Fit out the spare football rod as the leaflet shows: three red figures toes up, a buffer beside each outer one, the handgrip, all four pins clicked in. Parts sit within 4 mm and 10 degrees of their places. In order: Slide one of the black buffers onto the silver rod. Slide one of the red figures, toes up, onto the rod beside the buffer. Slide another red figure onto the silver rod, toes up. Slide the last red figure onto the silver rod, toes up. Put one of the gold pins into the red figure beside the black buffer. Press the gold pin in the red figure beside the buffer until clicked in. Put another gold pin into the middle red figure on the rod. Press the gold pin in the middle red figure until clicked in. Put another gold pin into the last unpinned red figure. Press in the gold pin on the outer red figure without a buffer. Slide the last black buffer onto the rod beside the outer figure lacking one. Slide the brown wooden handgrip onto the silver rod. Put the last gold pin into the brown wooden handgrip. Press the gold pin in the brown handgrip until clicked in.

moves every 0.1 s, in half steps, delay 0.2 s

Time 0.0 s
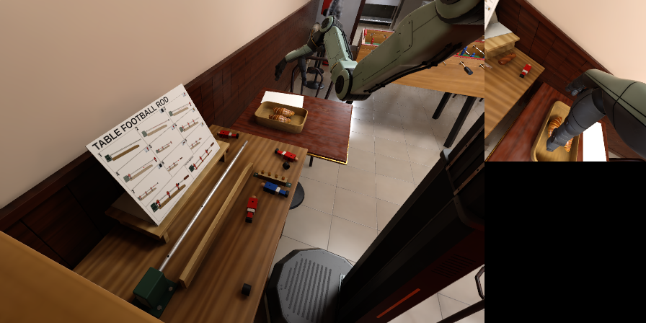C542 R564608521500600500409500542115t519487648i527625649m505626650r484626645e595575431

hold
Rm500498500
Ri497500500m500477498r500488501
Ri495500500m501448482r500451492
Ri493500499m502436455r502430465
Rm502455450r503442438
Rm502481466r503474446
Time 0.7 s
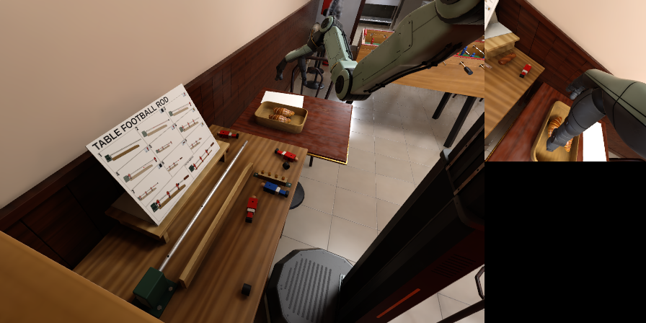C542 R564608521500600500409500542098t519487648i523624649m506584639r483590642e595575431

Rm501496487
Rm500499493r500500492
Ri500501500m500500494
R501484493t500503501i500497500r500500499
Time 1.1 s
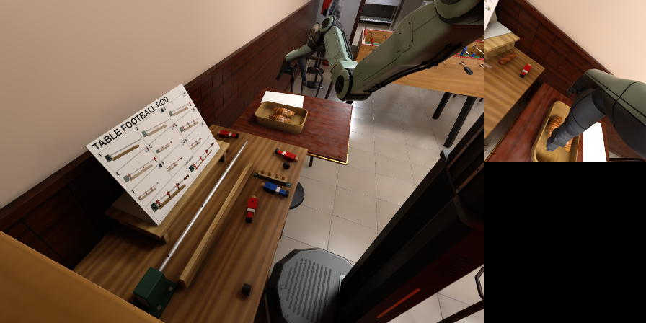C542 R564608521500600500409500542080t520487647i520621650m508553595r486548581e595575431

R501462484t500507501i500493500
R494454463500502500500t500510501i500491500
R479460435500504500500t500511500i500491500
R465470416500506500500t500510500i500490500
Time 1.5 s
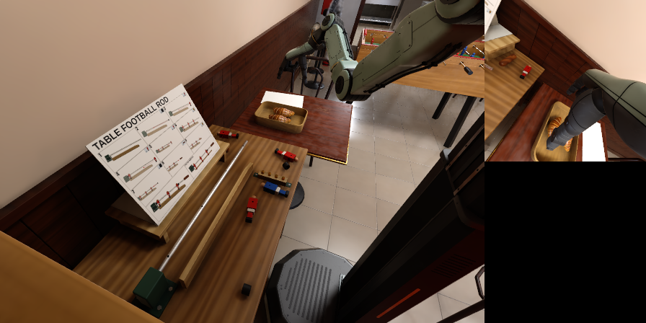C542 R564602517500600500409500542069t520494649i520613650m508552590r486548580e595576429

R452480409499506501500t500510500i500490500
R447490406499506501500t500510500i500490500
R444496406497506500500t500511500i500490500
R445498407497506500500t500511500i500489500
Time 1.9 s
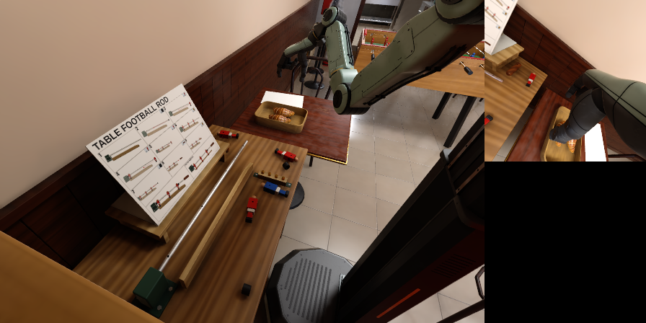C542 R554597498499600501412499547050t520507649i520601650m508552590r486548580e591587416

R445500407499506501500t500510500i500490500
R444504406497506503500t500510500i500495500
R444506406497506503500t500501500i500497500
R445508407499508501500t501514498i502484497m500500498r500500498
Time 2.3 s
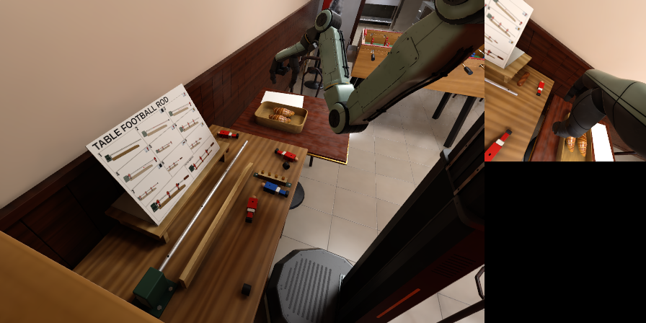C542 R542597478499600501414498551031t520520649i520589650m508552590r486548580e587595402

R447510409499508501500t500501500i500498500m500501500r501500500
R448510407499506501500t500502500i499503500m500500501
R449510406r500500501
R451512407500502503500
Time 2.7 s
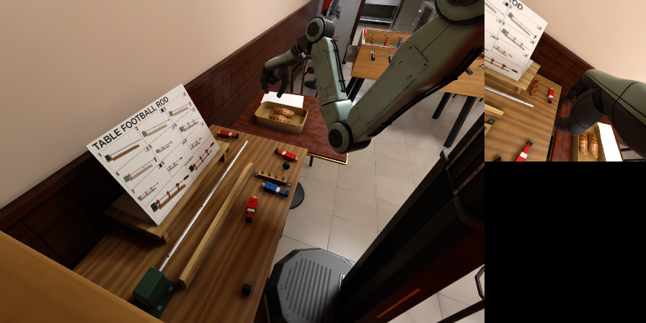C542 R532598460498600501417498556022t520526648i521582649m508553589r487548579e585600386

R452514406
R455516406
R456518404
R458520403
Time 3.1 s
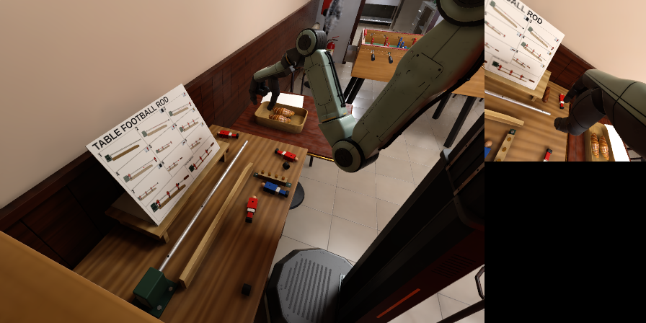C542 R519602437497600501418497557025t520525649i520587650m508552590r487548580e587603372

R461520403
R463520403
R468522401
R472524403
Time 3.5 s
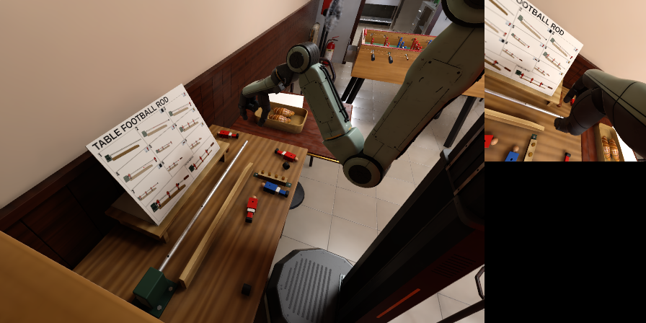C542 R511605418497600501418497557025t520525649i520587650m508552590r487548580e593605362

R476526404
R480528405
R488530407497500500500
R492530408
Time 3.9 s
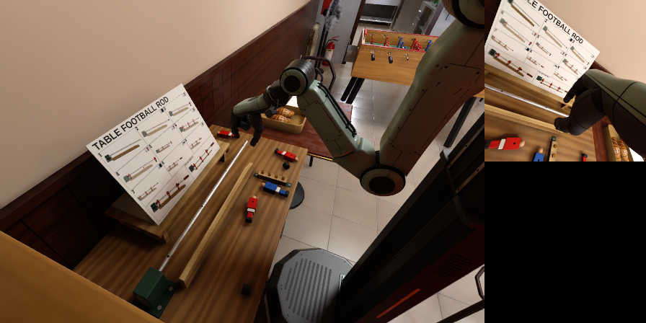C542 R505612394497600502418497557025t520525649i520587650m508552590r487548580e601605357

R496530410499498499500
R502532409
R512536408
R522538409496500499500
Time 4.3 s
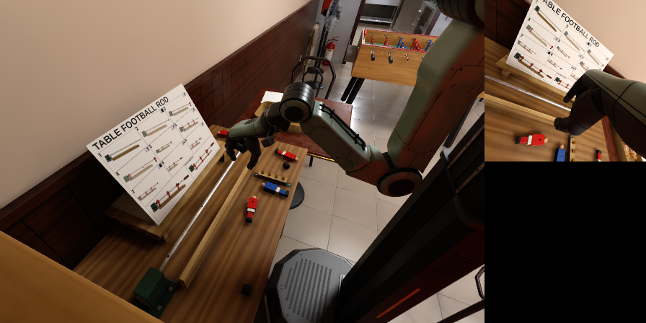C542 R504617376498600502418497557025t520525649i520587650m508552590r487548580e608604358

R529538413
R534540419499500499500
R543540425
R551540430497500497500
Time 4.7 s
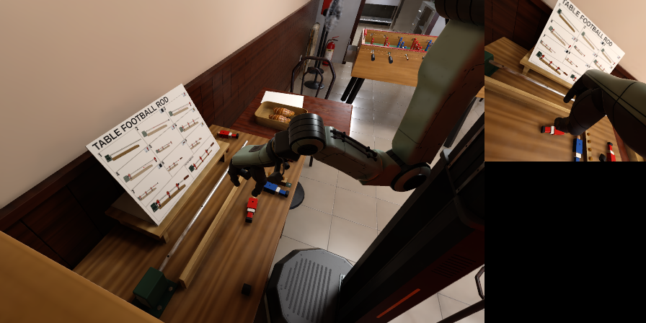C542 R509626356498600501418498557025t520525649i520587650m508552590r487548580e614603364

R557542436
R562540443
R564542448
R564542454
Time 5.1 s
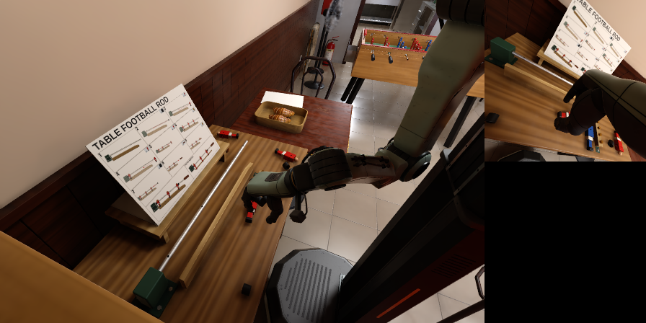C542 R522636340499600501418498557025t520525649i520587650m508552590r487548580e618601373

R563540458
R550538465499498496500
R535532473
R518520484
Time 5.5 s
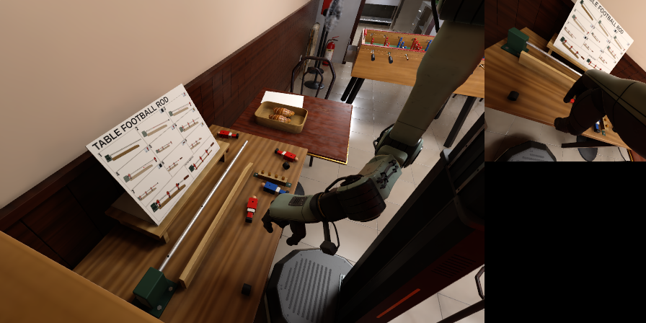C542 R534643331498600501418498557025t520525649i520587650m508552590r487548580e617600383

R506508494
hold
hold
hold
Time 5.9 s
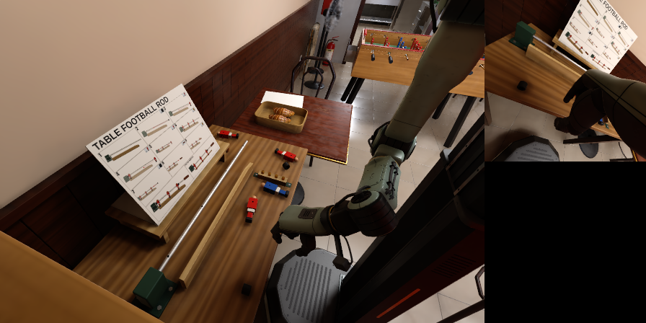C542 R537647328500600500418500557025t520525649i520587650m508552590r487548580e615600384

R496478507500496500500
R492456514500488500500
R486448509500476500500
R480450497500468500500
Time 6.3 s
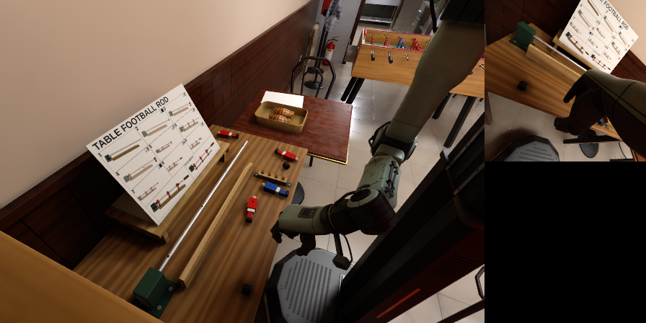C542 R536642330500600500415500553025t520525649i520587650m508552590r487548580e617599384

R476456490500466500500
R476460485500464500500
R476462482499464501500
R473464482499464501500
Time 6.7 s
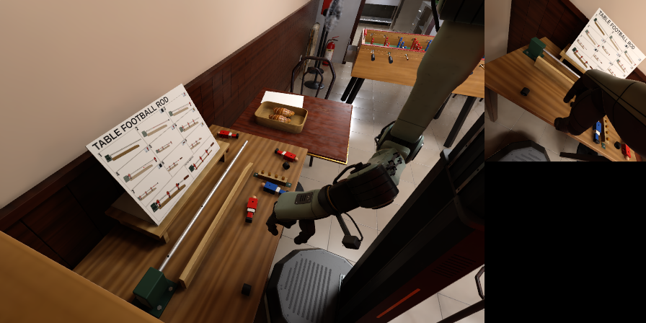C542 R532633329501600500406500533025t520525649i520587650m508552590r487548580e620599381

R471468481500464500500
R470470479500464500500
R469474475500464500500
R467482474500464500500
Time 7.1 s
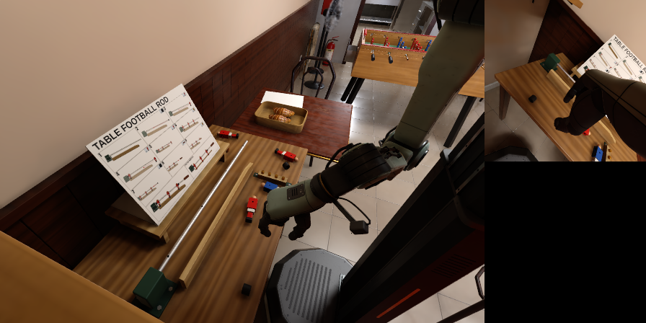C542 R526626325501600500400500506025t520525649i520587650m508552590r487548580e619601375

R464492474499464501500
R463502472499464501500
R467514474500464500500
R469524475499464499500
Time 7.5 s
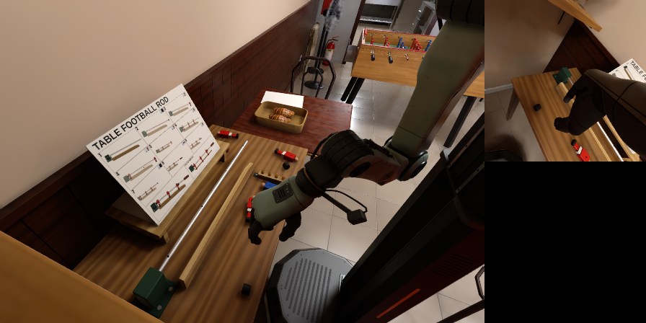C542 R519623319500600500402500478025t520525649i520587650m508552590r487548580e613603367

R473532479497464500500
R477536483499466501500
R483540486499466501500
R486544489499464501500
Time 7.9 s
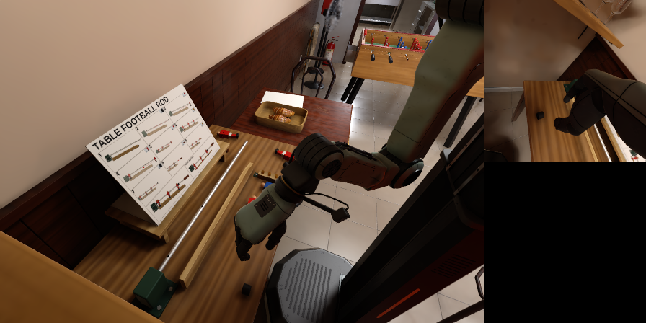C542 R512629313501600500414501449025t520525649i520587650m508552590r487548580e609604363

R487544490500464500500
R489544489500464500500
R490546490500464500500
R491546494500464500500
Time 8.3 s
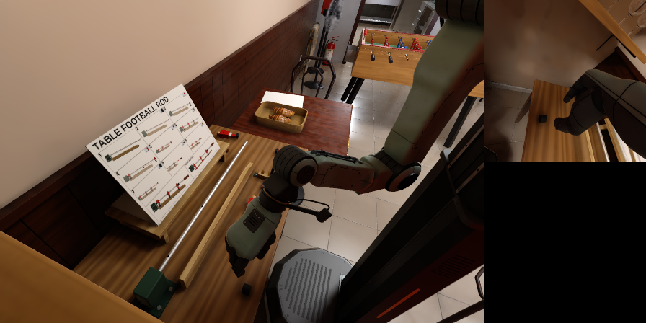C542 R509638311500600500429501430025t520525649i520587650m508552590r487548580e605604361

R493546496500464500500
R494548494499466501500
R496554496500466500500
R496560499500470500500
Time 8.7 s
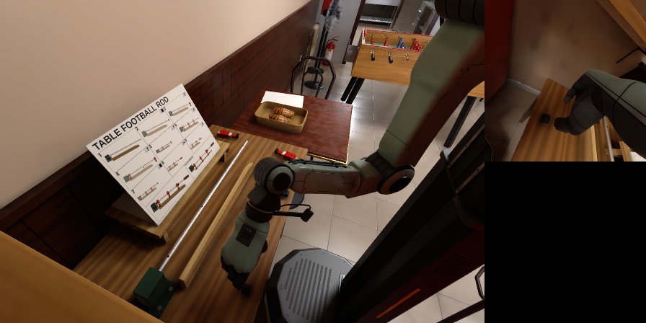C542 R507648309500600501451501413025t520525649i520587650m508552590r487548580e599605359

R496556499499480499500
R500544500
R500524500500498500500
R503508500
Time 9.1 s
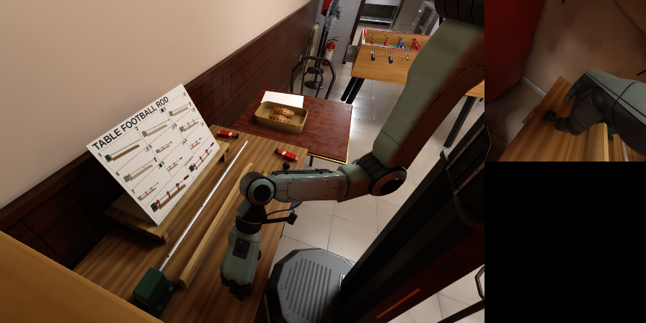C542 R506662309501600500468500405025t520525649i520587650m508552590r487548580e595605358

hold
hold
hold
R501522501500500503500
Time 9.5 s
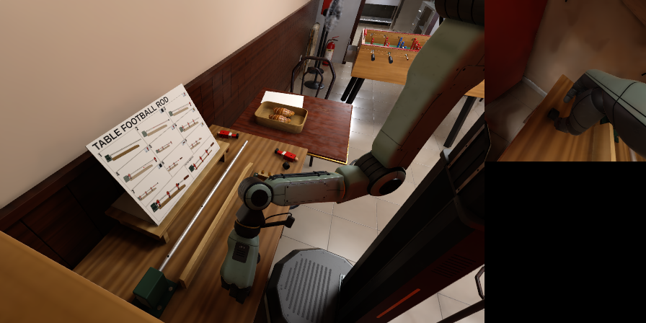C542 R507663309501600500468500405025t520525649i520587650m508552590r487548580e595605358

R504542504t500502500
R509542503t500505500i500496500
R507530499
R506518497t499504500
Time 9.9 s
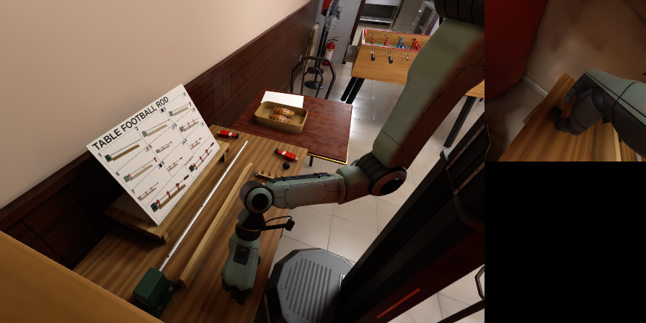C542 R507668309500600500468500405024t520526649i520587650m508552590r487548580e596605358

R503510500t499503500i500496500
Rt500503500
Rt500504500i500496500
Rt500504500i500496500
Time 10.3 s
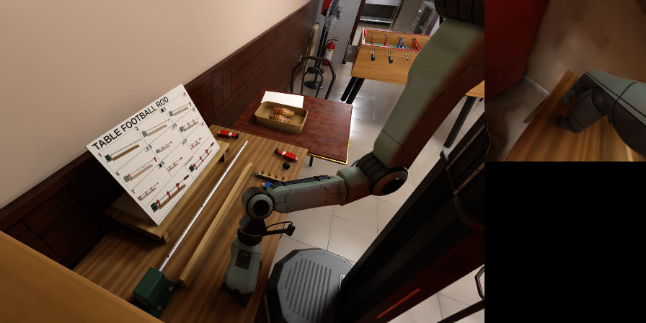C542 R508672309500600500468500405017t519531649i520583650m508552590r487548580e596605358

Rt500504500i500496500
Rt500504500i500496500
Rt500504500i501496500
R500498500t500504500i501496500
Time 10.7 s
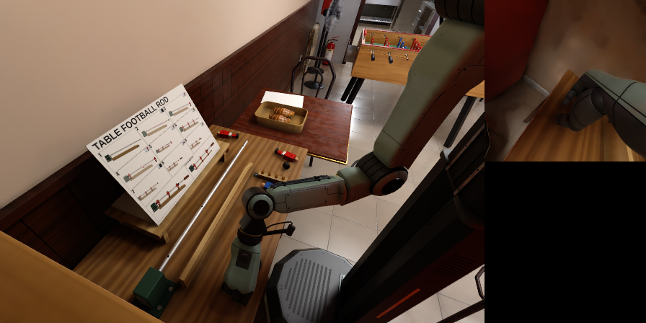C542 R508672309500600500468500405010t520536649i520578650m508552590r487548580e596605358

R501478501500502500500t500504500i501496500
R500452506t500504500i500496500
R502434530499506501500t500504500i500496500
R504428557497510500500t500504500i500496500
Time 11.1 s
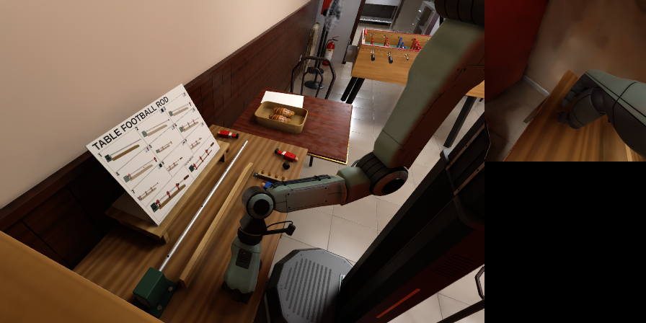C542 R508669309499600500467500405002t520541649i522573650m508552590r487548580e597605358

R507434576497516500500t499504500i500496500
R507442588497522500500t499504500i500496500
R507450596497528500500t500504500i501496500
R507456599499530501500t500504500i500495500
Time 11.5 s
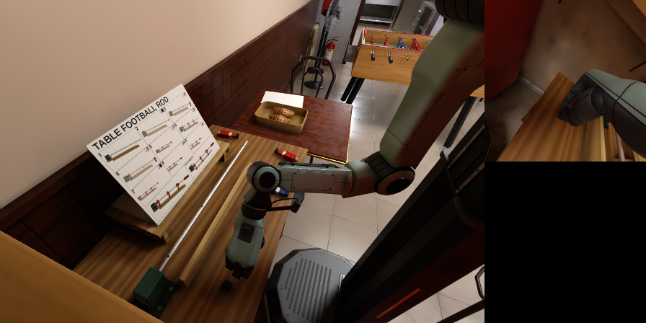C542 R509654322498600498459497409000t519546649i522568650m508552590r487548580e604605358

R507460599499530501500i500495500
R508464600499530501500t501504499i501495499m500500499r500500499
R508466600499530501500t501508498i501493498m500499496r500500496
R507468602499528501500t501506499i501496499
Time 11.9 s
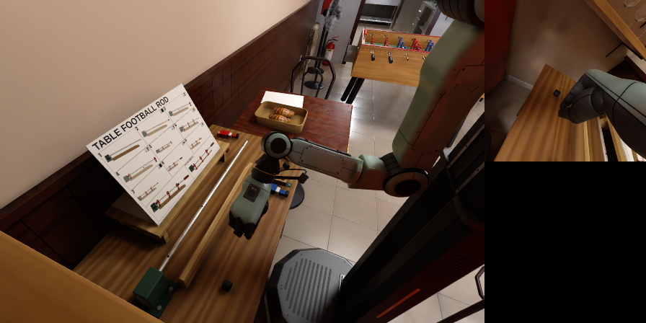C542 R511643346495600495437493422000t519548649i522564651m508552590r487548580e610604355

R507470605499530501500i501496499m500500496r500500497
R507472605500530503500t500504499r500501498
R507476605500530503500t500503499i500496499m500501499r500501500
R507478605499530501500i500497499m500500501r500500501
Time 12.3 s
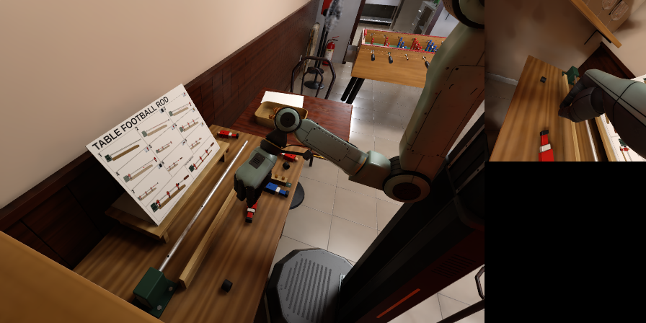C542 R513637366493600494424490436000t519549649i522564651m508552585r487548576e609604351

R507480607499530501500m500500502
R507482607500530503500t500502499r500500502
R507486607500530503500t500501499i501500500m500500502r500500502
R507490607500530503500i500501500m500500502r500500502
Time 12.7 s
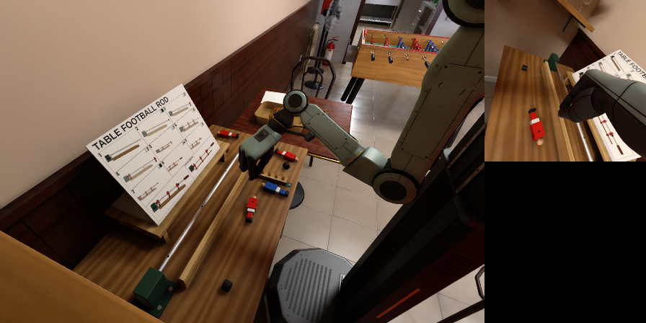C542 R514631391488599494411486457000t519548650i522562650m508552586r487549576e602604353

R507494607501530504500i500501500m500500502r500500502
R507498607501530504500t501504499
R507502607500530503500t501503499
R506506609501532504500t500503499m500500501
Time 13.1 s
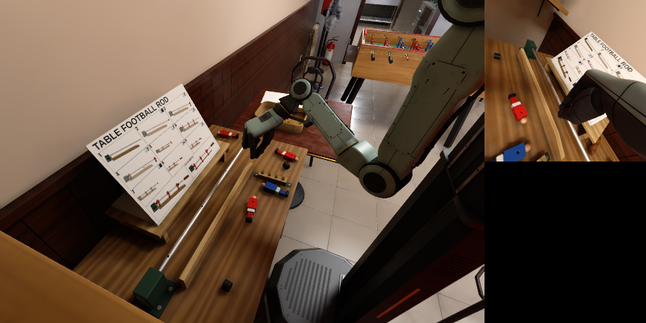C542 R516630414483599496404483478000t519546649i523561650m508552588r487549579e597605359

R507512607501532504500
R507518607501530504500t500504499
R506524606503530503500
R505528603503530503500
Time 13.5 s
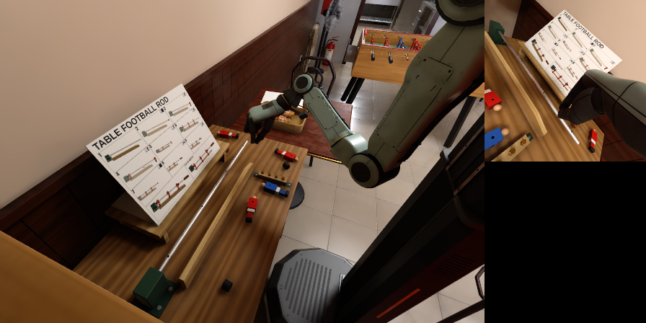C542 R517632435480598499402480498000t519546649i523561650m508552589r487549579e593604367

R503536600503530506500t500503499
R503544598503532506500
R503554592503530503500
R498562585503526503500
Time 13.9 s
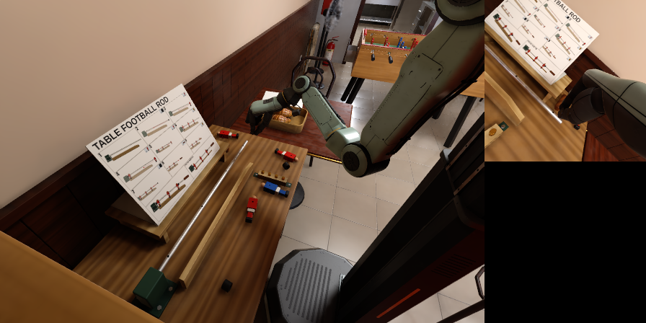C542 R518640459477597504405476522000t519546649i523561650m508552589r487549579e591603375

R491572567504522504500
R484576543504516501500
R482556507
R483526478503504500500
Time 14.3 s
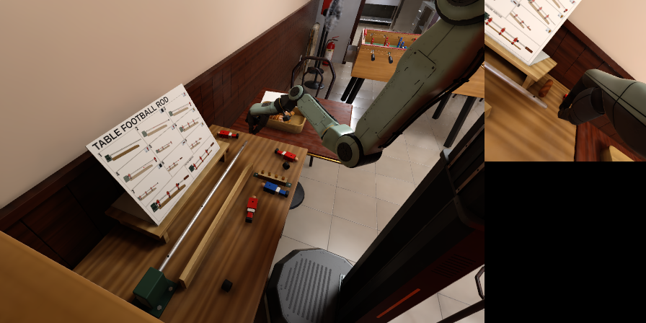C542 R517653473476597508410474535000t519546649i523561650m508552589r487549579e588602382

R490510476
R496502490
hold
hold
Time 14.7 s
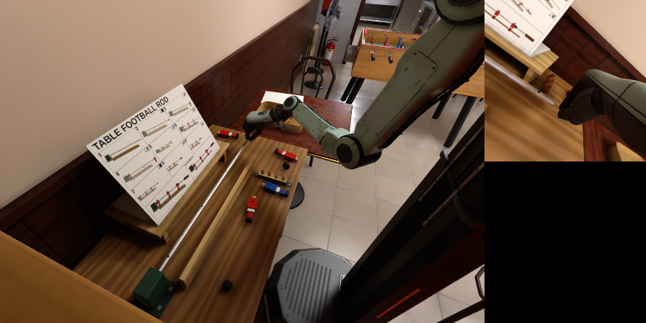C542 R514658471476597510411474537000t519546649i523561650m508552589r487549579e589602379

hold
hold
hold
hold
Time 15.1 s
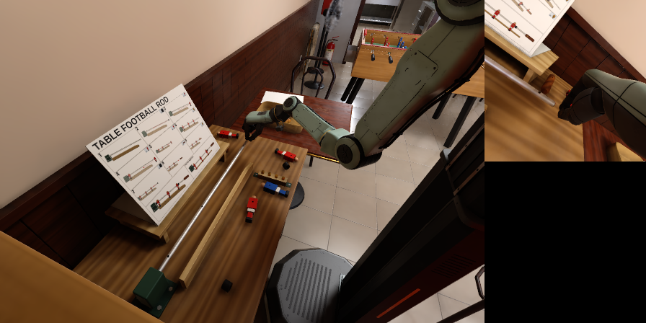C542 R514658471476597510411474537000t519546649i523561650m508552589r487549579e589602379

hold
Ri500503501
hold
Rt500505498i500501500m500500499
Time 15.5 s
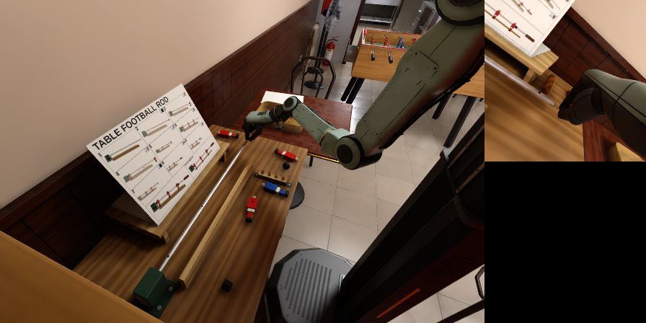C542 R514658471476597510411474537000t519546649i523562650m508552589r487549579e589602379

Rt501507497i501495498m500500498r500500498
R503492500m500500498
R507472499499498499500t500495500i499505500m500500499r500500499
R520456494497492494500t500481501i498520501m500500501r500500501
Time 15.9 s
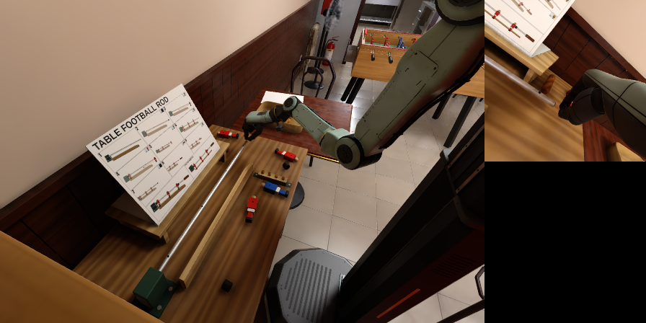C542 R514658471476597510411474537000t519549648i523563650m508552588r487549578e589602379

R548454485496484487500t500475501i497525500m500500502r500500502
R573468479496478482500
R586490475494474480500i498509499
R587510473493474479500t500498500
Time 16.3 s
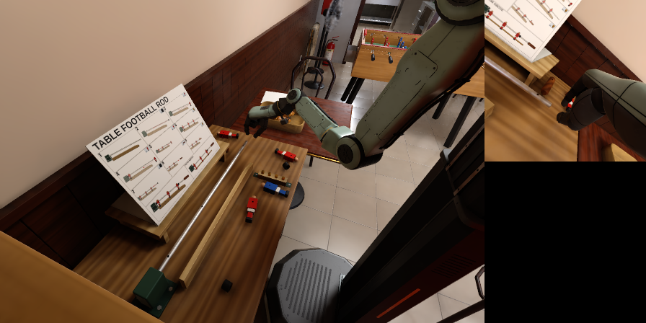C542 R524649468483598506406482528024t519526649i521586651m508552589r487549579e590602379

R583524475494476477500
R572528478496480482500
R555526484497486489500
R535520490499492493500
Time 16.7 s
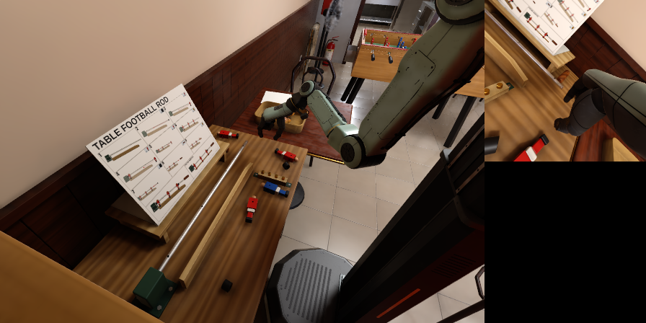C542 R540652462496600501401495513027t519524649i520589650m508552589r487549579e593603379

hold
R503502500t500501500
hold
R500500500
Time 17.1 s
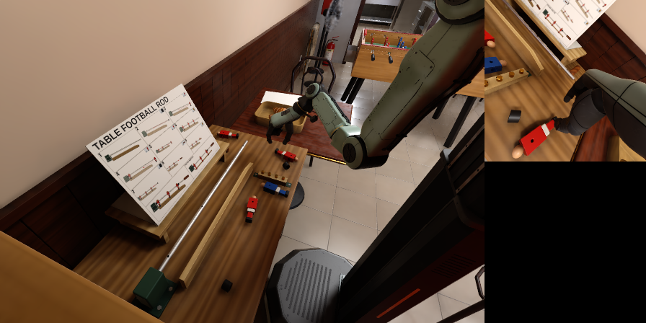C542 R547655460499600500400499508027t519524649i520589650m508552589r487549579e593603379

hold
hold
R491480497500496500500
R486462489500488500500
R501458465500478500500
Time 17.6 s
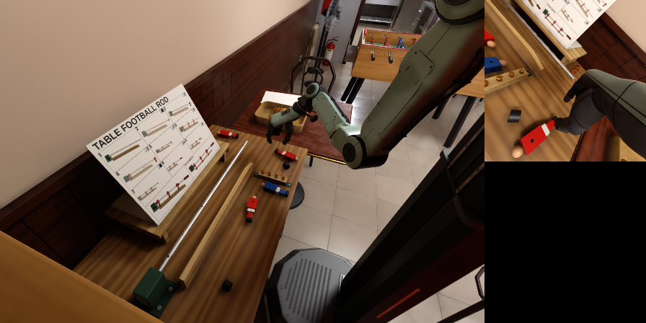C542 R546654460500600500400500507027t519525649i520589650m508552589r487549579e593603379

R523472439500470500500
R537502430499466499500
R542534434499466499500
R533560449497466500500
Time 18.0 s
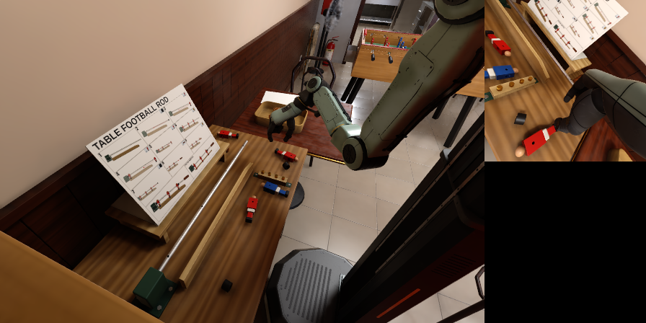C542 R548648451500600501401500490027t519525649i520589650m508552589r487549579e594603375

R522572463497470500500
R513562481499480499500
R504544493
R501524499
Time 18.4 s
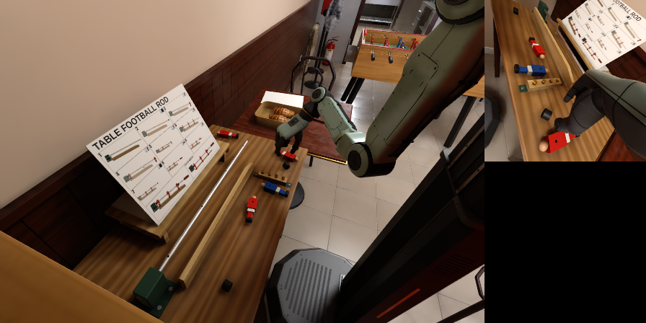C542 R555662441500600500406500466027t519525649i520589650m508552589r487549579e595604371

hold
hold
hold
hold
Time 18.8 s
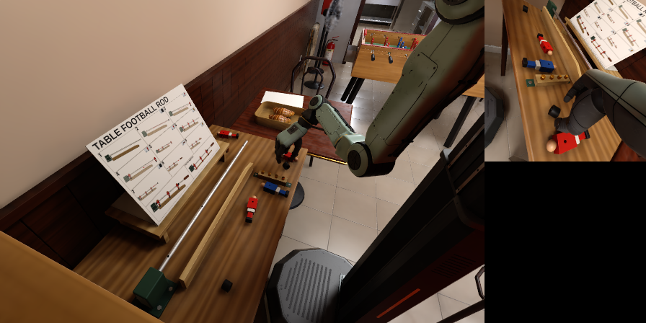C542 R555665441500600500406500465027t519525649i520589650m508552589r487549579e595604372

R501514496500498500500
R503526491t500502500
R504528490t500505500i500496500
R503524491t500505500
R503518494t500505500
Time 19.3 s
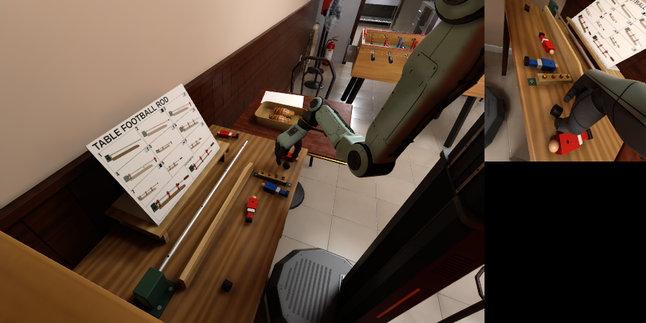C542 R555669440500600500406500465025t519526649i520589650m508552589r487549579e595604371

R501512496t500504500i500496500
Rt500504500
R500502500t500504500i500496500
Rt500504500i501496500
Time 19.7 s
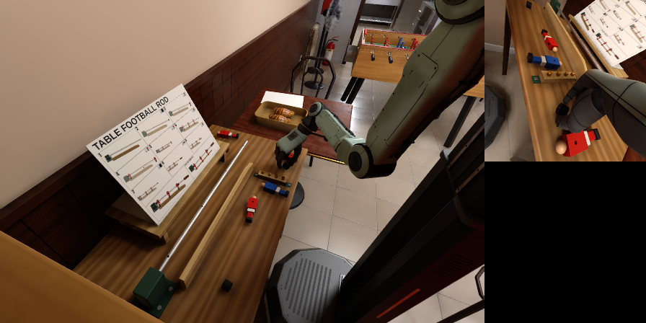C542 R556672439500600500406500465017t519532649i520584650m508552589r487549579e595604370

Rt500504500i501496500
Rt500504500i501496500
Rt500500499i499500500
R500494500t500506498i500494498m500500499r500500499
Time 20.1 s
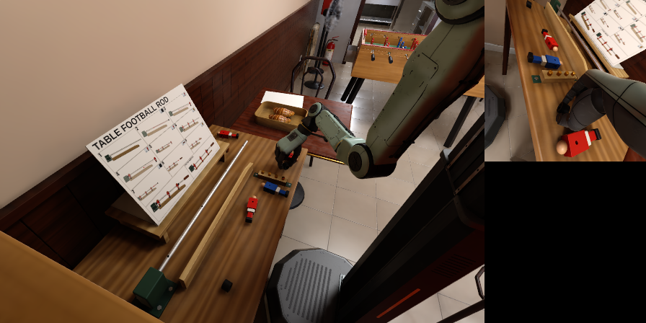C542 R556672439500600500406500465011t520536649i521581650m508552589r487549579e595604370

R500474500t501513496i502487496m500500496r500500496
R496450504500504503500t502517495i503482495
R486434523499514504500m500500496r500500496
R474430541497526509500m500500496r500500497
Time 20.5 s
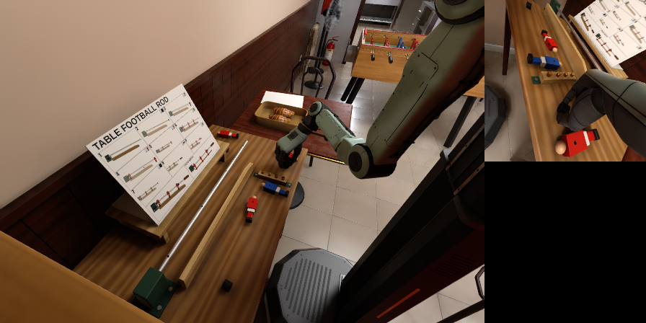C542 R556668439500600500406500465009t520537648i521579650m508552587r487549577e595604370

R460442561497532511500m500500496r500500497
R451462573497534511500m500500496r500501497
R446476578497534511500
R444488577499536513500m500500496r500501497
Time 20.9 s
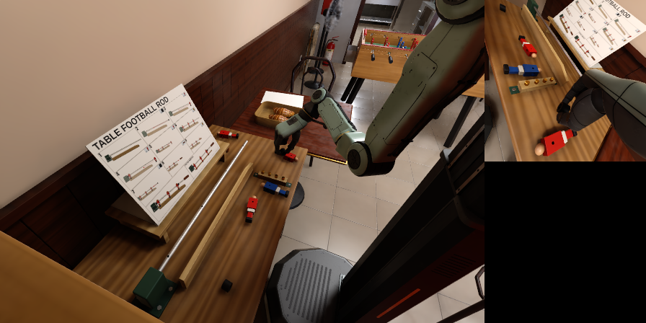C542 R549655449493600499402493484008t520538648i521578650m508552582r487549573e594603376

R442496577502536513500
R439502574502534513500m500501497r500501497
R434510570504534513500
R431520559504536513500
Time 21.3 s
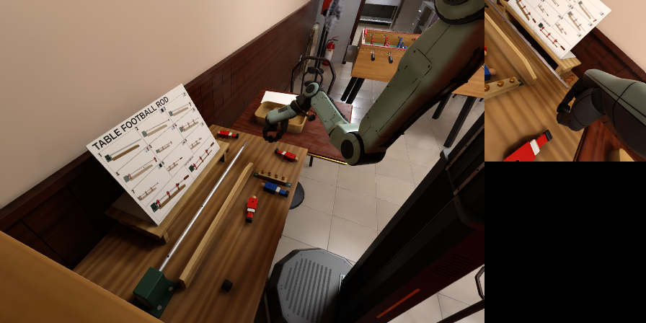C542 R534653468484599501402484513008t520538648i521578650m508553577r487550569e591601385

R427526526506534511500
R429528492507528510500
R447520468504518507500
R471508461503508503500
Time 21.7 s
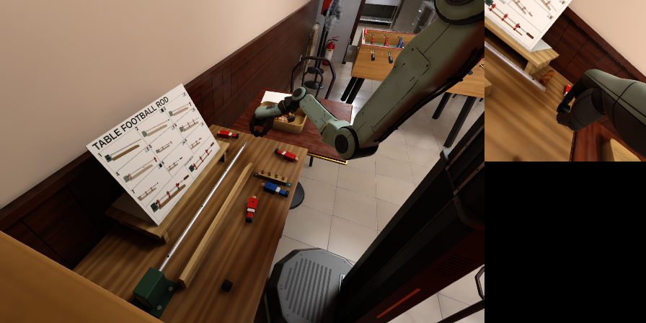C542 R520657476478597507409477534009t520538648i521578650m508553576r487551568e588601384

R488502475
hold
hold
hold
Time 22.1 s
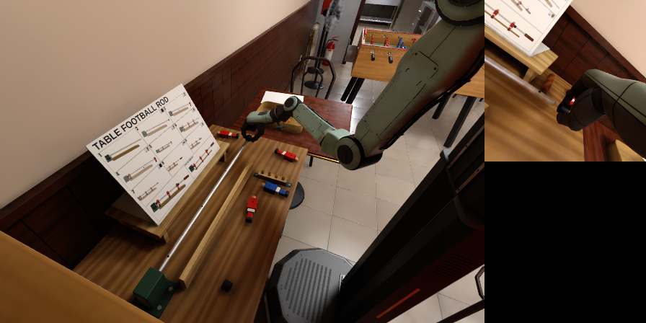C542 R514658470477597510411474539009t520538648i521578650m508553576r487551568e589602378

hold
hold
R498502487500502500500
R494504477
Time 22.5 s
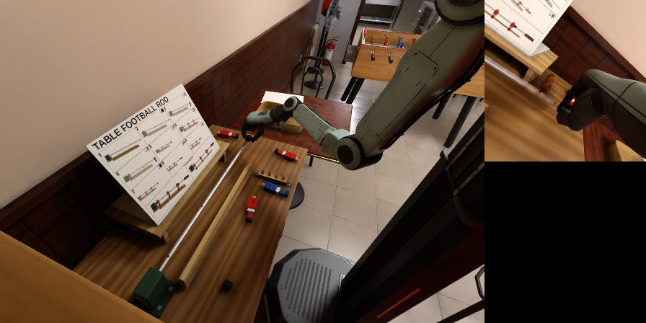C542 R514658471476597510411474539009t520538648i521578650m508553576r487551568e589602378

R490504470
R485500466
R478502448499500501500
R471502427
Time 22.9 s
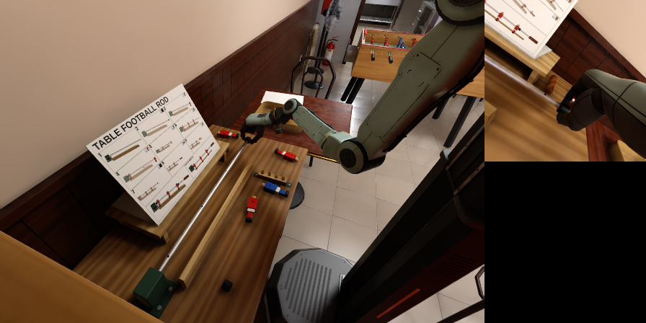C542 R512659464477597510412474539009t520538648i521578650m508553576r487551568e590603373

R462500410
R458500400
R458500397
R459502399
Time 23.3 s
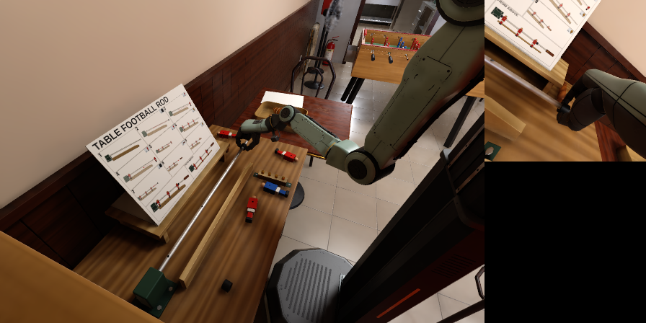C542 R504659446476597510412474540009t520538648i521578650m508553576r487551568e595605362

R459502401
R458502400
R459502399
R459500399
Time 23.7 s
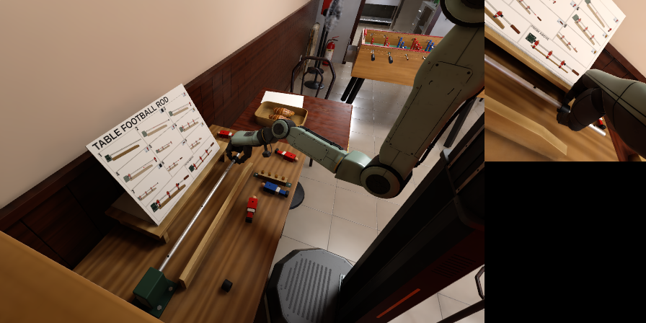C542 R496659427476597510412474540009t520538648i521579650m508553576r487551568e602605354

R458500400
R458502400
R458502400
R458500400
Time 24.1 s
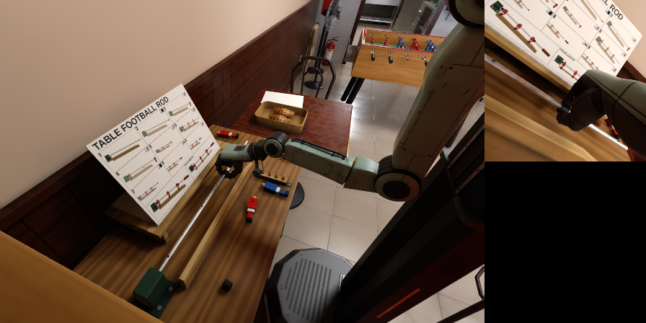C542 R487659405476597510412474540009t520538648i521579650m508553576r487551568e607604354

R458500400
R459502399
R458502400
R458500400
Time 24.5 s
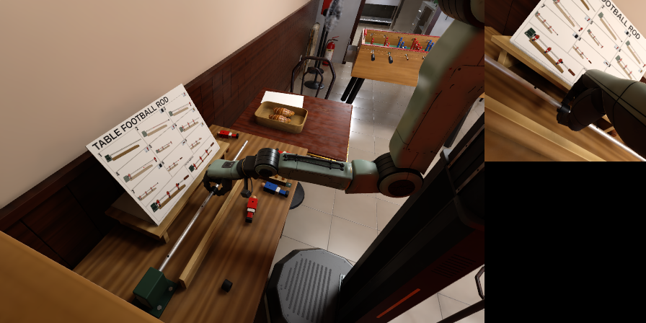C542 R478659383476597511412474540009t520538648i521579650m508553576r487551568e604605358

R458500400
R458502400
R458502400
R459500399
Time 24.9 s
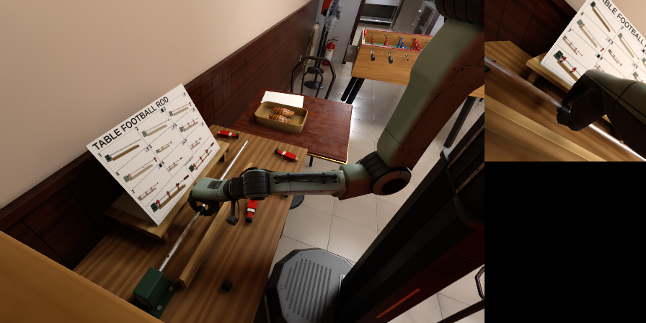C542 R468659361476596510412474540009t520538648i521579650m508553576r487551568e594605358

R458500400
R458502400
R459500401
R462500407
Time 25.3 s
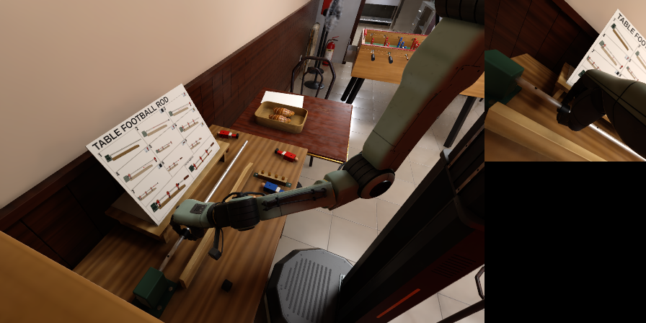C542 R459659339476596510412474540009t520538648i521579650m508553576r487551568e580603352

R469500425
R480500449
R490500473
R496500490500500500500t502512497i501487497
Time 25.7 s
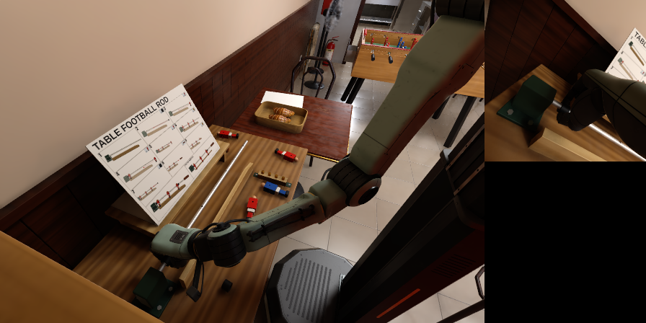C542 R451659319476596510412474540009t520538648i521579650m508553576r487551568e570600344

Rt501504499i501496499
R499502499t500499500i501500500
Ri500501500
R499500499t500499500
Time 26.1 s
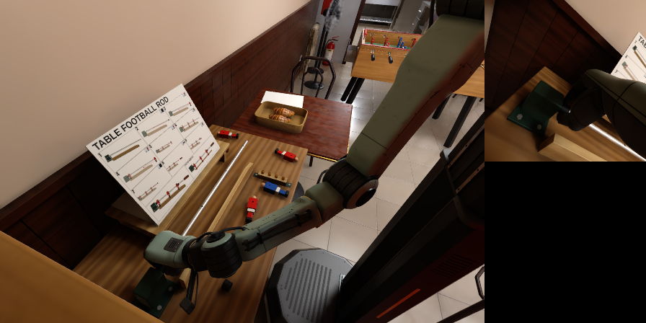C542 R450659318476596510412474540010t520538648i521580650m508553576r487551568e568600343

Rt500499500i500501500
R500500500t500497500i500502500
Rt500496500i500503500
Rt500496500m500500502r500499502
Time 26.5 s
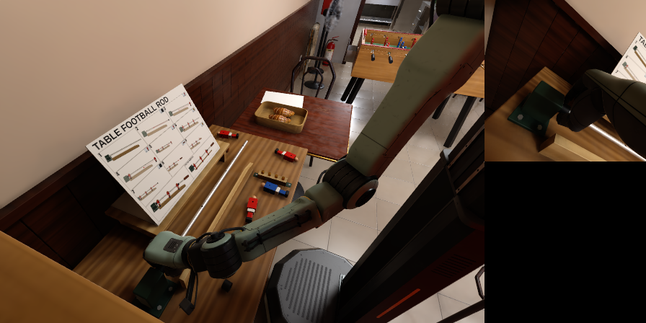C542 R450659318476596510412474540013t519535648i521582650m508553576r487551568e568600343

R500496500i499500500m500499507r500498506
R506478497t500495501i499503500m500498509r500499506
R518456493500498500500t500491501i499506500m500499508r500499507
R546446484500490497500t500491501i499507500m500500506r500499506
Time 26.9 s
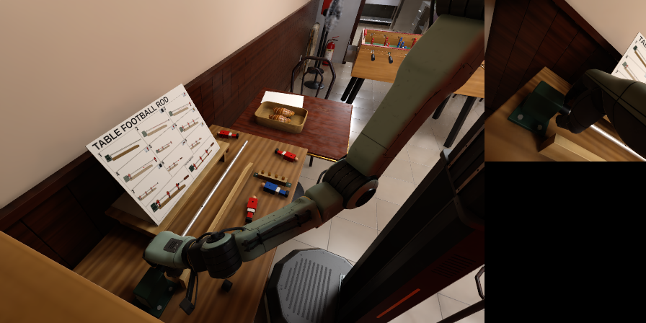C542 R450658318476597510412474540017t519532648i520584650m508552581r487549572e569600343

R576450476499482496500t500494500i500504500m500500503
R594460469497472494500m500501502
R600474466499466493500r500500501
R603484466500462492500m500501501
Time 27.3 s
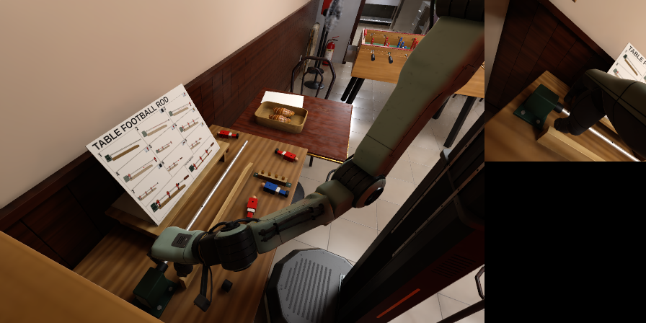C542 R463647313477597507408476531029t519522649i519591650m508552588r487548579e582603349

R603490466498462490500
R600496466498462490500
R596500468500464492500
R579500474500472492500
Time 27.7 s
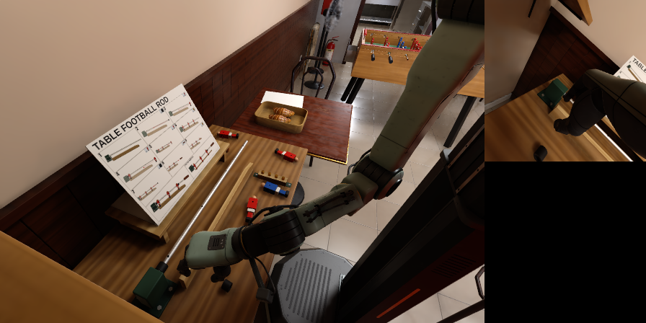C542 R485644306481598501402481505030t519522649i520591650m508553589r487548579e597605358

R558502481499478493500
R531504488
R510502496500496497500
hold
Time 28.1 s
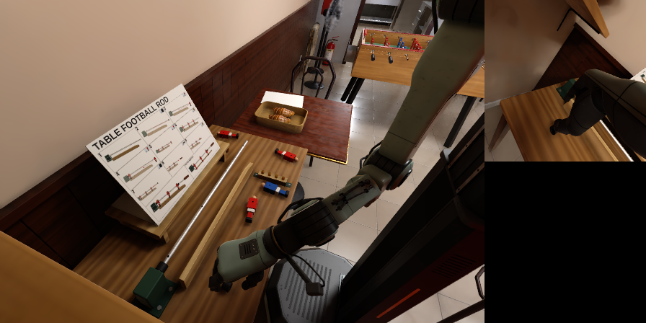C542 R501644300485599498402485485030t519522649i520591650m508553589r487548579e604604364

hold
hold
B500500497
B501500491
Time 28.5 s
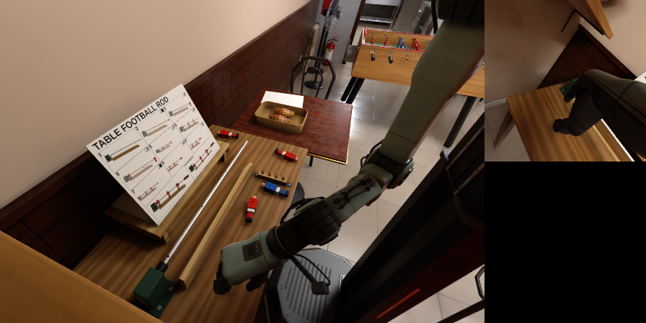C542 R501644300486599498402486485030t519522649i520591650m508553589r487548579e604604364

B502500484
B503500478
B504500472
R499500501 B505500465
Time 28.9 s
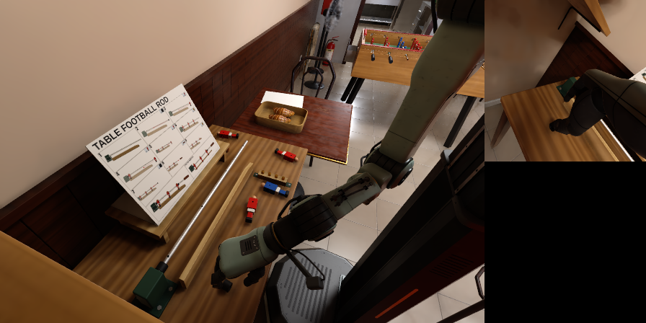C542 R498644307486599498401486490030t519522649i520591650m508553589r487548579e604604365

B505500459
B506500454
R501500501 B506500450
B507500446
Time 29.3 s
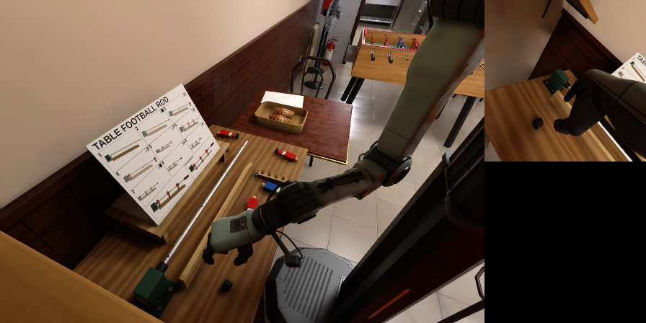C542 R492644321486599500401486501030t519522649i520591650m508553589r487548579e604604367

B508500442
B508500438
R499500501 B508499435
B509499434
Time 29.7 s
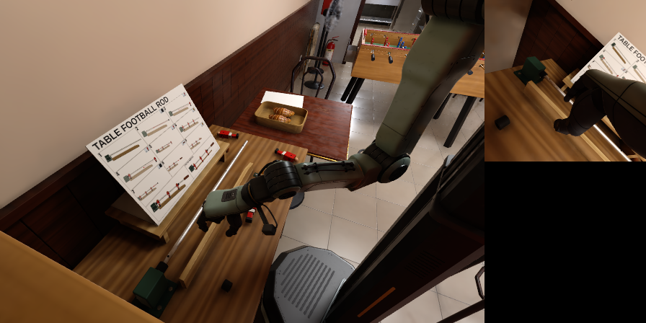C542 R486644345486599502403486518030t519522649i520591650m508553589r487548579e604604370

B509499433
B509499433
B509499432
B509499433
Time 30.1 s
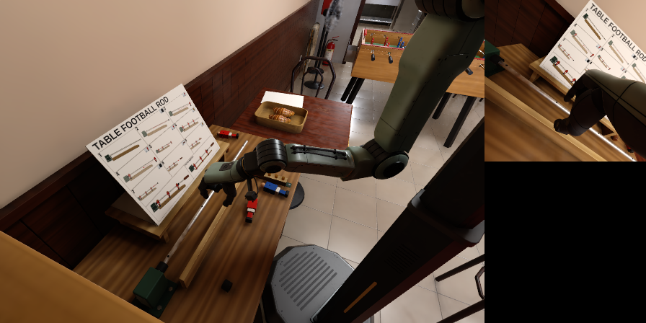C542 R484644377487599505409486540030t519522649i520591650m508553589r487548579e605604374

B508499433
B508499436
B508499439
B508499442
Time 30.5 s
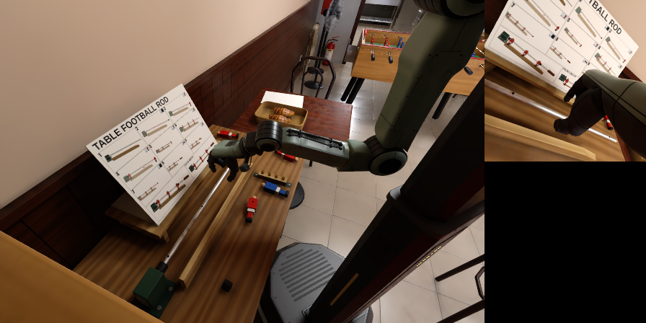C542 R489644405489599508419486558030t519522649i520591650m508553589r487548579e607604378

B507499445
B506499449
B506499454
B505500459
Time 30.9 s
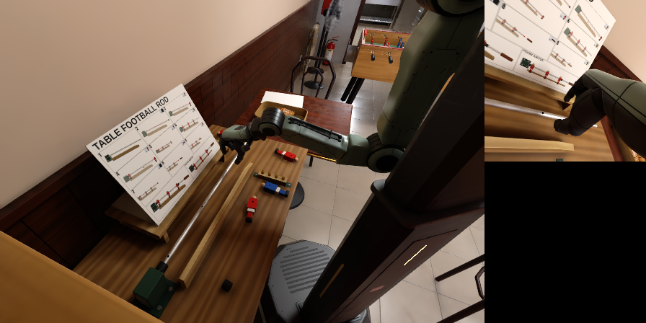C542 R496644424490599509429486569030t519522649i520591650m508553589r487548579e609604380

B505500465
B504500471
R499500499 B503500477
B502500483
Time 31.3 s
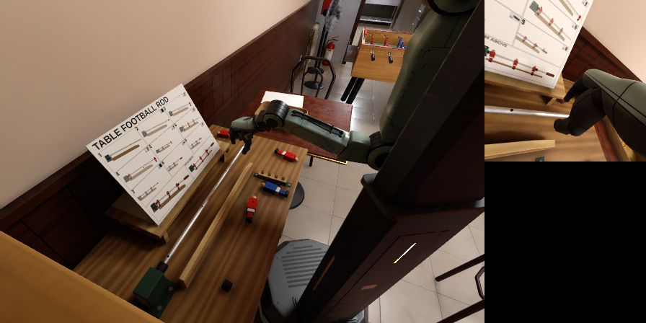C542 R503644438491599510437486576030t519522649i520591650m508553589r487548579e611604382

R500500497 B501500489
hold
hold
R500500494500498500500
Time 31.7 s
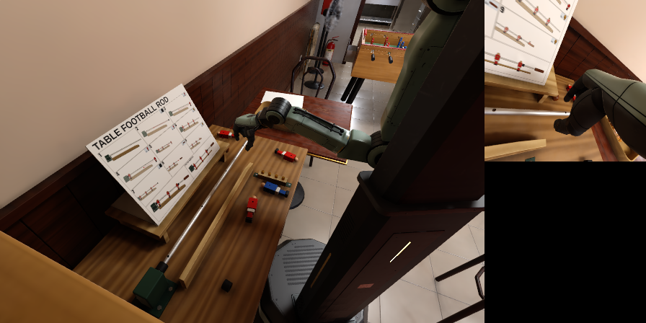C542 R506644442491599511440486578030t519522649i520591650m508553589r487548579e611604382

R497502466499490499500
R496504435499478499500
R505508415497470497500
R514510408496468496500
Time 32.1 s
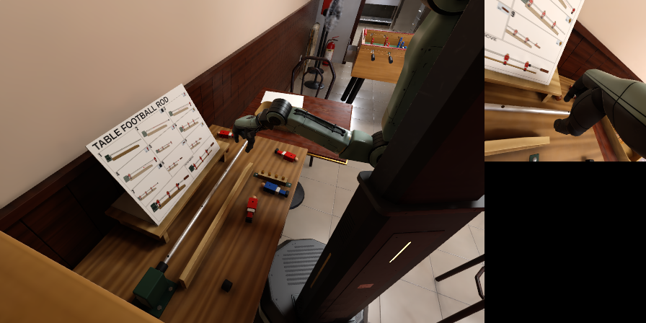C542 R505645434491599510433487573030t519522649i520591650m508553589r487548579e614604381

R519514404494466494500
R519518404494464494500
R517522402494464494500
R517526402493464493500
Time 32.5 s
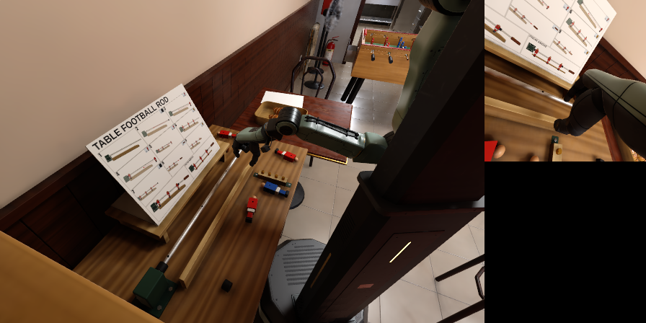C542 R509648414493600505417492554030t519522649i520591650m508553589r487548579e624602381

R517532405494464492500
R517536408496466493500
R517544414496472496500
R513552426496480496500
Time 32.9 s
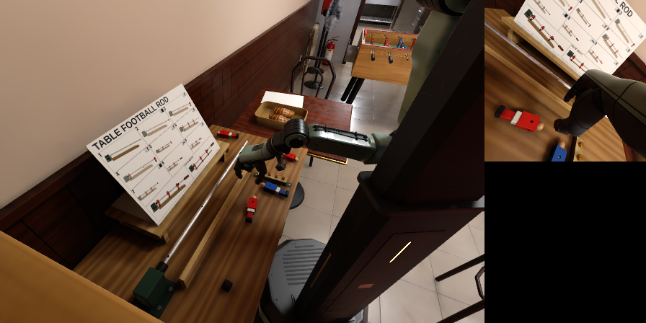C542 R513654393498600502405498531030t519522649i520591650m508553589r487548579e630601385

R508550455497488497500
R503542480
R500526494
hold
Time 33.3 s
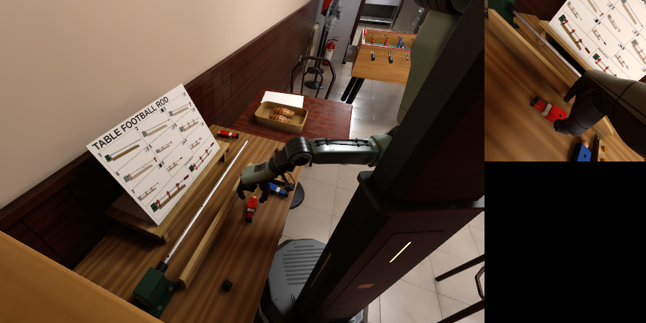C542 R515665382500600501402500522030t519522649i520591650m508553589r487548579e631601388

hold
hold
hold
R501512496
R500526492499500501500t501502500i500498500
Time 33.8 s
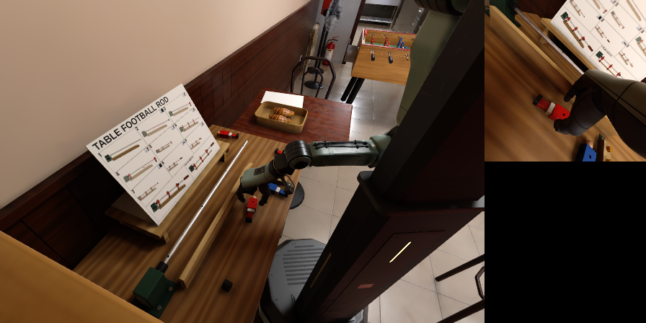C542 R515666382500600500402500522030t519522649i520591650m508553589r487548579e630601388

R497528492t500505500i500494500
R499524493t500506500
R499516496t500505500i500494500
R500510497t500504500i500494500
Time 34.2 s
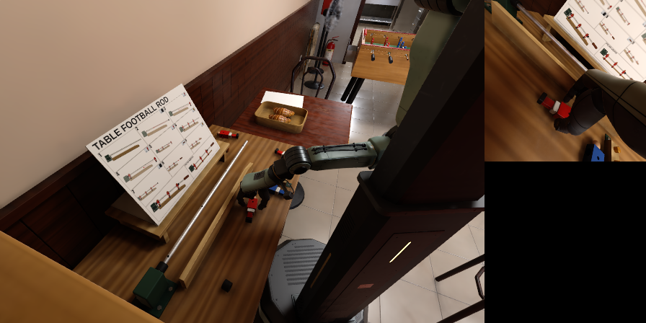C542 R514671380499600500402499521024t519526649i520586650m508553589r487548579e630601389

Rt500504500i500494500
Rt500505500i501494500
Rt500501500
Rt500506498i501492498m500500499r500500499
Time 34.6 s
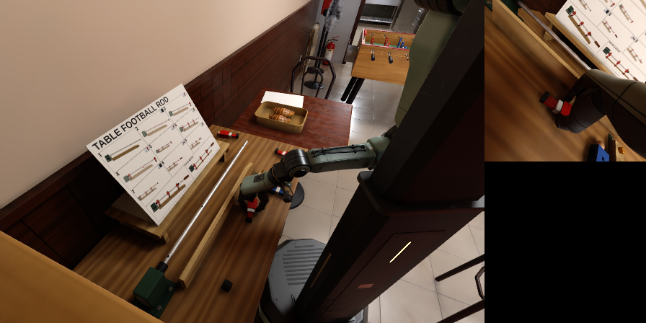C542 R514672380499600500402499522017t519530649i520581651m508553589r487548579e629601389

Rt501513497i502486496m500500496r500500497
Rt502519495i503482495r500500496
R500496500m500500496
R499474501t502520495m500500496r500500497
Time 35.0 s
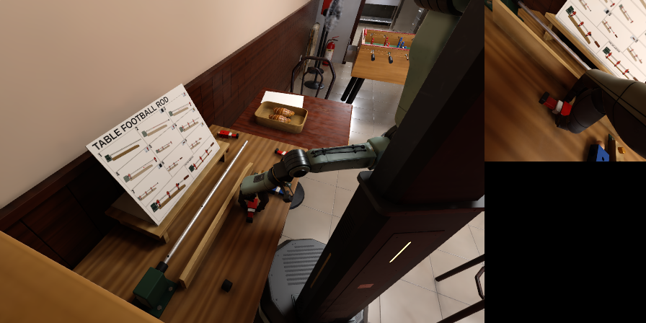C542 R514672380499600500402499522016t519531649i521578650m508553586r487548577e629601389

R500448506499498499500t502519495m500500496r500500497
R503434525499488499500i502482494m500500496r500500497
R506434548500480500500m500500496r500501497
R506442556500478500500
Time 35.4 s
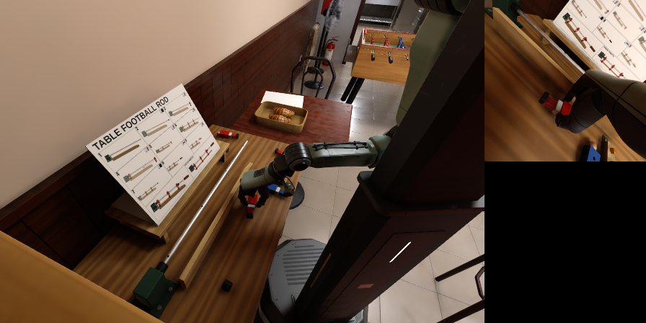C542 R514663382500600499402500518015t520531648i521579650m508553581r487548573e631601387

R506458556500476500500m500500497r500501497
R505468558501474499500
R506472559501474499500m500501498r500501498
R506474562503474500500
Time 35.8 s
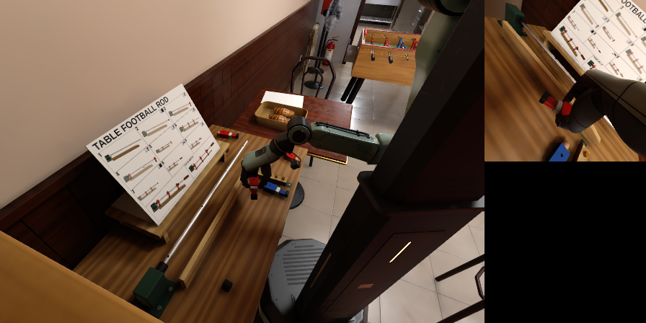C542 R516653395500600499400500500015t520531648i521578650m508553577r487550569e629601378

R506476565501474499500m500501499r500502499
R508478569501472499500
R508478578500470500500
R508478586501468499500
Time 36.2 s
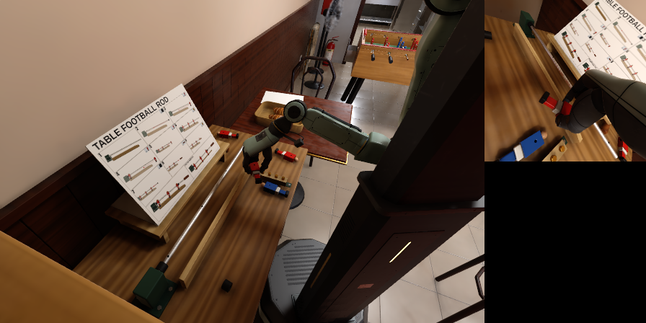C542 R518647411499600499403499476016t520531648i521578650m508554576r487552568e619603376

R510478593500464497500
R511482597500462497500
R508486600501462499500
R508492600501462499500
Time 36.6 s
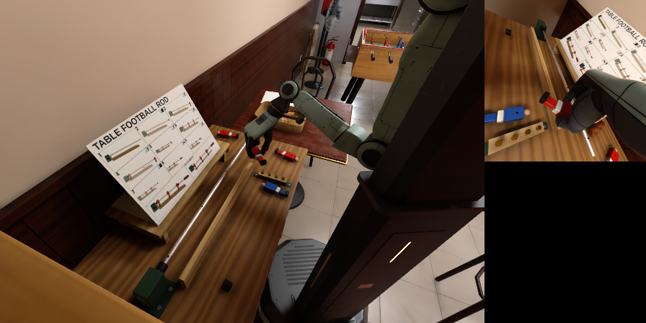C542 R520643429499600499411499454016t520531648i521578650m508554576r487552568e602605386

R508498600501462496500
R508504600501462496500
R507510599500462497500
R507520593501464499500
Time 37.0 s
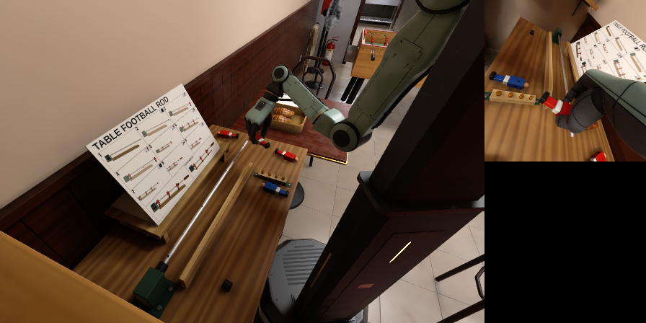C542 R522642451500600499428499430016t520531648i521578650m508554576r487552568e588601407

R504528582501468499500
R502534572501470499500
R494544552503472500500
R485558533503476500500
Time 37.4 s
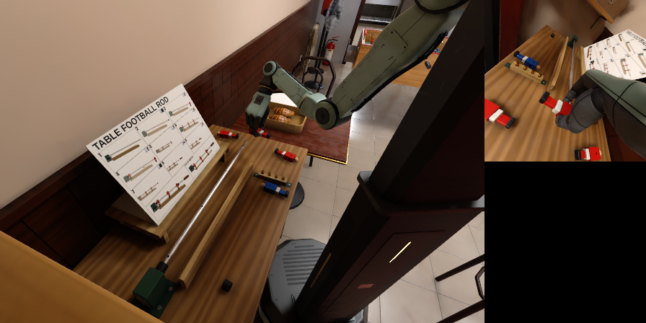C542 R523649471500600498451499413016t520531648i521578650m508554576r487552568e579593426

R482554507503482500500
R481530479
R484510468503498500500
R493502479
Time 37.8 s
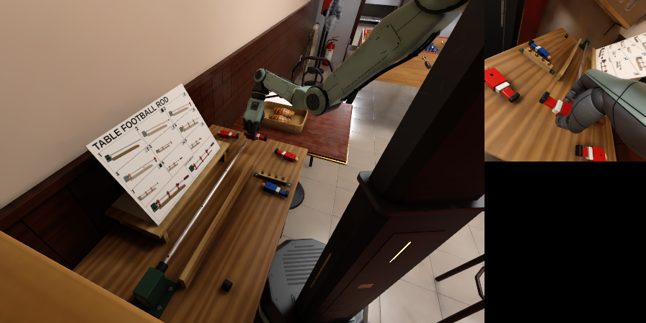C542 R520658472500600499460499408016t520531648i521578650m508554576r487552568e573589431

hold
Rt503518496r500500499
hold
hold
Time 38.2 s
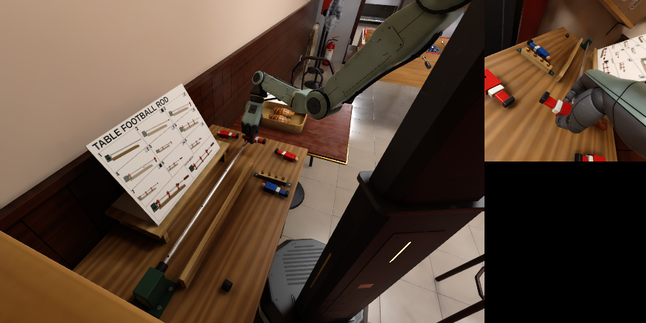C542 R519659470500600500460500408016t520531649i521578650m508554576r487552567e574590429

hold
R496498487499500499500
R490498476
R487500470
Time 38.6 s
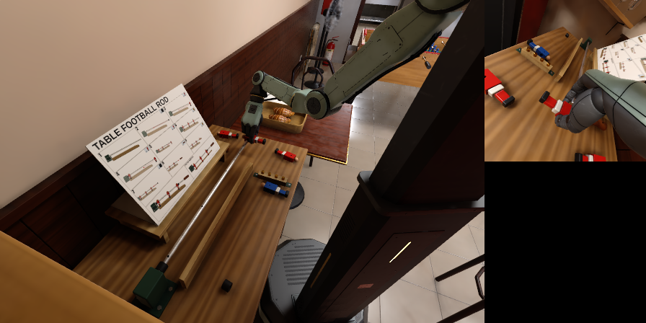C542 R519658469501600500460500408016t520531649i521578650m508554576r487552567e574590429

R484500462
R474498441
R466500417
R462500404
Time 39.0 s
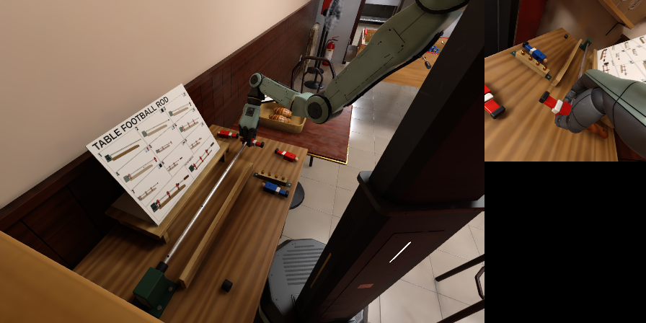C542 R514658459501600499460500408016t521531649i521578650m508554576r487552567e574593422

R459500399
R458500397
R458500397
R458500397
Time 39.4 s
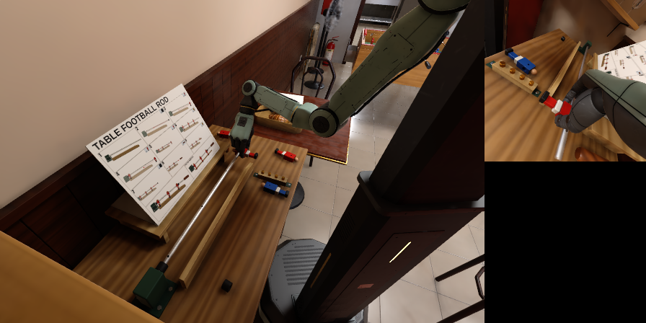C542 R504658435501600500460501408016t521531649i521578650m508554576r487552567e576598410

R458500397
R458500397
R458500397
R458500397
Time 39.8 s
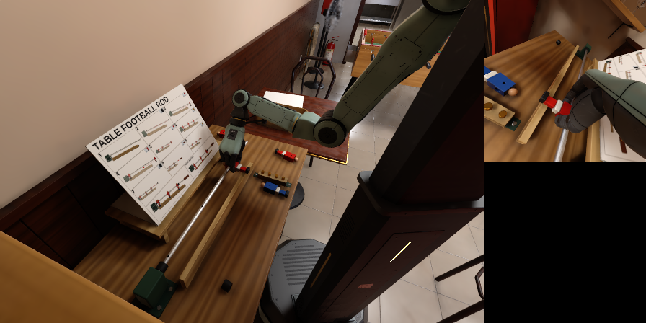C542 R495658412501600500460501408016t521531649i521578650m508554576r487552567e576600401

R458500397t501519495i502483495
R456500399
R456500399
R456500399
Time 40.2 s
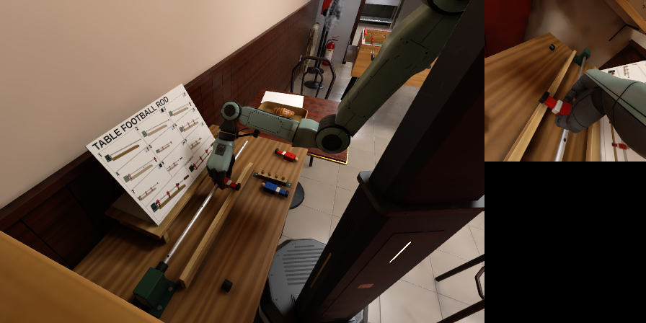C542 R486658392501600500460501408016t520531649i520578650m508554576r487552567e574600395

R458500397
R458498397
R458498397
R456500399
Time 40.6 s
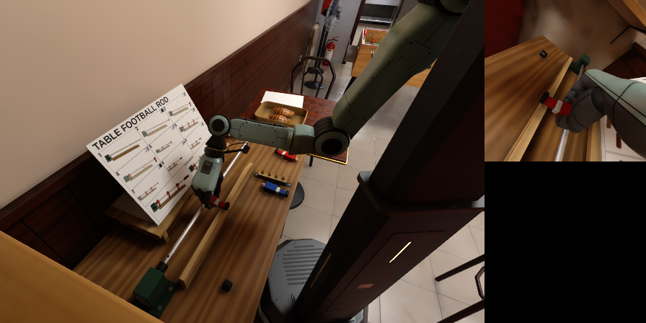C542 R476658367501600500461501408016t520531649i520578650m508554576r487552567e569599390

R456500399
R455500397
R456500396
R456500399
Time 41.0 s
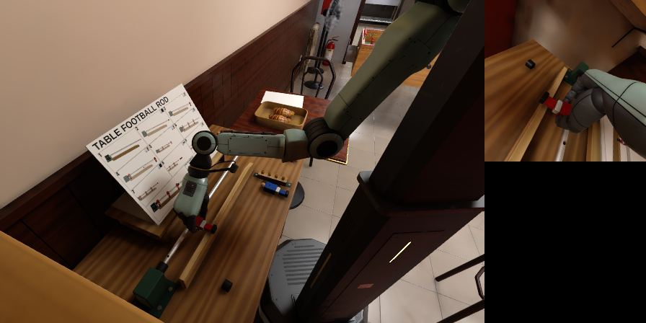C542 R467658347501600500460501408016t520531649i520578650m508554576r487552567e559595383

R459500404
R469498425
R478498448
R487500473
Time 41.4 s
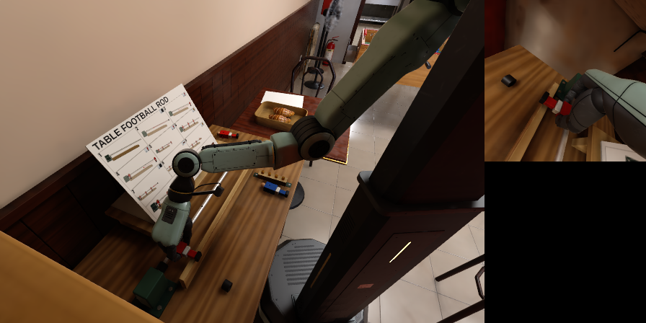C542 R458658326501600500460501408016t520531649i520578650m508554576r487552567e549589374

R496500490t502515497i502487497
R499500499t501505499i501496499
R499500499t500499500i500500499
R499500499i500501500
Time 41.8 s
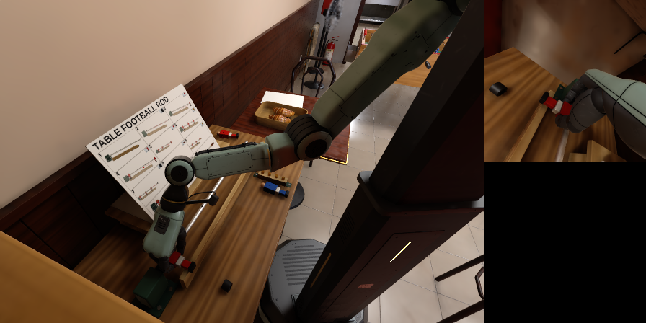C542 R457658323501600500460500408016t520531649i520579650m508554576r487552567e547587373

Rt500499500
Ri500501500
Rt500497500i499503500
Rt500495500i499507500m500499504r500499504
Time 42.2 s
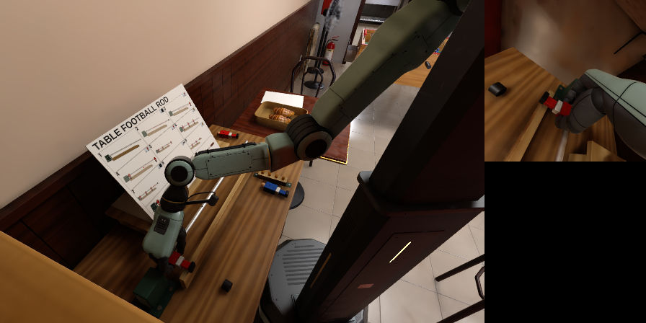C542 R457658323501600499460500408019t520528649i520580650m508554576r487552567e547587373

Ri499508500m500499507r500498506
R499496499t500501500i499506500m500500507r500499506
R499476499t500499500i499510500m500499506r500499506
R500452500500502500500t500497500i499514500m499499506r500499506
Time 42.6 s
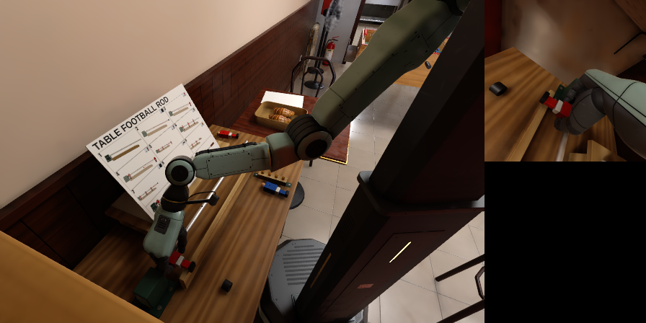C542 R457658324501600499460500408023t520525649i520583649m508553583r487550573e547587373

R509438517500508500500i499514500
R519434538499512499500i500503501m500500503r500499503
R528438555499518499500i500497501m500500502
R531450569500528497500i500495500
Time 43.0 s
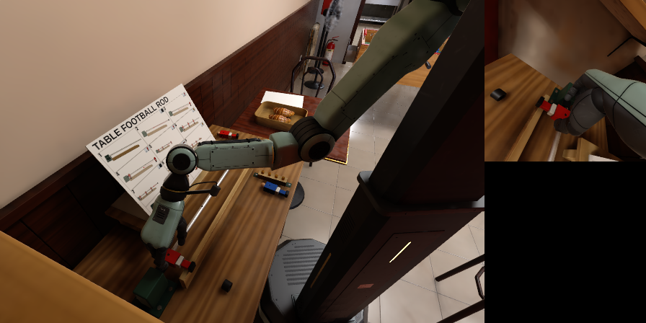C542 R459646327500600499456499410033t519522649i519596650m508552588r487549579e552591375

R532462576500536497500
R529470576499540496500i500498500
R528478575499540496500
R528482575500538497500
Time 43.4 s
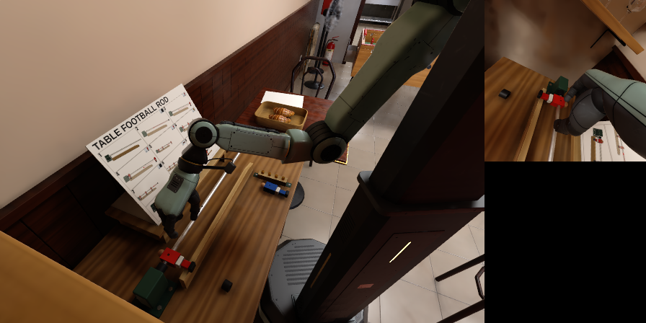C542 R466637343501600497435498424031t519522649i519592650m508552589r487548579e565597381

R526484576500538497500
R526484576500540497500
R524486576500540497500
R522490578500538497500
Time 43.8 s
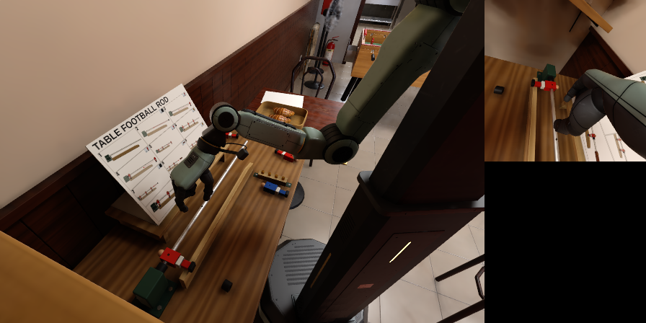C542 R473632361501600495414499450031t519522649i519591650m508552589r487548579e576601385

R524492579499538499500
R522492578499540499500
R522494578500540497500
R521496579500538497500
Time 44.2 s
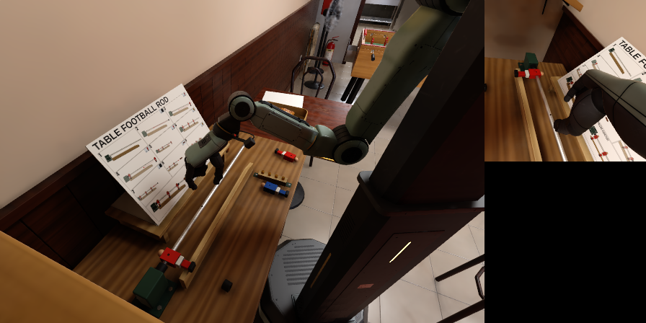C542 R477630377501600493403499477031t519522649i519591650m508552589r487548579e585603387

R518496579500538500500
R518498579500538500500
R518498579500538500500
R518500579499540499500
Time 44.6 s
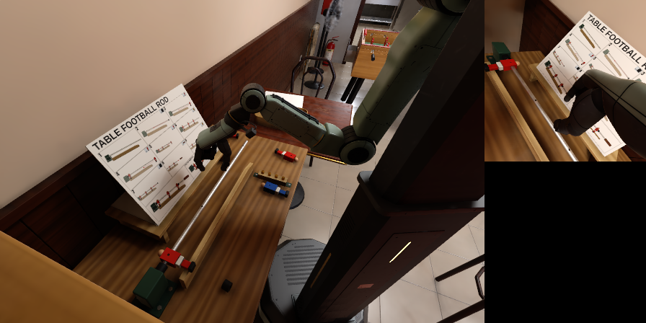C542 R481629392499600492400499502031t519522649i519591650m508552589r487548579e591604388

R515502579500540500500
R515504579500540500500
R515504579500538500500
R515504579500538500500
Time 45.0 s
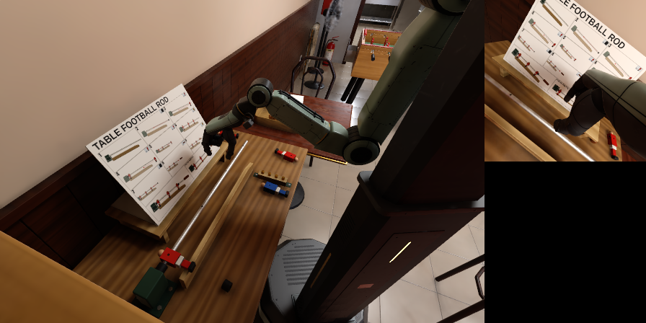C542 R485629409496599491405499531031t519522649i519591650m508552589r487548579e594604388

R512508579500540500500
R512510579500540500500
R509510579500538500500
R509510579500538500500
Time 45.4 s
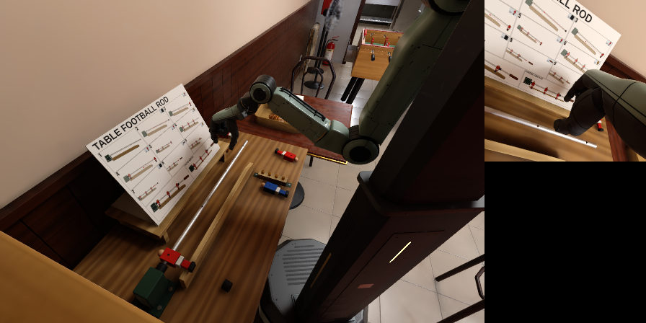C542 R488631429493599491421500561031t519522649i519591650m508552589r487548579e594604389

R509512579499540501500
R508512578500540503500
R508516578501538501500
R508518578500538500500
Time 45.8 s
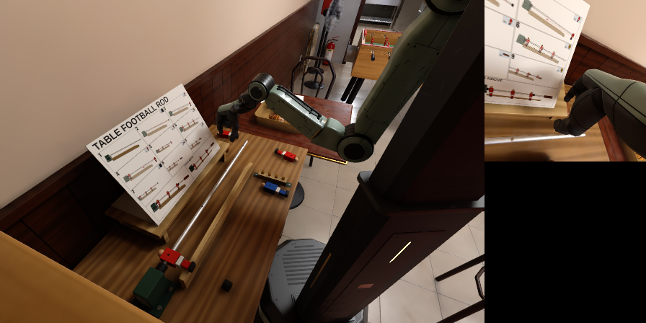C542 R490633444489599492439500579031t519522649i519591650m508552589r487548579e591604391

R504518576501538501500
R504520576501538501500
R502524575501540501500
R504526573501540501500
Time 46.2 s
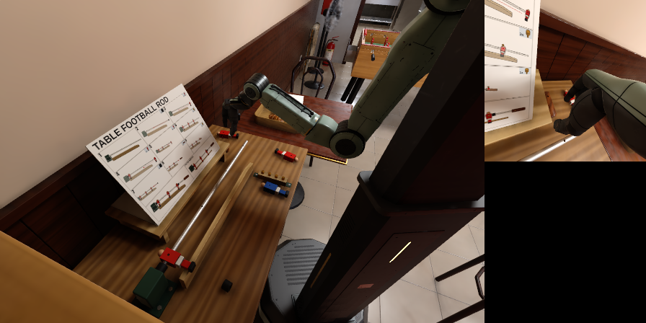C542 R491638463486599495467500595031t519522649i519591650m508552589r487548579e586603395

R502528572501538501500
R501532571501538501500
R499538572501538501500
R498544574501538501500
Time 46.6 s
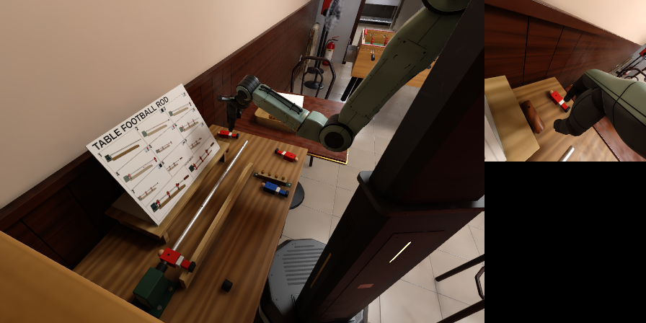C542 R491644477484599499493500600031t519522649i519591650m508552589r487548579e578601401

R497554572501536501500
R497566564501528501500
R496570552501518501500
R498562528
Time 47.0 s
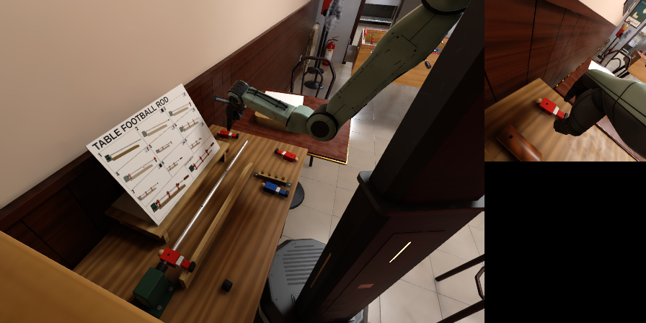C542 R491655493483599503518500598031t519522649i519591650m508552589r487548579e569596410

R499546510500504500500
R500524500
hold
hold
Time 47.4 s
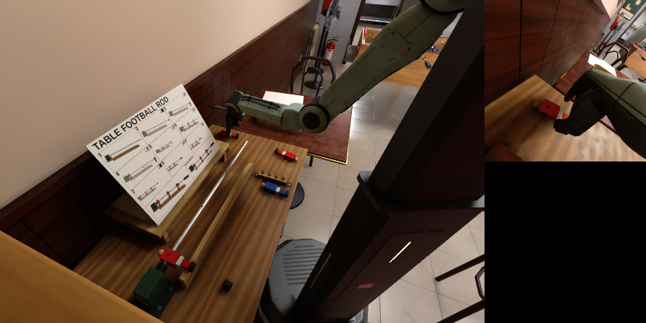C542 R490666497483598504523500597031t519522649i519591650m508552589r487548579e565593414

hold
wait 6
R501500501
hold
R501500501
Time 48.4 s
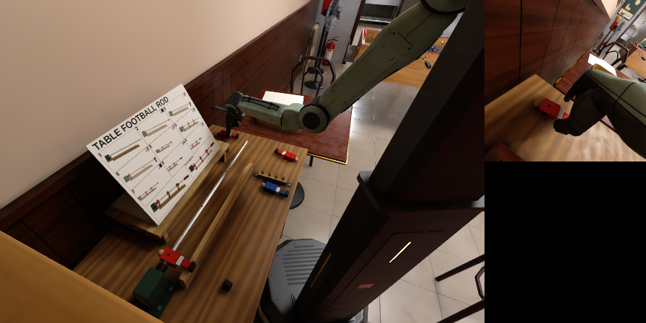C542 R490666497483598504523500597031t519522649i519591650m508552589r487548579e565593414

hold
hold
hold
R494512500503498500500
R490524502t500502500i500497500
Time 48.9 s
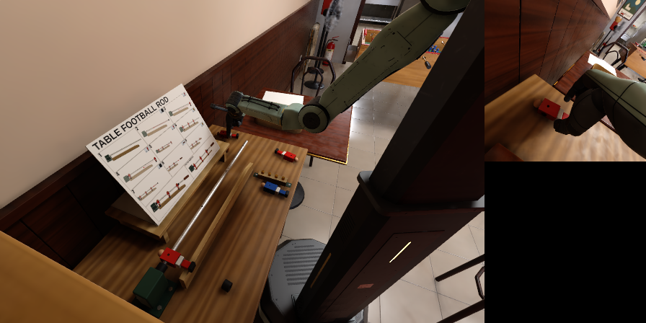C542 R491666497483598504523500597031t519522649i519591650m508552589r487548579e565593414

R487528502t500505500i500494500
R486524503
R492518503t500505500i500494500
R496508501t500505500i501494500
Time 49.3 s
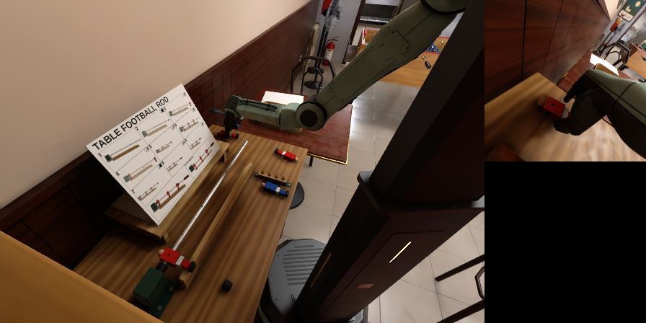C542 R488671498483598505522499598025t519525649i520587650m508552589r487548579e562591415

Ri501494500
Rt500505500i501494500
Rt500505500i500494500
R500502500t500503499i500496499
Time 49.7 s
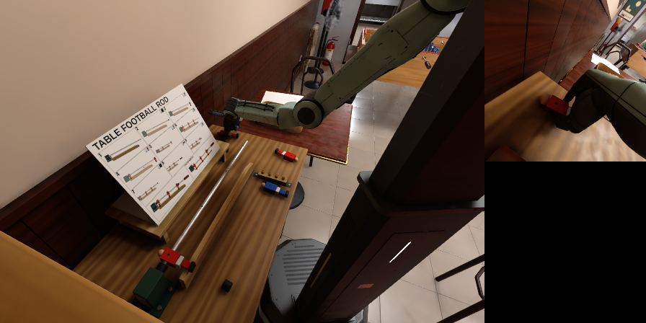C542 R488672498483598505522499598017t520530649i521580651m508552589r487548579e561591416

Rt501510497i501490497m500500498r500500498
Rt501516496i502484495m500500496r500500496
Rt502518495i503482494
Rt502519495i503482495m500500496r500500496
R501488499m500500496r500500497
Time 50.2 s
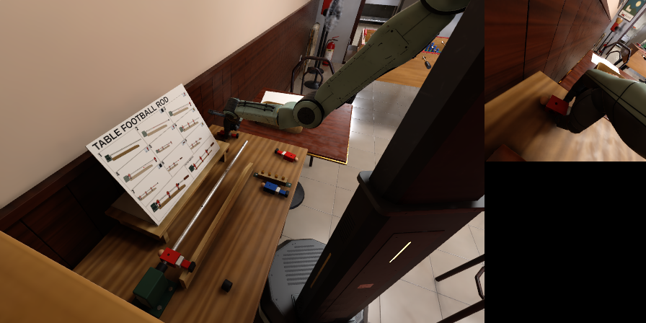C542 R488672498483598505522499598015t520531649i520579650m508552586r487548576e561591416

R503464497m500500496r500500497
R515450490500502500500m500500496r500501497
R537446480500506500500
R552452470500510500500t501518496m500500496r500501497
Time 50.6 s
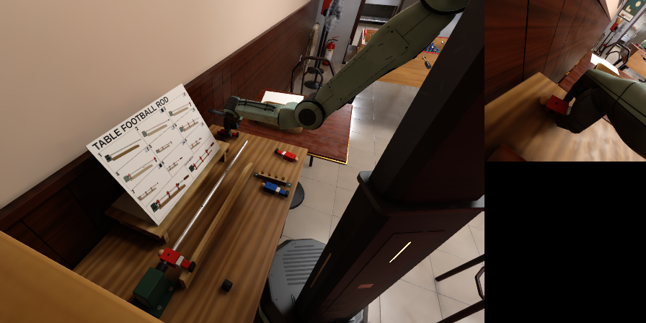C542 R489666497483598505523499597015t520532648i521579650m508552581r487549572e564593414

R567464460499512499500
R580478452499512499500m500501497r500501498
R584492448500512500500
R584500445500512500500m500502499r500502498
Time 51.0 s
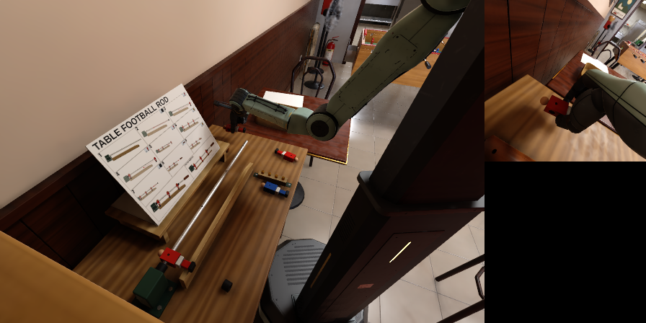C542 R501658490483598506529499596015t519532649i521579650m508552577r487550569e577600404

R577504438499512499500
R563506436499510499500
R535504444500506500500
R508502457
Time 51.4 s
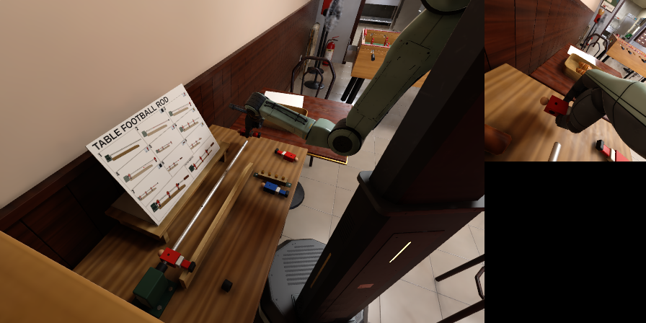C542 R519658475484598507538500592016t519532649i521579650m508554576r487552567e592604393

R495502476
hold
hold
hold
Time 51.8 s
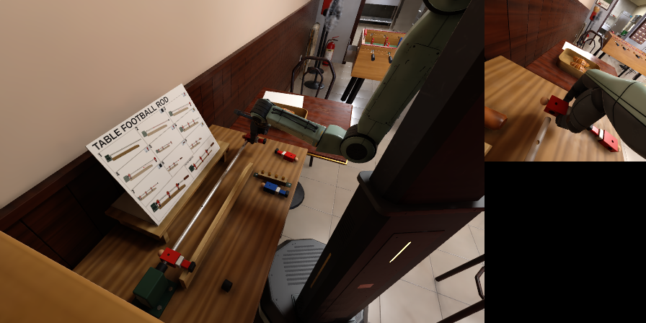C542 R520658469484598508539499592016t519532649i521579650m508554576r487552567e595604390

hold
R496498490500502500500
R491498480501504501500
R488498475
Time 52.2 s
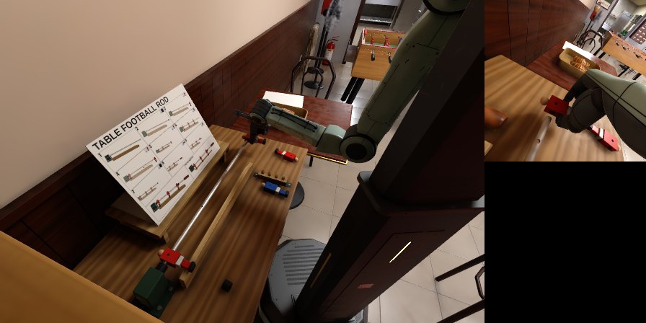C542 R520658469484598507539499592016t519532649i521579650m508554576r487552567e595604390

R487500468t503518495
R480500452
R472500434
R465500418
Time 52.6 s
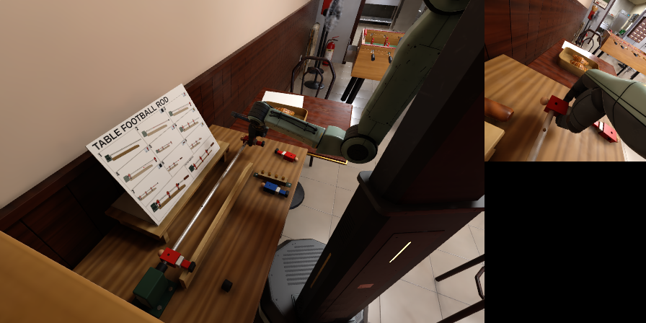C542 R516658461483598509541499591016t520532649i521579650m508554576r487552567e595604389

R461500409
R459500404
R461500403
R459500404
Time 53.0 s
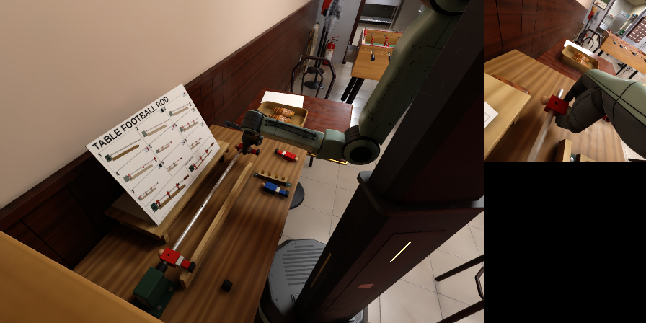C542 R508658442483598509541498591016t520532649i521579650m508554576r487552567e593604388

R459500404
R459500404
R458500403
R458500403
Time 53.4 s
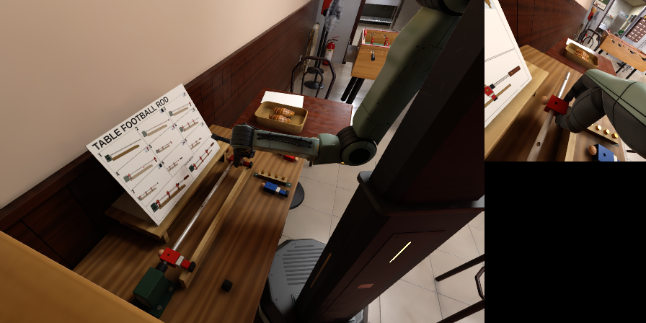C542 R501658423483598510541498591016t520532649i521579650m508554576r487552567e587603385

R459500404
R459500404
R459500404
R458500403
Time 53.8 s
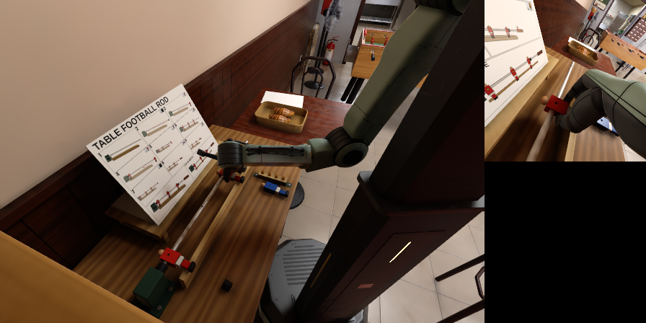C542 R492658402483598510541498591016t520532649i521579650m508554576r487552567e576601380

R459500404
R461500406
R464500411
R472500431
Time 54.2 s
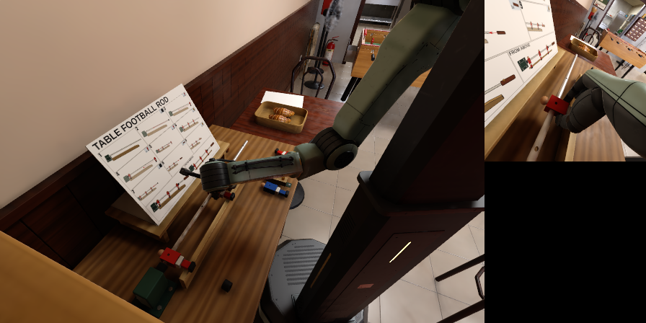C542 R483658381483598509541498591015t520532648i521579650m508554576r487552567e564596372

R481498454
R490498476
R497500492t501513497i502486496
R499500499t500504499i500495499
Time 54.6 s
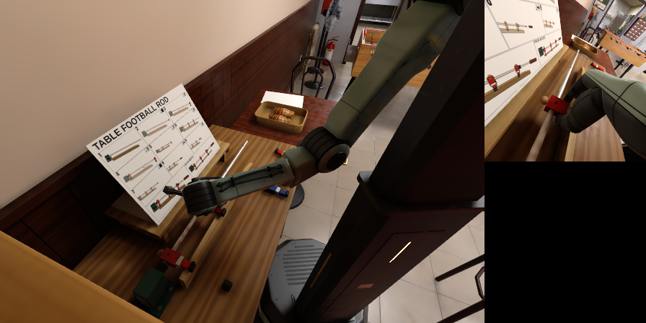C542 R477658367483598509541499591015t520532648i521579650m508554576r487552567e556591366

R499500499t500499500i500501500
hold
Ri500501500
Rt500499500
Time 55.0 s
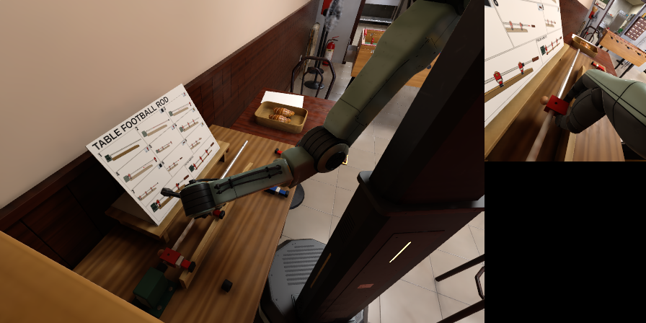C542 R477658367483598508541499591018t520530649i521581650m508554576r487552567e556591365

Rt500497500i500502500
R500500500t500495500i499506500m500499504r500498504
Rm500498508r500497507
Rt500501500i499500500m500498509r500497508
R500482500t500499500i500501500m500499508r500499507
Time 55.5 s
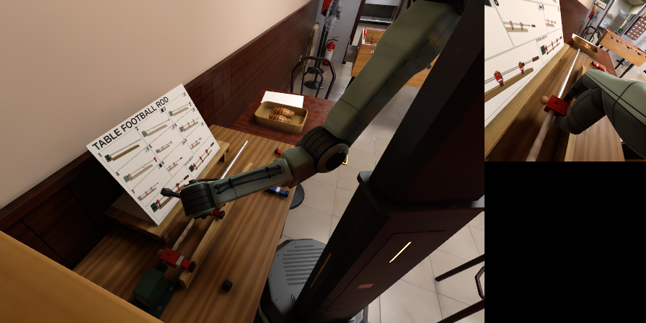C542 R477658367483598508541499591025t520526649i520586650m508553580r487550571e556591365

R500460503t500496500i500504500m500500503r500500505
R495448526m500500503r500500503
R491444558t500496500m500501503r500500502
R495452582501502501500
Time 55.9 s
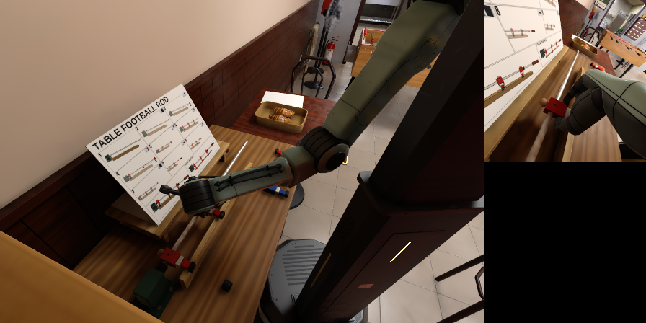C542 R476651369483598508541499591028t520523649i520590650m508552587r487549578e557592367

R508466595
R527478596503500503500
R546486590503500506500
R562494583503500506500
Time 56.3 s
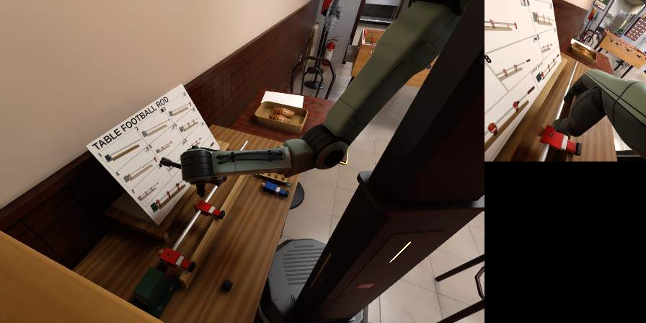C542 R477643386482598508541500591031t520521649i520591650m508553589r487549579e562596375

R572500576503500506500
R579506568504500504500
R583508561504502504500
R586510556
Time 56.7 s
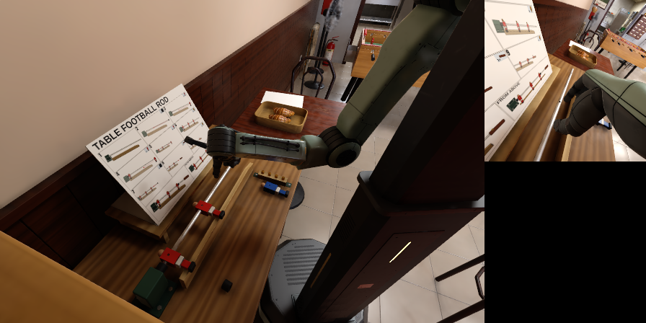C542 R493642405478597509541500591031t520521649i520591650m508553590r487549579e581602382

R588512553
R588514553
R588516553
R588516553501500499500
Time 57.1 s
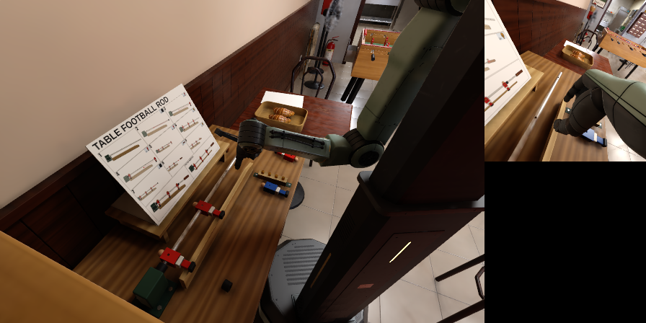C542 R510644416477597510541500591031t520521649i520591650m508553590r487549579e601605385

R588514553500500497500
R586516556499502493500
R581518557497504489500
R577518561494508483500
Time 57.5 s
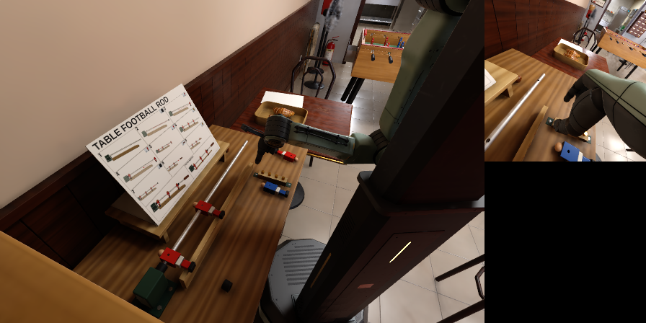C542 R532648429479597509541501591031t520521649i520591650m508553590r487549579e619603383

R571518564491512475500
R566522567487516470500
R562526571485516469500
R555534573487514470500
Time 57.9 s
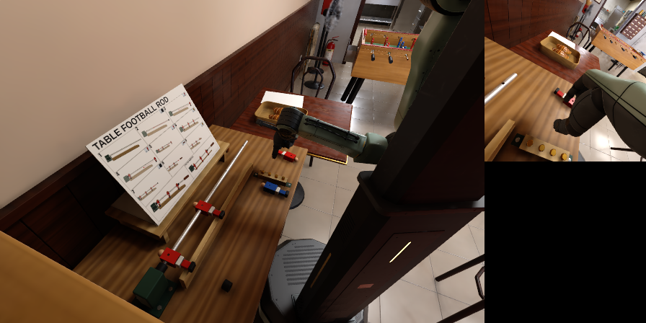C542 R547652441493600503547501588031t520521649i520591650m508553590r487549579e619603378

R545544572487514473500
R529548551490512482500
R512546525496506490500
R501532507
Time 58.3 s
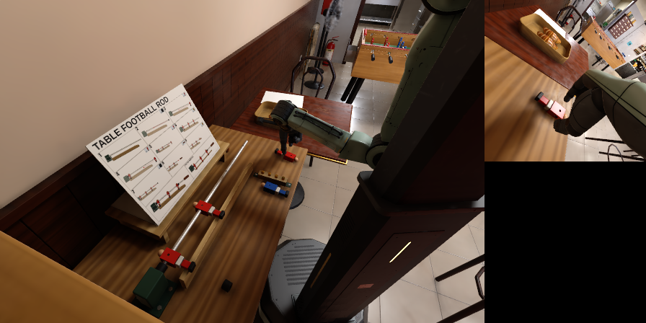C542 R559660455512599491556501583031t520521649i520591650m508553590r487549579e607605382

hold
hold
hold
hold
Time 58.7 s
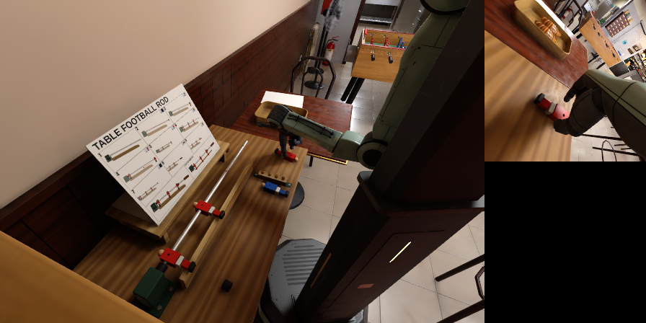C542 R560665457514598490557500582031t520521649i520591650m508553590r487549579e606605383

R499514501
R496526501t500503500i500497499
R496528501t500506500i500493499
R496524501i500494500
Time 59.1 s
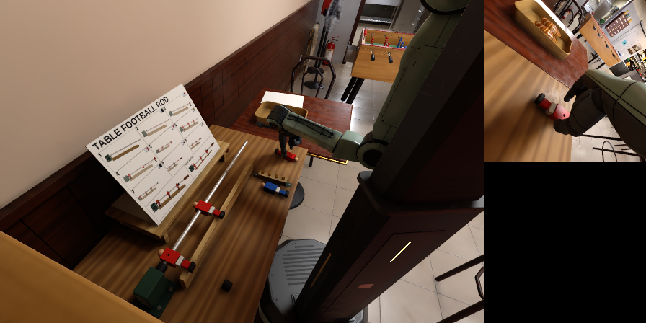C542 R560668457514598490557500582030t520522649i520590650m508553590r487549579e606605383

R499518501t500504500
R499510501t499504500i500496500
Rt500504500i501494500
Rt500504500
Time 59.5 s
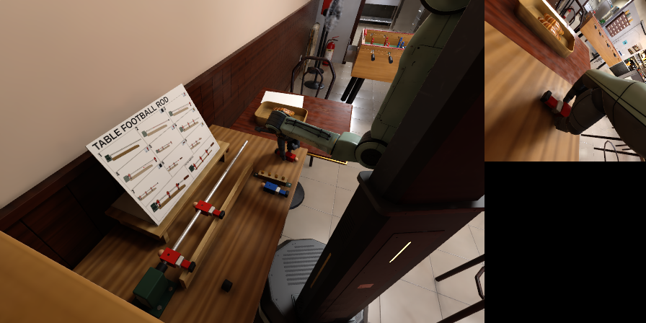C542 R559672457514598490557500582021t520528649i520584650m508553590r487549579e605605384

Rt500504500i500495500
Rt500503499i500496499
Rt501510497i501490497m500500497r500500497
Rt501516496i502484495m500499496r500500496
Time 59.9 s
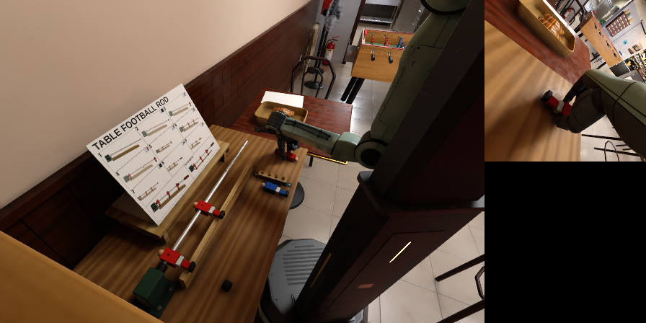C542 R559672457514598490557500582017t519530649i520580650m508553589r487549579e605605384

R500496500t502518495i503484495
R500476500500496500500i503484496m500500496r500500497
R499458501500490500500m500500496r500500497
R494456506500478500500m500500496r500500497
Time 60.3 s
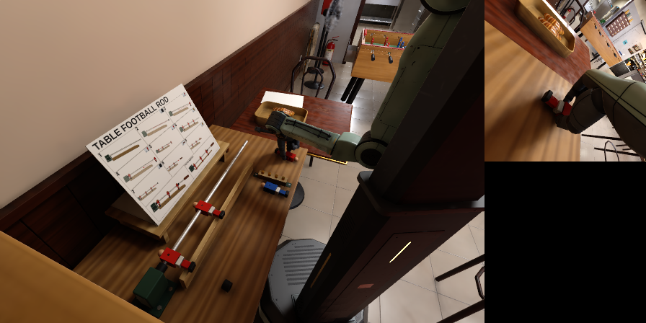C542 R559670457514598490556500583015t520531648i521579650m508552585r487549575e605605384

R493466510500468500500i502483495m500500496r500501497
R492474511500464500500m500500496r500501497
R492480511500462500500
R489484511500462500500t501516496m500501497r500501497
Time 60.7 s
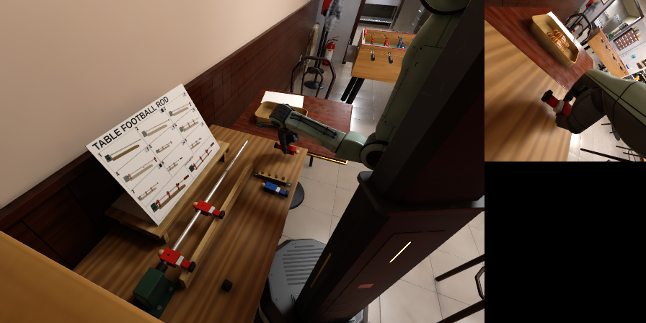C542 R557662460517598494534500594014t520532648i521579650m508552579r487550571e609605381

R489486511500464500500
R490488513501464501500
R489488514501462501500t502516496m500501499r500501499
R489488514500462500500
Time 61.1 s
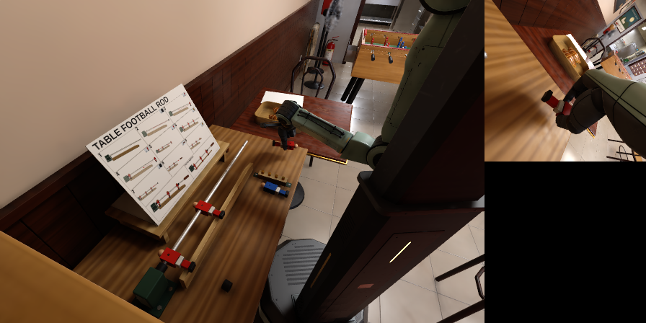C542 R555659462518598498510500600015t519532648i521579650m508553577r487550568e613604377

R489490514500464500500
R487492516501464501500
R487494516501462501500
R487494516501462501500
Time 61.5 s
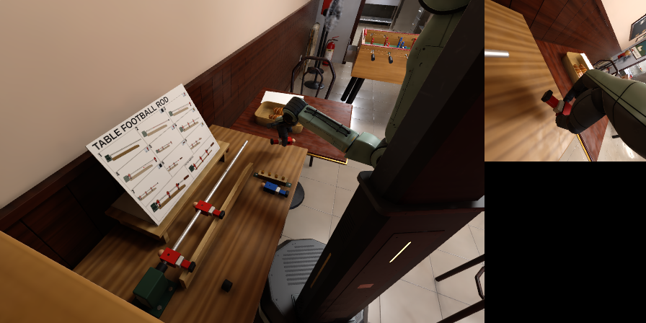C542 R552657466517598504477500597015t520532648i521579650m508554576r487551568e614604375

R487494516500464500500
R487496516500464500500
R487498519501464501500
R487498516500462503500
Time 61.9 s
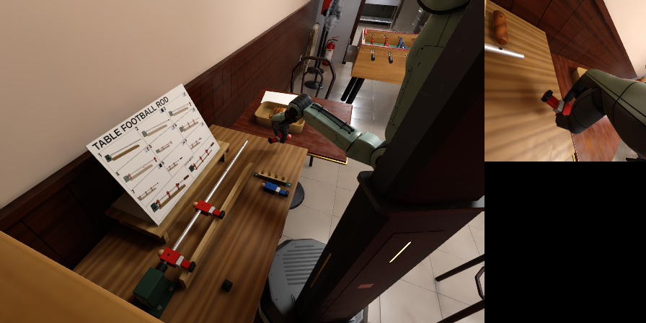C542 R550656470516598508454500589015t520532648i521579650m508554576r487551568e613604373

R487496516499462501500
R486498517500464500500
R486500517500464500500
R487500516500462500500
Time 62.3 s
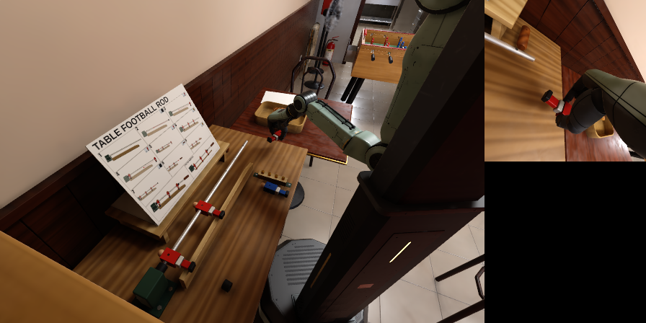C542 R546656474512598513429500570015t520532648i521579650m508554576r487551568e609604375

R487498516500462500500
R486502514500462500500
R486502517500464500500
R487502516500464500500
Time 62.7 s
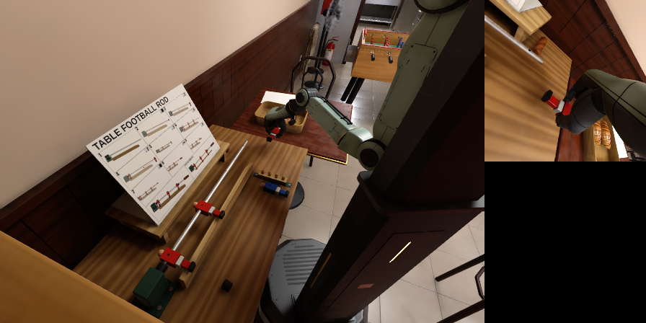C542 R543656477509598515413500550015t520532648i521579650m508554576r487551568e605605381

R485500516500462500500
R483502514500462500500
R485502513499464501500
R485502513499464501500
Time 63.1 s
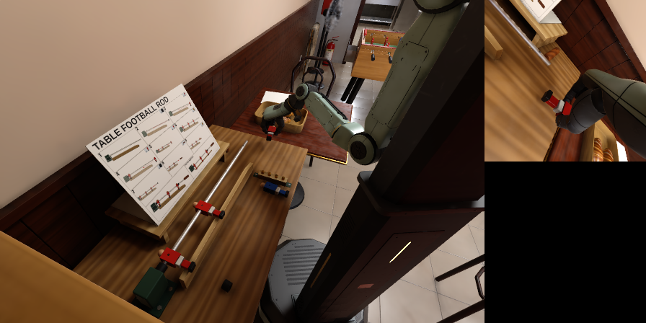C542 R539656481503598518402500520015t520532648i521579650m508554576r487551568e601605389

R483502512500462500500
R483504512500462500500
R482504510500464500500
R480502506499464499500
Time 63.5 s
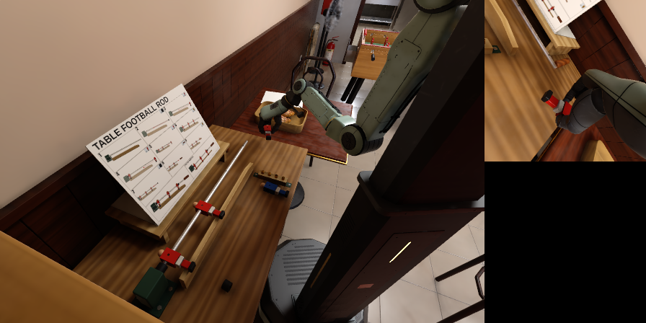C542 R536657483499598518400500494015t520532648i521579650m508554576r487551568e598604400

R480502503499464499500
R479502502499462501500
R480502497499462501500
R482502493500464500500
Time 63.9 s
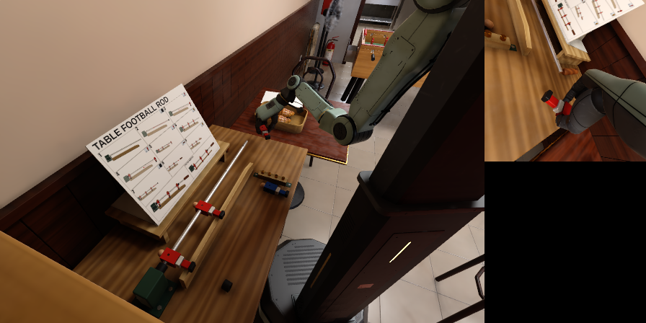C542 R531658484493598516407499463015t520532648i521579650m508554576r487551568e593601410

R481502490500464500500
R483500489500462500500
R486500486499462499500
R486500483499464499500
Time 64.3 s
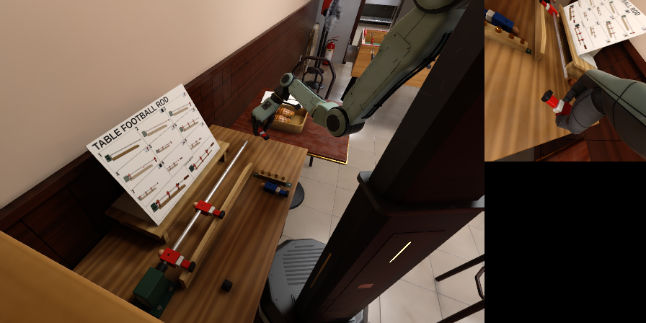C542 R527658482489598515419500441015t520532648i521579650m508554576r487551568e589599417

R486500483500464500500
R488500483500464500500
R488498480500464500500
R487500476499464499500
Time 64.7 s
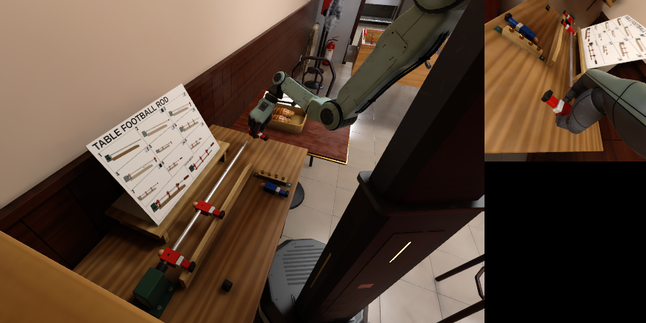C542 R524658479486598511439500421015t520532648i521579650m508554576r487551568e585596423

R487500476499468499500t503516497
R493500485500482500500
R499498496499494501500
R500498500
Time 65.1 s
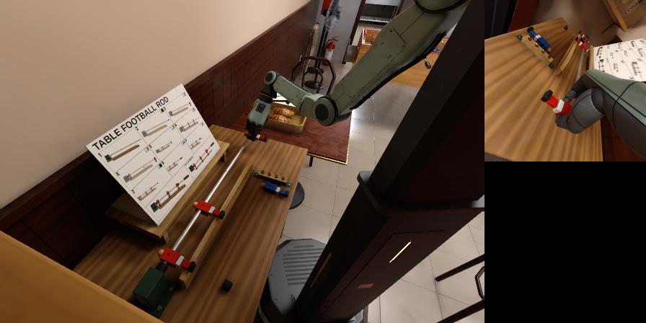C542 R521659474484598508457500410016t520532648i521579650m508554576r487551568e581594425

hold
R499500496
R493500482500496500500
R487500470501492499500
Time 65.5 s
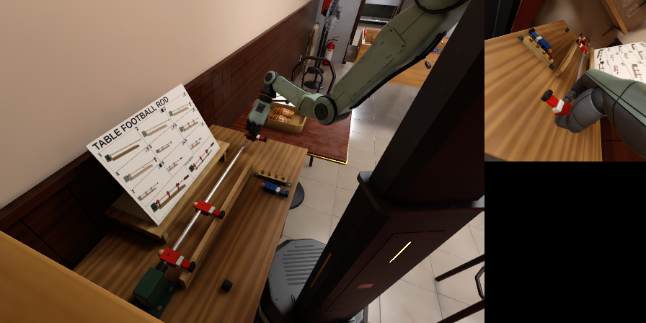C542 R521658474484598507458499409016t521532649i521579650m508554576r487551568e581594425

R491500477
R499500493500498500500
R500500500
hold
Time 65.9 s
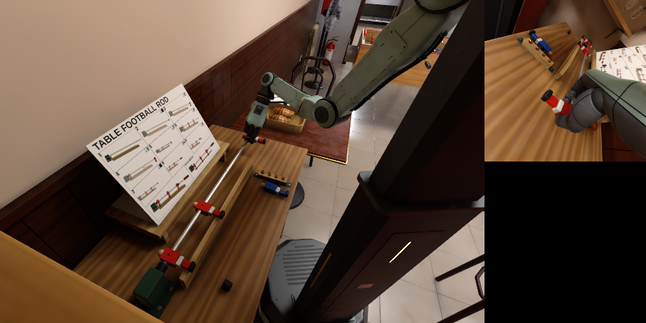C542 R520658469484598507461500408016t521532649i521579650m508554576r487551568e580595423

hold
R497498492500500503500
R494498480501500504500
R491500475501498504500
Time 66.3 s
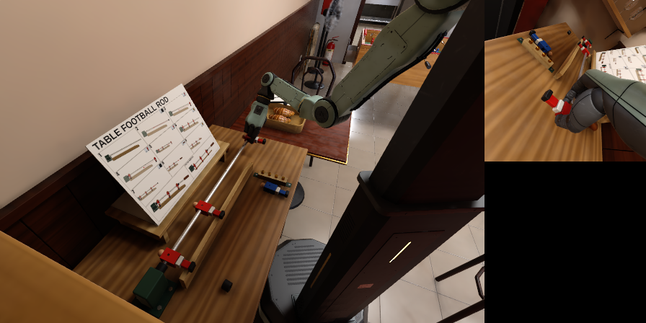C542 R519658468483598507461499408016t521532649i521579650m508554576r487551568e581595422

R488498472
R483500458
R475500439
R468500421t501516496i502483495
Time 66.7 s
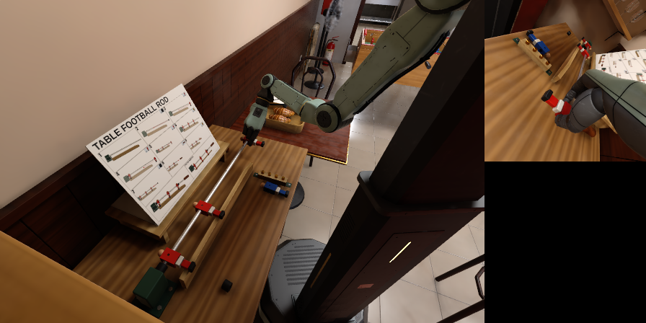C542 R516658462481598507462500407016t521532649i521579650m508554576r487551568e582597417

R462500410
R462500404
R462500404
R461500406
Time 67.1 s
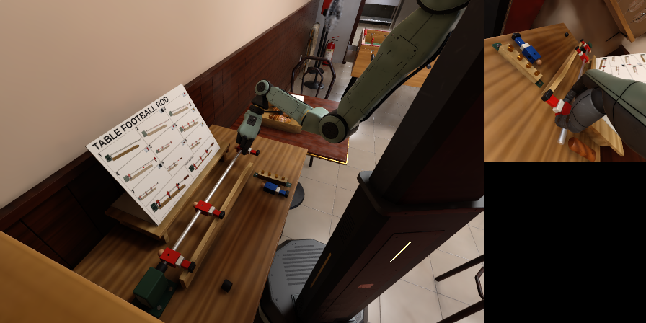C542 R507658440482598508462500407016t521532649i520579650m508554576r487551568e584601406

R461500406
R462498407
R465500413
R471500432
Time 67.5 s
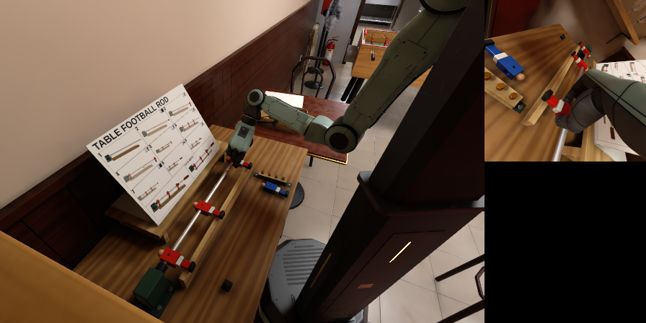C542 R499658420482598508462500407016t521532649i520579650m508554576r487551568e586603398

R481500454
R490500476
R496500490t500512497i502487497
Rt500504499i501496499
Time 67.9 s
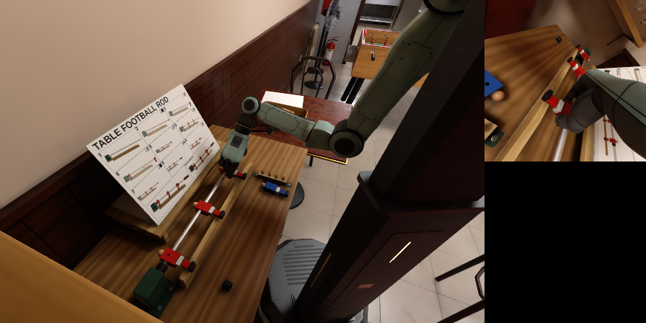C542 R495658411481598507462500407016t520532649i520579650m508554576r487551568e587603395

R499500499t500499500i500501500
hold
Rt500499500
Ri500501500
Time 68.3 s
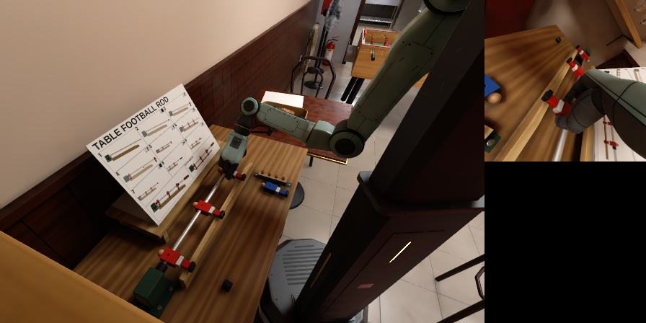C542 R495658410481598507462499407019t520529649i520581650m508554576r487551568e587603394

Rt500497500i499503500
Rt500495500i499505500m500499504r500499503
Rt500497500m500500507r500498507
R501496499t499503500i500497500m500499513r500497511
R501480499t500506500i501494500
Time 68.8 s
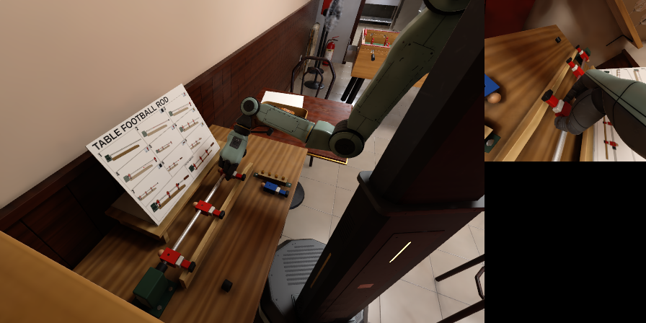C542 R495658411481598507462499407024t520526649i519586650m508553580r487550571e587603395

R504462501499502499500
R526450514496506496500t500505500i501495500
R553452523494510492500t500503499
R571478530493512490500t500510498i501490498m500500497r500501498
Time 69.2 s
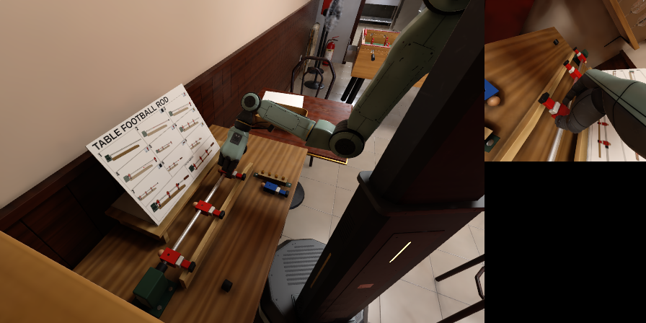C542 R499650412483598506459498409014t520533649i521579650m508553590r487548579e588603394

R582504536491514489500t499500500i500499500m499500500r500500501
R585524536490516487500t500499500i500499500r500500501
R581536534490516487500t499498501i499504501
R573546532489514489500
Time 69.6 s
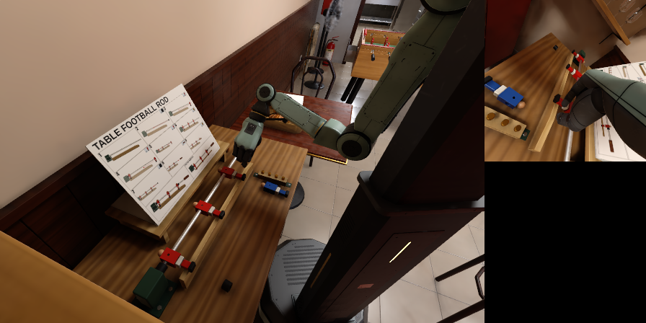C542 R514650419490599501451496413009t520535648i521575650m508553589r487548579e595604392

R563550528490510490500
R540546516496506493500
R517540505
R504524501
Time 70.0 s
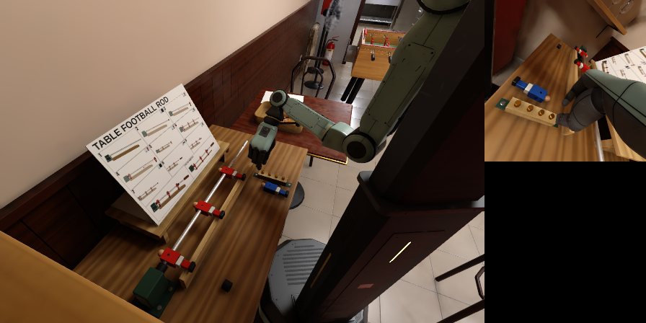C542 R528661424496600495443493418010t519535649i521577650m507553590r487548580e599605390

hold
hold
hold
hold
R500510500500502500500
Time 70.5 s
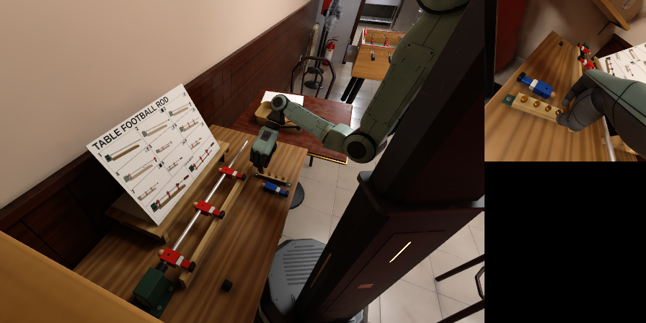C542 R528663424497600495443494418010t519535649i521577650m507553590r487548580e599605390

R500520500
R500520500
R499514501t500502500i500498500
R500508500t500505500i500495500
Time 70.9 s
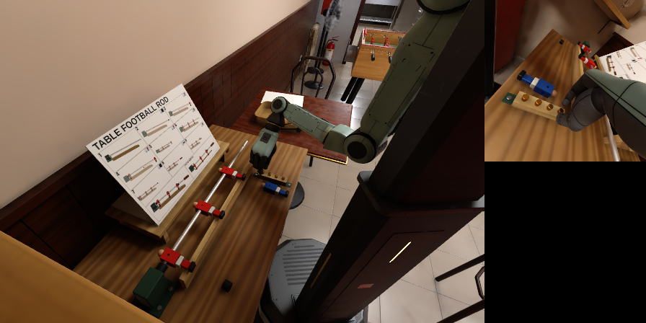C542 R528666424497600495443494418010t519535649i521577650m507553590r487548580e599605390

R500504500t500505500
Rt501505500i501494500
Rt500504500i501494500
Rt500504500i501494500
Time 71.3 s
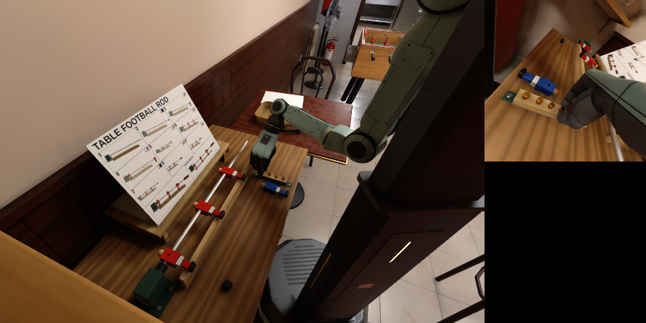C542 R528667424496600495443494418002t519541649i521571651m507553590r487548580e599605390

Rt500503499i500496499
Rt501508497i501491496m501500497r500500498
Rt501514495i502486494m501500496r500500496
R500498500t502515495i503485494
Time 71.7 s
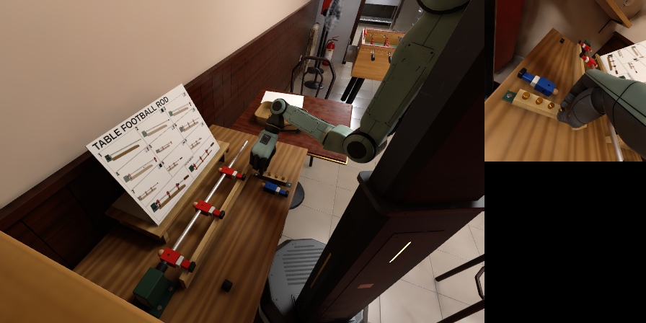C542 R528667424496600495443494418000t519542649i521569651m508553589r487548579e599605390

R500478500m500500496r500500496
R496454496m500500496r500500497
R480436475m500500496r500500497
R464432451m500500496r500501497
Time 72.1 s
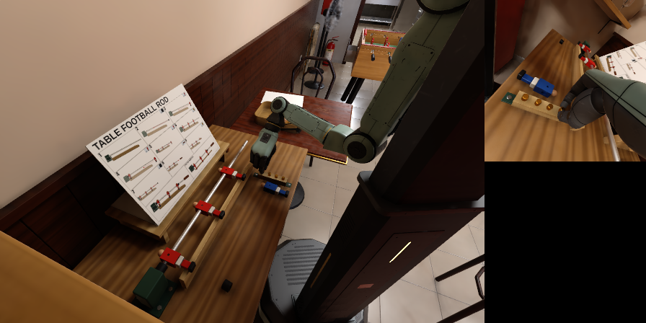C542 R527662424496600495443494418000t519543648i522568650m508553584r487548574e599605390

R451438433
R444446426m500500496r500501497
R440452422
R438456420m500501497r500501497
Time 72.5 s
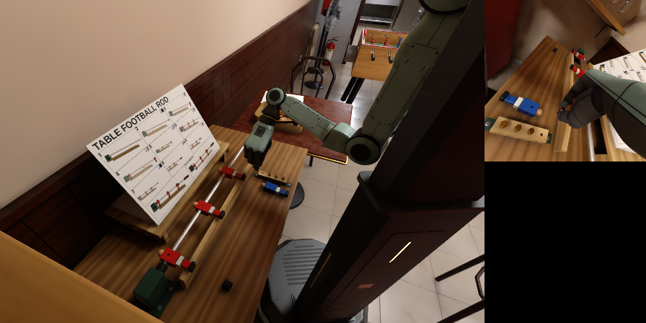C542 R518649411497600496443495418000t519543648i522568650m508553579r487549571e599605388

R437462419
R435466417
R435468415t503514495m500500499r500502499
R435470415
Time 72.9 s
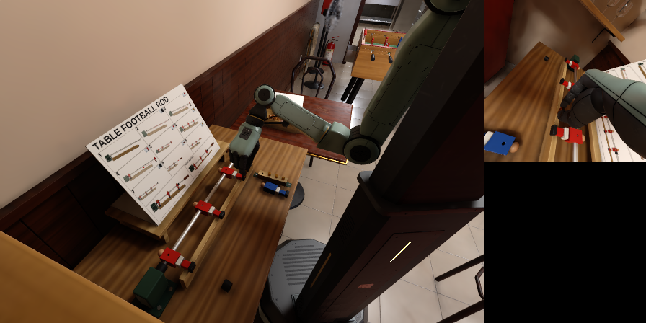C542 R504640393497600496443495418000t519543648i522568650m508554576r487550568e595604389

R435474415
R432478415
R432482415
R432486412
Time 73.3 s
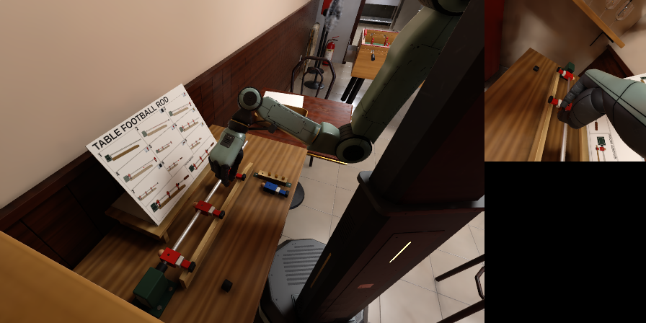C542 R490634374497600496443495418000t519543648i522568650m508554576r487552567e585603389

R432490412
R432494412
R431500413
R431506413
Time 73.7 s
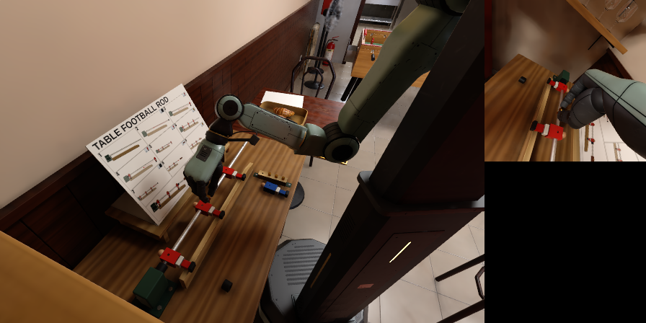C542 R475632355497600496443495418000t519543648i522568650m508554576r487552567e572600385

R434516413t504514496
R435524415
R440536422
R445548433
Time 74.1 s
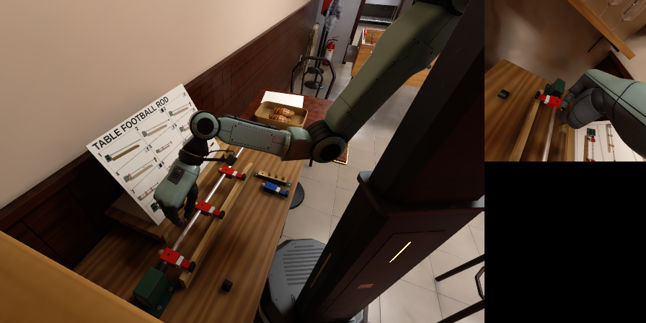C542 R461635336498600496443495418000t520542648i522568650m508554576r487552567e559595379

R466552458
R486546483
R497528497
hold
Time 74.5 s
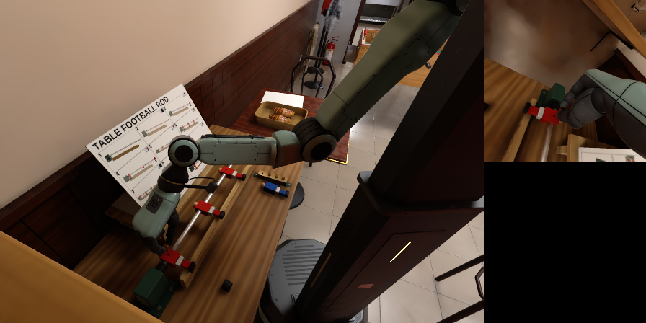C542 R453645326498600496443495418000t520542648i522568650m508554576r487552567e551590374

hold
hold
hold
hold
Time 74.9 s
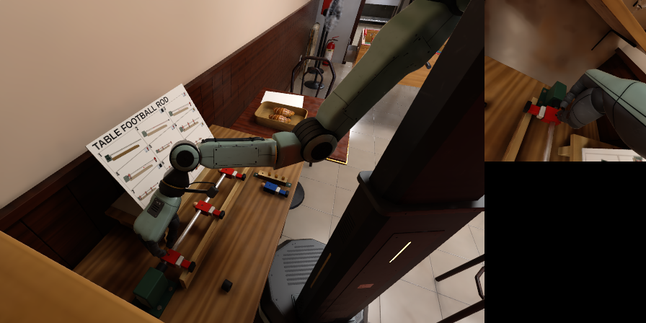C542 R453646326497600495443494418000t520542648i522568650m508554576r487552567e552590374

R500504503
R499508504
R499510501499498501500
R500510500
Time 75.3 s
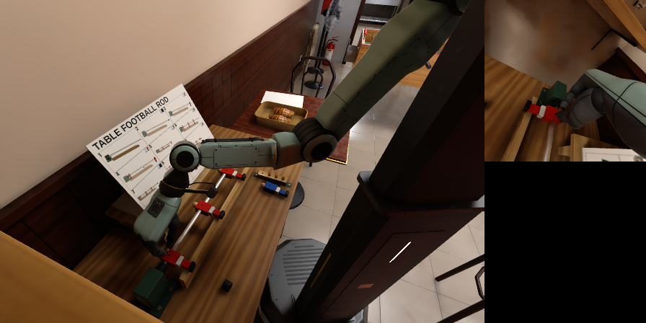C542 R452647326497600495443494418000t520542648i522568650m508554576r487552567e552590375

R501510501500500500500
R501508501
R500506500
hold
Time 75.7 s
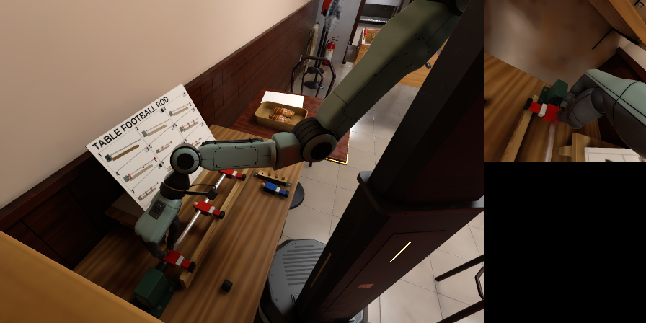C542 R452650326496600495443493418000t520542648i522568650m508554576r487552567e552590375

hold
hold
R500504500
R499508499
R500512497
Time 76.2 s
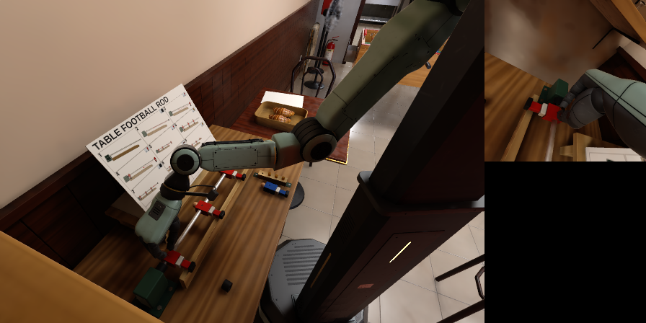C542 R452650326496600495443493418000t520542648i522568650m508554576r487552567e552590375

R501516499t503511497i501490497
Rt501504499i500497499
R500500500t500499500i500501500
R501492501
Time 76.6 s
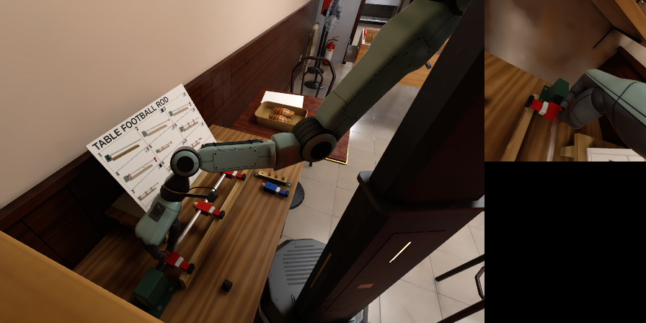C542 R452652326496600495443493418000t520542648i522569650m508554576r487552567e551590374

R501484501t500499500
R503474506t500499500i500500499
R507470510t500497500i500503500
R512480517t500496500i499506500m500499506r500498505
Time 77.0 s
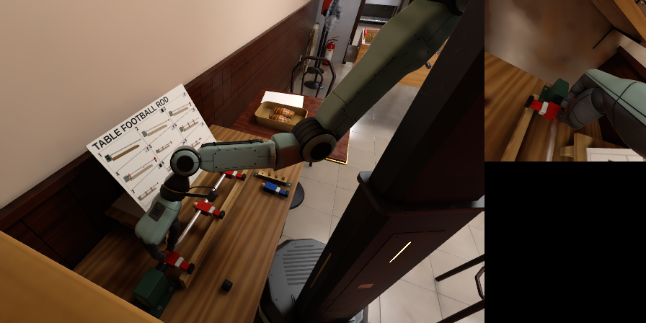C542 R452649326496600495443493418002t520541648i522570650m508554576r487552567e552591375

R513496521t500496500m500499505r500496508
R510512515i499503500m500499509r500497508
R504520504m500500505r500499507
R501524501m500501505
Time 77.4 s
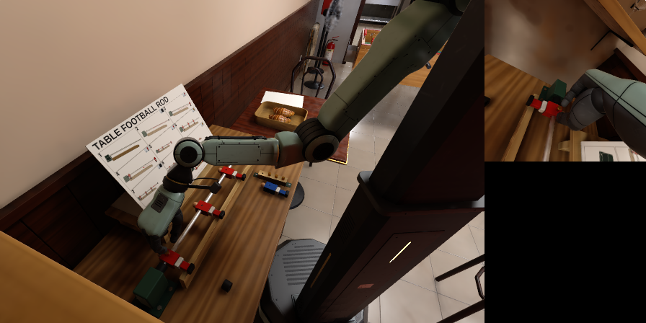C542 R455646330496600495443493418008t520537648i522575650m508553581r487549573e555592376

R503524503i499501500m500500503r500500503
R506530506m499500503
R506532506i499502501
R501526504m500500502
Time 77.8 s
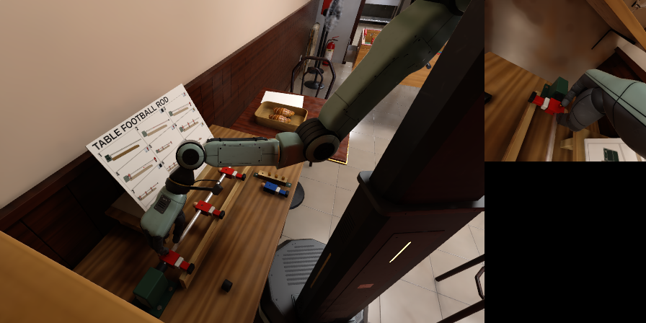C542 R455649330495600494443492418009t520536648i521576649m508553587r487549579e555592377

hold
R503526506
hold
R503522506
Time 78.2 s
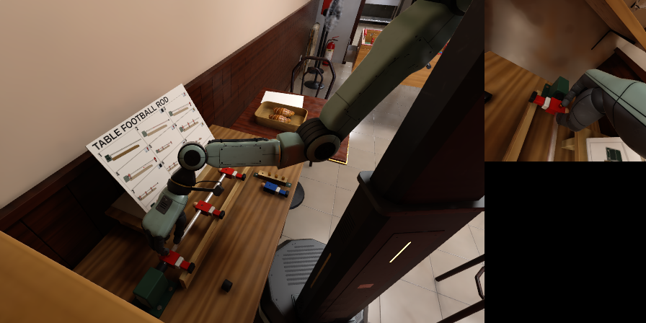C542 R455650330494600493444491418009t520536648i521576650m508553589r487548579e555592377

R500504503i499503501
R501482504t500499500i499503501
R519458521i499502501
R540444545501500499500i500499500
R560456564
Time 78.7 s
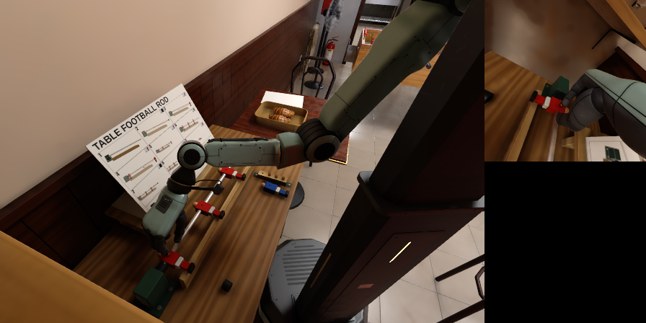C542 R455647331496600494443493418011t520536648i520579651m508553589r487548579e557594378

R569472576
R570486580
R567494580
R567498580
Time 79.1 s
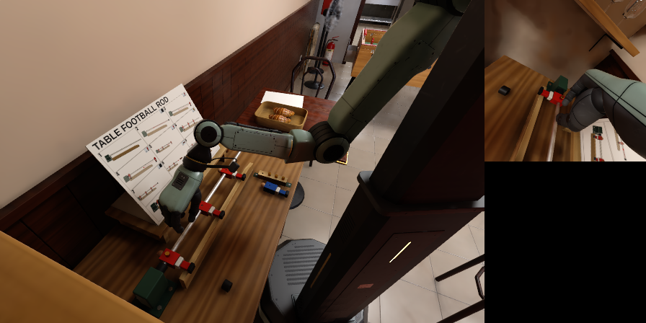C542 R470639348495600494443493418011t520535648i520577651m508553589r487548579e570599384

R570500580
R572502581
R570506583
R569510581
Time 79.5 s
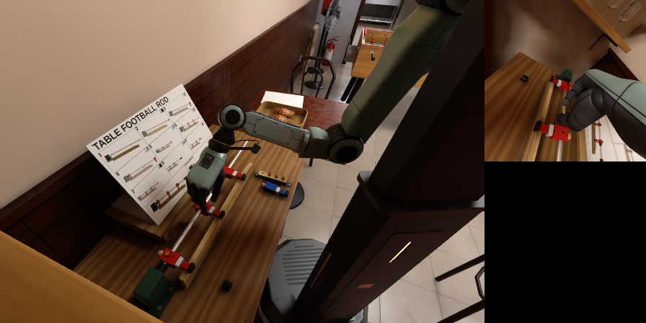C542 R486638365496600494443493418011t520535648i520577651m508553589r487548579e584603387

R569512581
R569516581
R570518580
R570520580
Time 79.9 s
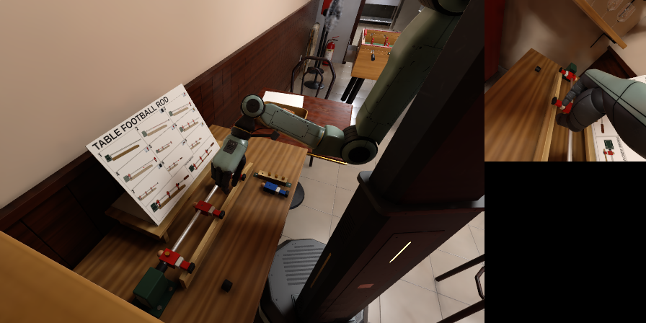C542 R499640381496600494443493418011t520535648i520577651m508553589r487548579e596605388

R569522578
R566526578
R566530578
R567534577
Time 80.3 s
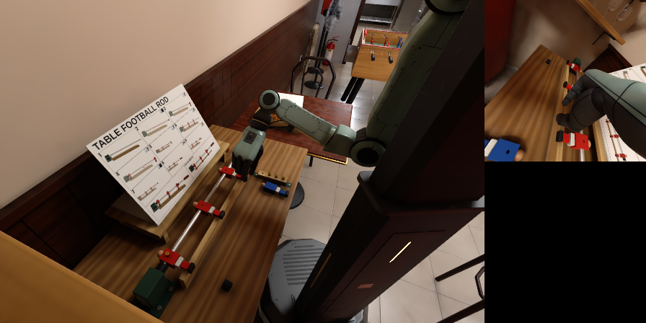C542 R514645398496600494443492418011t520535648i520577651m508553589r487548579e603605386

R566540576
R562546571
R552552562
R532552539
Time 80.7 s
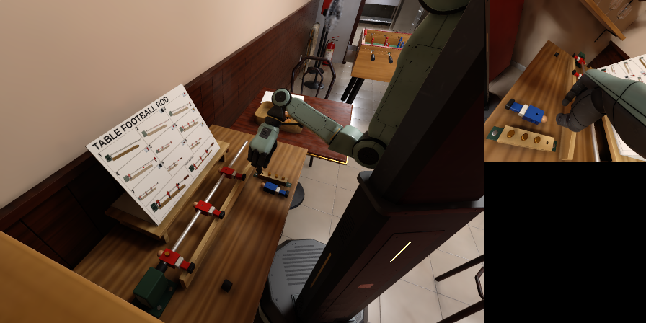C542 R530654416495600494443492418011t520535648i520577651m508553589r487548579e604605385

R514544517
R504526504
R501508501
hold
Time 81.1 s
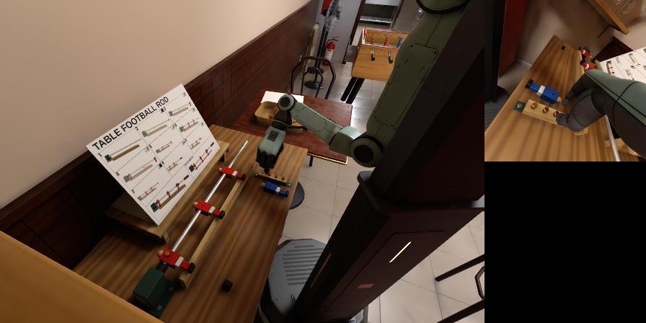C542 R534663421496600494443493418011t520535648i520577651m508553589r487548579e603605385

hold
hold
R501510499
R504520499503500500500
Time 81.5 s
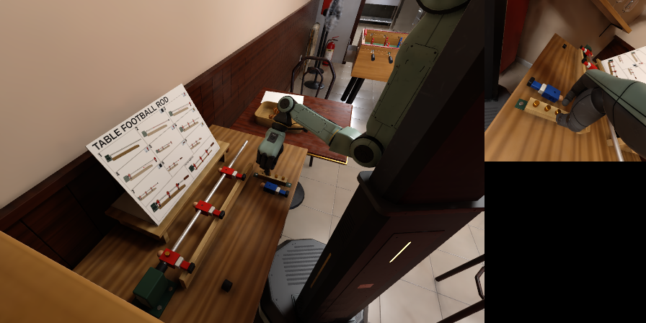C542 R534663421497600495443494418011t520535648i520577651m508553589r487548579e603605385

R503520500
R500514500500500500500t500501500i501496499
R500510500t500504501i501493500
Rt500504500
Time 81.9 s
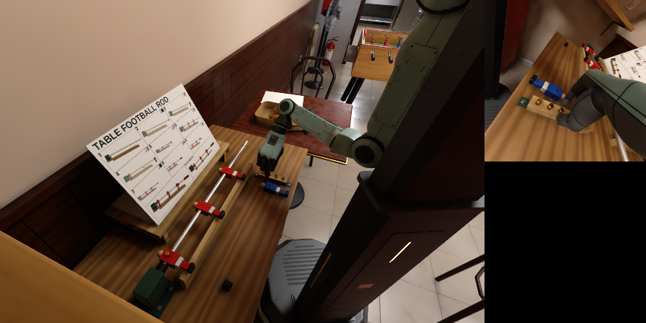C542 R535667421497600496443494418010t520535648i520577651m508553589r487548579e603605385

R500502500t499504500i500495500
Rt500505500i501494500
Ri500497500
Rt500505500i500499499
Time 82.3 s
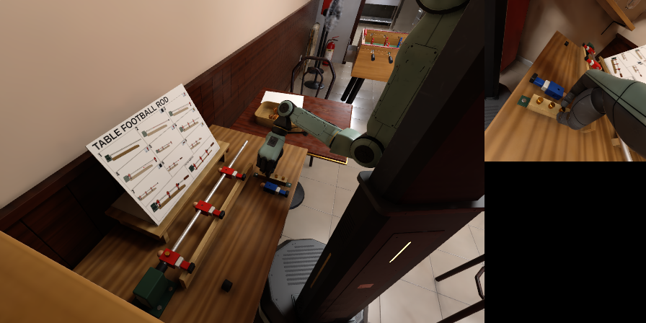C542 R535668421497600495443494418003t519539649i521571651m508553589r487548579e603605385

Rt500503499i501493498
Rt501509497i502487496m500500498r500500498
R500498500t501513495i503481494m500500496r500500496
R500480500t502514495i504480493
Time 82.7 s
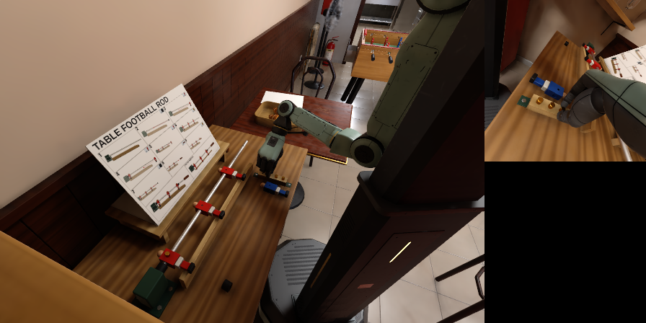C542 R535667421497600495443494418001t519542649i521571651m508553589r487548579e603605385

R499458499i503481493m500500496r500500496
R480442486t502515495i502483494m500500496r500500497
R460436467i502484494m500500496r500500497
R441442451m500500496r500501497
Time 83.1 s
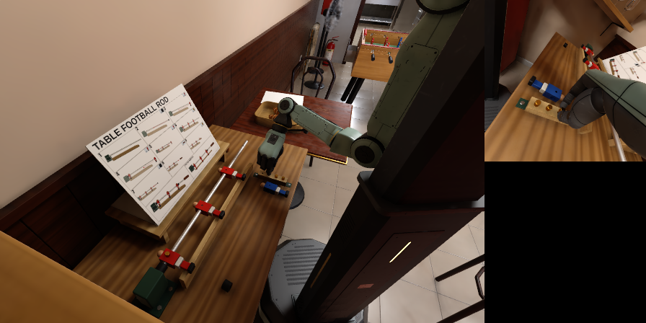C542 R534661421497600495443494418000t519541648i522567650m508553584r487549574e603605385

R431452444
R426458441t503516495m500500496r500501497
R424462440
R426466439m500501497r500501498
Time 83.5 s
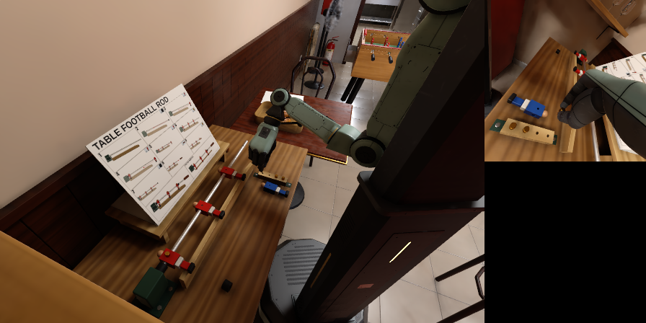C542 R521649410497600496443495418000t518542648i522567650m508553580r487549571e601605387

R424470437
R421472437r500502498
R421476437
R420480436
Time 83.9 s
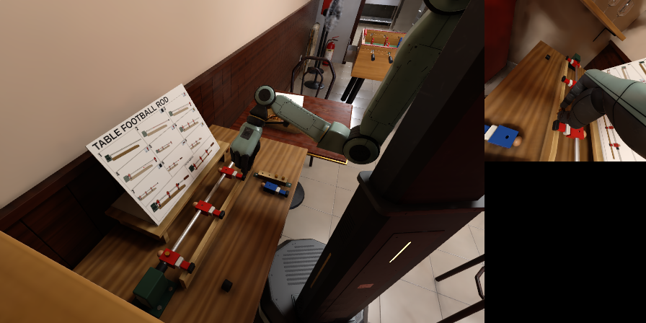C542 R502641395498600496443495418000t518542648i522567650m508554576r487551568e593604390

R420484436
R421490434
R421500434
R424516440
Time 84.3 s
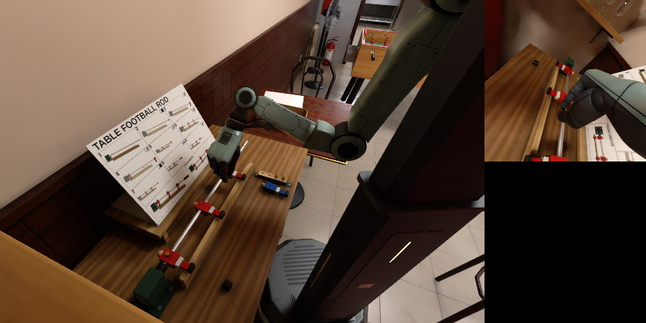C542 R485638381498600496443495418000t518542648i522567650m508554576r487552567e580602391

R433530448
R460540469
R486540489t504516495
R499526499
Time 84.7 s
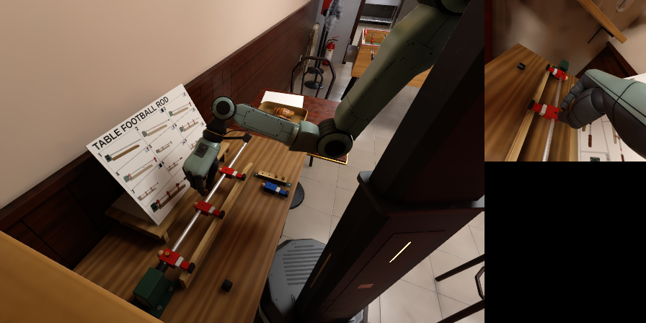C542 R471643370498600496443495418000t518542648i522567650m508554576r487552567e570599390

hold
hold
hold
hold
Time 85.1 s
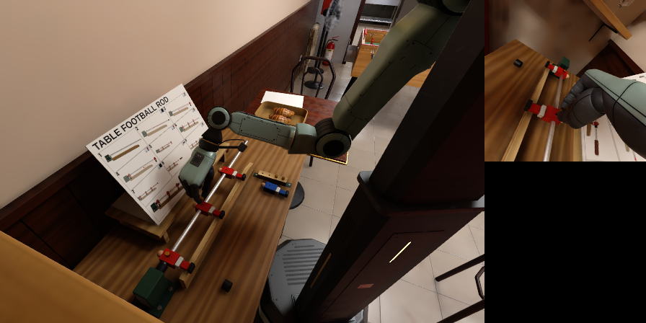C542 R471646369497600495443494418000t519542648i522567650m508554576r487552567e571600389

hold
R499504501
R497508500499500501500
R497510500
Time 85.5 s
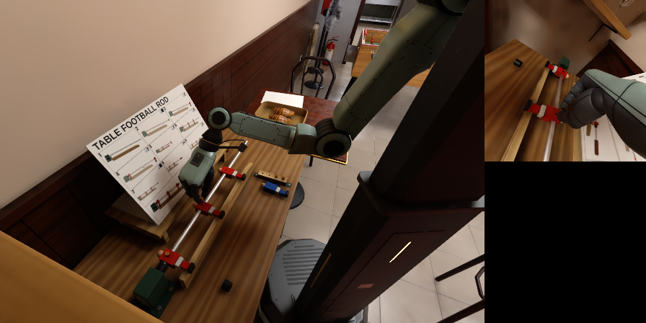C542 R471647370497600495443494418000t519542648i522567650m508554576r487552567e571600390

R500510500
R500508500
R500508500
hold
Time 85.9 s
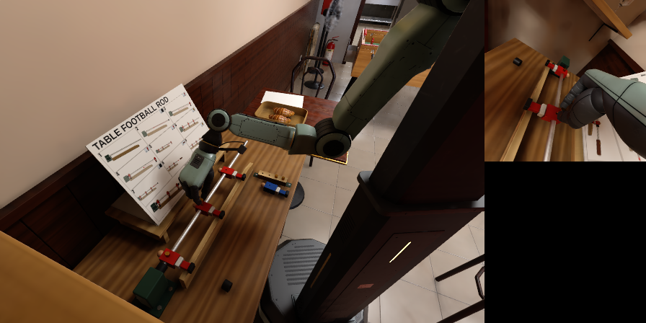C542 R471649370496600495443493418000t519542648i522567650m508554576r487552567e571600390

hold
hold
R501506499
R501510499
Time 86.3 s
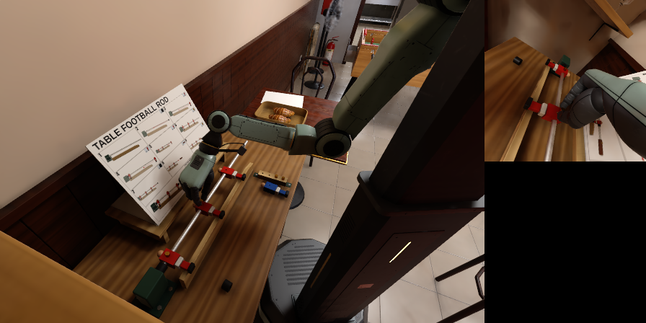C542 R470650370496600495443493418000t519542648i522567650m508554576r487552567e571600390

R500512500
R501514501t503512496i502489496
Rt501504499i501496499
R501500501t500499500i499500500
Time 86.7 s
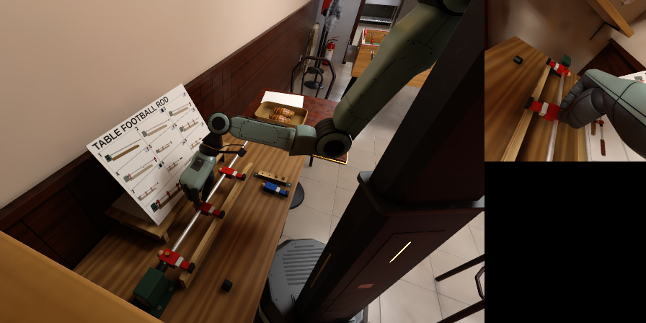C542 R471652369496600495443493418000t519542648i522568650m508554576r487552567e571600390

R501492501i499500500
R501484501t500499500i500500499
R501474504t500499500i500500499
R506470511t500497500i500503500
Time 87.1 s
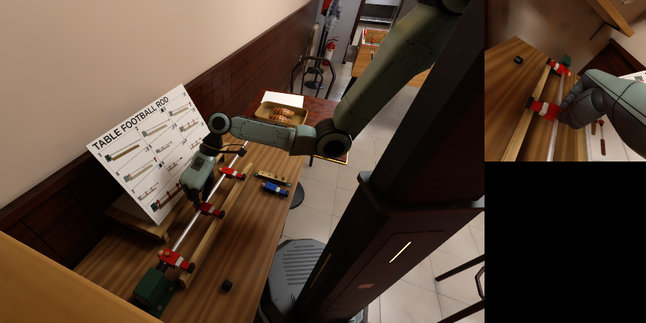C542 R471650369496600495443493418002t519540649i521569651m508554576r487552567e571600390

R510482518t500494500i499508500m500499503r500498504
R516496521t500496500m500498505r500497507
R511510514m500499509r500497508
R503520506t500501500r500499507
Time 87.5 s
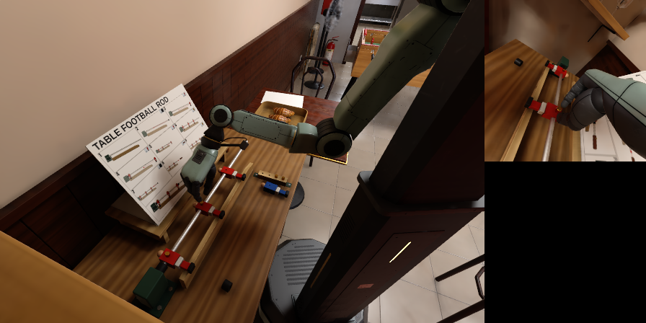C542 R473646373496600495443493418009t519535649i521575650m508553579r487550571e573600390

R500524503m500501505r500500505
R500524503r500500504
R504530504m499500503
R503530506
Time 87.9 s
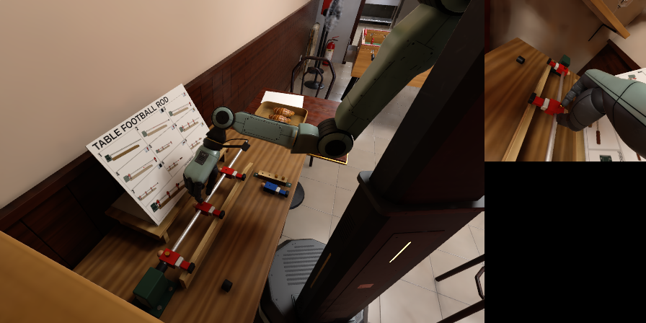C542 R473650373495600494443492418009t519536649i521576650m508553586r487549579e573600391

R503526506m500500502
Rm500500502
Rm500500501
Ri499500501
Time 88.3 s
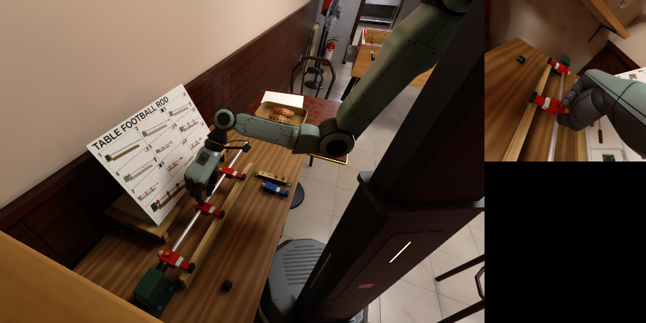C542 R473650374494600493444491418009t519536649i521577650m508553589r487548580e573600391

R501522504
R500504503
R501484501t500499500
R519460510
R544444526
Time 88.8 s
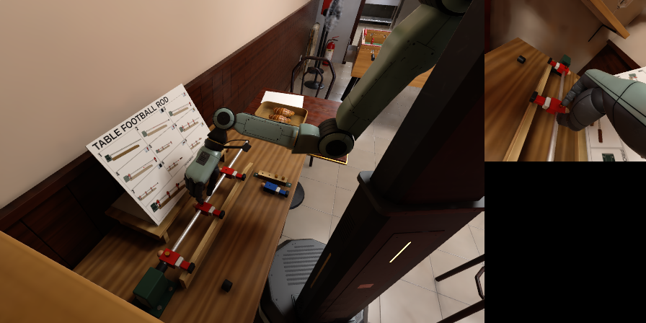C542 R474649374496600494443492418010t519536649i520577651m508552589r487548580e574601391

R568458542
R581480551i500500499
R586498556
R584508557
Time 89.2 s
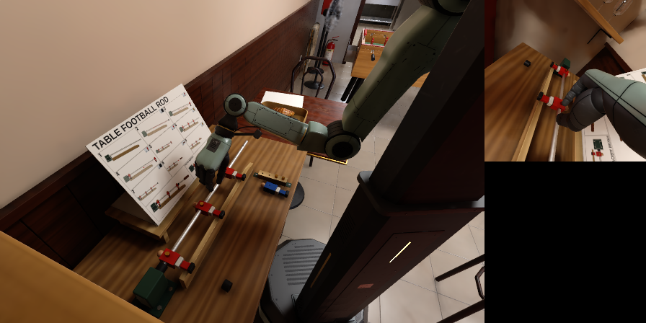C542 R489640384495600495443493418010t519535649i521577650m508553590r487548580e583603391

R584514557
R586516556
R586520556
R584524557
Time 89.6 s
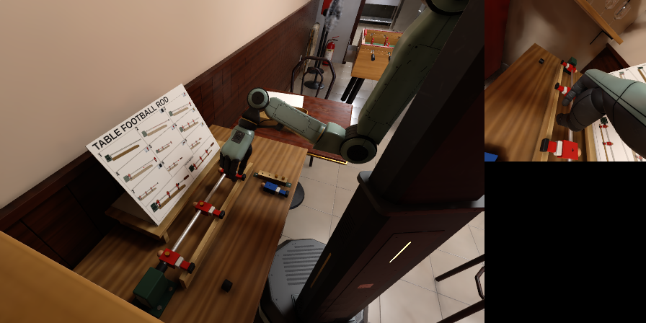C542 R508643396495600494443493418010t519535649i521577650m508553590r487548580e597605389

R583528556
R581532554
R581534554
R580538553
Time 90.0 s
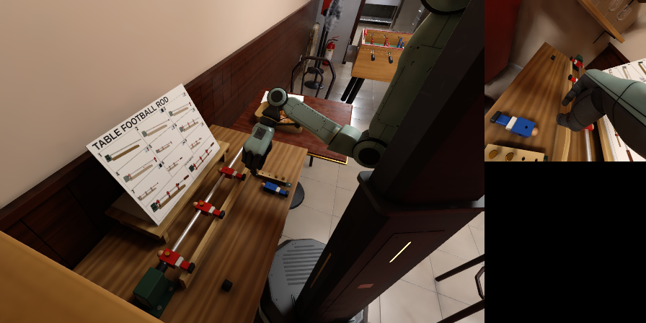C542 R525649408495600494443492418010t519535649i521577650m508553590r487548580e605605384

R574546550
R564550543
R540550525
R516542510
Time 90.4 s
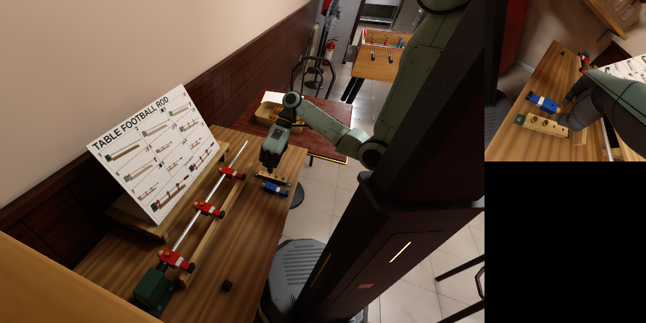C542 R539657417495600494443492418010t519535649i521577650m508553590r487548580e607605380

R503524503
R501508501
hold
hold
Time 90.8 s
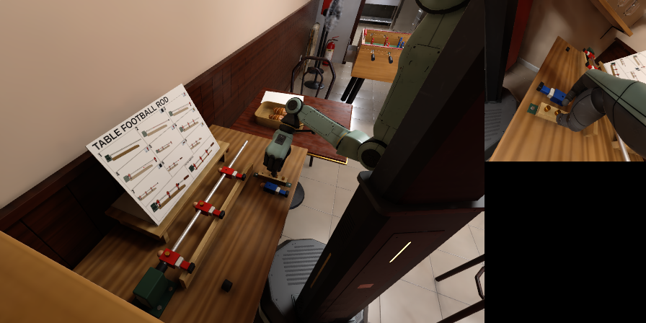C542 R541663418496600495443493418010t519535649i521577650m508553590r487548580e607605380

hold
R500510500501500499500
R501520499
R501520499
R501514501t500501500
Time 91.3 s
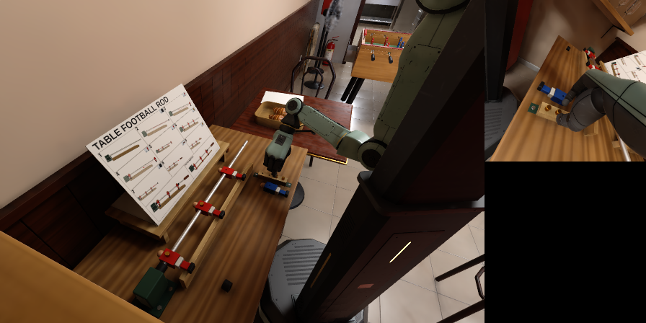C542 R542665418497600495443494418010t519535649i521577650m508553590r487548580e607605380

R501510501t500505500i500497500
hold
R500502500t500504500i500497500
Rt500504500i500496500
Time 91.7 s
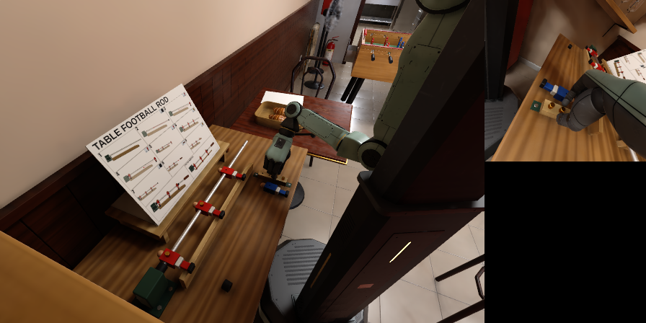C542 R542668418497600495443494418006t519539649i521575650m508553590r487548580e607605380

Rt500504500
Rt500505500i500496500
Rt500505500i500501500
Rt500506500
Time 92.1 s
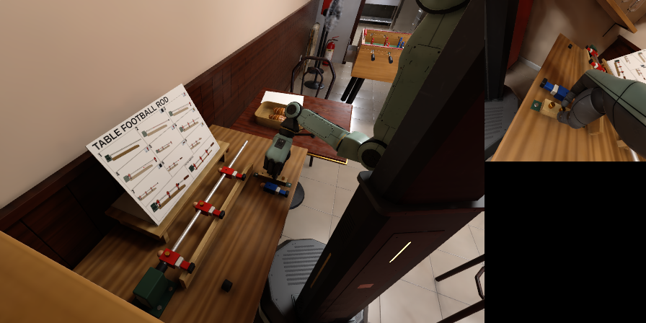C542 R542668418497600495443494418002t519541649i521572650m508553590r487548580e607605380

R499498499t501505499i501495499
R499478499t502509497i502488497m500500497r500500497
R496454499t502514494i503483494m500500496r500500496
R472434498t502515494m500500496
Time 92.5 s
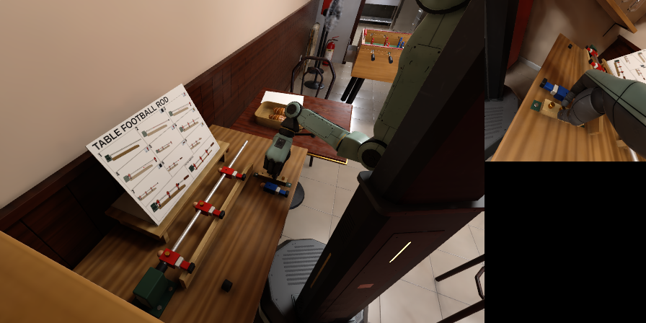C542 R542665418497600495443494418000t519544649i522571650m508553589r487549579e607605380

R443426495t502516494i502485495m500500496r500500497
R421430492m500500496r500500497
R408440491m500500496r500500497
R402448491m500500496r500500497
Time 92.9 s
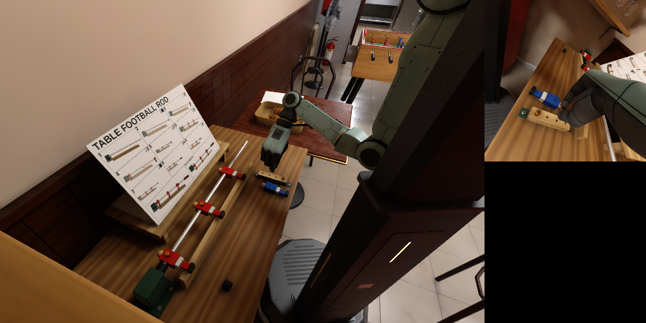C542 R533652417497600496443495418000t519544648i522570650m508553584r487549575e603605385

R399454491m500500496r500501497
R397462489
R395472490t503516495m500500497r500501497
R397496491
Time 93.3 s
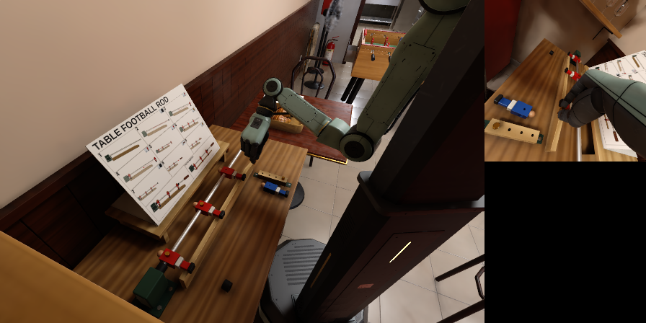C542 R509640415498600496443495418000t519544648i522570650m508553579r487549571e590604395

R405518491m500501498r500501498
R439536494
R476542499r499502499
R499528501
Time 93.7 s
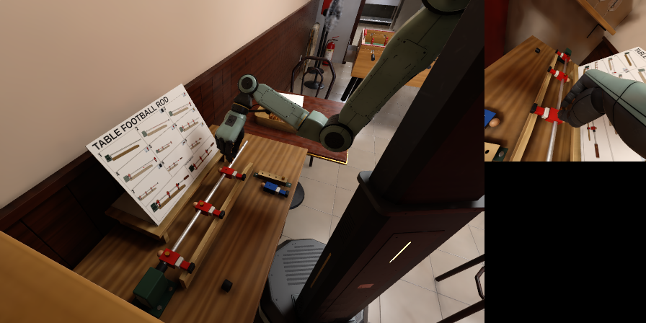C542 R491641413498600495444495418000t519544648i521570650m508554576r487550568e577600401

hold
R501502501
hold
hold
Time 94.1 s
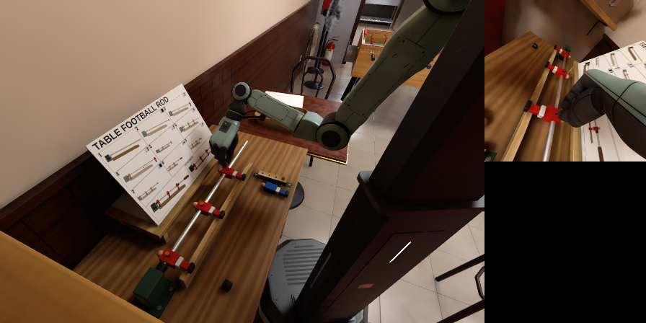C542 R490646413497600495443494418000t519544648i521570650m508554576r486552567e578601400

R500500500
hold
hold
R500504500
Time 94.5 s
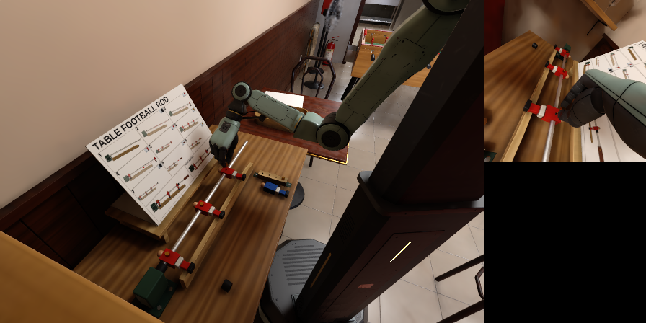C542 R489647413497600495443494418000t519544648i521570650m508554576r486552567e578601400

R497508500
R499510499
R500510500
R500510500
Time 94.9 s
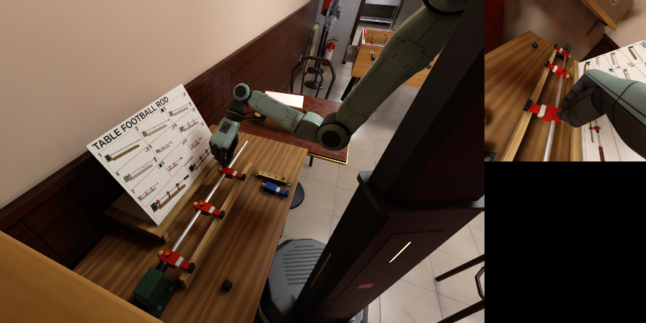C542 R489648413497600495443494418000t519544648i521570650m508554576r486552567e578601400

R500508500
hold
hold
hold
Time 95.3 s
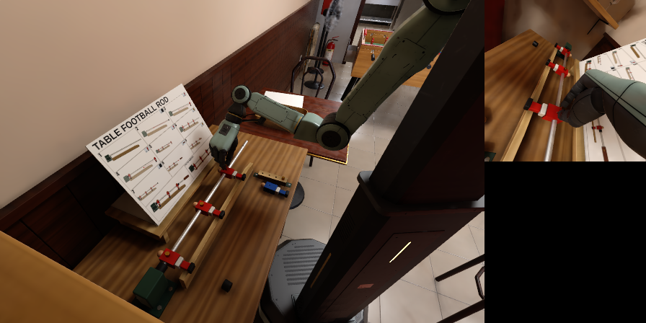C542 R489650413497600495443494418000t519544648i521570650m508554576r486552567e578601400

R500506500
R500510500
R500514500
R501516499t503512497i502489497
R501510499t501504499i501496499
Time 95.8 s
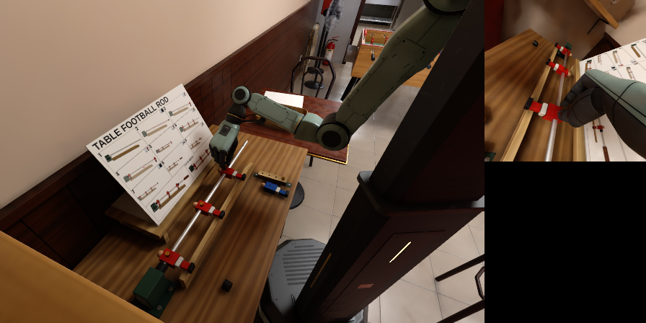C542 R489650413496600495443494418000t519544648i521570650m508554576r486552567e578601400

R500500500t500499500i500501500
R500494500
R501484501t500499500
R503474506i499501500
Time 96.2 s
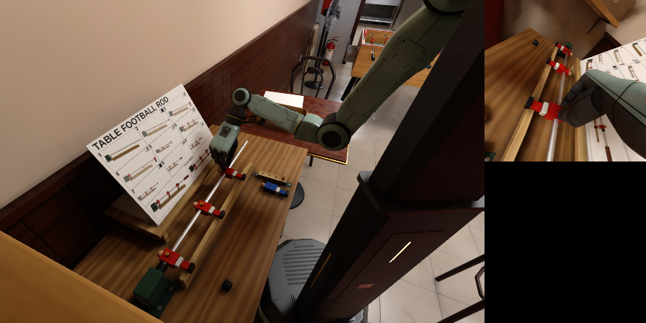C542 R489651413497600495443494418001t519542649i522571650m508554576r486552567e578601400

R507470510t500497500i499503500
R512480517t500494500i499505500m500501504r500498505
R513498521t501494500m500498508r500499506
R510512515m500499505r500499506
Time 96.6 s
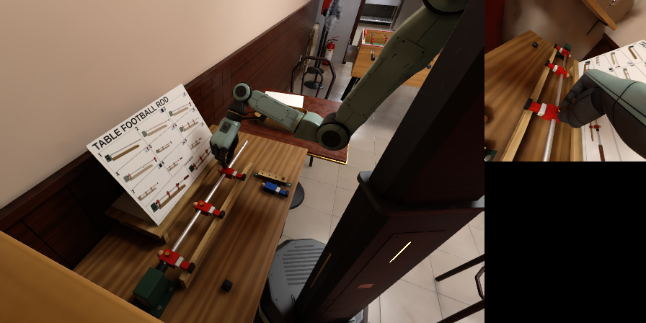C542 R491646415496600495443494418005t519539649i521574650m508554577r486551569e578601401

R504520507m500499507r501499506
R501524501m500500507r501498505
R501524501r500498504
R503530503r500499503
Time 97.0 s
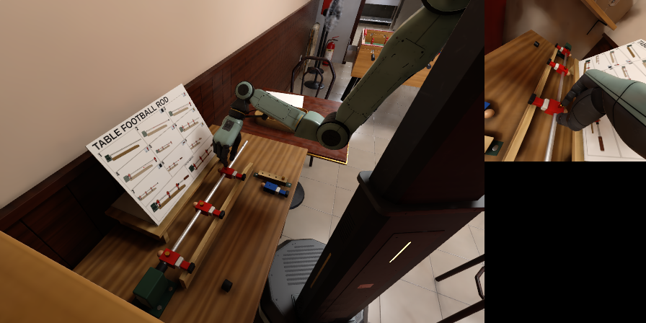C542 R492648417496600495443494418009t519536649i521576650m508552585r486550576e579600401

R503534506
Ri500501501
R503526503i500501501
hold
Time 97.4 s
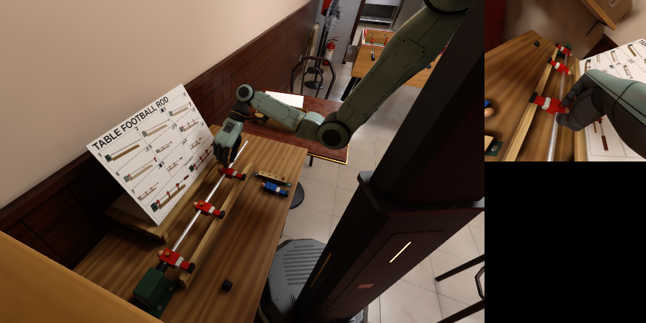C542 R492650418495600494444492418009t519536649i521576650m508553589r487548580e579600402

hold
R500504500t500496500i499505501
R498480490t500493500i498510500
R495458456t500490500i498514500
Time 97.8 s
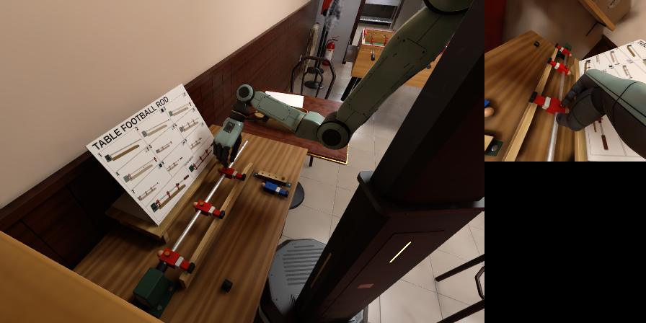C542 R492650418496600494443492418011t519535649i521578650m508553589r487548580e579601402

R496448424i499507500
R500464400501498499500i500502500
R500482391501496499500
R500498391
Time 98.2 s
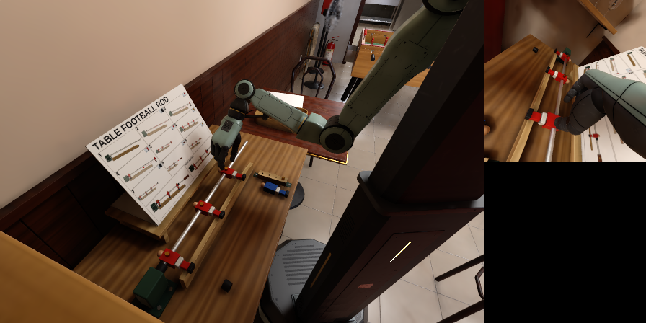C542 R491641403497600496444495418026t519525649i519589650m508553589r487548580e581602396

R500504391500498500500i500499500
R500510391500498500500
R501514390500498500500
R501516390500498500500
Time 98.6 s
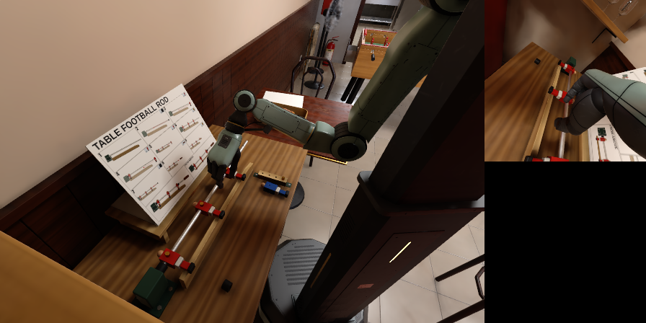C542 R491642379498600498445497416026t519525649i520588650m508553589r487548580e587603389

R503520391499496499500
R502522392499496499500
R499524393500498500500
R500526391500498500500
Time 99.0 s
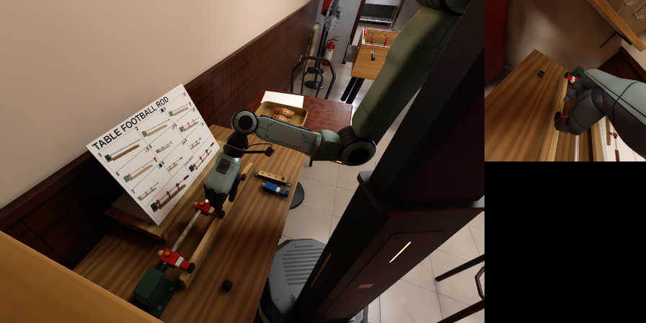C542 R492646355500600499447499415026t519525649i520588650m508553589r487548580e588604385

R502528392
R500532394499498501500
R502536395500496500500
R502542401
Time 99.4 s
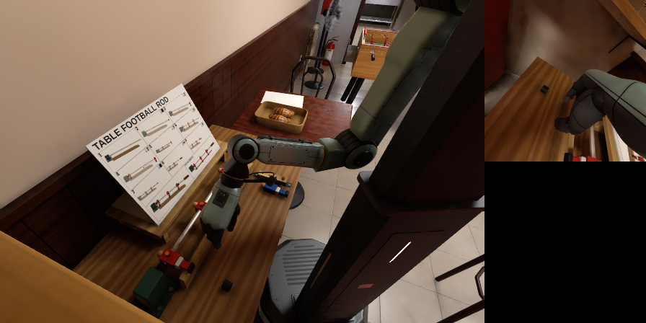C542 R492652332500600500448500414026t519525649i520588650m508553589r487548580e586603381

R500548411
R499550443499500501500
R498544476
R500526494
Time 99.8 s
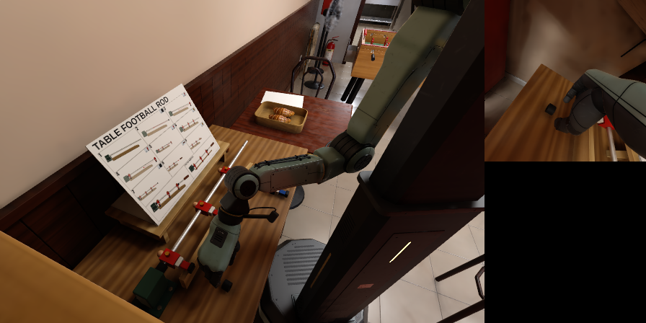C542 R492663313501600501450501414026t519525649i520588650m508553589r487548580e582602376

R500508500
hold
hold
hold
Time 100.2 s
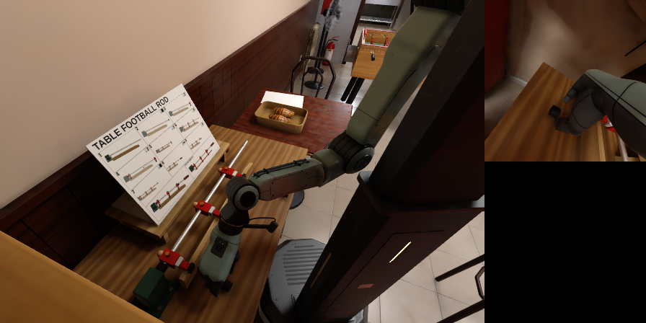C542 R492665313500600500450500414026t519525649i520588650m508553589r487548580e582602376

hold
hold
R497500500
hold
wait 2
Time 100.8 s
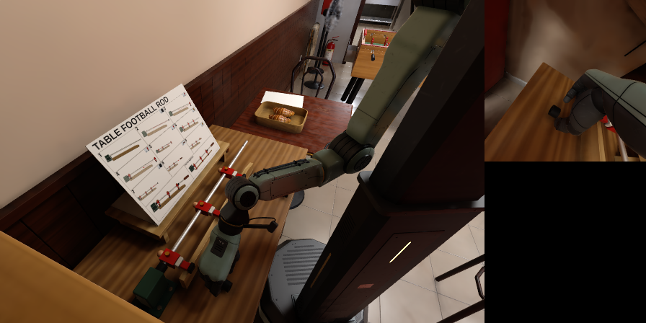C542 R492665313500600500450500414026t519525649i520588650m508553589r487548580e581602376

R504512499
R507526496t500502500i500497500
R508530494t500505500i500494500
R507524496t500505500i500493500
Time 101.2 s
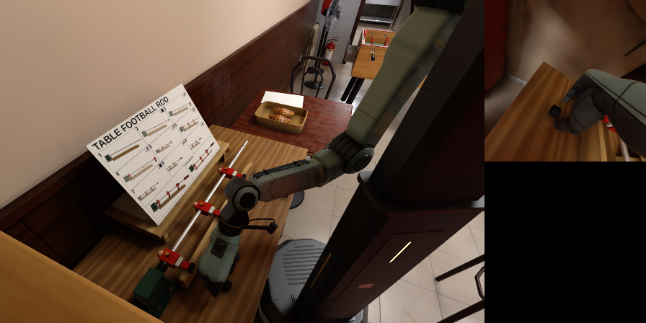C542 R493669312500600500450500414024t519526649i520586650m508553589r487548580e581602376

R506518497t500505500i501493500
R504510499t500504500i501493500
R503504500t500504500i501493500
R501502501t500504500i501493500
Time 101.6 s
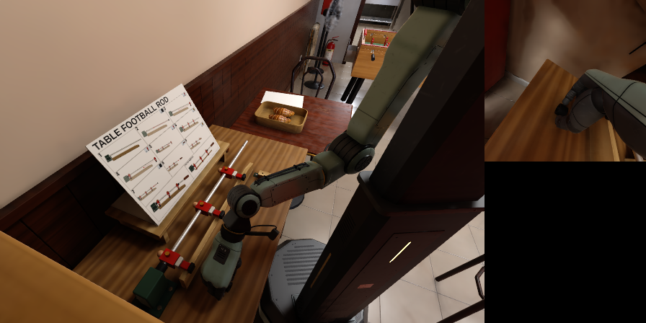C542 R494672311500600500450500414015t520531649i521578651m508553589r487548580e582602376

Rt500501499i500497499
Rt500507498i501492497m500500499r500500498
Rt501515496i502486495m500500496r500500496
Rt502519495i503483494
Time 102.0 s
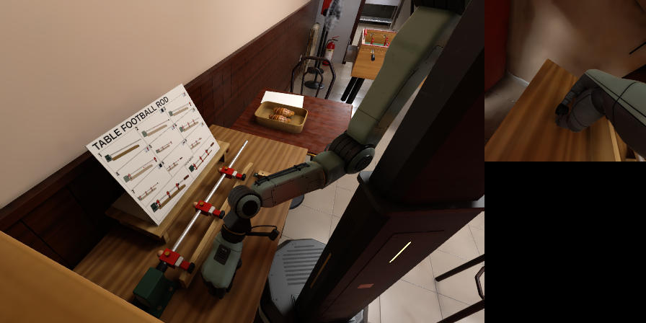C542 R494672311500600500450500414012t519532649i521575650m508553589r487548579e582602376

R500496500m500500496r500500496
R500472503m500500496r500500497
R502448510m500500496r500500497
R505434538500506500500m500500496r500501497
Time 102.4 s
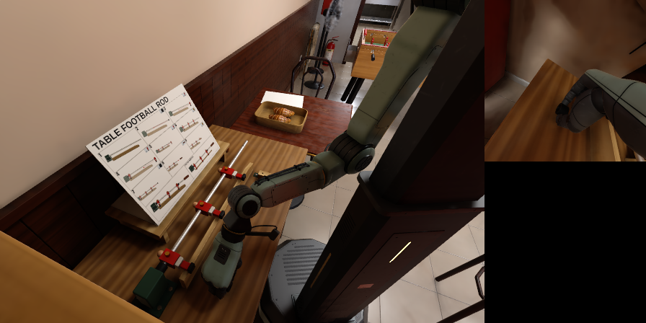C542 R494668312500600500450500414011t519533648i521574650m508553583r487548574e582602376

R511432569500512500500
R515438588497518500500m500500496r500501497
R517450597496522501500
R515458602497526503500m500501497r500501497
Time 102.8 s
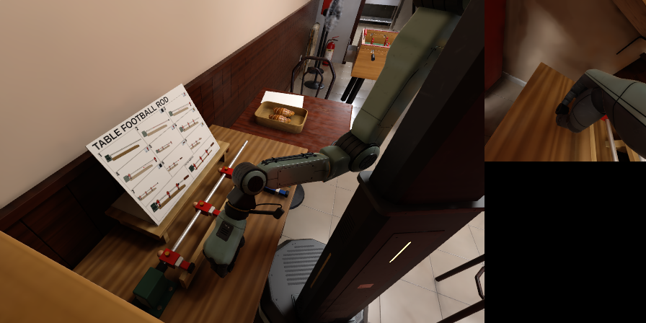C542 R496654327499600498441498419011t519533648i521574650m508553578r487550570e591604381

R514460603497526503500
R517464603499528501500
R518468604499528501500m500500499r500502499
R517470606499528504500
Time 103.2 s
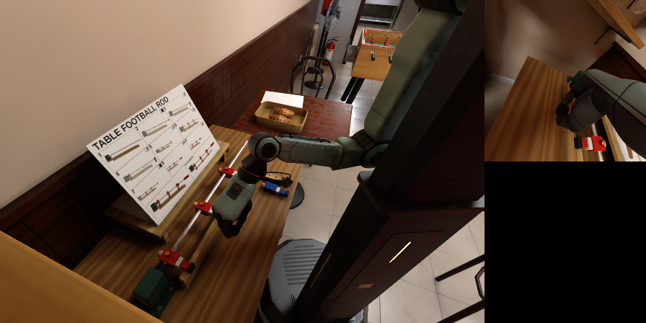C542 R499647347496600496428494431011t519533648i521574650m508554576r487550568e604605386

R515470607499528504500
R515472607500528503500
R515474607500528503500
R518478607500528503500
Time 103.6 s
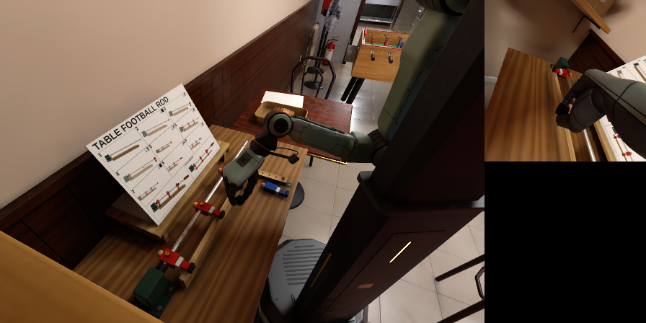C542 R503639373492599494414490450011t519533648i521574650m508554576r487552567e614604384

R517480609500528503500
R517482609501528504500
R515484610501528504500
R515488610501528504500
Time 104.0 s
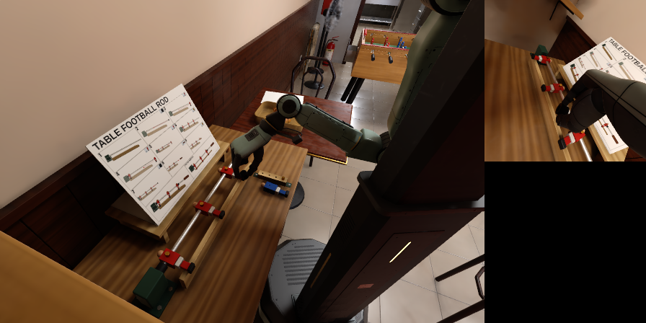C542 R507635393488599495407487467011t519533648i521574650m508554576r487552567e617604379

R517492612501528504500
R517496612501528504500
R517500612501528504500
R515504610501528504500
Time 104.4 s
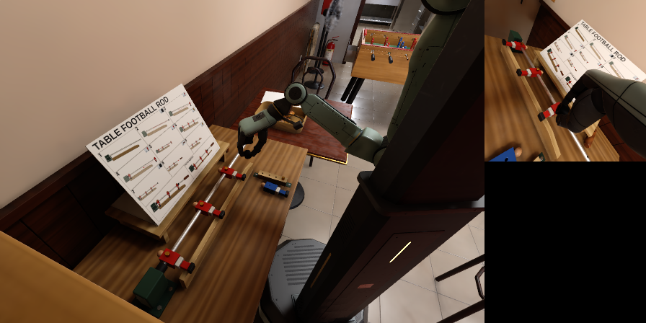C542 R511633420483598497402483489011t519533648i521574650m508554576r487552567e614604377

R514510612501528504500t503518495i502484495
R513516610503528503500
R514522609503530503500
R514532606501530504500
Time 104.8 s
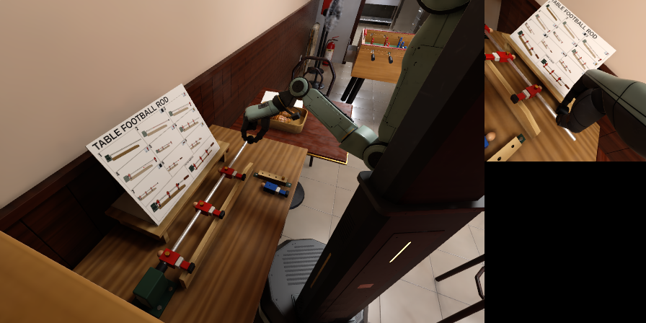C542 R514635444479598501403479510011t520534648i521574650m508554576r487552567e608604379

R513540605503528506500
R511550600504526504500
R508560592503526503500
R499574572504522501500
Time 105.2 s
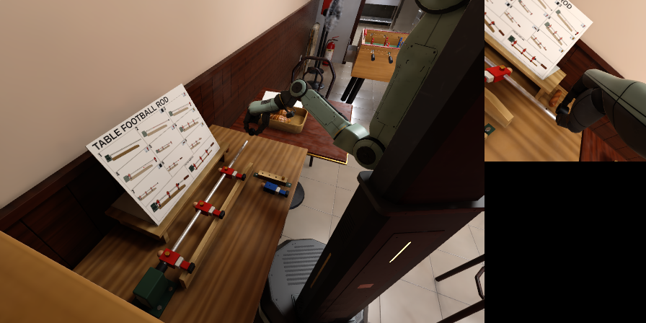C542 R517645466477597506407476529011t520534648i521574650m508554576r487552567e604605384

R492578548504514501500
R485556510504508501500
R484526479
R490510476
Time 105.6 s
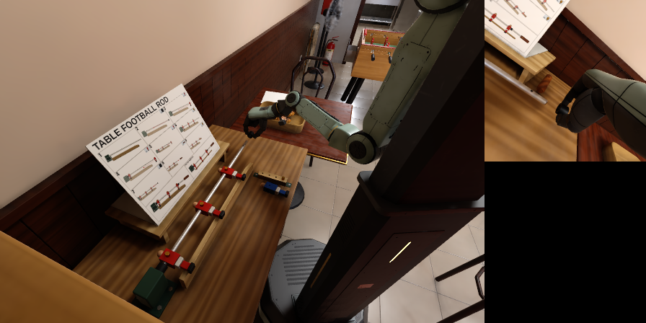C542 R515657474476597509410475537011t520534648i521574650m508554576r487552567e601605388

hold
hold
hold
hold
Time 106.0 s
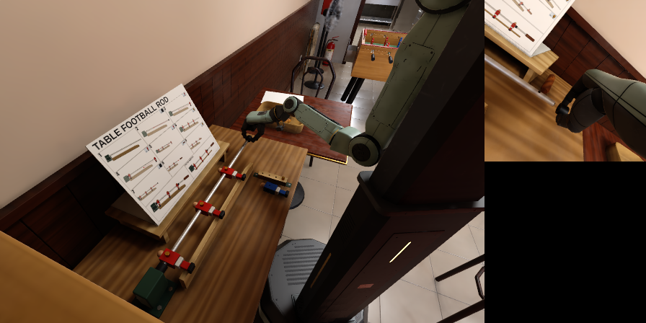C542 R514658471476597510411474537011t520534648i521574650m508554576r487552567e602605386

hold
hold
hold
R496498490499500501500
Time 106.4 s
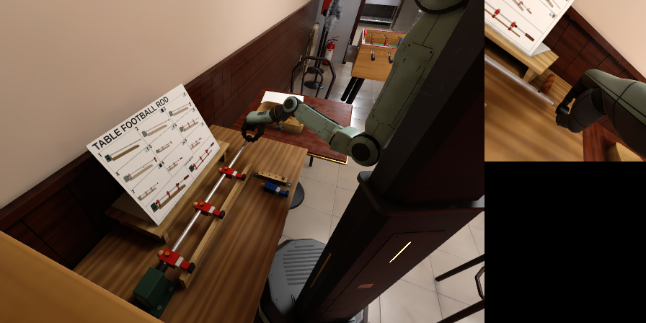C542 R514658471476597510411474537011t520534648i521574650m508554576r487552567e602605386

R491498477497500503500
R490500473
R488500469
R481500454
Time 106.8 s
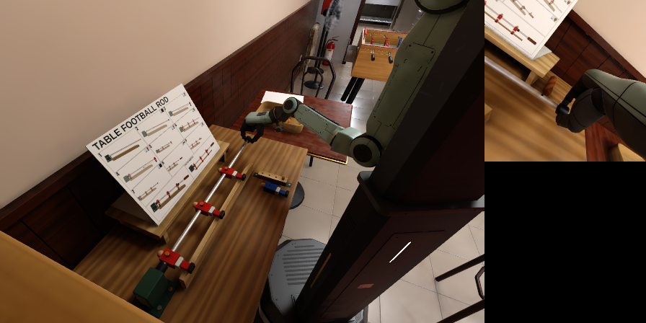C542 R512658467475596509411474537011t520534648i521574650m508554576r487552567e603605385

R472500434
R465500416
R461498406
R461500403
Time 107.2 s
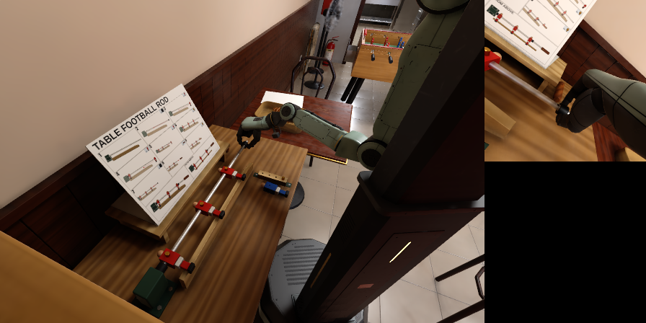C542 R506658454476597509411474537011t520534648i521574650m508554576r487552567e608604380

R461500403
R461500406
R462500410
R471500430
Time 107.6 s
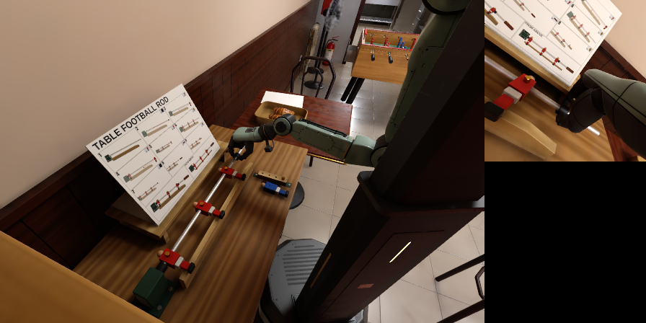C542 R498658433476597510411474537011t520534648i521574650m508554576r487552567e615604379

R480500452
R488500475
R496500490t502513497i502487496
R499500496t501504499i501496499
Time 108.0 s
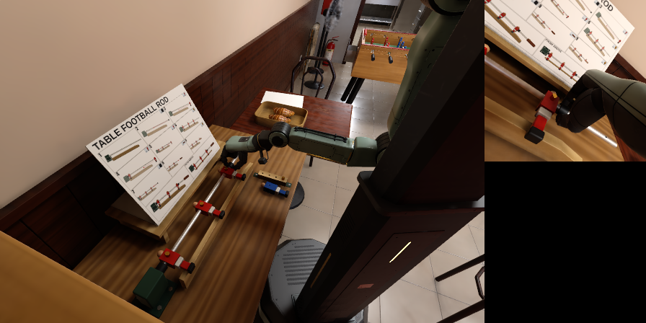C542 R493658421475596510411474537011t520534648i521574650m508554576r487552567e617604381

R500500497t500499500i500501500
hold
hold
Rt500499500i500501500
Rt500497500i500503500
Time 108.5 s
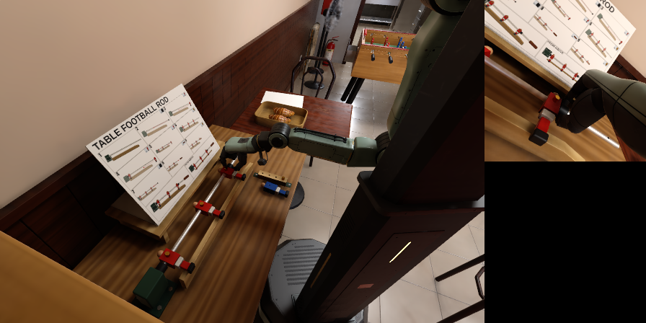C542 R493658420475596509411474537014t520532648i521576650m508554576r487552567e617604381

Rt500495500i499507500m500499503r500498503
Rm500499507r500497507
R500496500t499500500i499502500m500501508r500497508
R506476497t500498500i500503499m500500507r500498507
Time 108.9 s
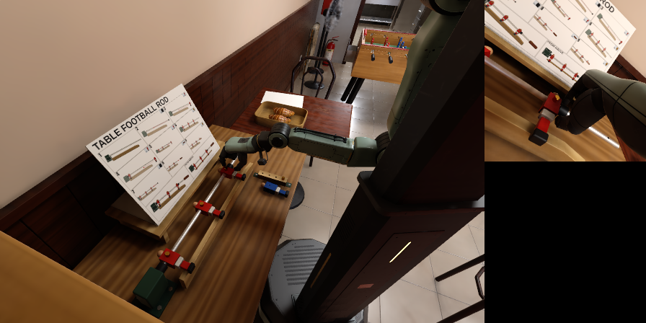C542 R493658420475596509411474537021t520527648i520583650m508553581r487549572e617604381

R511454500497504500500t500494500i500506499m500500503r500499505
R514440520492512500500i500507500m499500503
R515436539486522500500t500496500m499500503r500500502
R509444554480526503500m500499504
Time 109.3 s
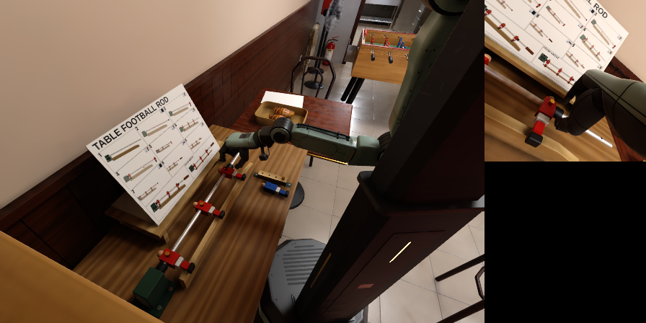C542 R495648423475597506414475544029t520522648i520589650m508553586r487548579e618604380

R505456564477530503500m500500502
R499468569477530503500m500500502
R499476572479530504500m500500501
R498480574482530507500
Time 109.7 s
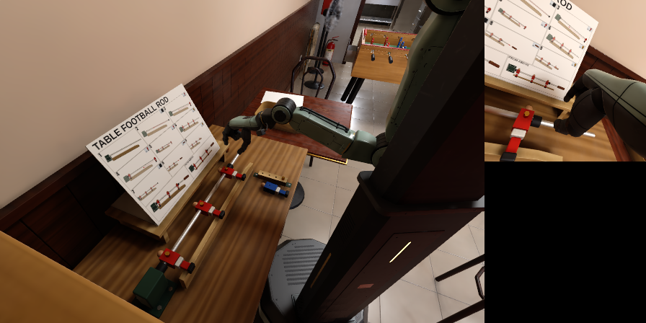C542 R496639436472596495426482565030t520522648i520590650m508553589r487548579e612604381

R497486572482530507500
R497494572483532509500
R494498575485532510500
R492508574485530513500
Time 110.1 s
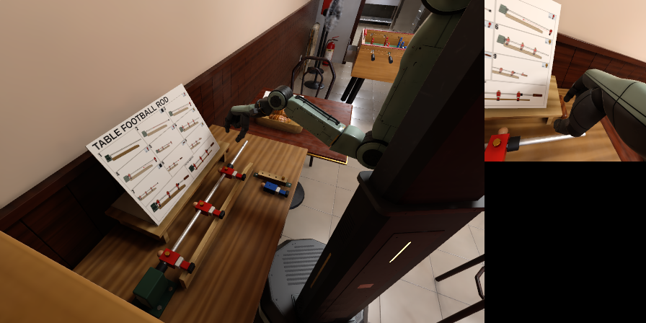C542 R495636450466593490442488581030t520522648i520590650m508552590r487548579e604605385

R491516569485530513500
R489530562486532514500
R488542555487532516500
R486556540489530517500
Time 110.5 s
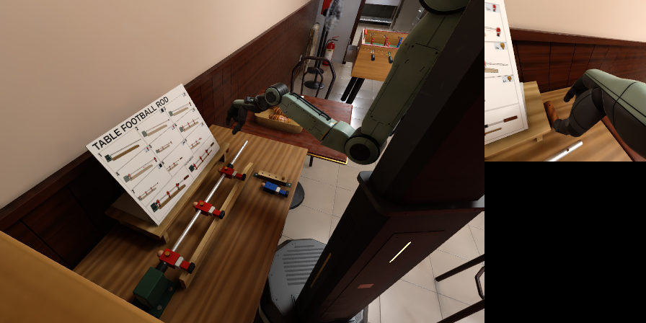C542 R493639466454588487464494593030t520522648i520590650m508552590r487548579e598605390

R486566526492530517500
R487576507492530517500
R490578493493526516500
R494568486496516510500
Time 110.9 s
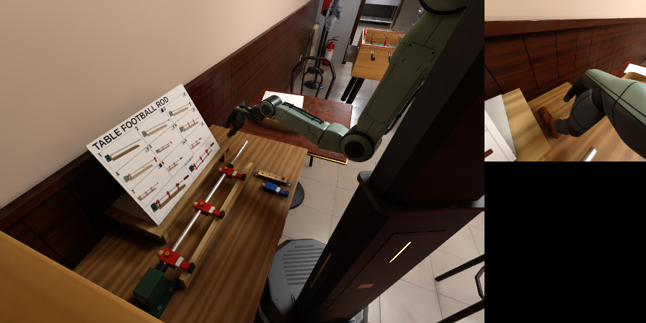C542 R489653472440580492486499599030t520522648i520590650m508552590r487548579e596604391

R497552489499508504500
R500528494
hold
hold
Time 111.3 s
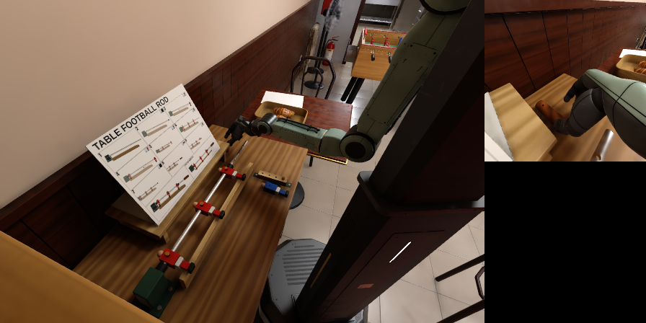C542 R488664471436577495494501600030t520522648i520590650m508552590r487548579e596604391

hold
R499500499
hold
hold
hold
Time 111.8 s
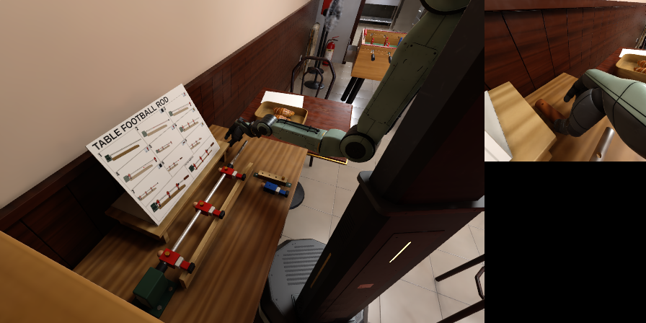C542 R488664470436577495494501600030t520522648i520590650m508552590r487548579e596604391

R482514499501498501500
R466530498t500501500i500499500
R462534496t500505500i500495500
R466528498
R476518499t500504500i500495500
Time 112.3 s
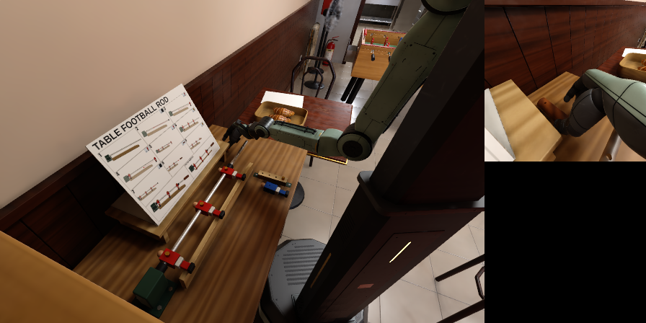C542 R482669470436576495493500600028t520523648i520589650m508552590r487548579e591604394

R486510497t500503500i500495500
R493504499t500503500i500495500
Rt500503500i500495500
Rt500503500i500495500
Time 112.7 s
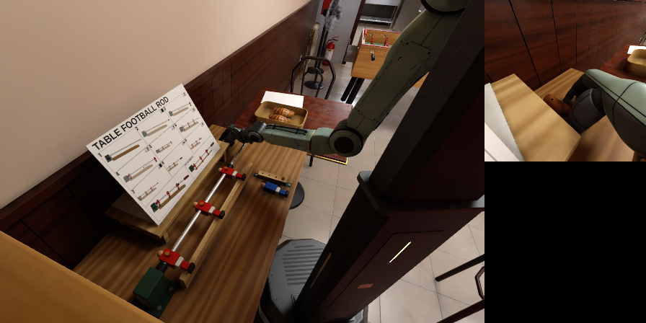C542 R478672470436576495493500600021t519528648i520583650m508552590r487548579e587603396

Ri500496499
Rt501510498i501489497m500500497r500501497
Rt502518496i503483495m500499496r500500496
Rt501513497i502489497
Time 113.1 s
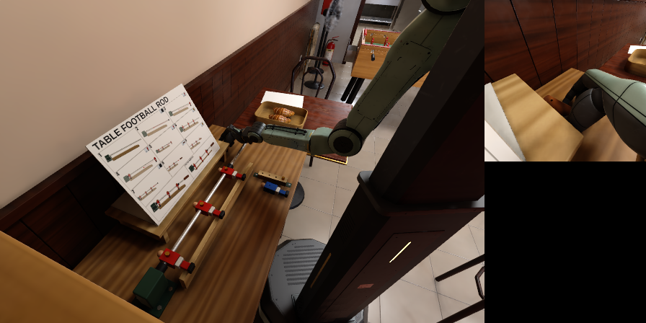C542 R478672470436576495493500600018t519529649i520580650m508552590r487548579e587603396

Rt501510498i501492498m500500496r500500497
Rt501512497i501490497m500500496r500500497
R501500501i501489497m500500496r500500497
Rt501506499i501494499m500500496r500501497
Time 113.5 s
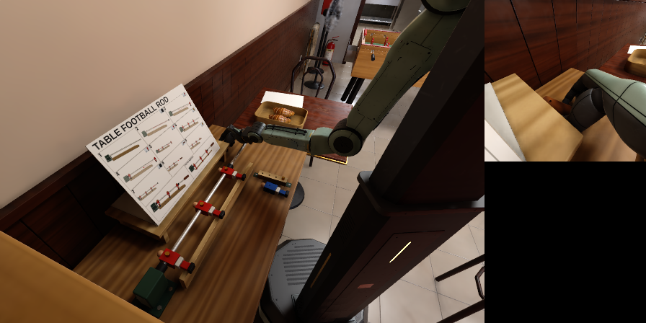C542 R478672470436576495493500600015t519531648i521578650m508552584r487548575e587603396

Rm500500496r500501497
Rm500500496r500501497
Rt501508499i501491498m500501497r500501497
R503488500500498500500
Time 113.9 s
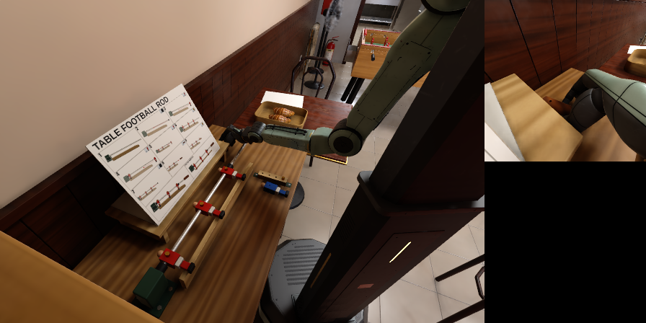C542 R478672470436576495493500600015t519531648i521579650m508552579r487549570e587603396

R504470501500494500500
R507464504500488500500t502509498m500501499r500502499
R510474507500480500500
R513484510500476500500t502511498i502489498
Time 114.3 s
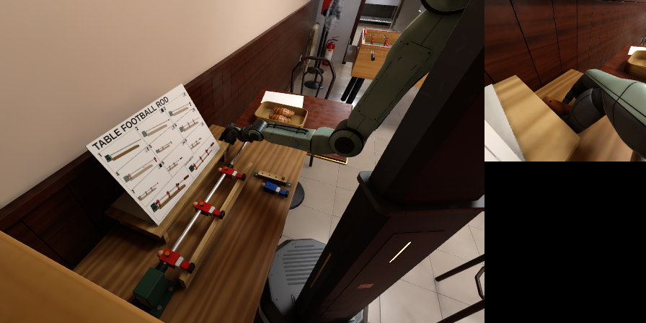C542 R479668470436577493490500599016t519531649i520579650m508553577r487550568e589603395

R513488510501476501500t502514497i502486496
R513490510501476501500t502516496i502484495
R514492511500476500500t502518496i502482495
R517492511500472500500t502520495i503481494
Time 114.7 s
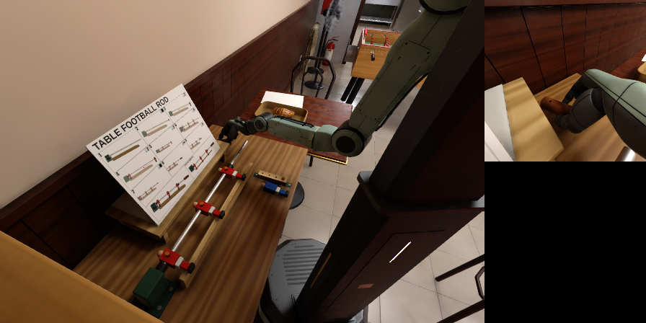C542 R482665471438576483473500596015t519531648i521578650m508554576r487552567e591603397

R519494513500468500500
R521494515500466500500i503480494
R521494515500464500500t503519495
R521492515500462500500
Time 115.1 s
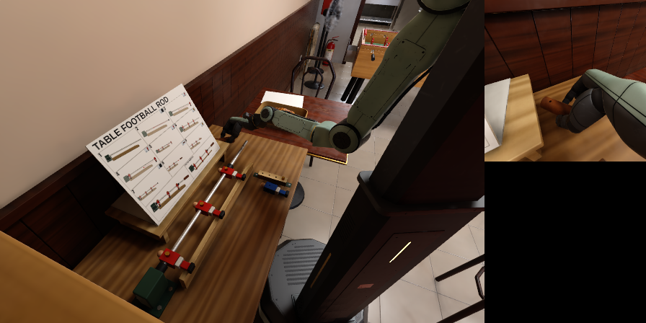C542 R486664474443577470453500588015t519532648i520578650m508554576r487552567e589602403

R523494517499462499500
R523496517499462499500
R524496515500462500500
R524496515500460500500
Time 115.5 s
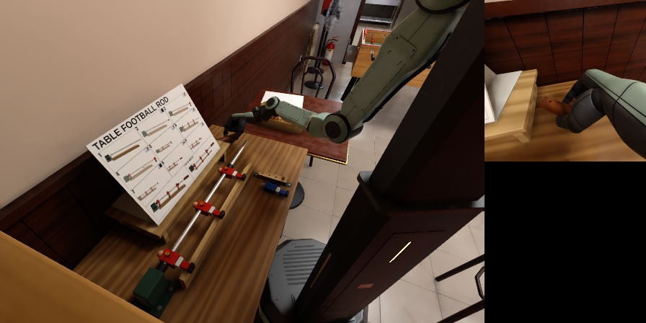C542 R492662477456576453427500569015t519532648i520578650m508554576r487552567e585599415

R521496515500460500500
R521496515499462499500
R523496514500464497500
R523496514501464499500
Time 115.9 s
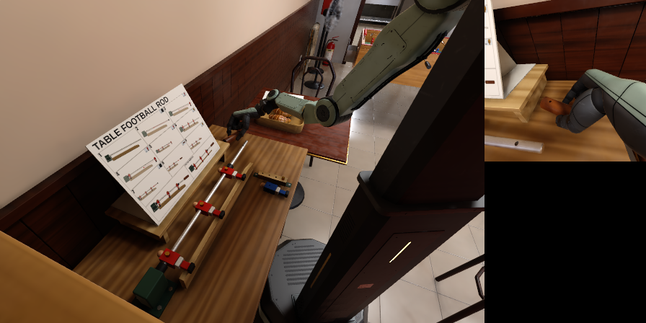C542 R497661479469576443412499548015t519532648i520578650m508554576r487552567e580591431

R533496518500468500500
R541494521499474499500
R561492523500484497500
R584490529501492499500
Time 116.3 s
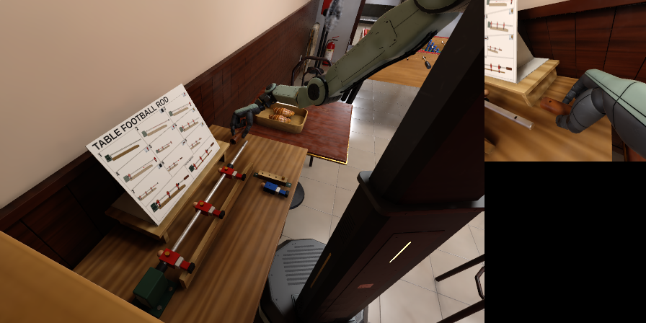C542 R504661482484576437403499524015t519532648i520578650m508554576r487552567e575579447

R571494510500498500500t503517496i502483495
R532494484t503519495i503481494
R507498476
hold
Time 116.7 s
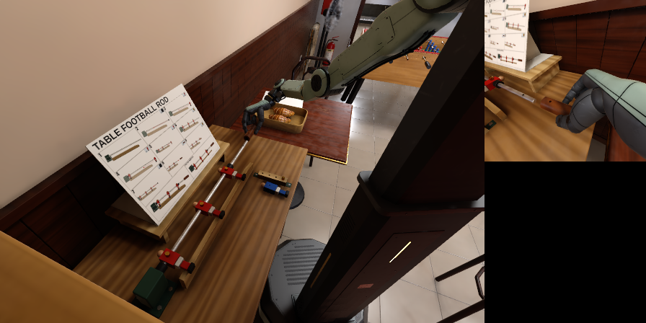C542 R519659485487576437402499519015t519532648i520578650m508554576r487552567e582583445

hold
hold
hold
hold
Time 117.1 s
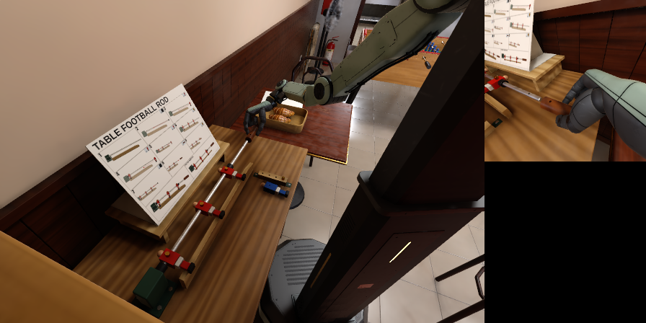C542 R519659483488576436402500519015t519532648i520578650m508554576r487552567e583585443

hold
hold
R496500490499502499500
R493500482499504499500
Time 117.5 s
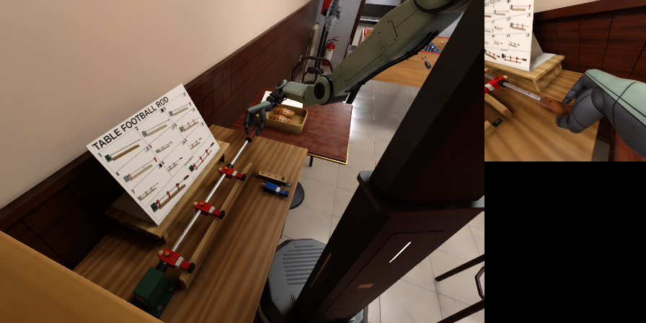C542 R519659483488576436402500519015t519532648i520578650m508554576r487552567e583585443

R491502475499504499500
R490500473
R487500468
R484500462
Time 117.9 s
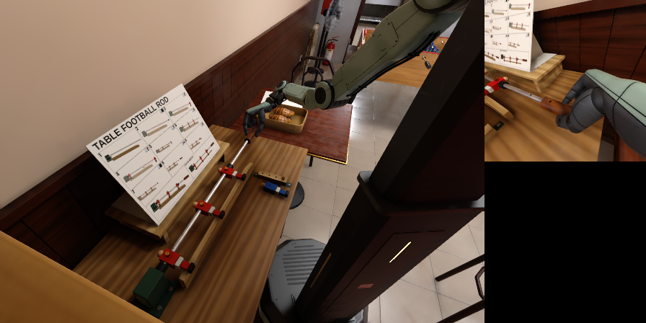C542 R517659478487576436402501521015t519532648i520578650m508554576r487552567e583589437

R481500454
R481500451t503516496i502484496
R482500455t503514496i502486496
R485500463t503516496i502484496
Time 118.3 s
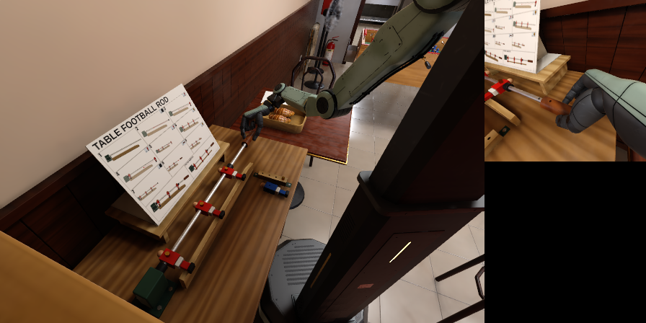C542 R513659470487576436402501521015t519532648i520578650m508554576r487552567e584594427

R491500480t502514497i502485496
R497500492t501508499i501491498
R499500496t500503499i500497499
R499502496t500500499i500500499
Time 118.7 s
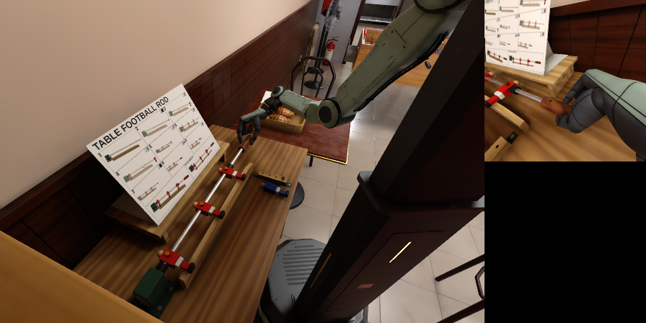C542 R511659464487576436402501521015t520532648i520579650m508554576r487552567e585596423

Rt500499500i500501500
hold
R500500500t500499500i500501500
Rt500497500i499502500
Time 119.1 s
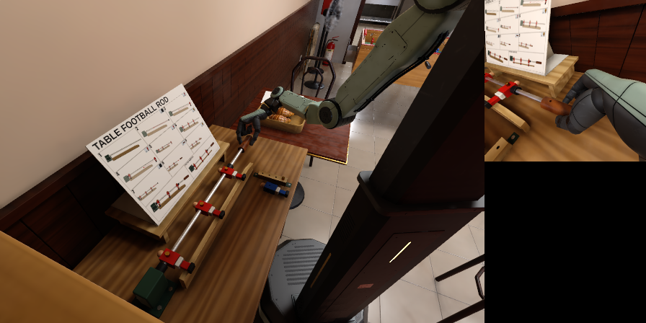C542 R510659463487576436402501521018t520530648i520581650m508554576r487552567e585596423

Rt500496500i499504500
Rt500497500i499504500m500499503r500499502
R500496500t500501501i500497500m500499514r500496512
R500478500t500505500i501494500
R500456500503502500500i501494500
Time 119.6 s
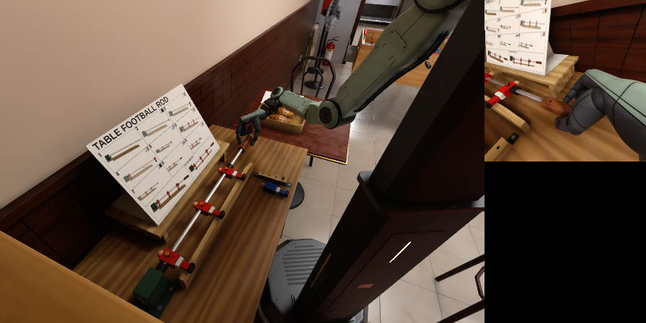C542 R510659463487576436402501521022t519527649i520584650m508552581r487550571e585596423

R501448499507510499500t500506500i501496500
R501450496510520498500
R503452491511526497500t499500500i500499500
R504454490514528497500t500504499i500494499m500500499
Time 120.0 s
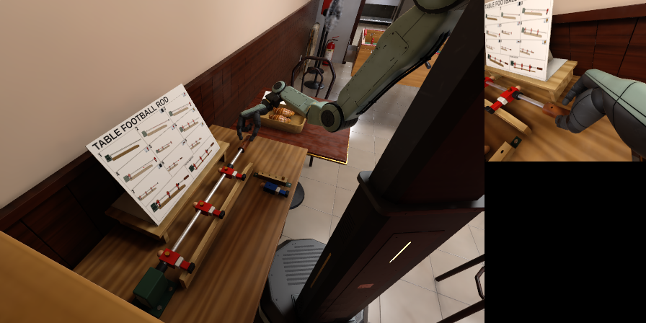C542 R510649463483579441404501529012t520534649i521578650m508553590r487548579e588599415

R507456487517530494500t500501500i500499500m499500500
R508456483515532493500
R511460477515532493500
R517466472515532493500
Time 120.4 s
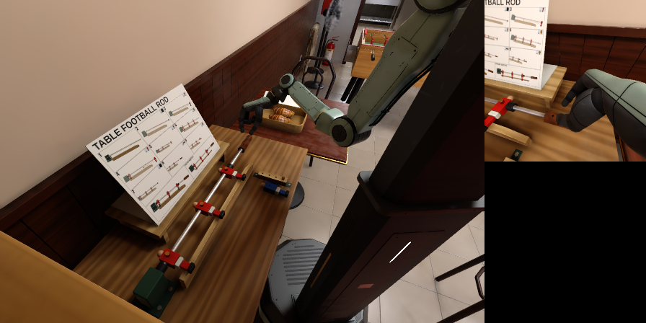C542 R511639461474586456414500550010t520535649i521576650m508553590r487548579e595603400

R521474464514532491500
R524482462514532491500
R526488461514532489500
R526494461513530487500
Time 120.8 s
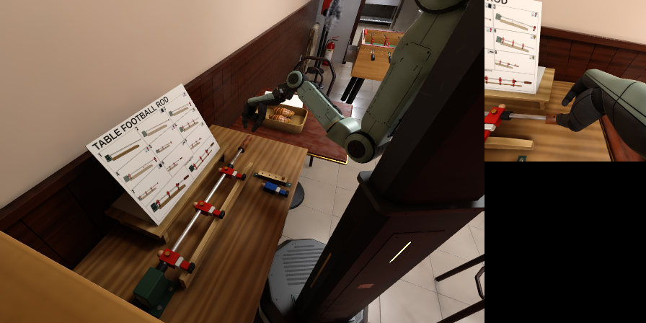C542 R515633456471591471427498568010t519535649i521576650m507553590r487548579e604605384

R526498461513530487500
R526502461511532486500
R526504461511532486500
R525508463510530484500
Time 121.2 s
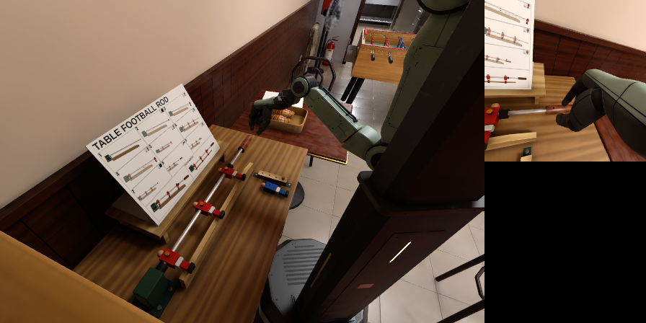C542 R522632447476597489448497585010t519535649i521576650m507553590r487548579e616603374

R526510464508530483500
R525510466507532484500
R525514466507532484500
R526516464505532483500
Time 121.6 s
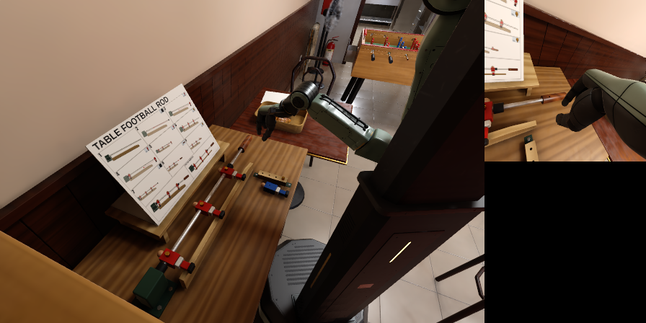C542 R528634439486599501469495595010t519535649i521576650m507553590r487548579e624602375

R532522459503528483500
R543532444501520487500
R554546436500512492500
R560558436500506494500
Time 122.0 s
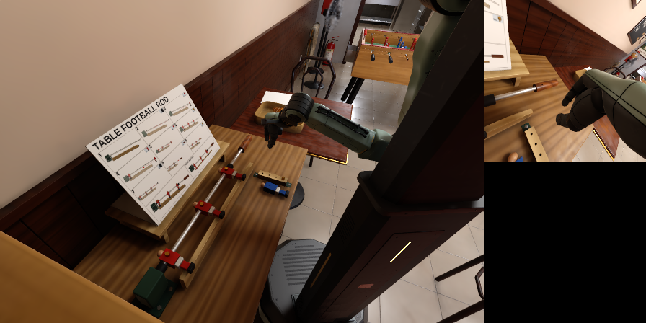C542 R534638432496600506487493599010t519535649i521576650m507553590r487548579e628602381

R554568441
R543580453
R529580467
R514566483
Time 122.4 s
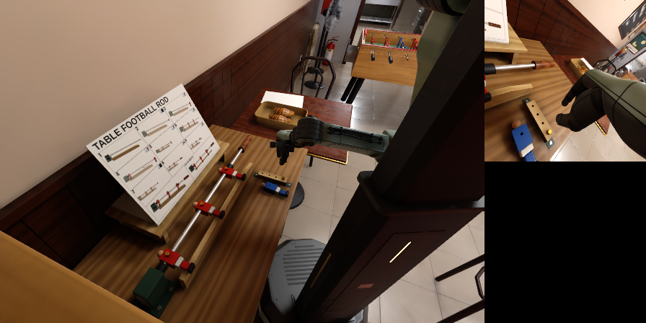C542 R546651418499600508491492599010t519535649i521576650m507553590r487548579e640598387

R503542494
R501518499
hold
hold
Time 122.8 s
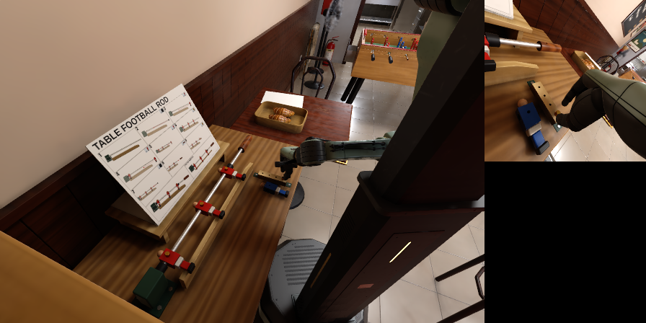C542 R549663415499600507491493599010t519535649i521576650m507553590r487548579e641597389

hold
hold
R500510500
R500518500
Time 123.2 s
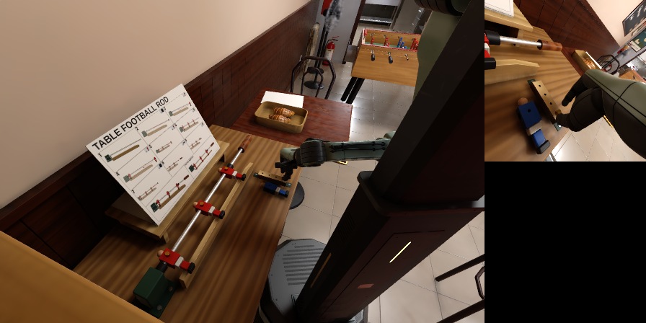C542 R549663415500600506491494599010t519535649i521576650m507553590r487548579e641597389

R500518500
R499514499499500501500t500502500i500498500
R500510500t500505500i500495500
Rt500505500i500495500
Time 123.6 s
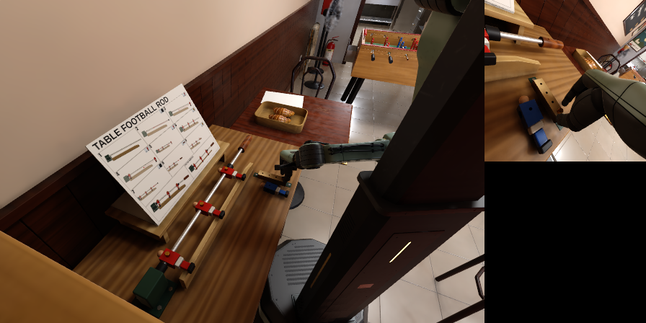C542 R549667415499600506491494599010t520535649i521576650m507553590r487548579e641597389

R500502500t500505500i500494500
Rt500500499
Rt500506498i501494498m501500499
Rt501511497i502489496m501500496r500500497
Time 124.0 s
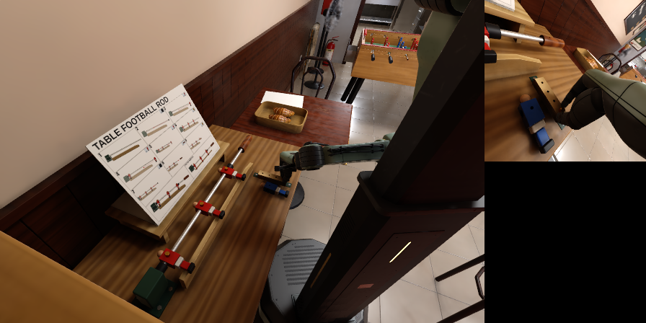C542 R549667415499600506491494599005t520538649i521572651m507553590r487548579e641597389

Rt501513497i502488496r500500496
Rt501514496i503486495m500500496
Rt501515495i503485494m500500496r500500497
Rt501516495i503484494m500500496r500500497
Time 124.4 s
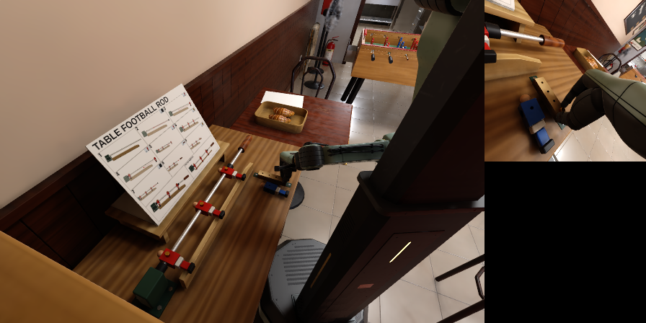C542 R549667415499600506491494599005t520538649i521572651m508553586r487548576e641597389

R500490500m500500496r500500497
R500470500m500500496r500501497
R492446509m500500496r500501497
R476434522t502508498i501492498m500500497r500501497
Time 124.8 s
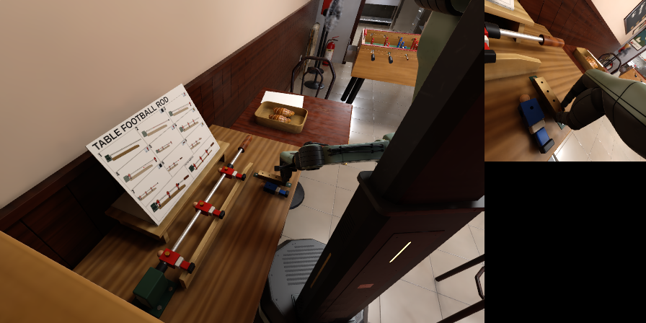C542 R549664415499600506491494599000t520541648i522568649m508553580r487548572e642597389

R459430536t502504499i500496499m500501497r500501497
R445436550r500501498
R437446559t502506499i501494498r500502499
R431452562t502508498i501492497
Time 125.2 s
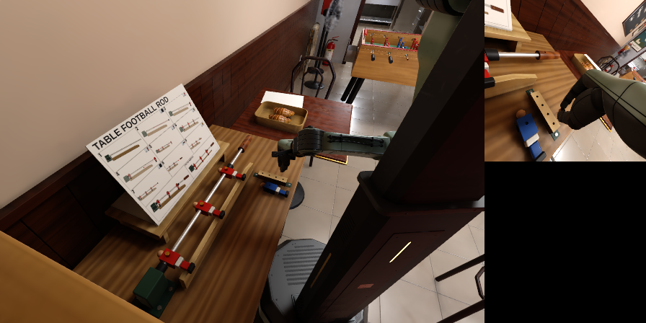C542 R543651421499600505491494599001t520541648i522568650m508554577r487550568e634600383

R431456564t502510497i501491497
R431462564t502511497i501490497
R429468565t502513496i502489496r500500499
R426476567i502487495
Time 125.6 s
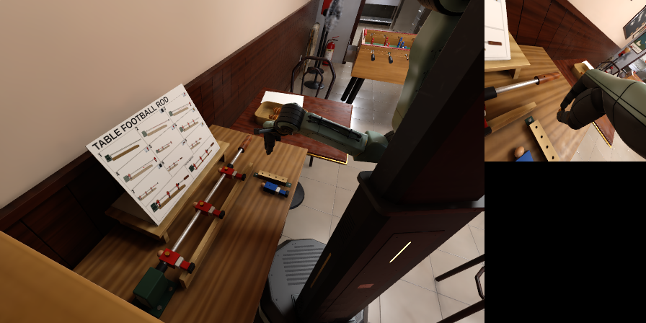C542 R528641435499600505491495599001t520541648i522568649m508554576r487552568e615604382

R429492567t502514496i502486495
R434516562
R450532546
R475540523
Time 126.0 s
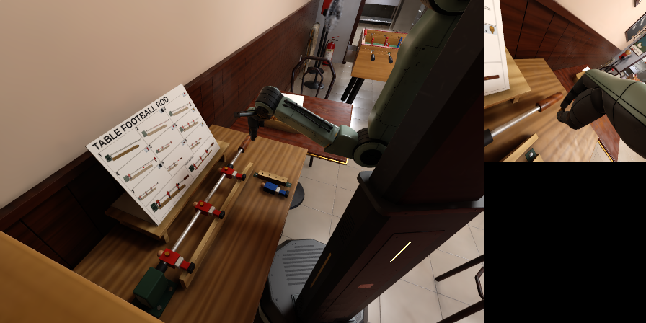C542 R511639451500600505491495599000t520542648i522568650m508554576r487551567e596605388

R493536504
hold
Rt502511497i502489496
R501502499t502507499i501493498m500500499
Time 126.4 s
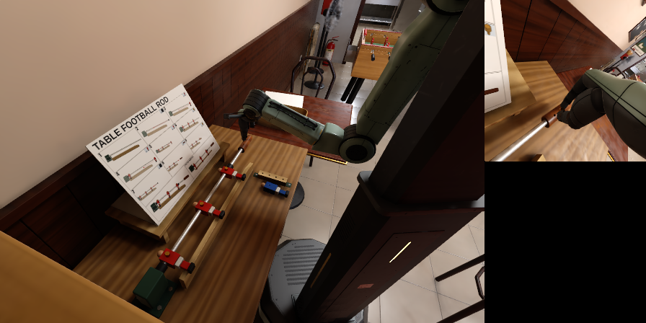C542 R507645454500600505491495599000t520542648i522568650m508554576r487551567e593604389

Rt502505499i501495499
Rm500500501r500500501
Ri501494498
hold
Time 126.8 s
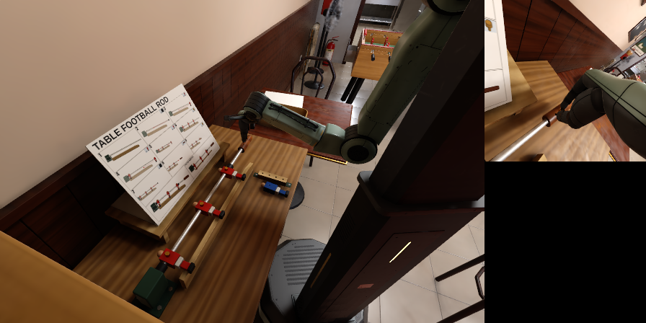C542 R507645454499600506491494599001t521541649i522568650m508554575r487551567e594604389

hold
R500504500
R499508501501500499500
R500510500
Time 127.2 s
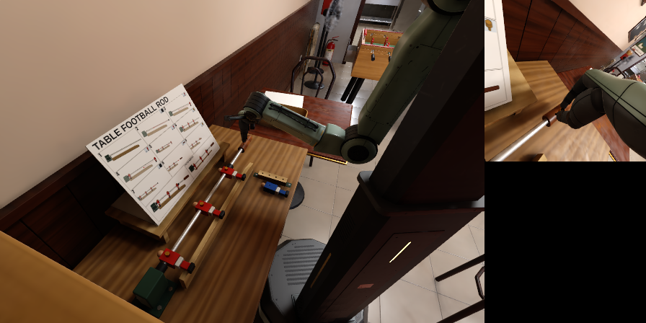C542 R507646454499600506491494599001t521541649i522568650m508554577r487551568e594604389

R500510500
R500510500
R500510500
hold
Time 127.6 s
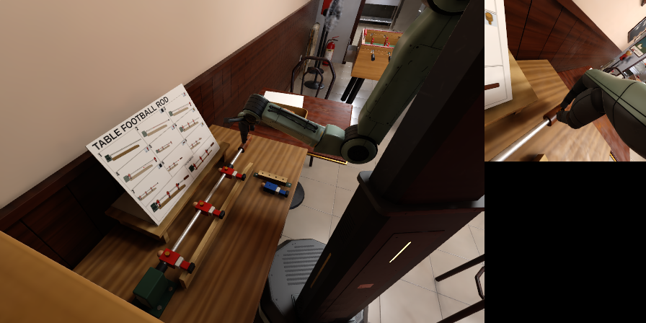C542 R507648454500600507491493599001t521541649i522568650m508554577r487551568e594604389

Rt501507498i501494498
Rt501508497i501492497
Rt501510497i501491497m500500499
Rt502512497i502488496
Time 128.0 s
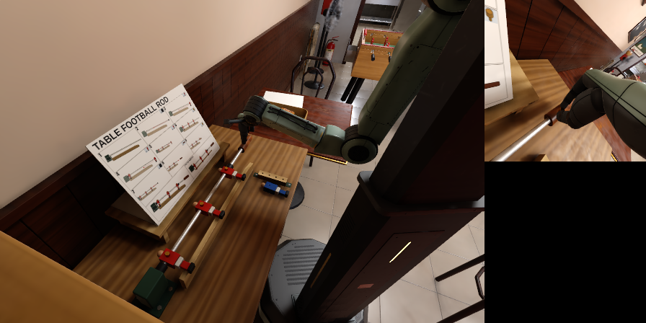C542 R507648454500600507491493599001t521541649i522568650m508554577r487551568e594604389

R500506500t502510498i502490497
R500512500t502512497i502489496r500500499
R500516500t502513496i502487495
R500516500t501510497i501490496
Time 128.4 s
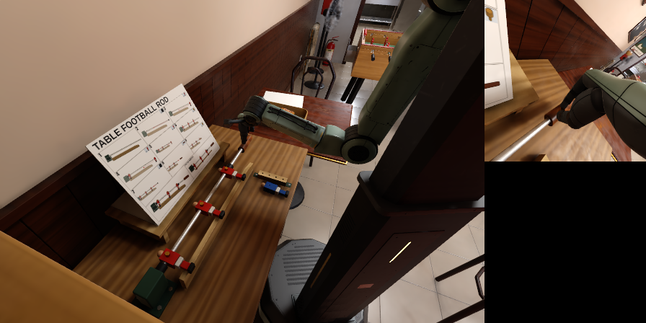C542 R507649454499600507491493599000t521541649i522568650m508554576r487551568e594604389

R500510500t500504499i500497499r500500501
R501502499t500499500i500501500r500500501
R501494499
R501486499t500499500i500501500
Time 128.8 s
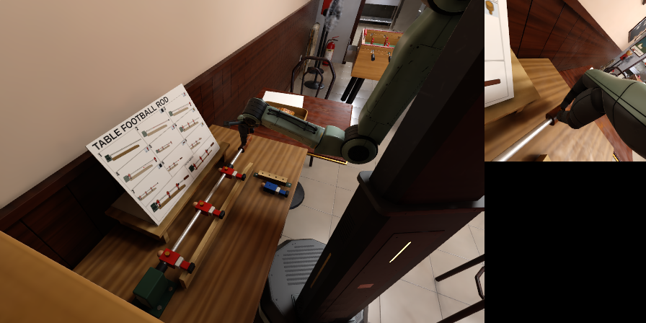C542 R507650454500600507491493599001t520541649i522569650m508554576r487551568e594604389

R500474494t500499500
R501470487t500497500i500503500
R503480480t500496500i499506500m500501504r500498505
R504498476m500498508r500499506
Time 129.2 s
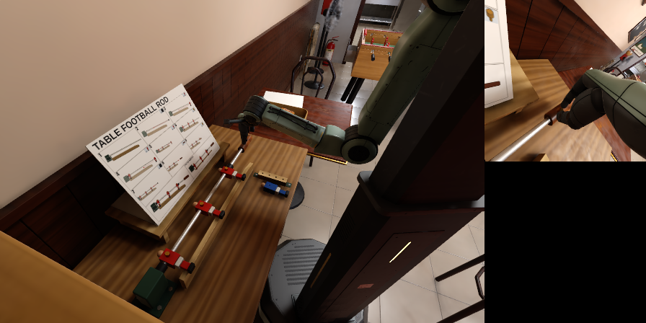C542 R507646453500600506491493599003t520540649i522570650m508554576r487551568e594604389

R503512483t499498500i499504500m500499505r500499506
R500520494m499499507r500499506
R499522499m499500506r500498505
R500524497m500500506r500499504
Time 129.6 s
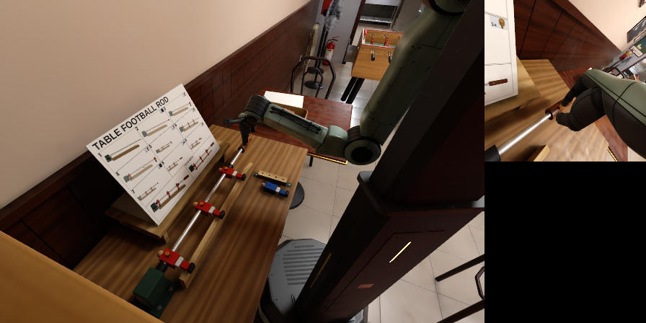C542 R508647449500600507491493599009t520536649i521576650m508553582r487550575e596605388

R503530494i500500501
R506534494
R506534494
hold
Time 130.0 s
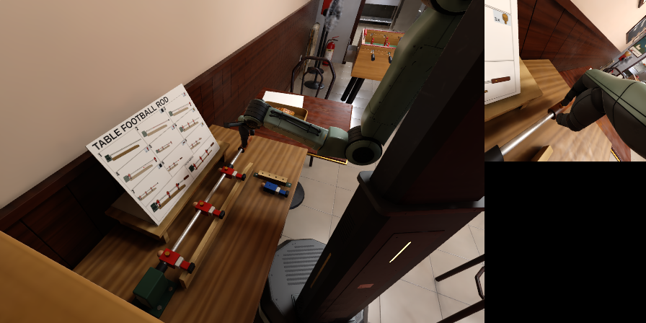C542 R507648449498600509491491599010t520536649i521577650m508553589r487548579e596604388

hold
R503506500
R504484501t500498500i500501500
R510454496t500494500i499505500
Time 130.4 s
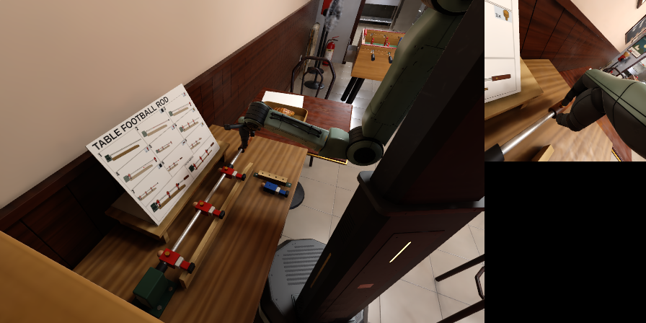C542 R508649449499600508491491599010t519536649i521578651m508553589r487548579e596605388

R520426483t500491500i499508500
R534422466t500490500i499510500
R542426454499500499500t500492500i499508499
R543430453
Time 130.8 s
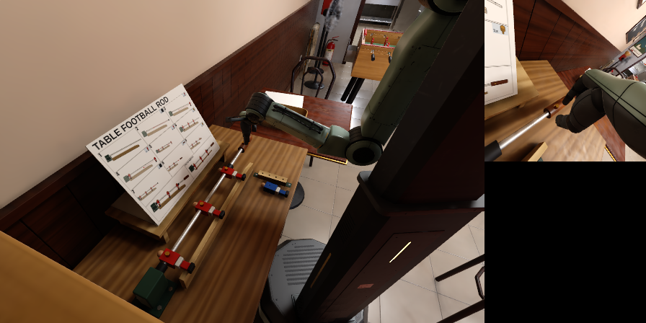C542 R510638446499600507491493599020t519529649i520583650m508553589r487548579e598605387

R538436459t500498500i500502500
R528450469
R518464479
R510482490
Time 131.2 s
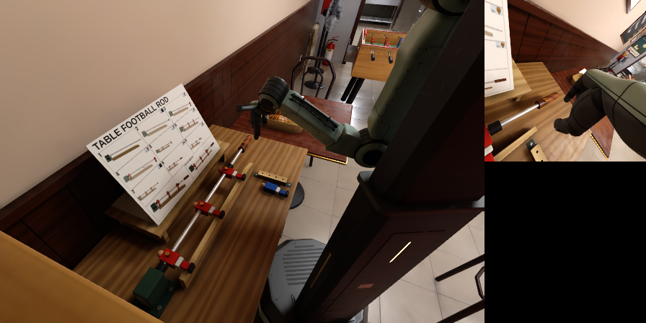C542 R519623437499600507491493599029t519523649i519590650m508553589r487548579e603605385

hold
hold
hold
hold
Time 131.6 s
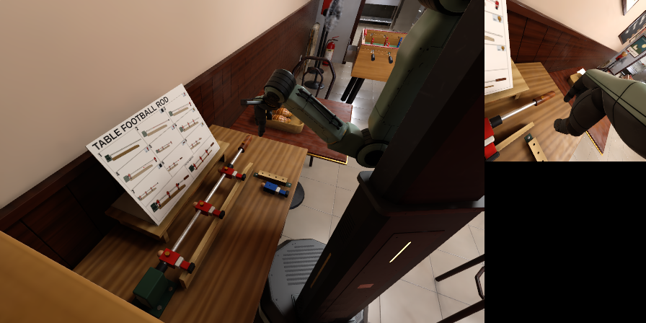C542 R521620435500600506491494599030t519523649i520590650m508553589r487548579e603605385

hold
hold
hold
hold
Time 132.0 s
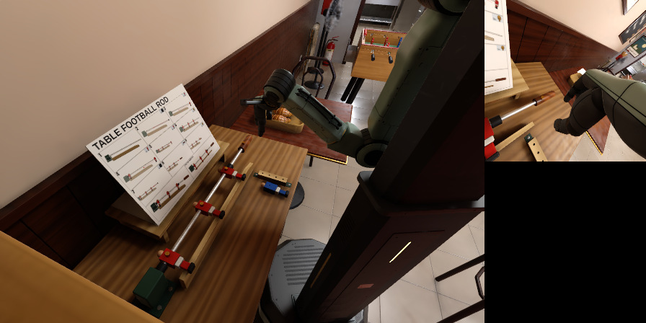C542 R521620435500600506491494599030t519523649i520590650m508553589r487548579e602605386

hold
hold
hold
hold
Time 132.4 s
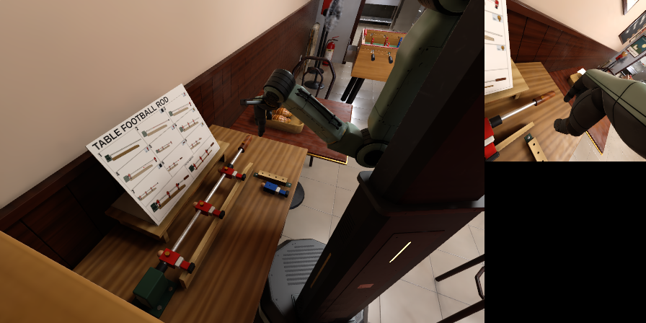C542 R521620435500600506491494599030t519523649i520590650m508553589r487548579e602605386

done
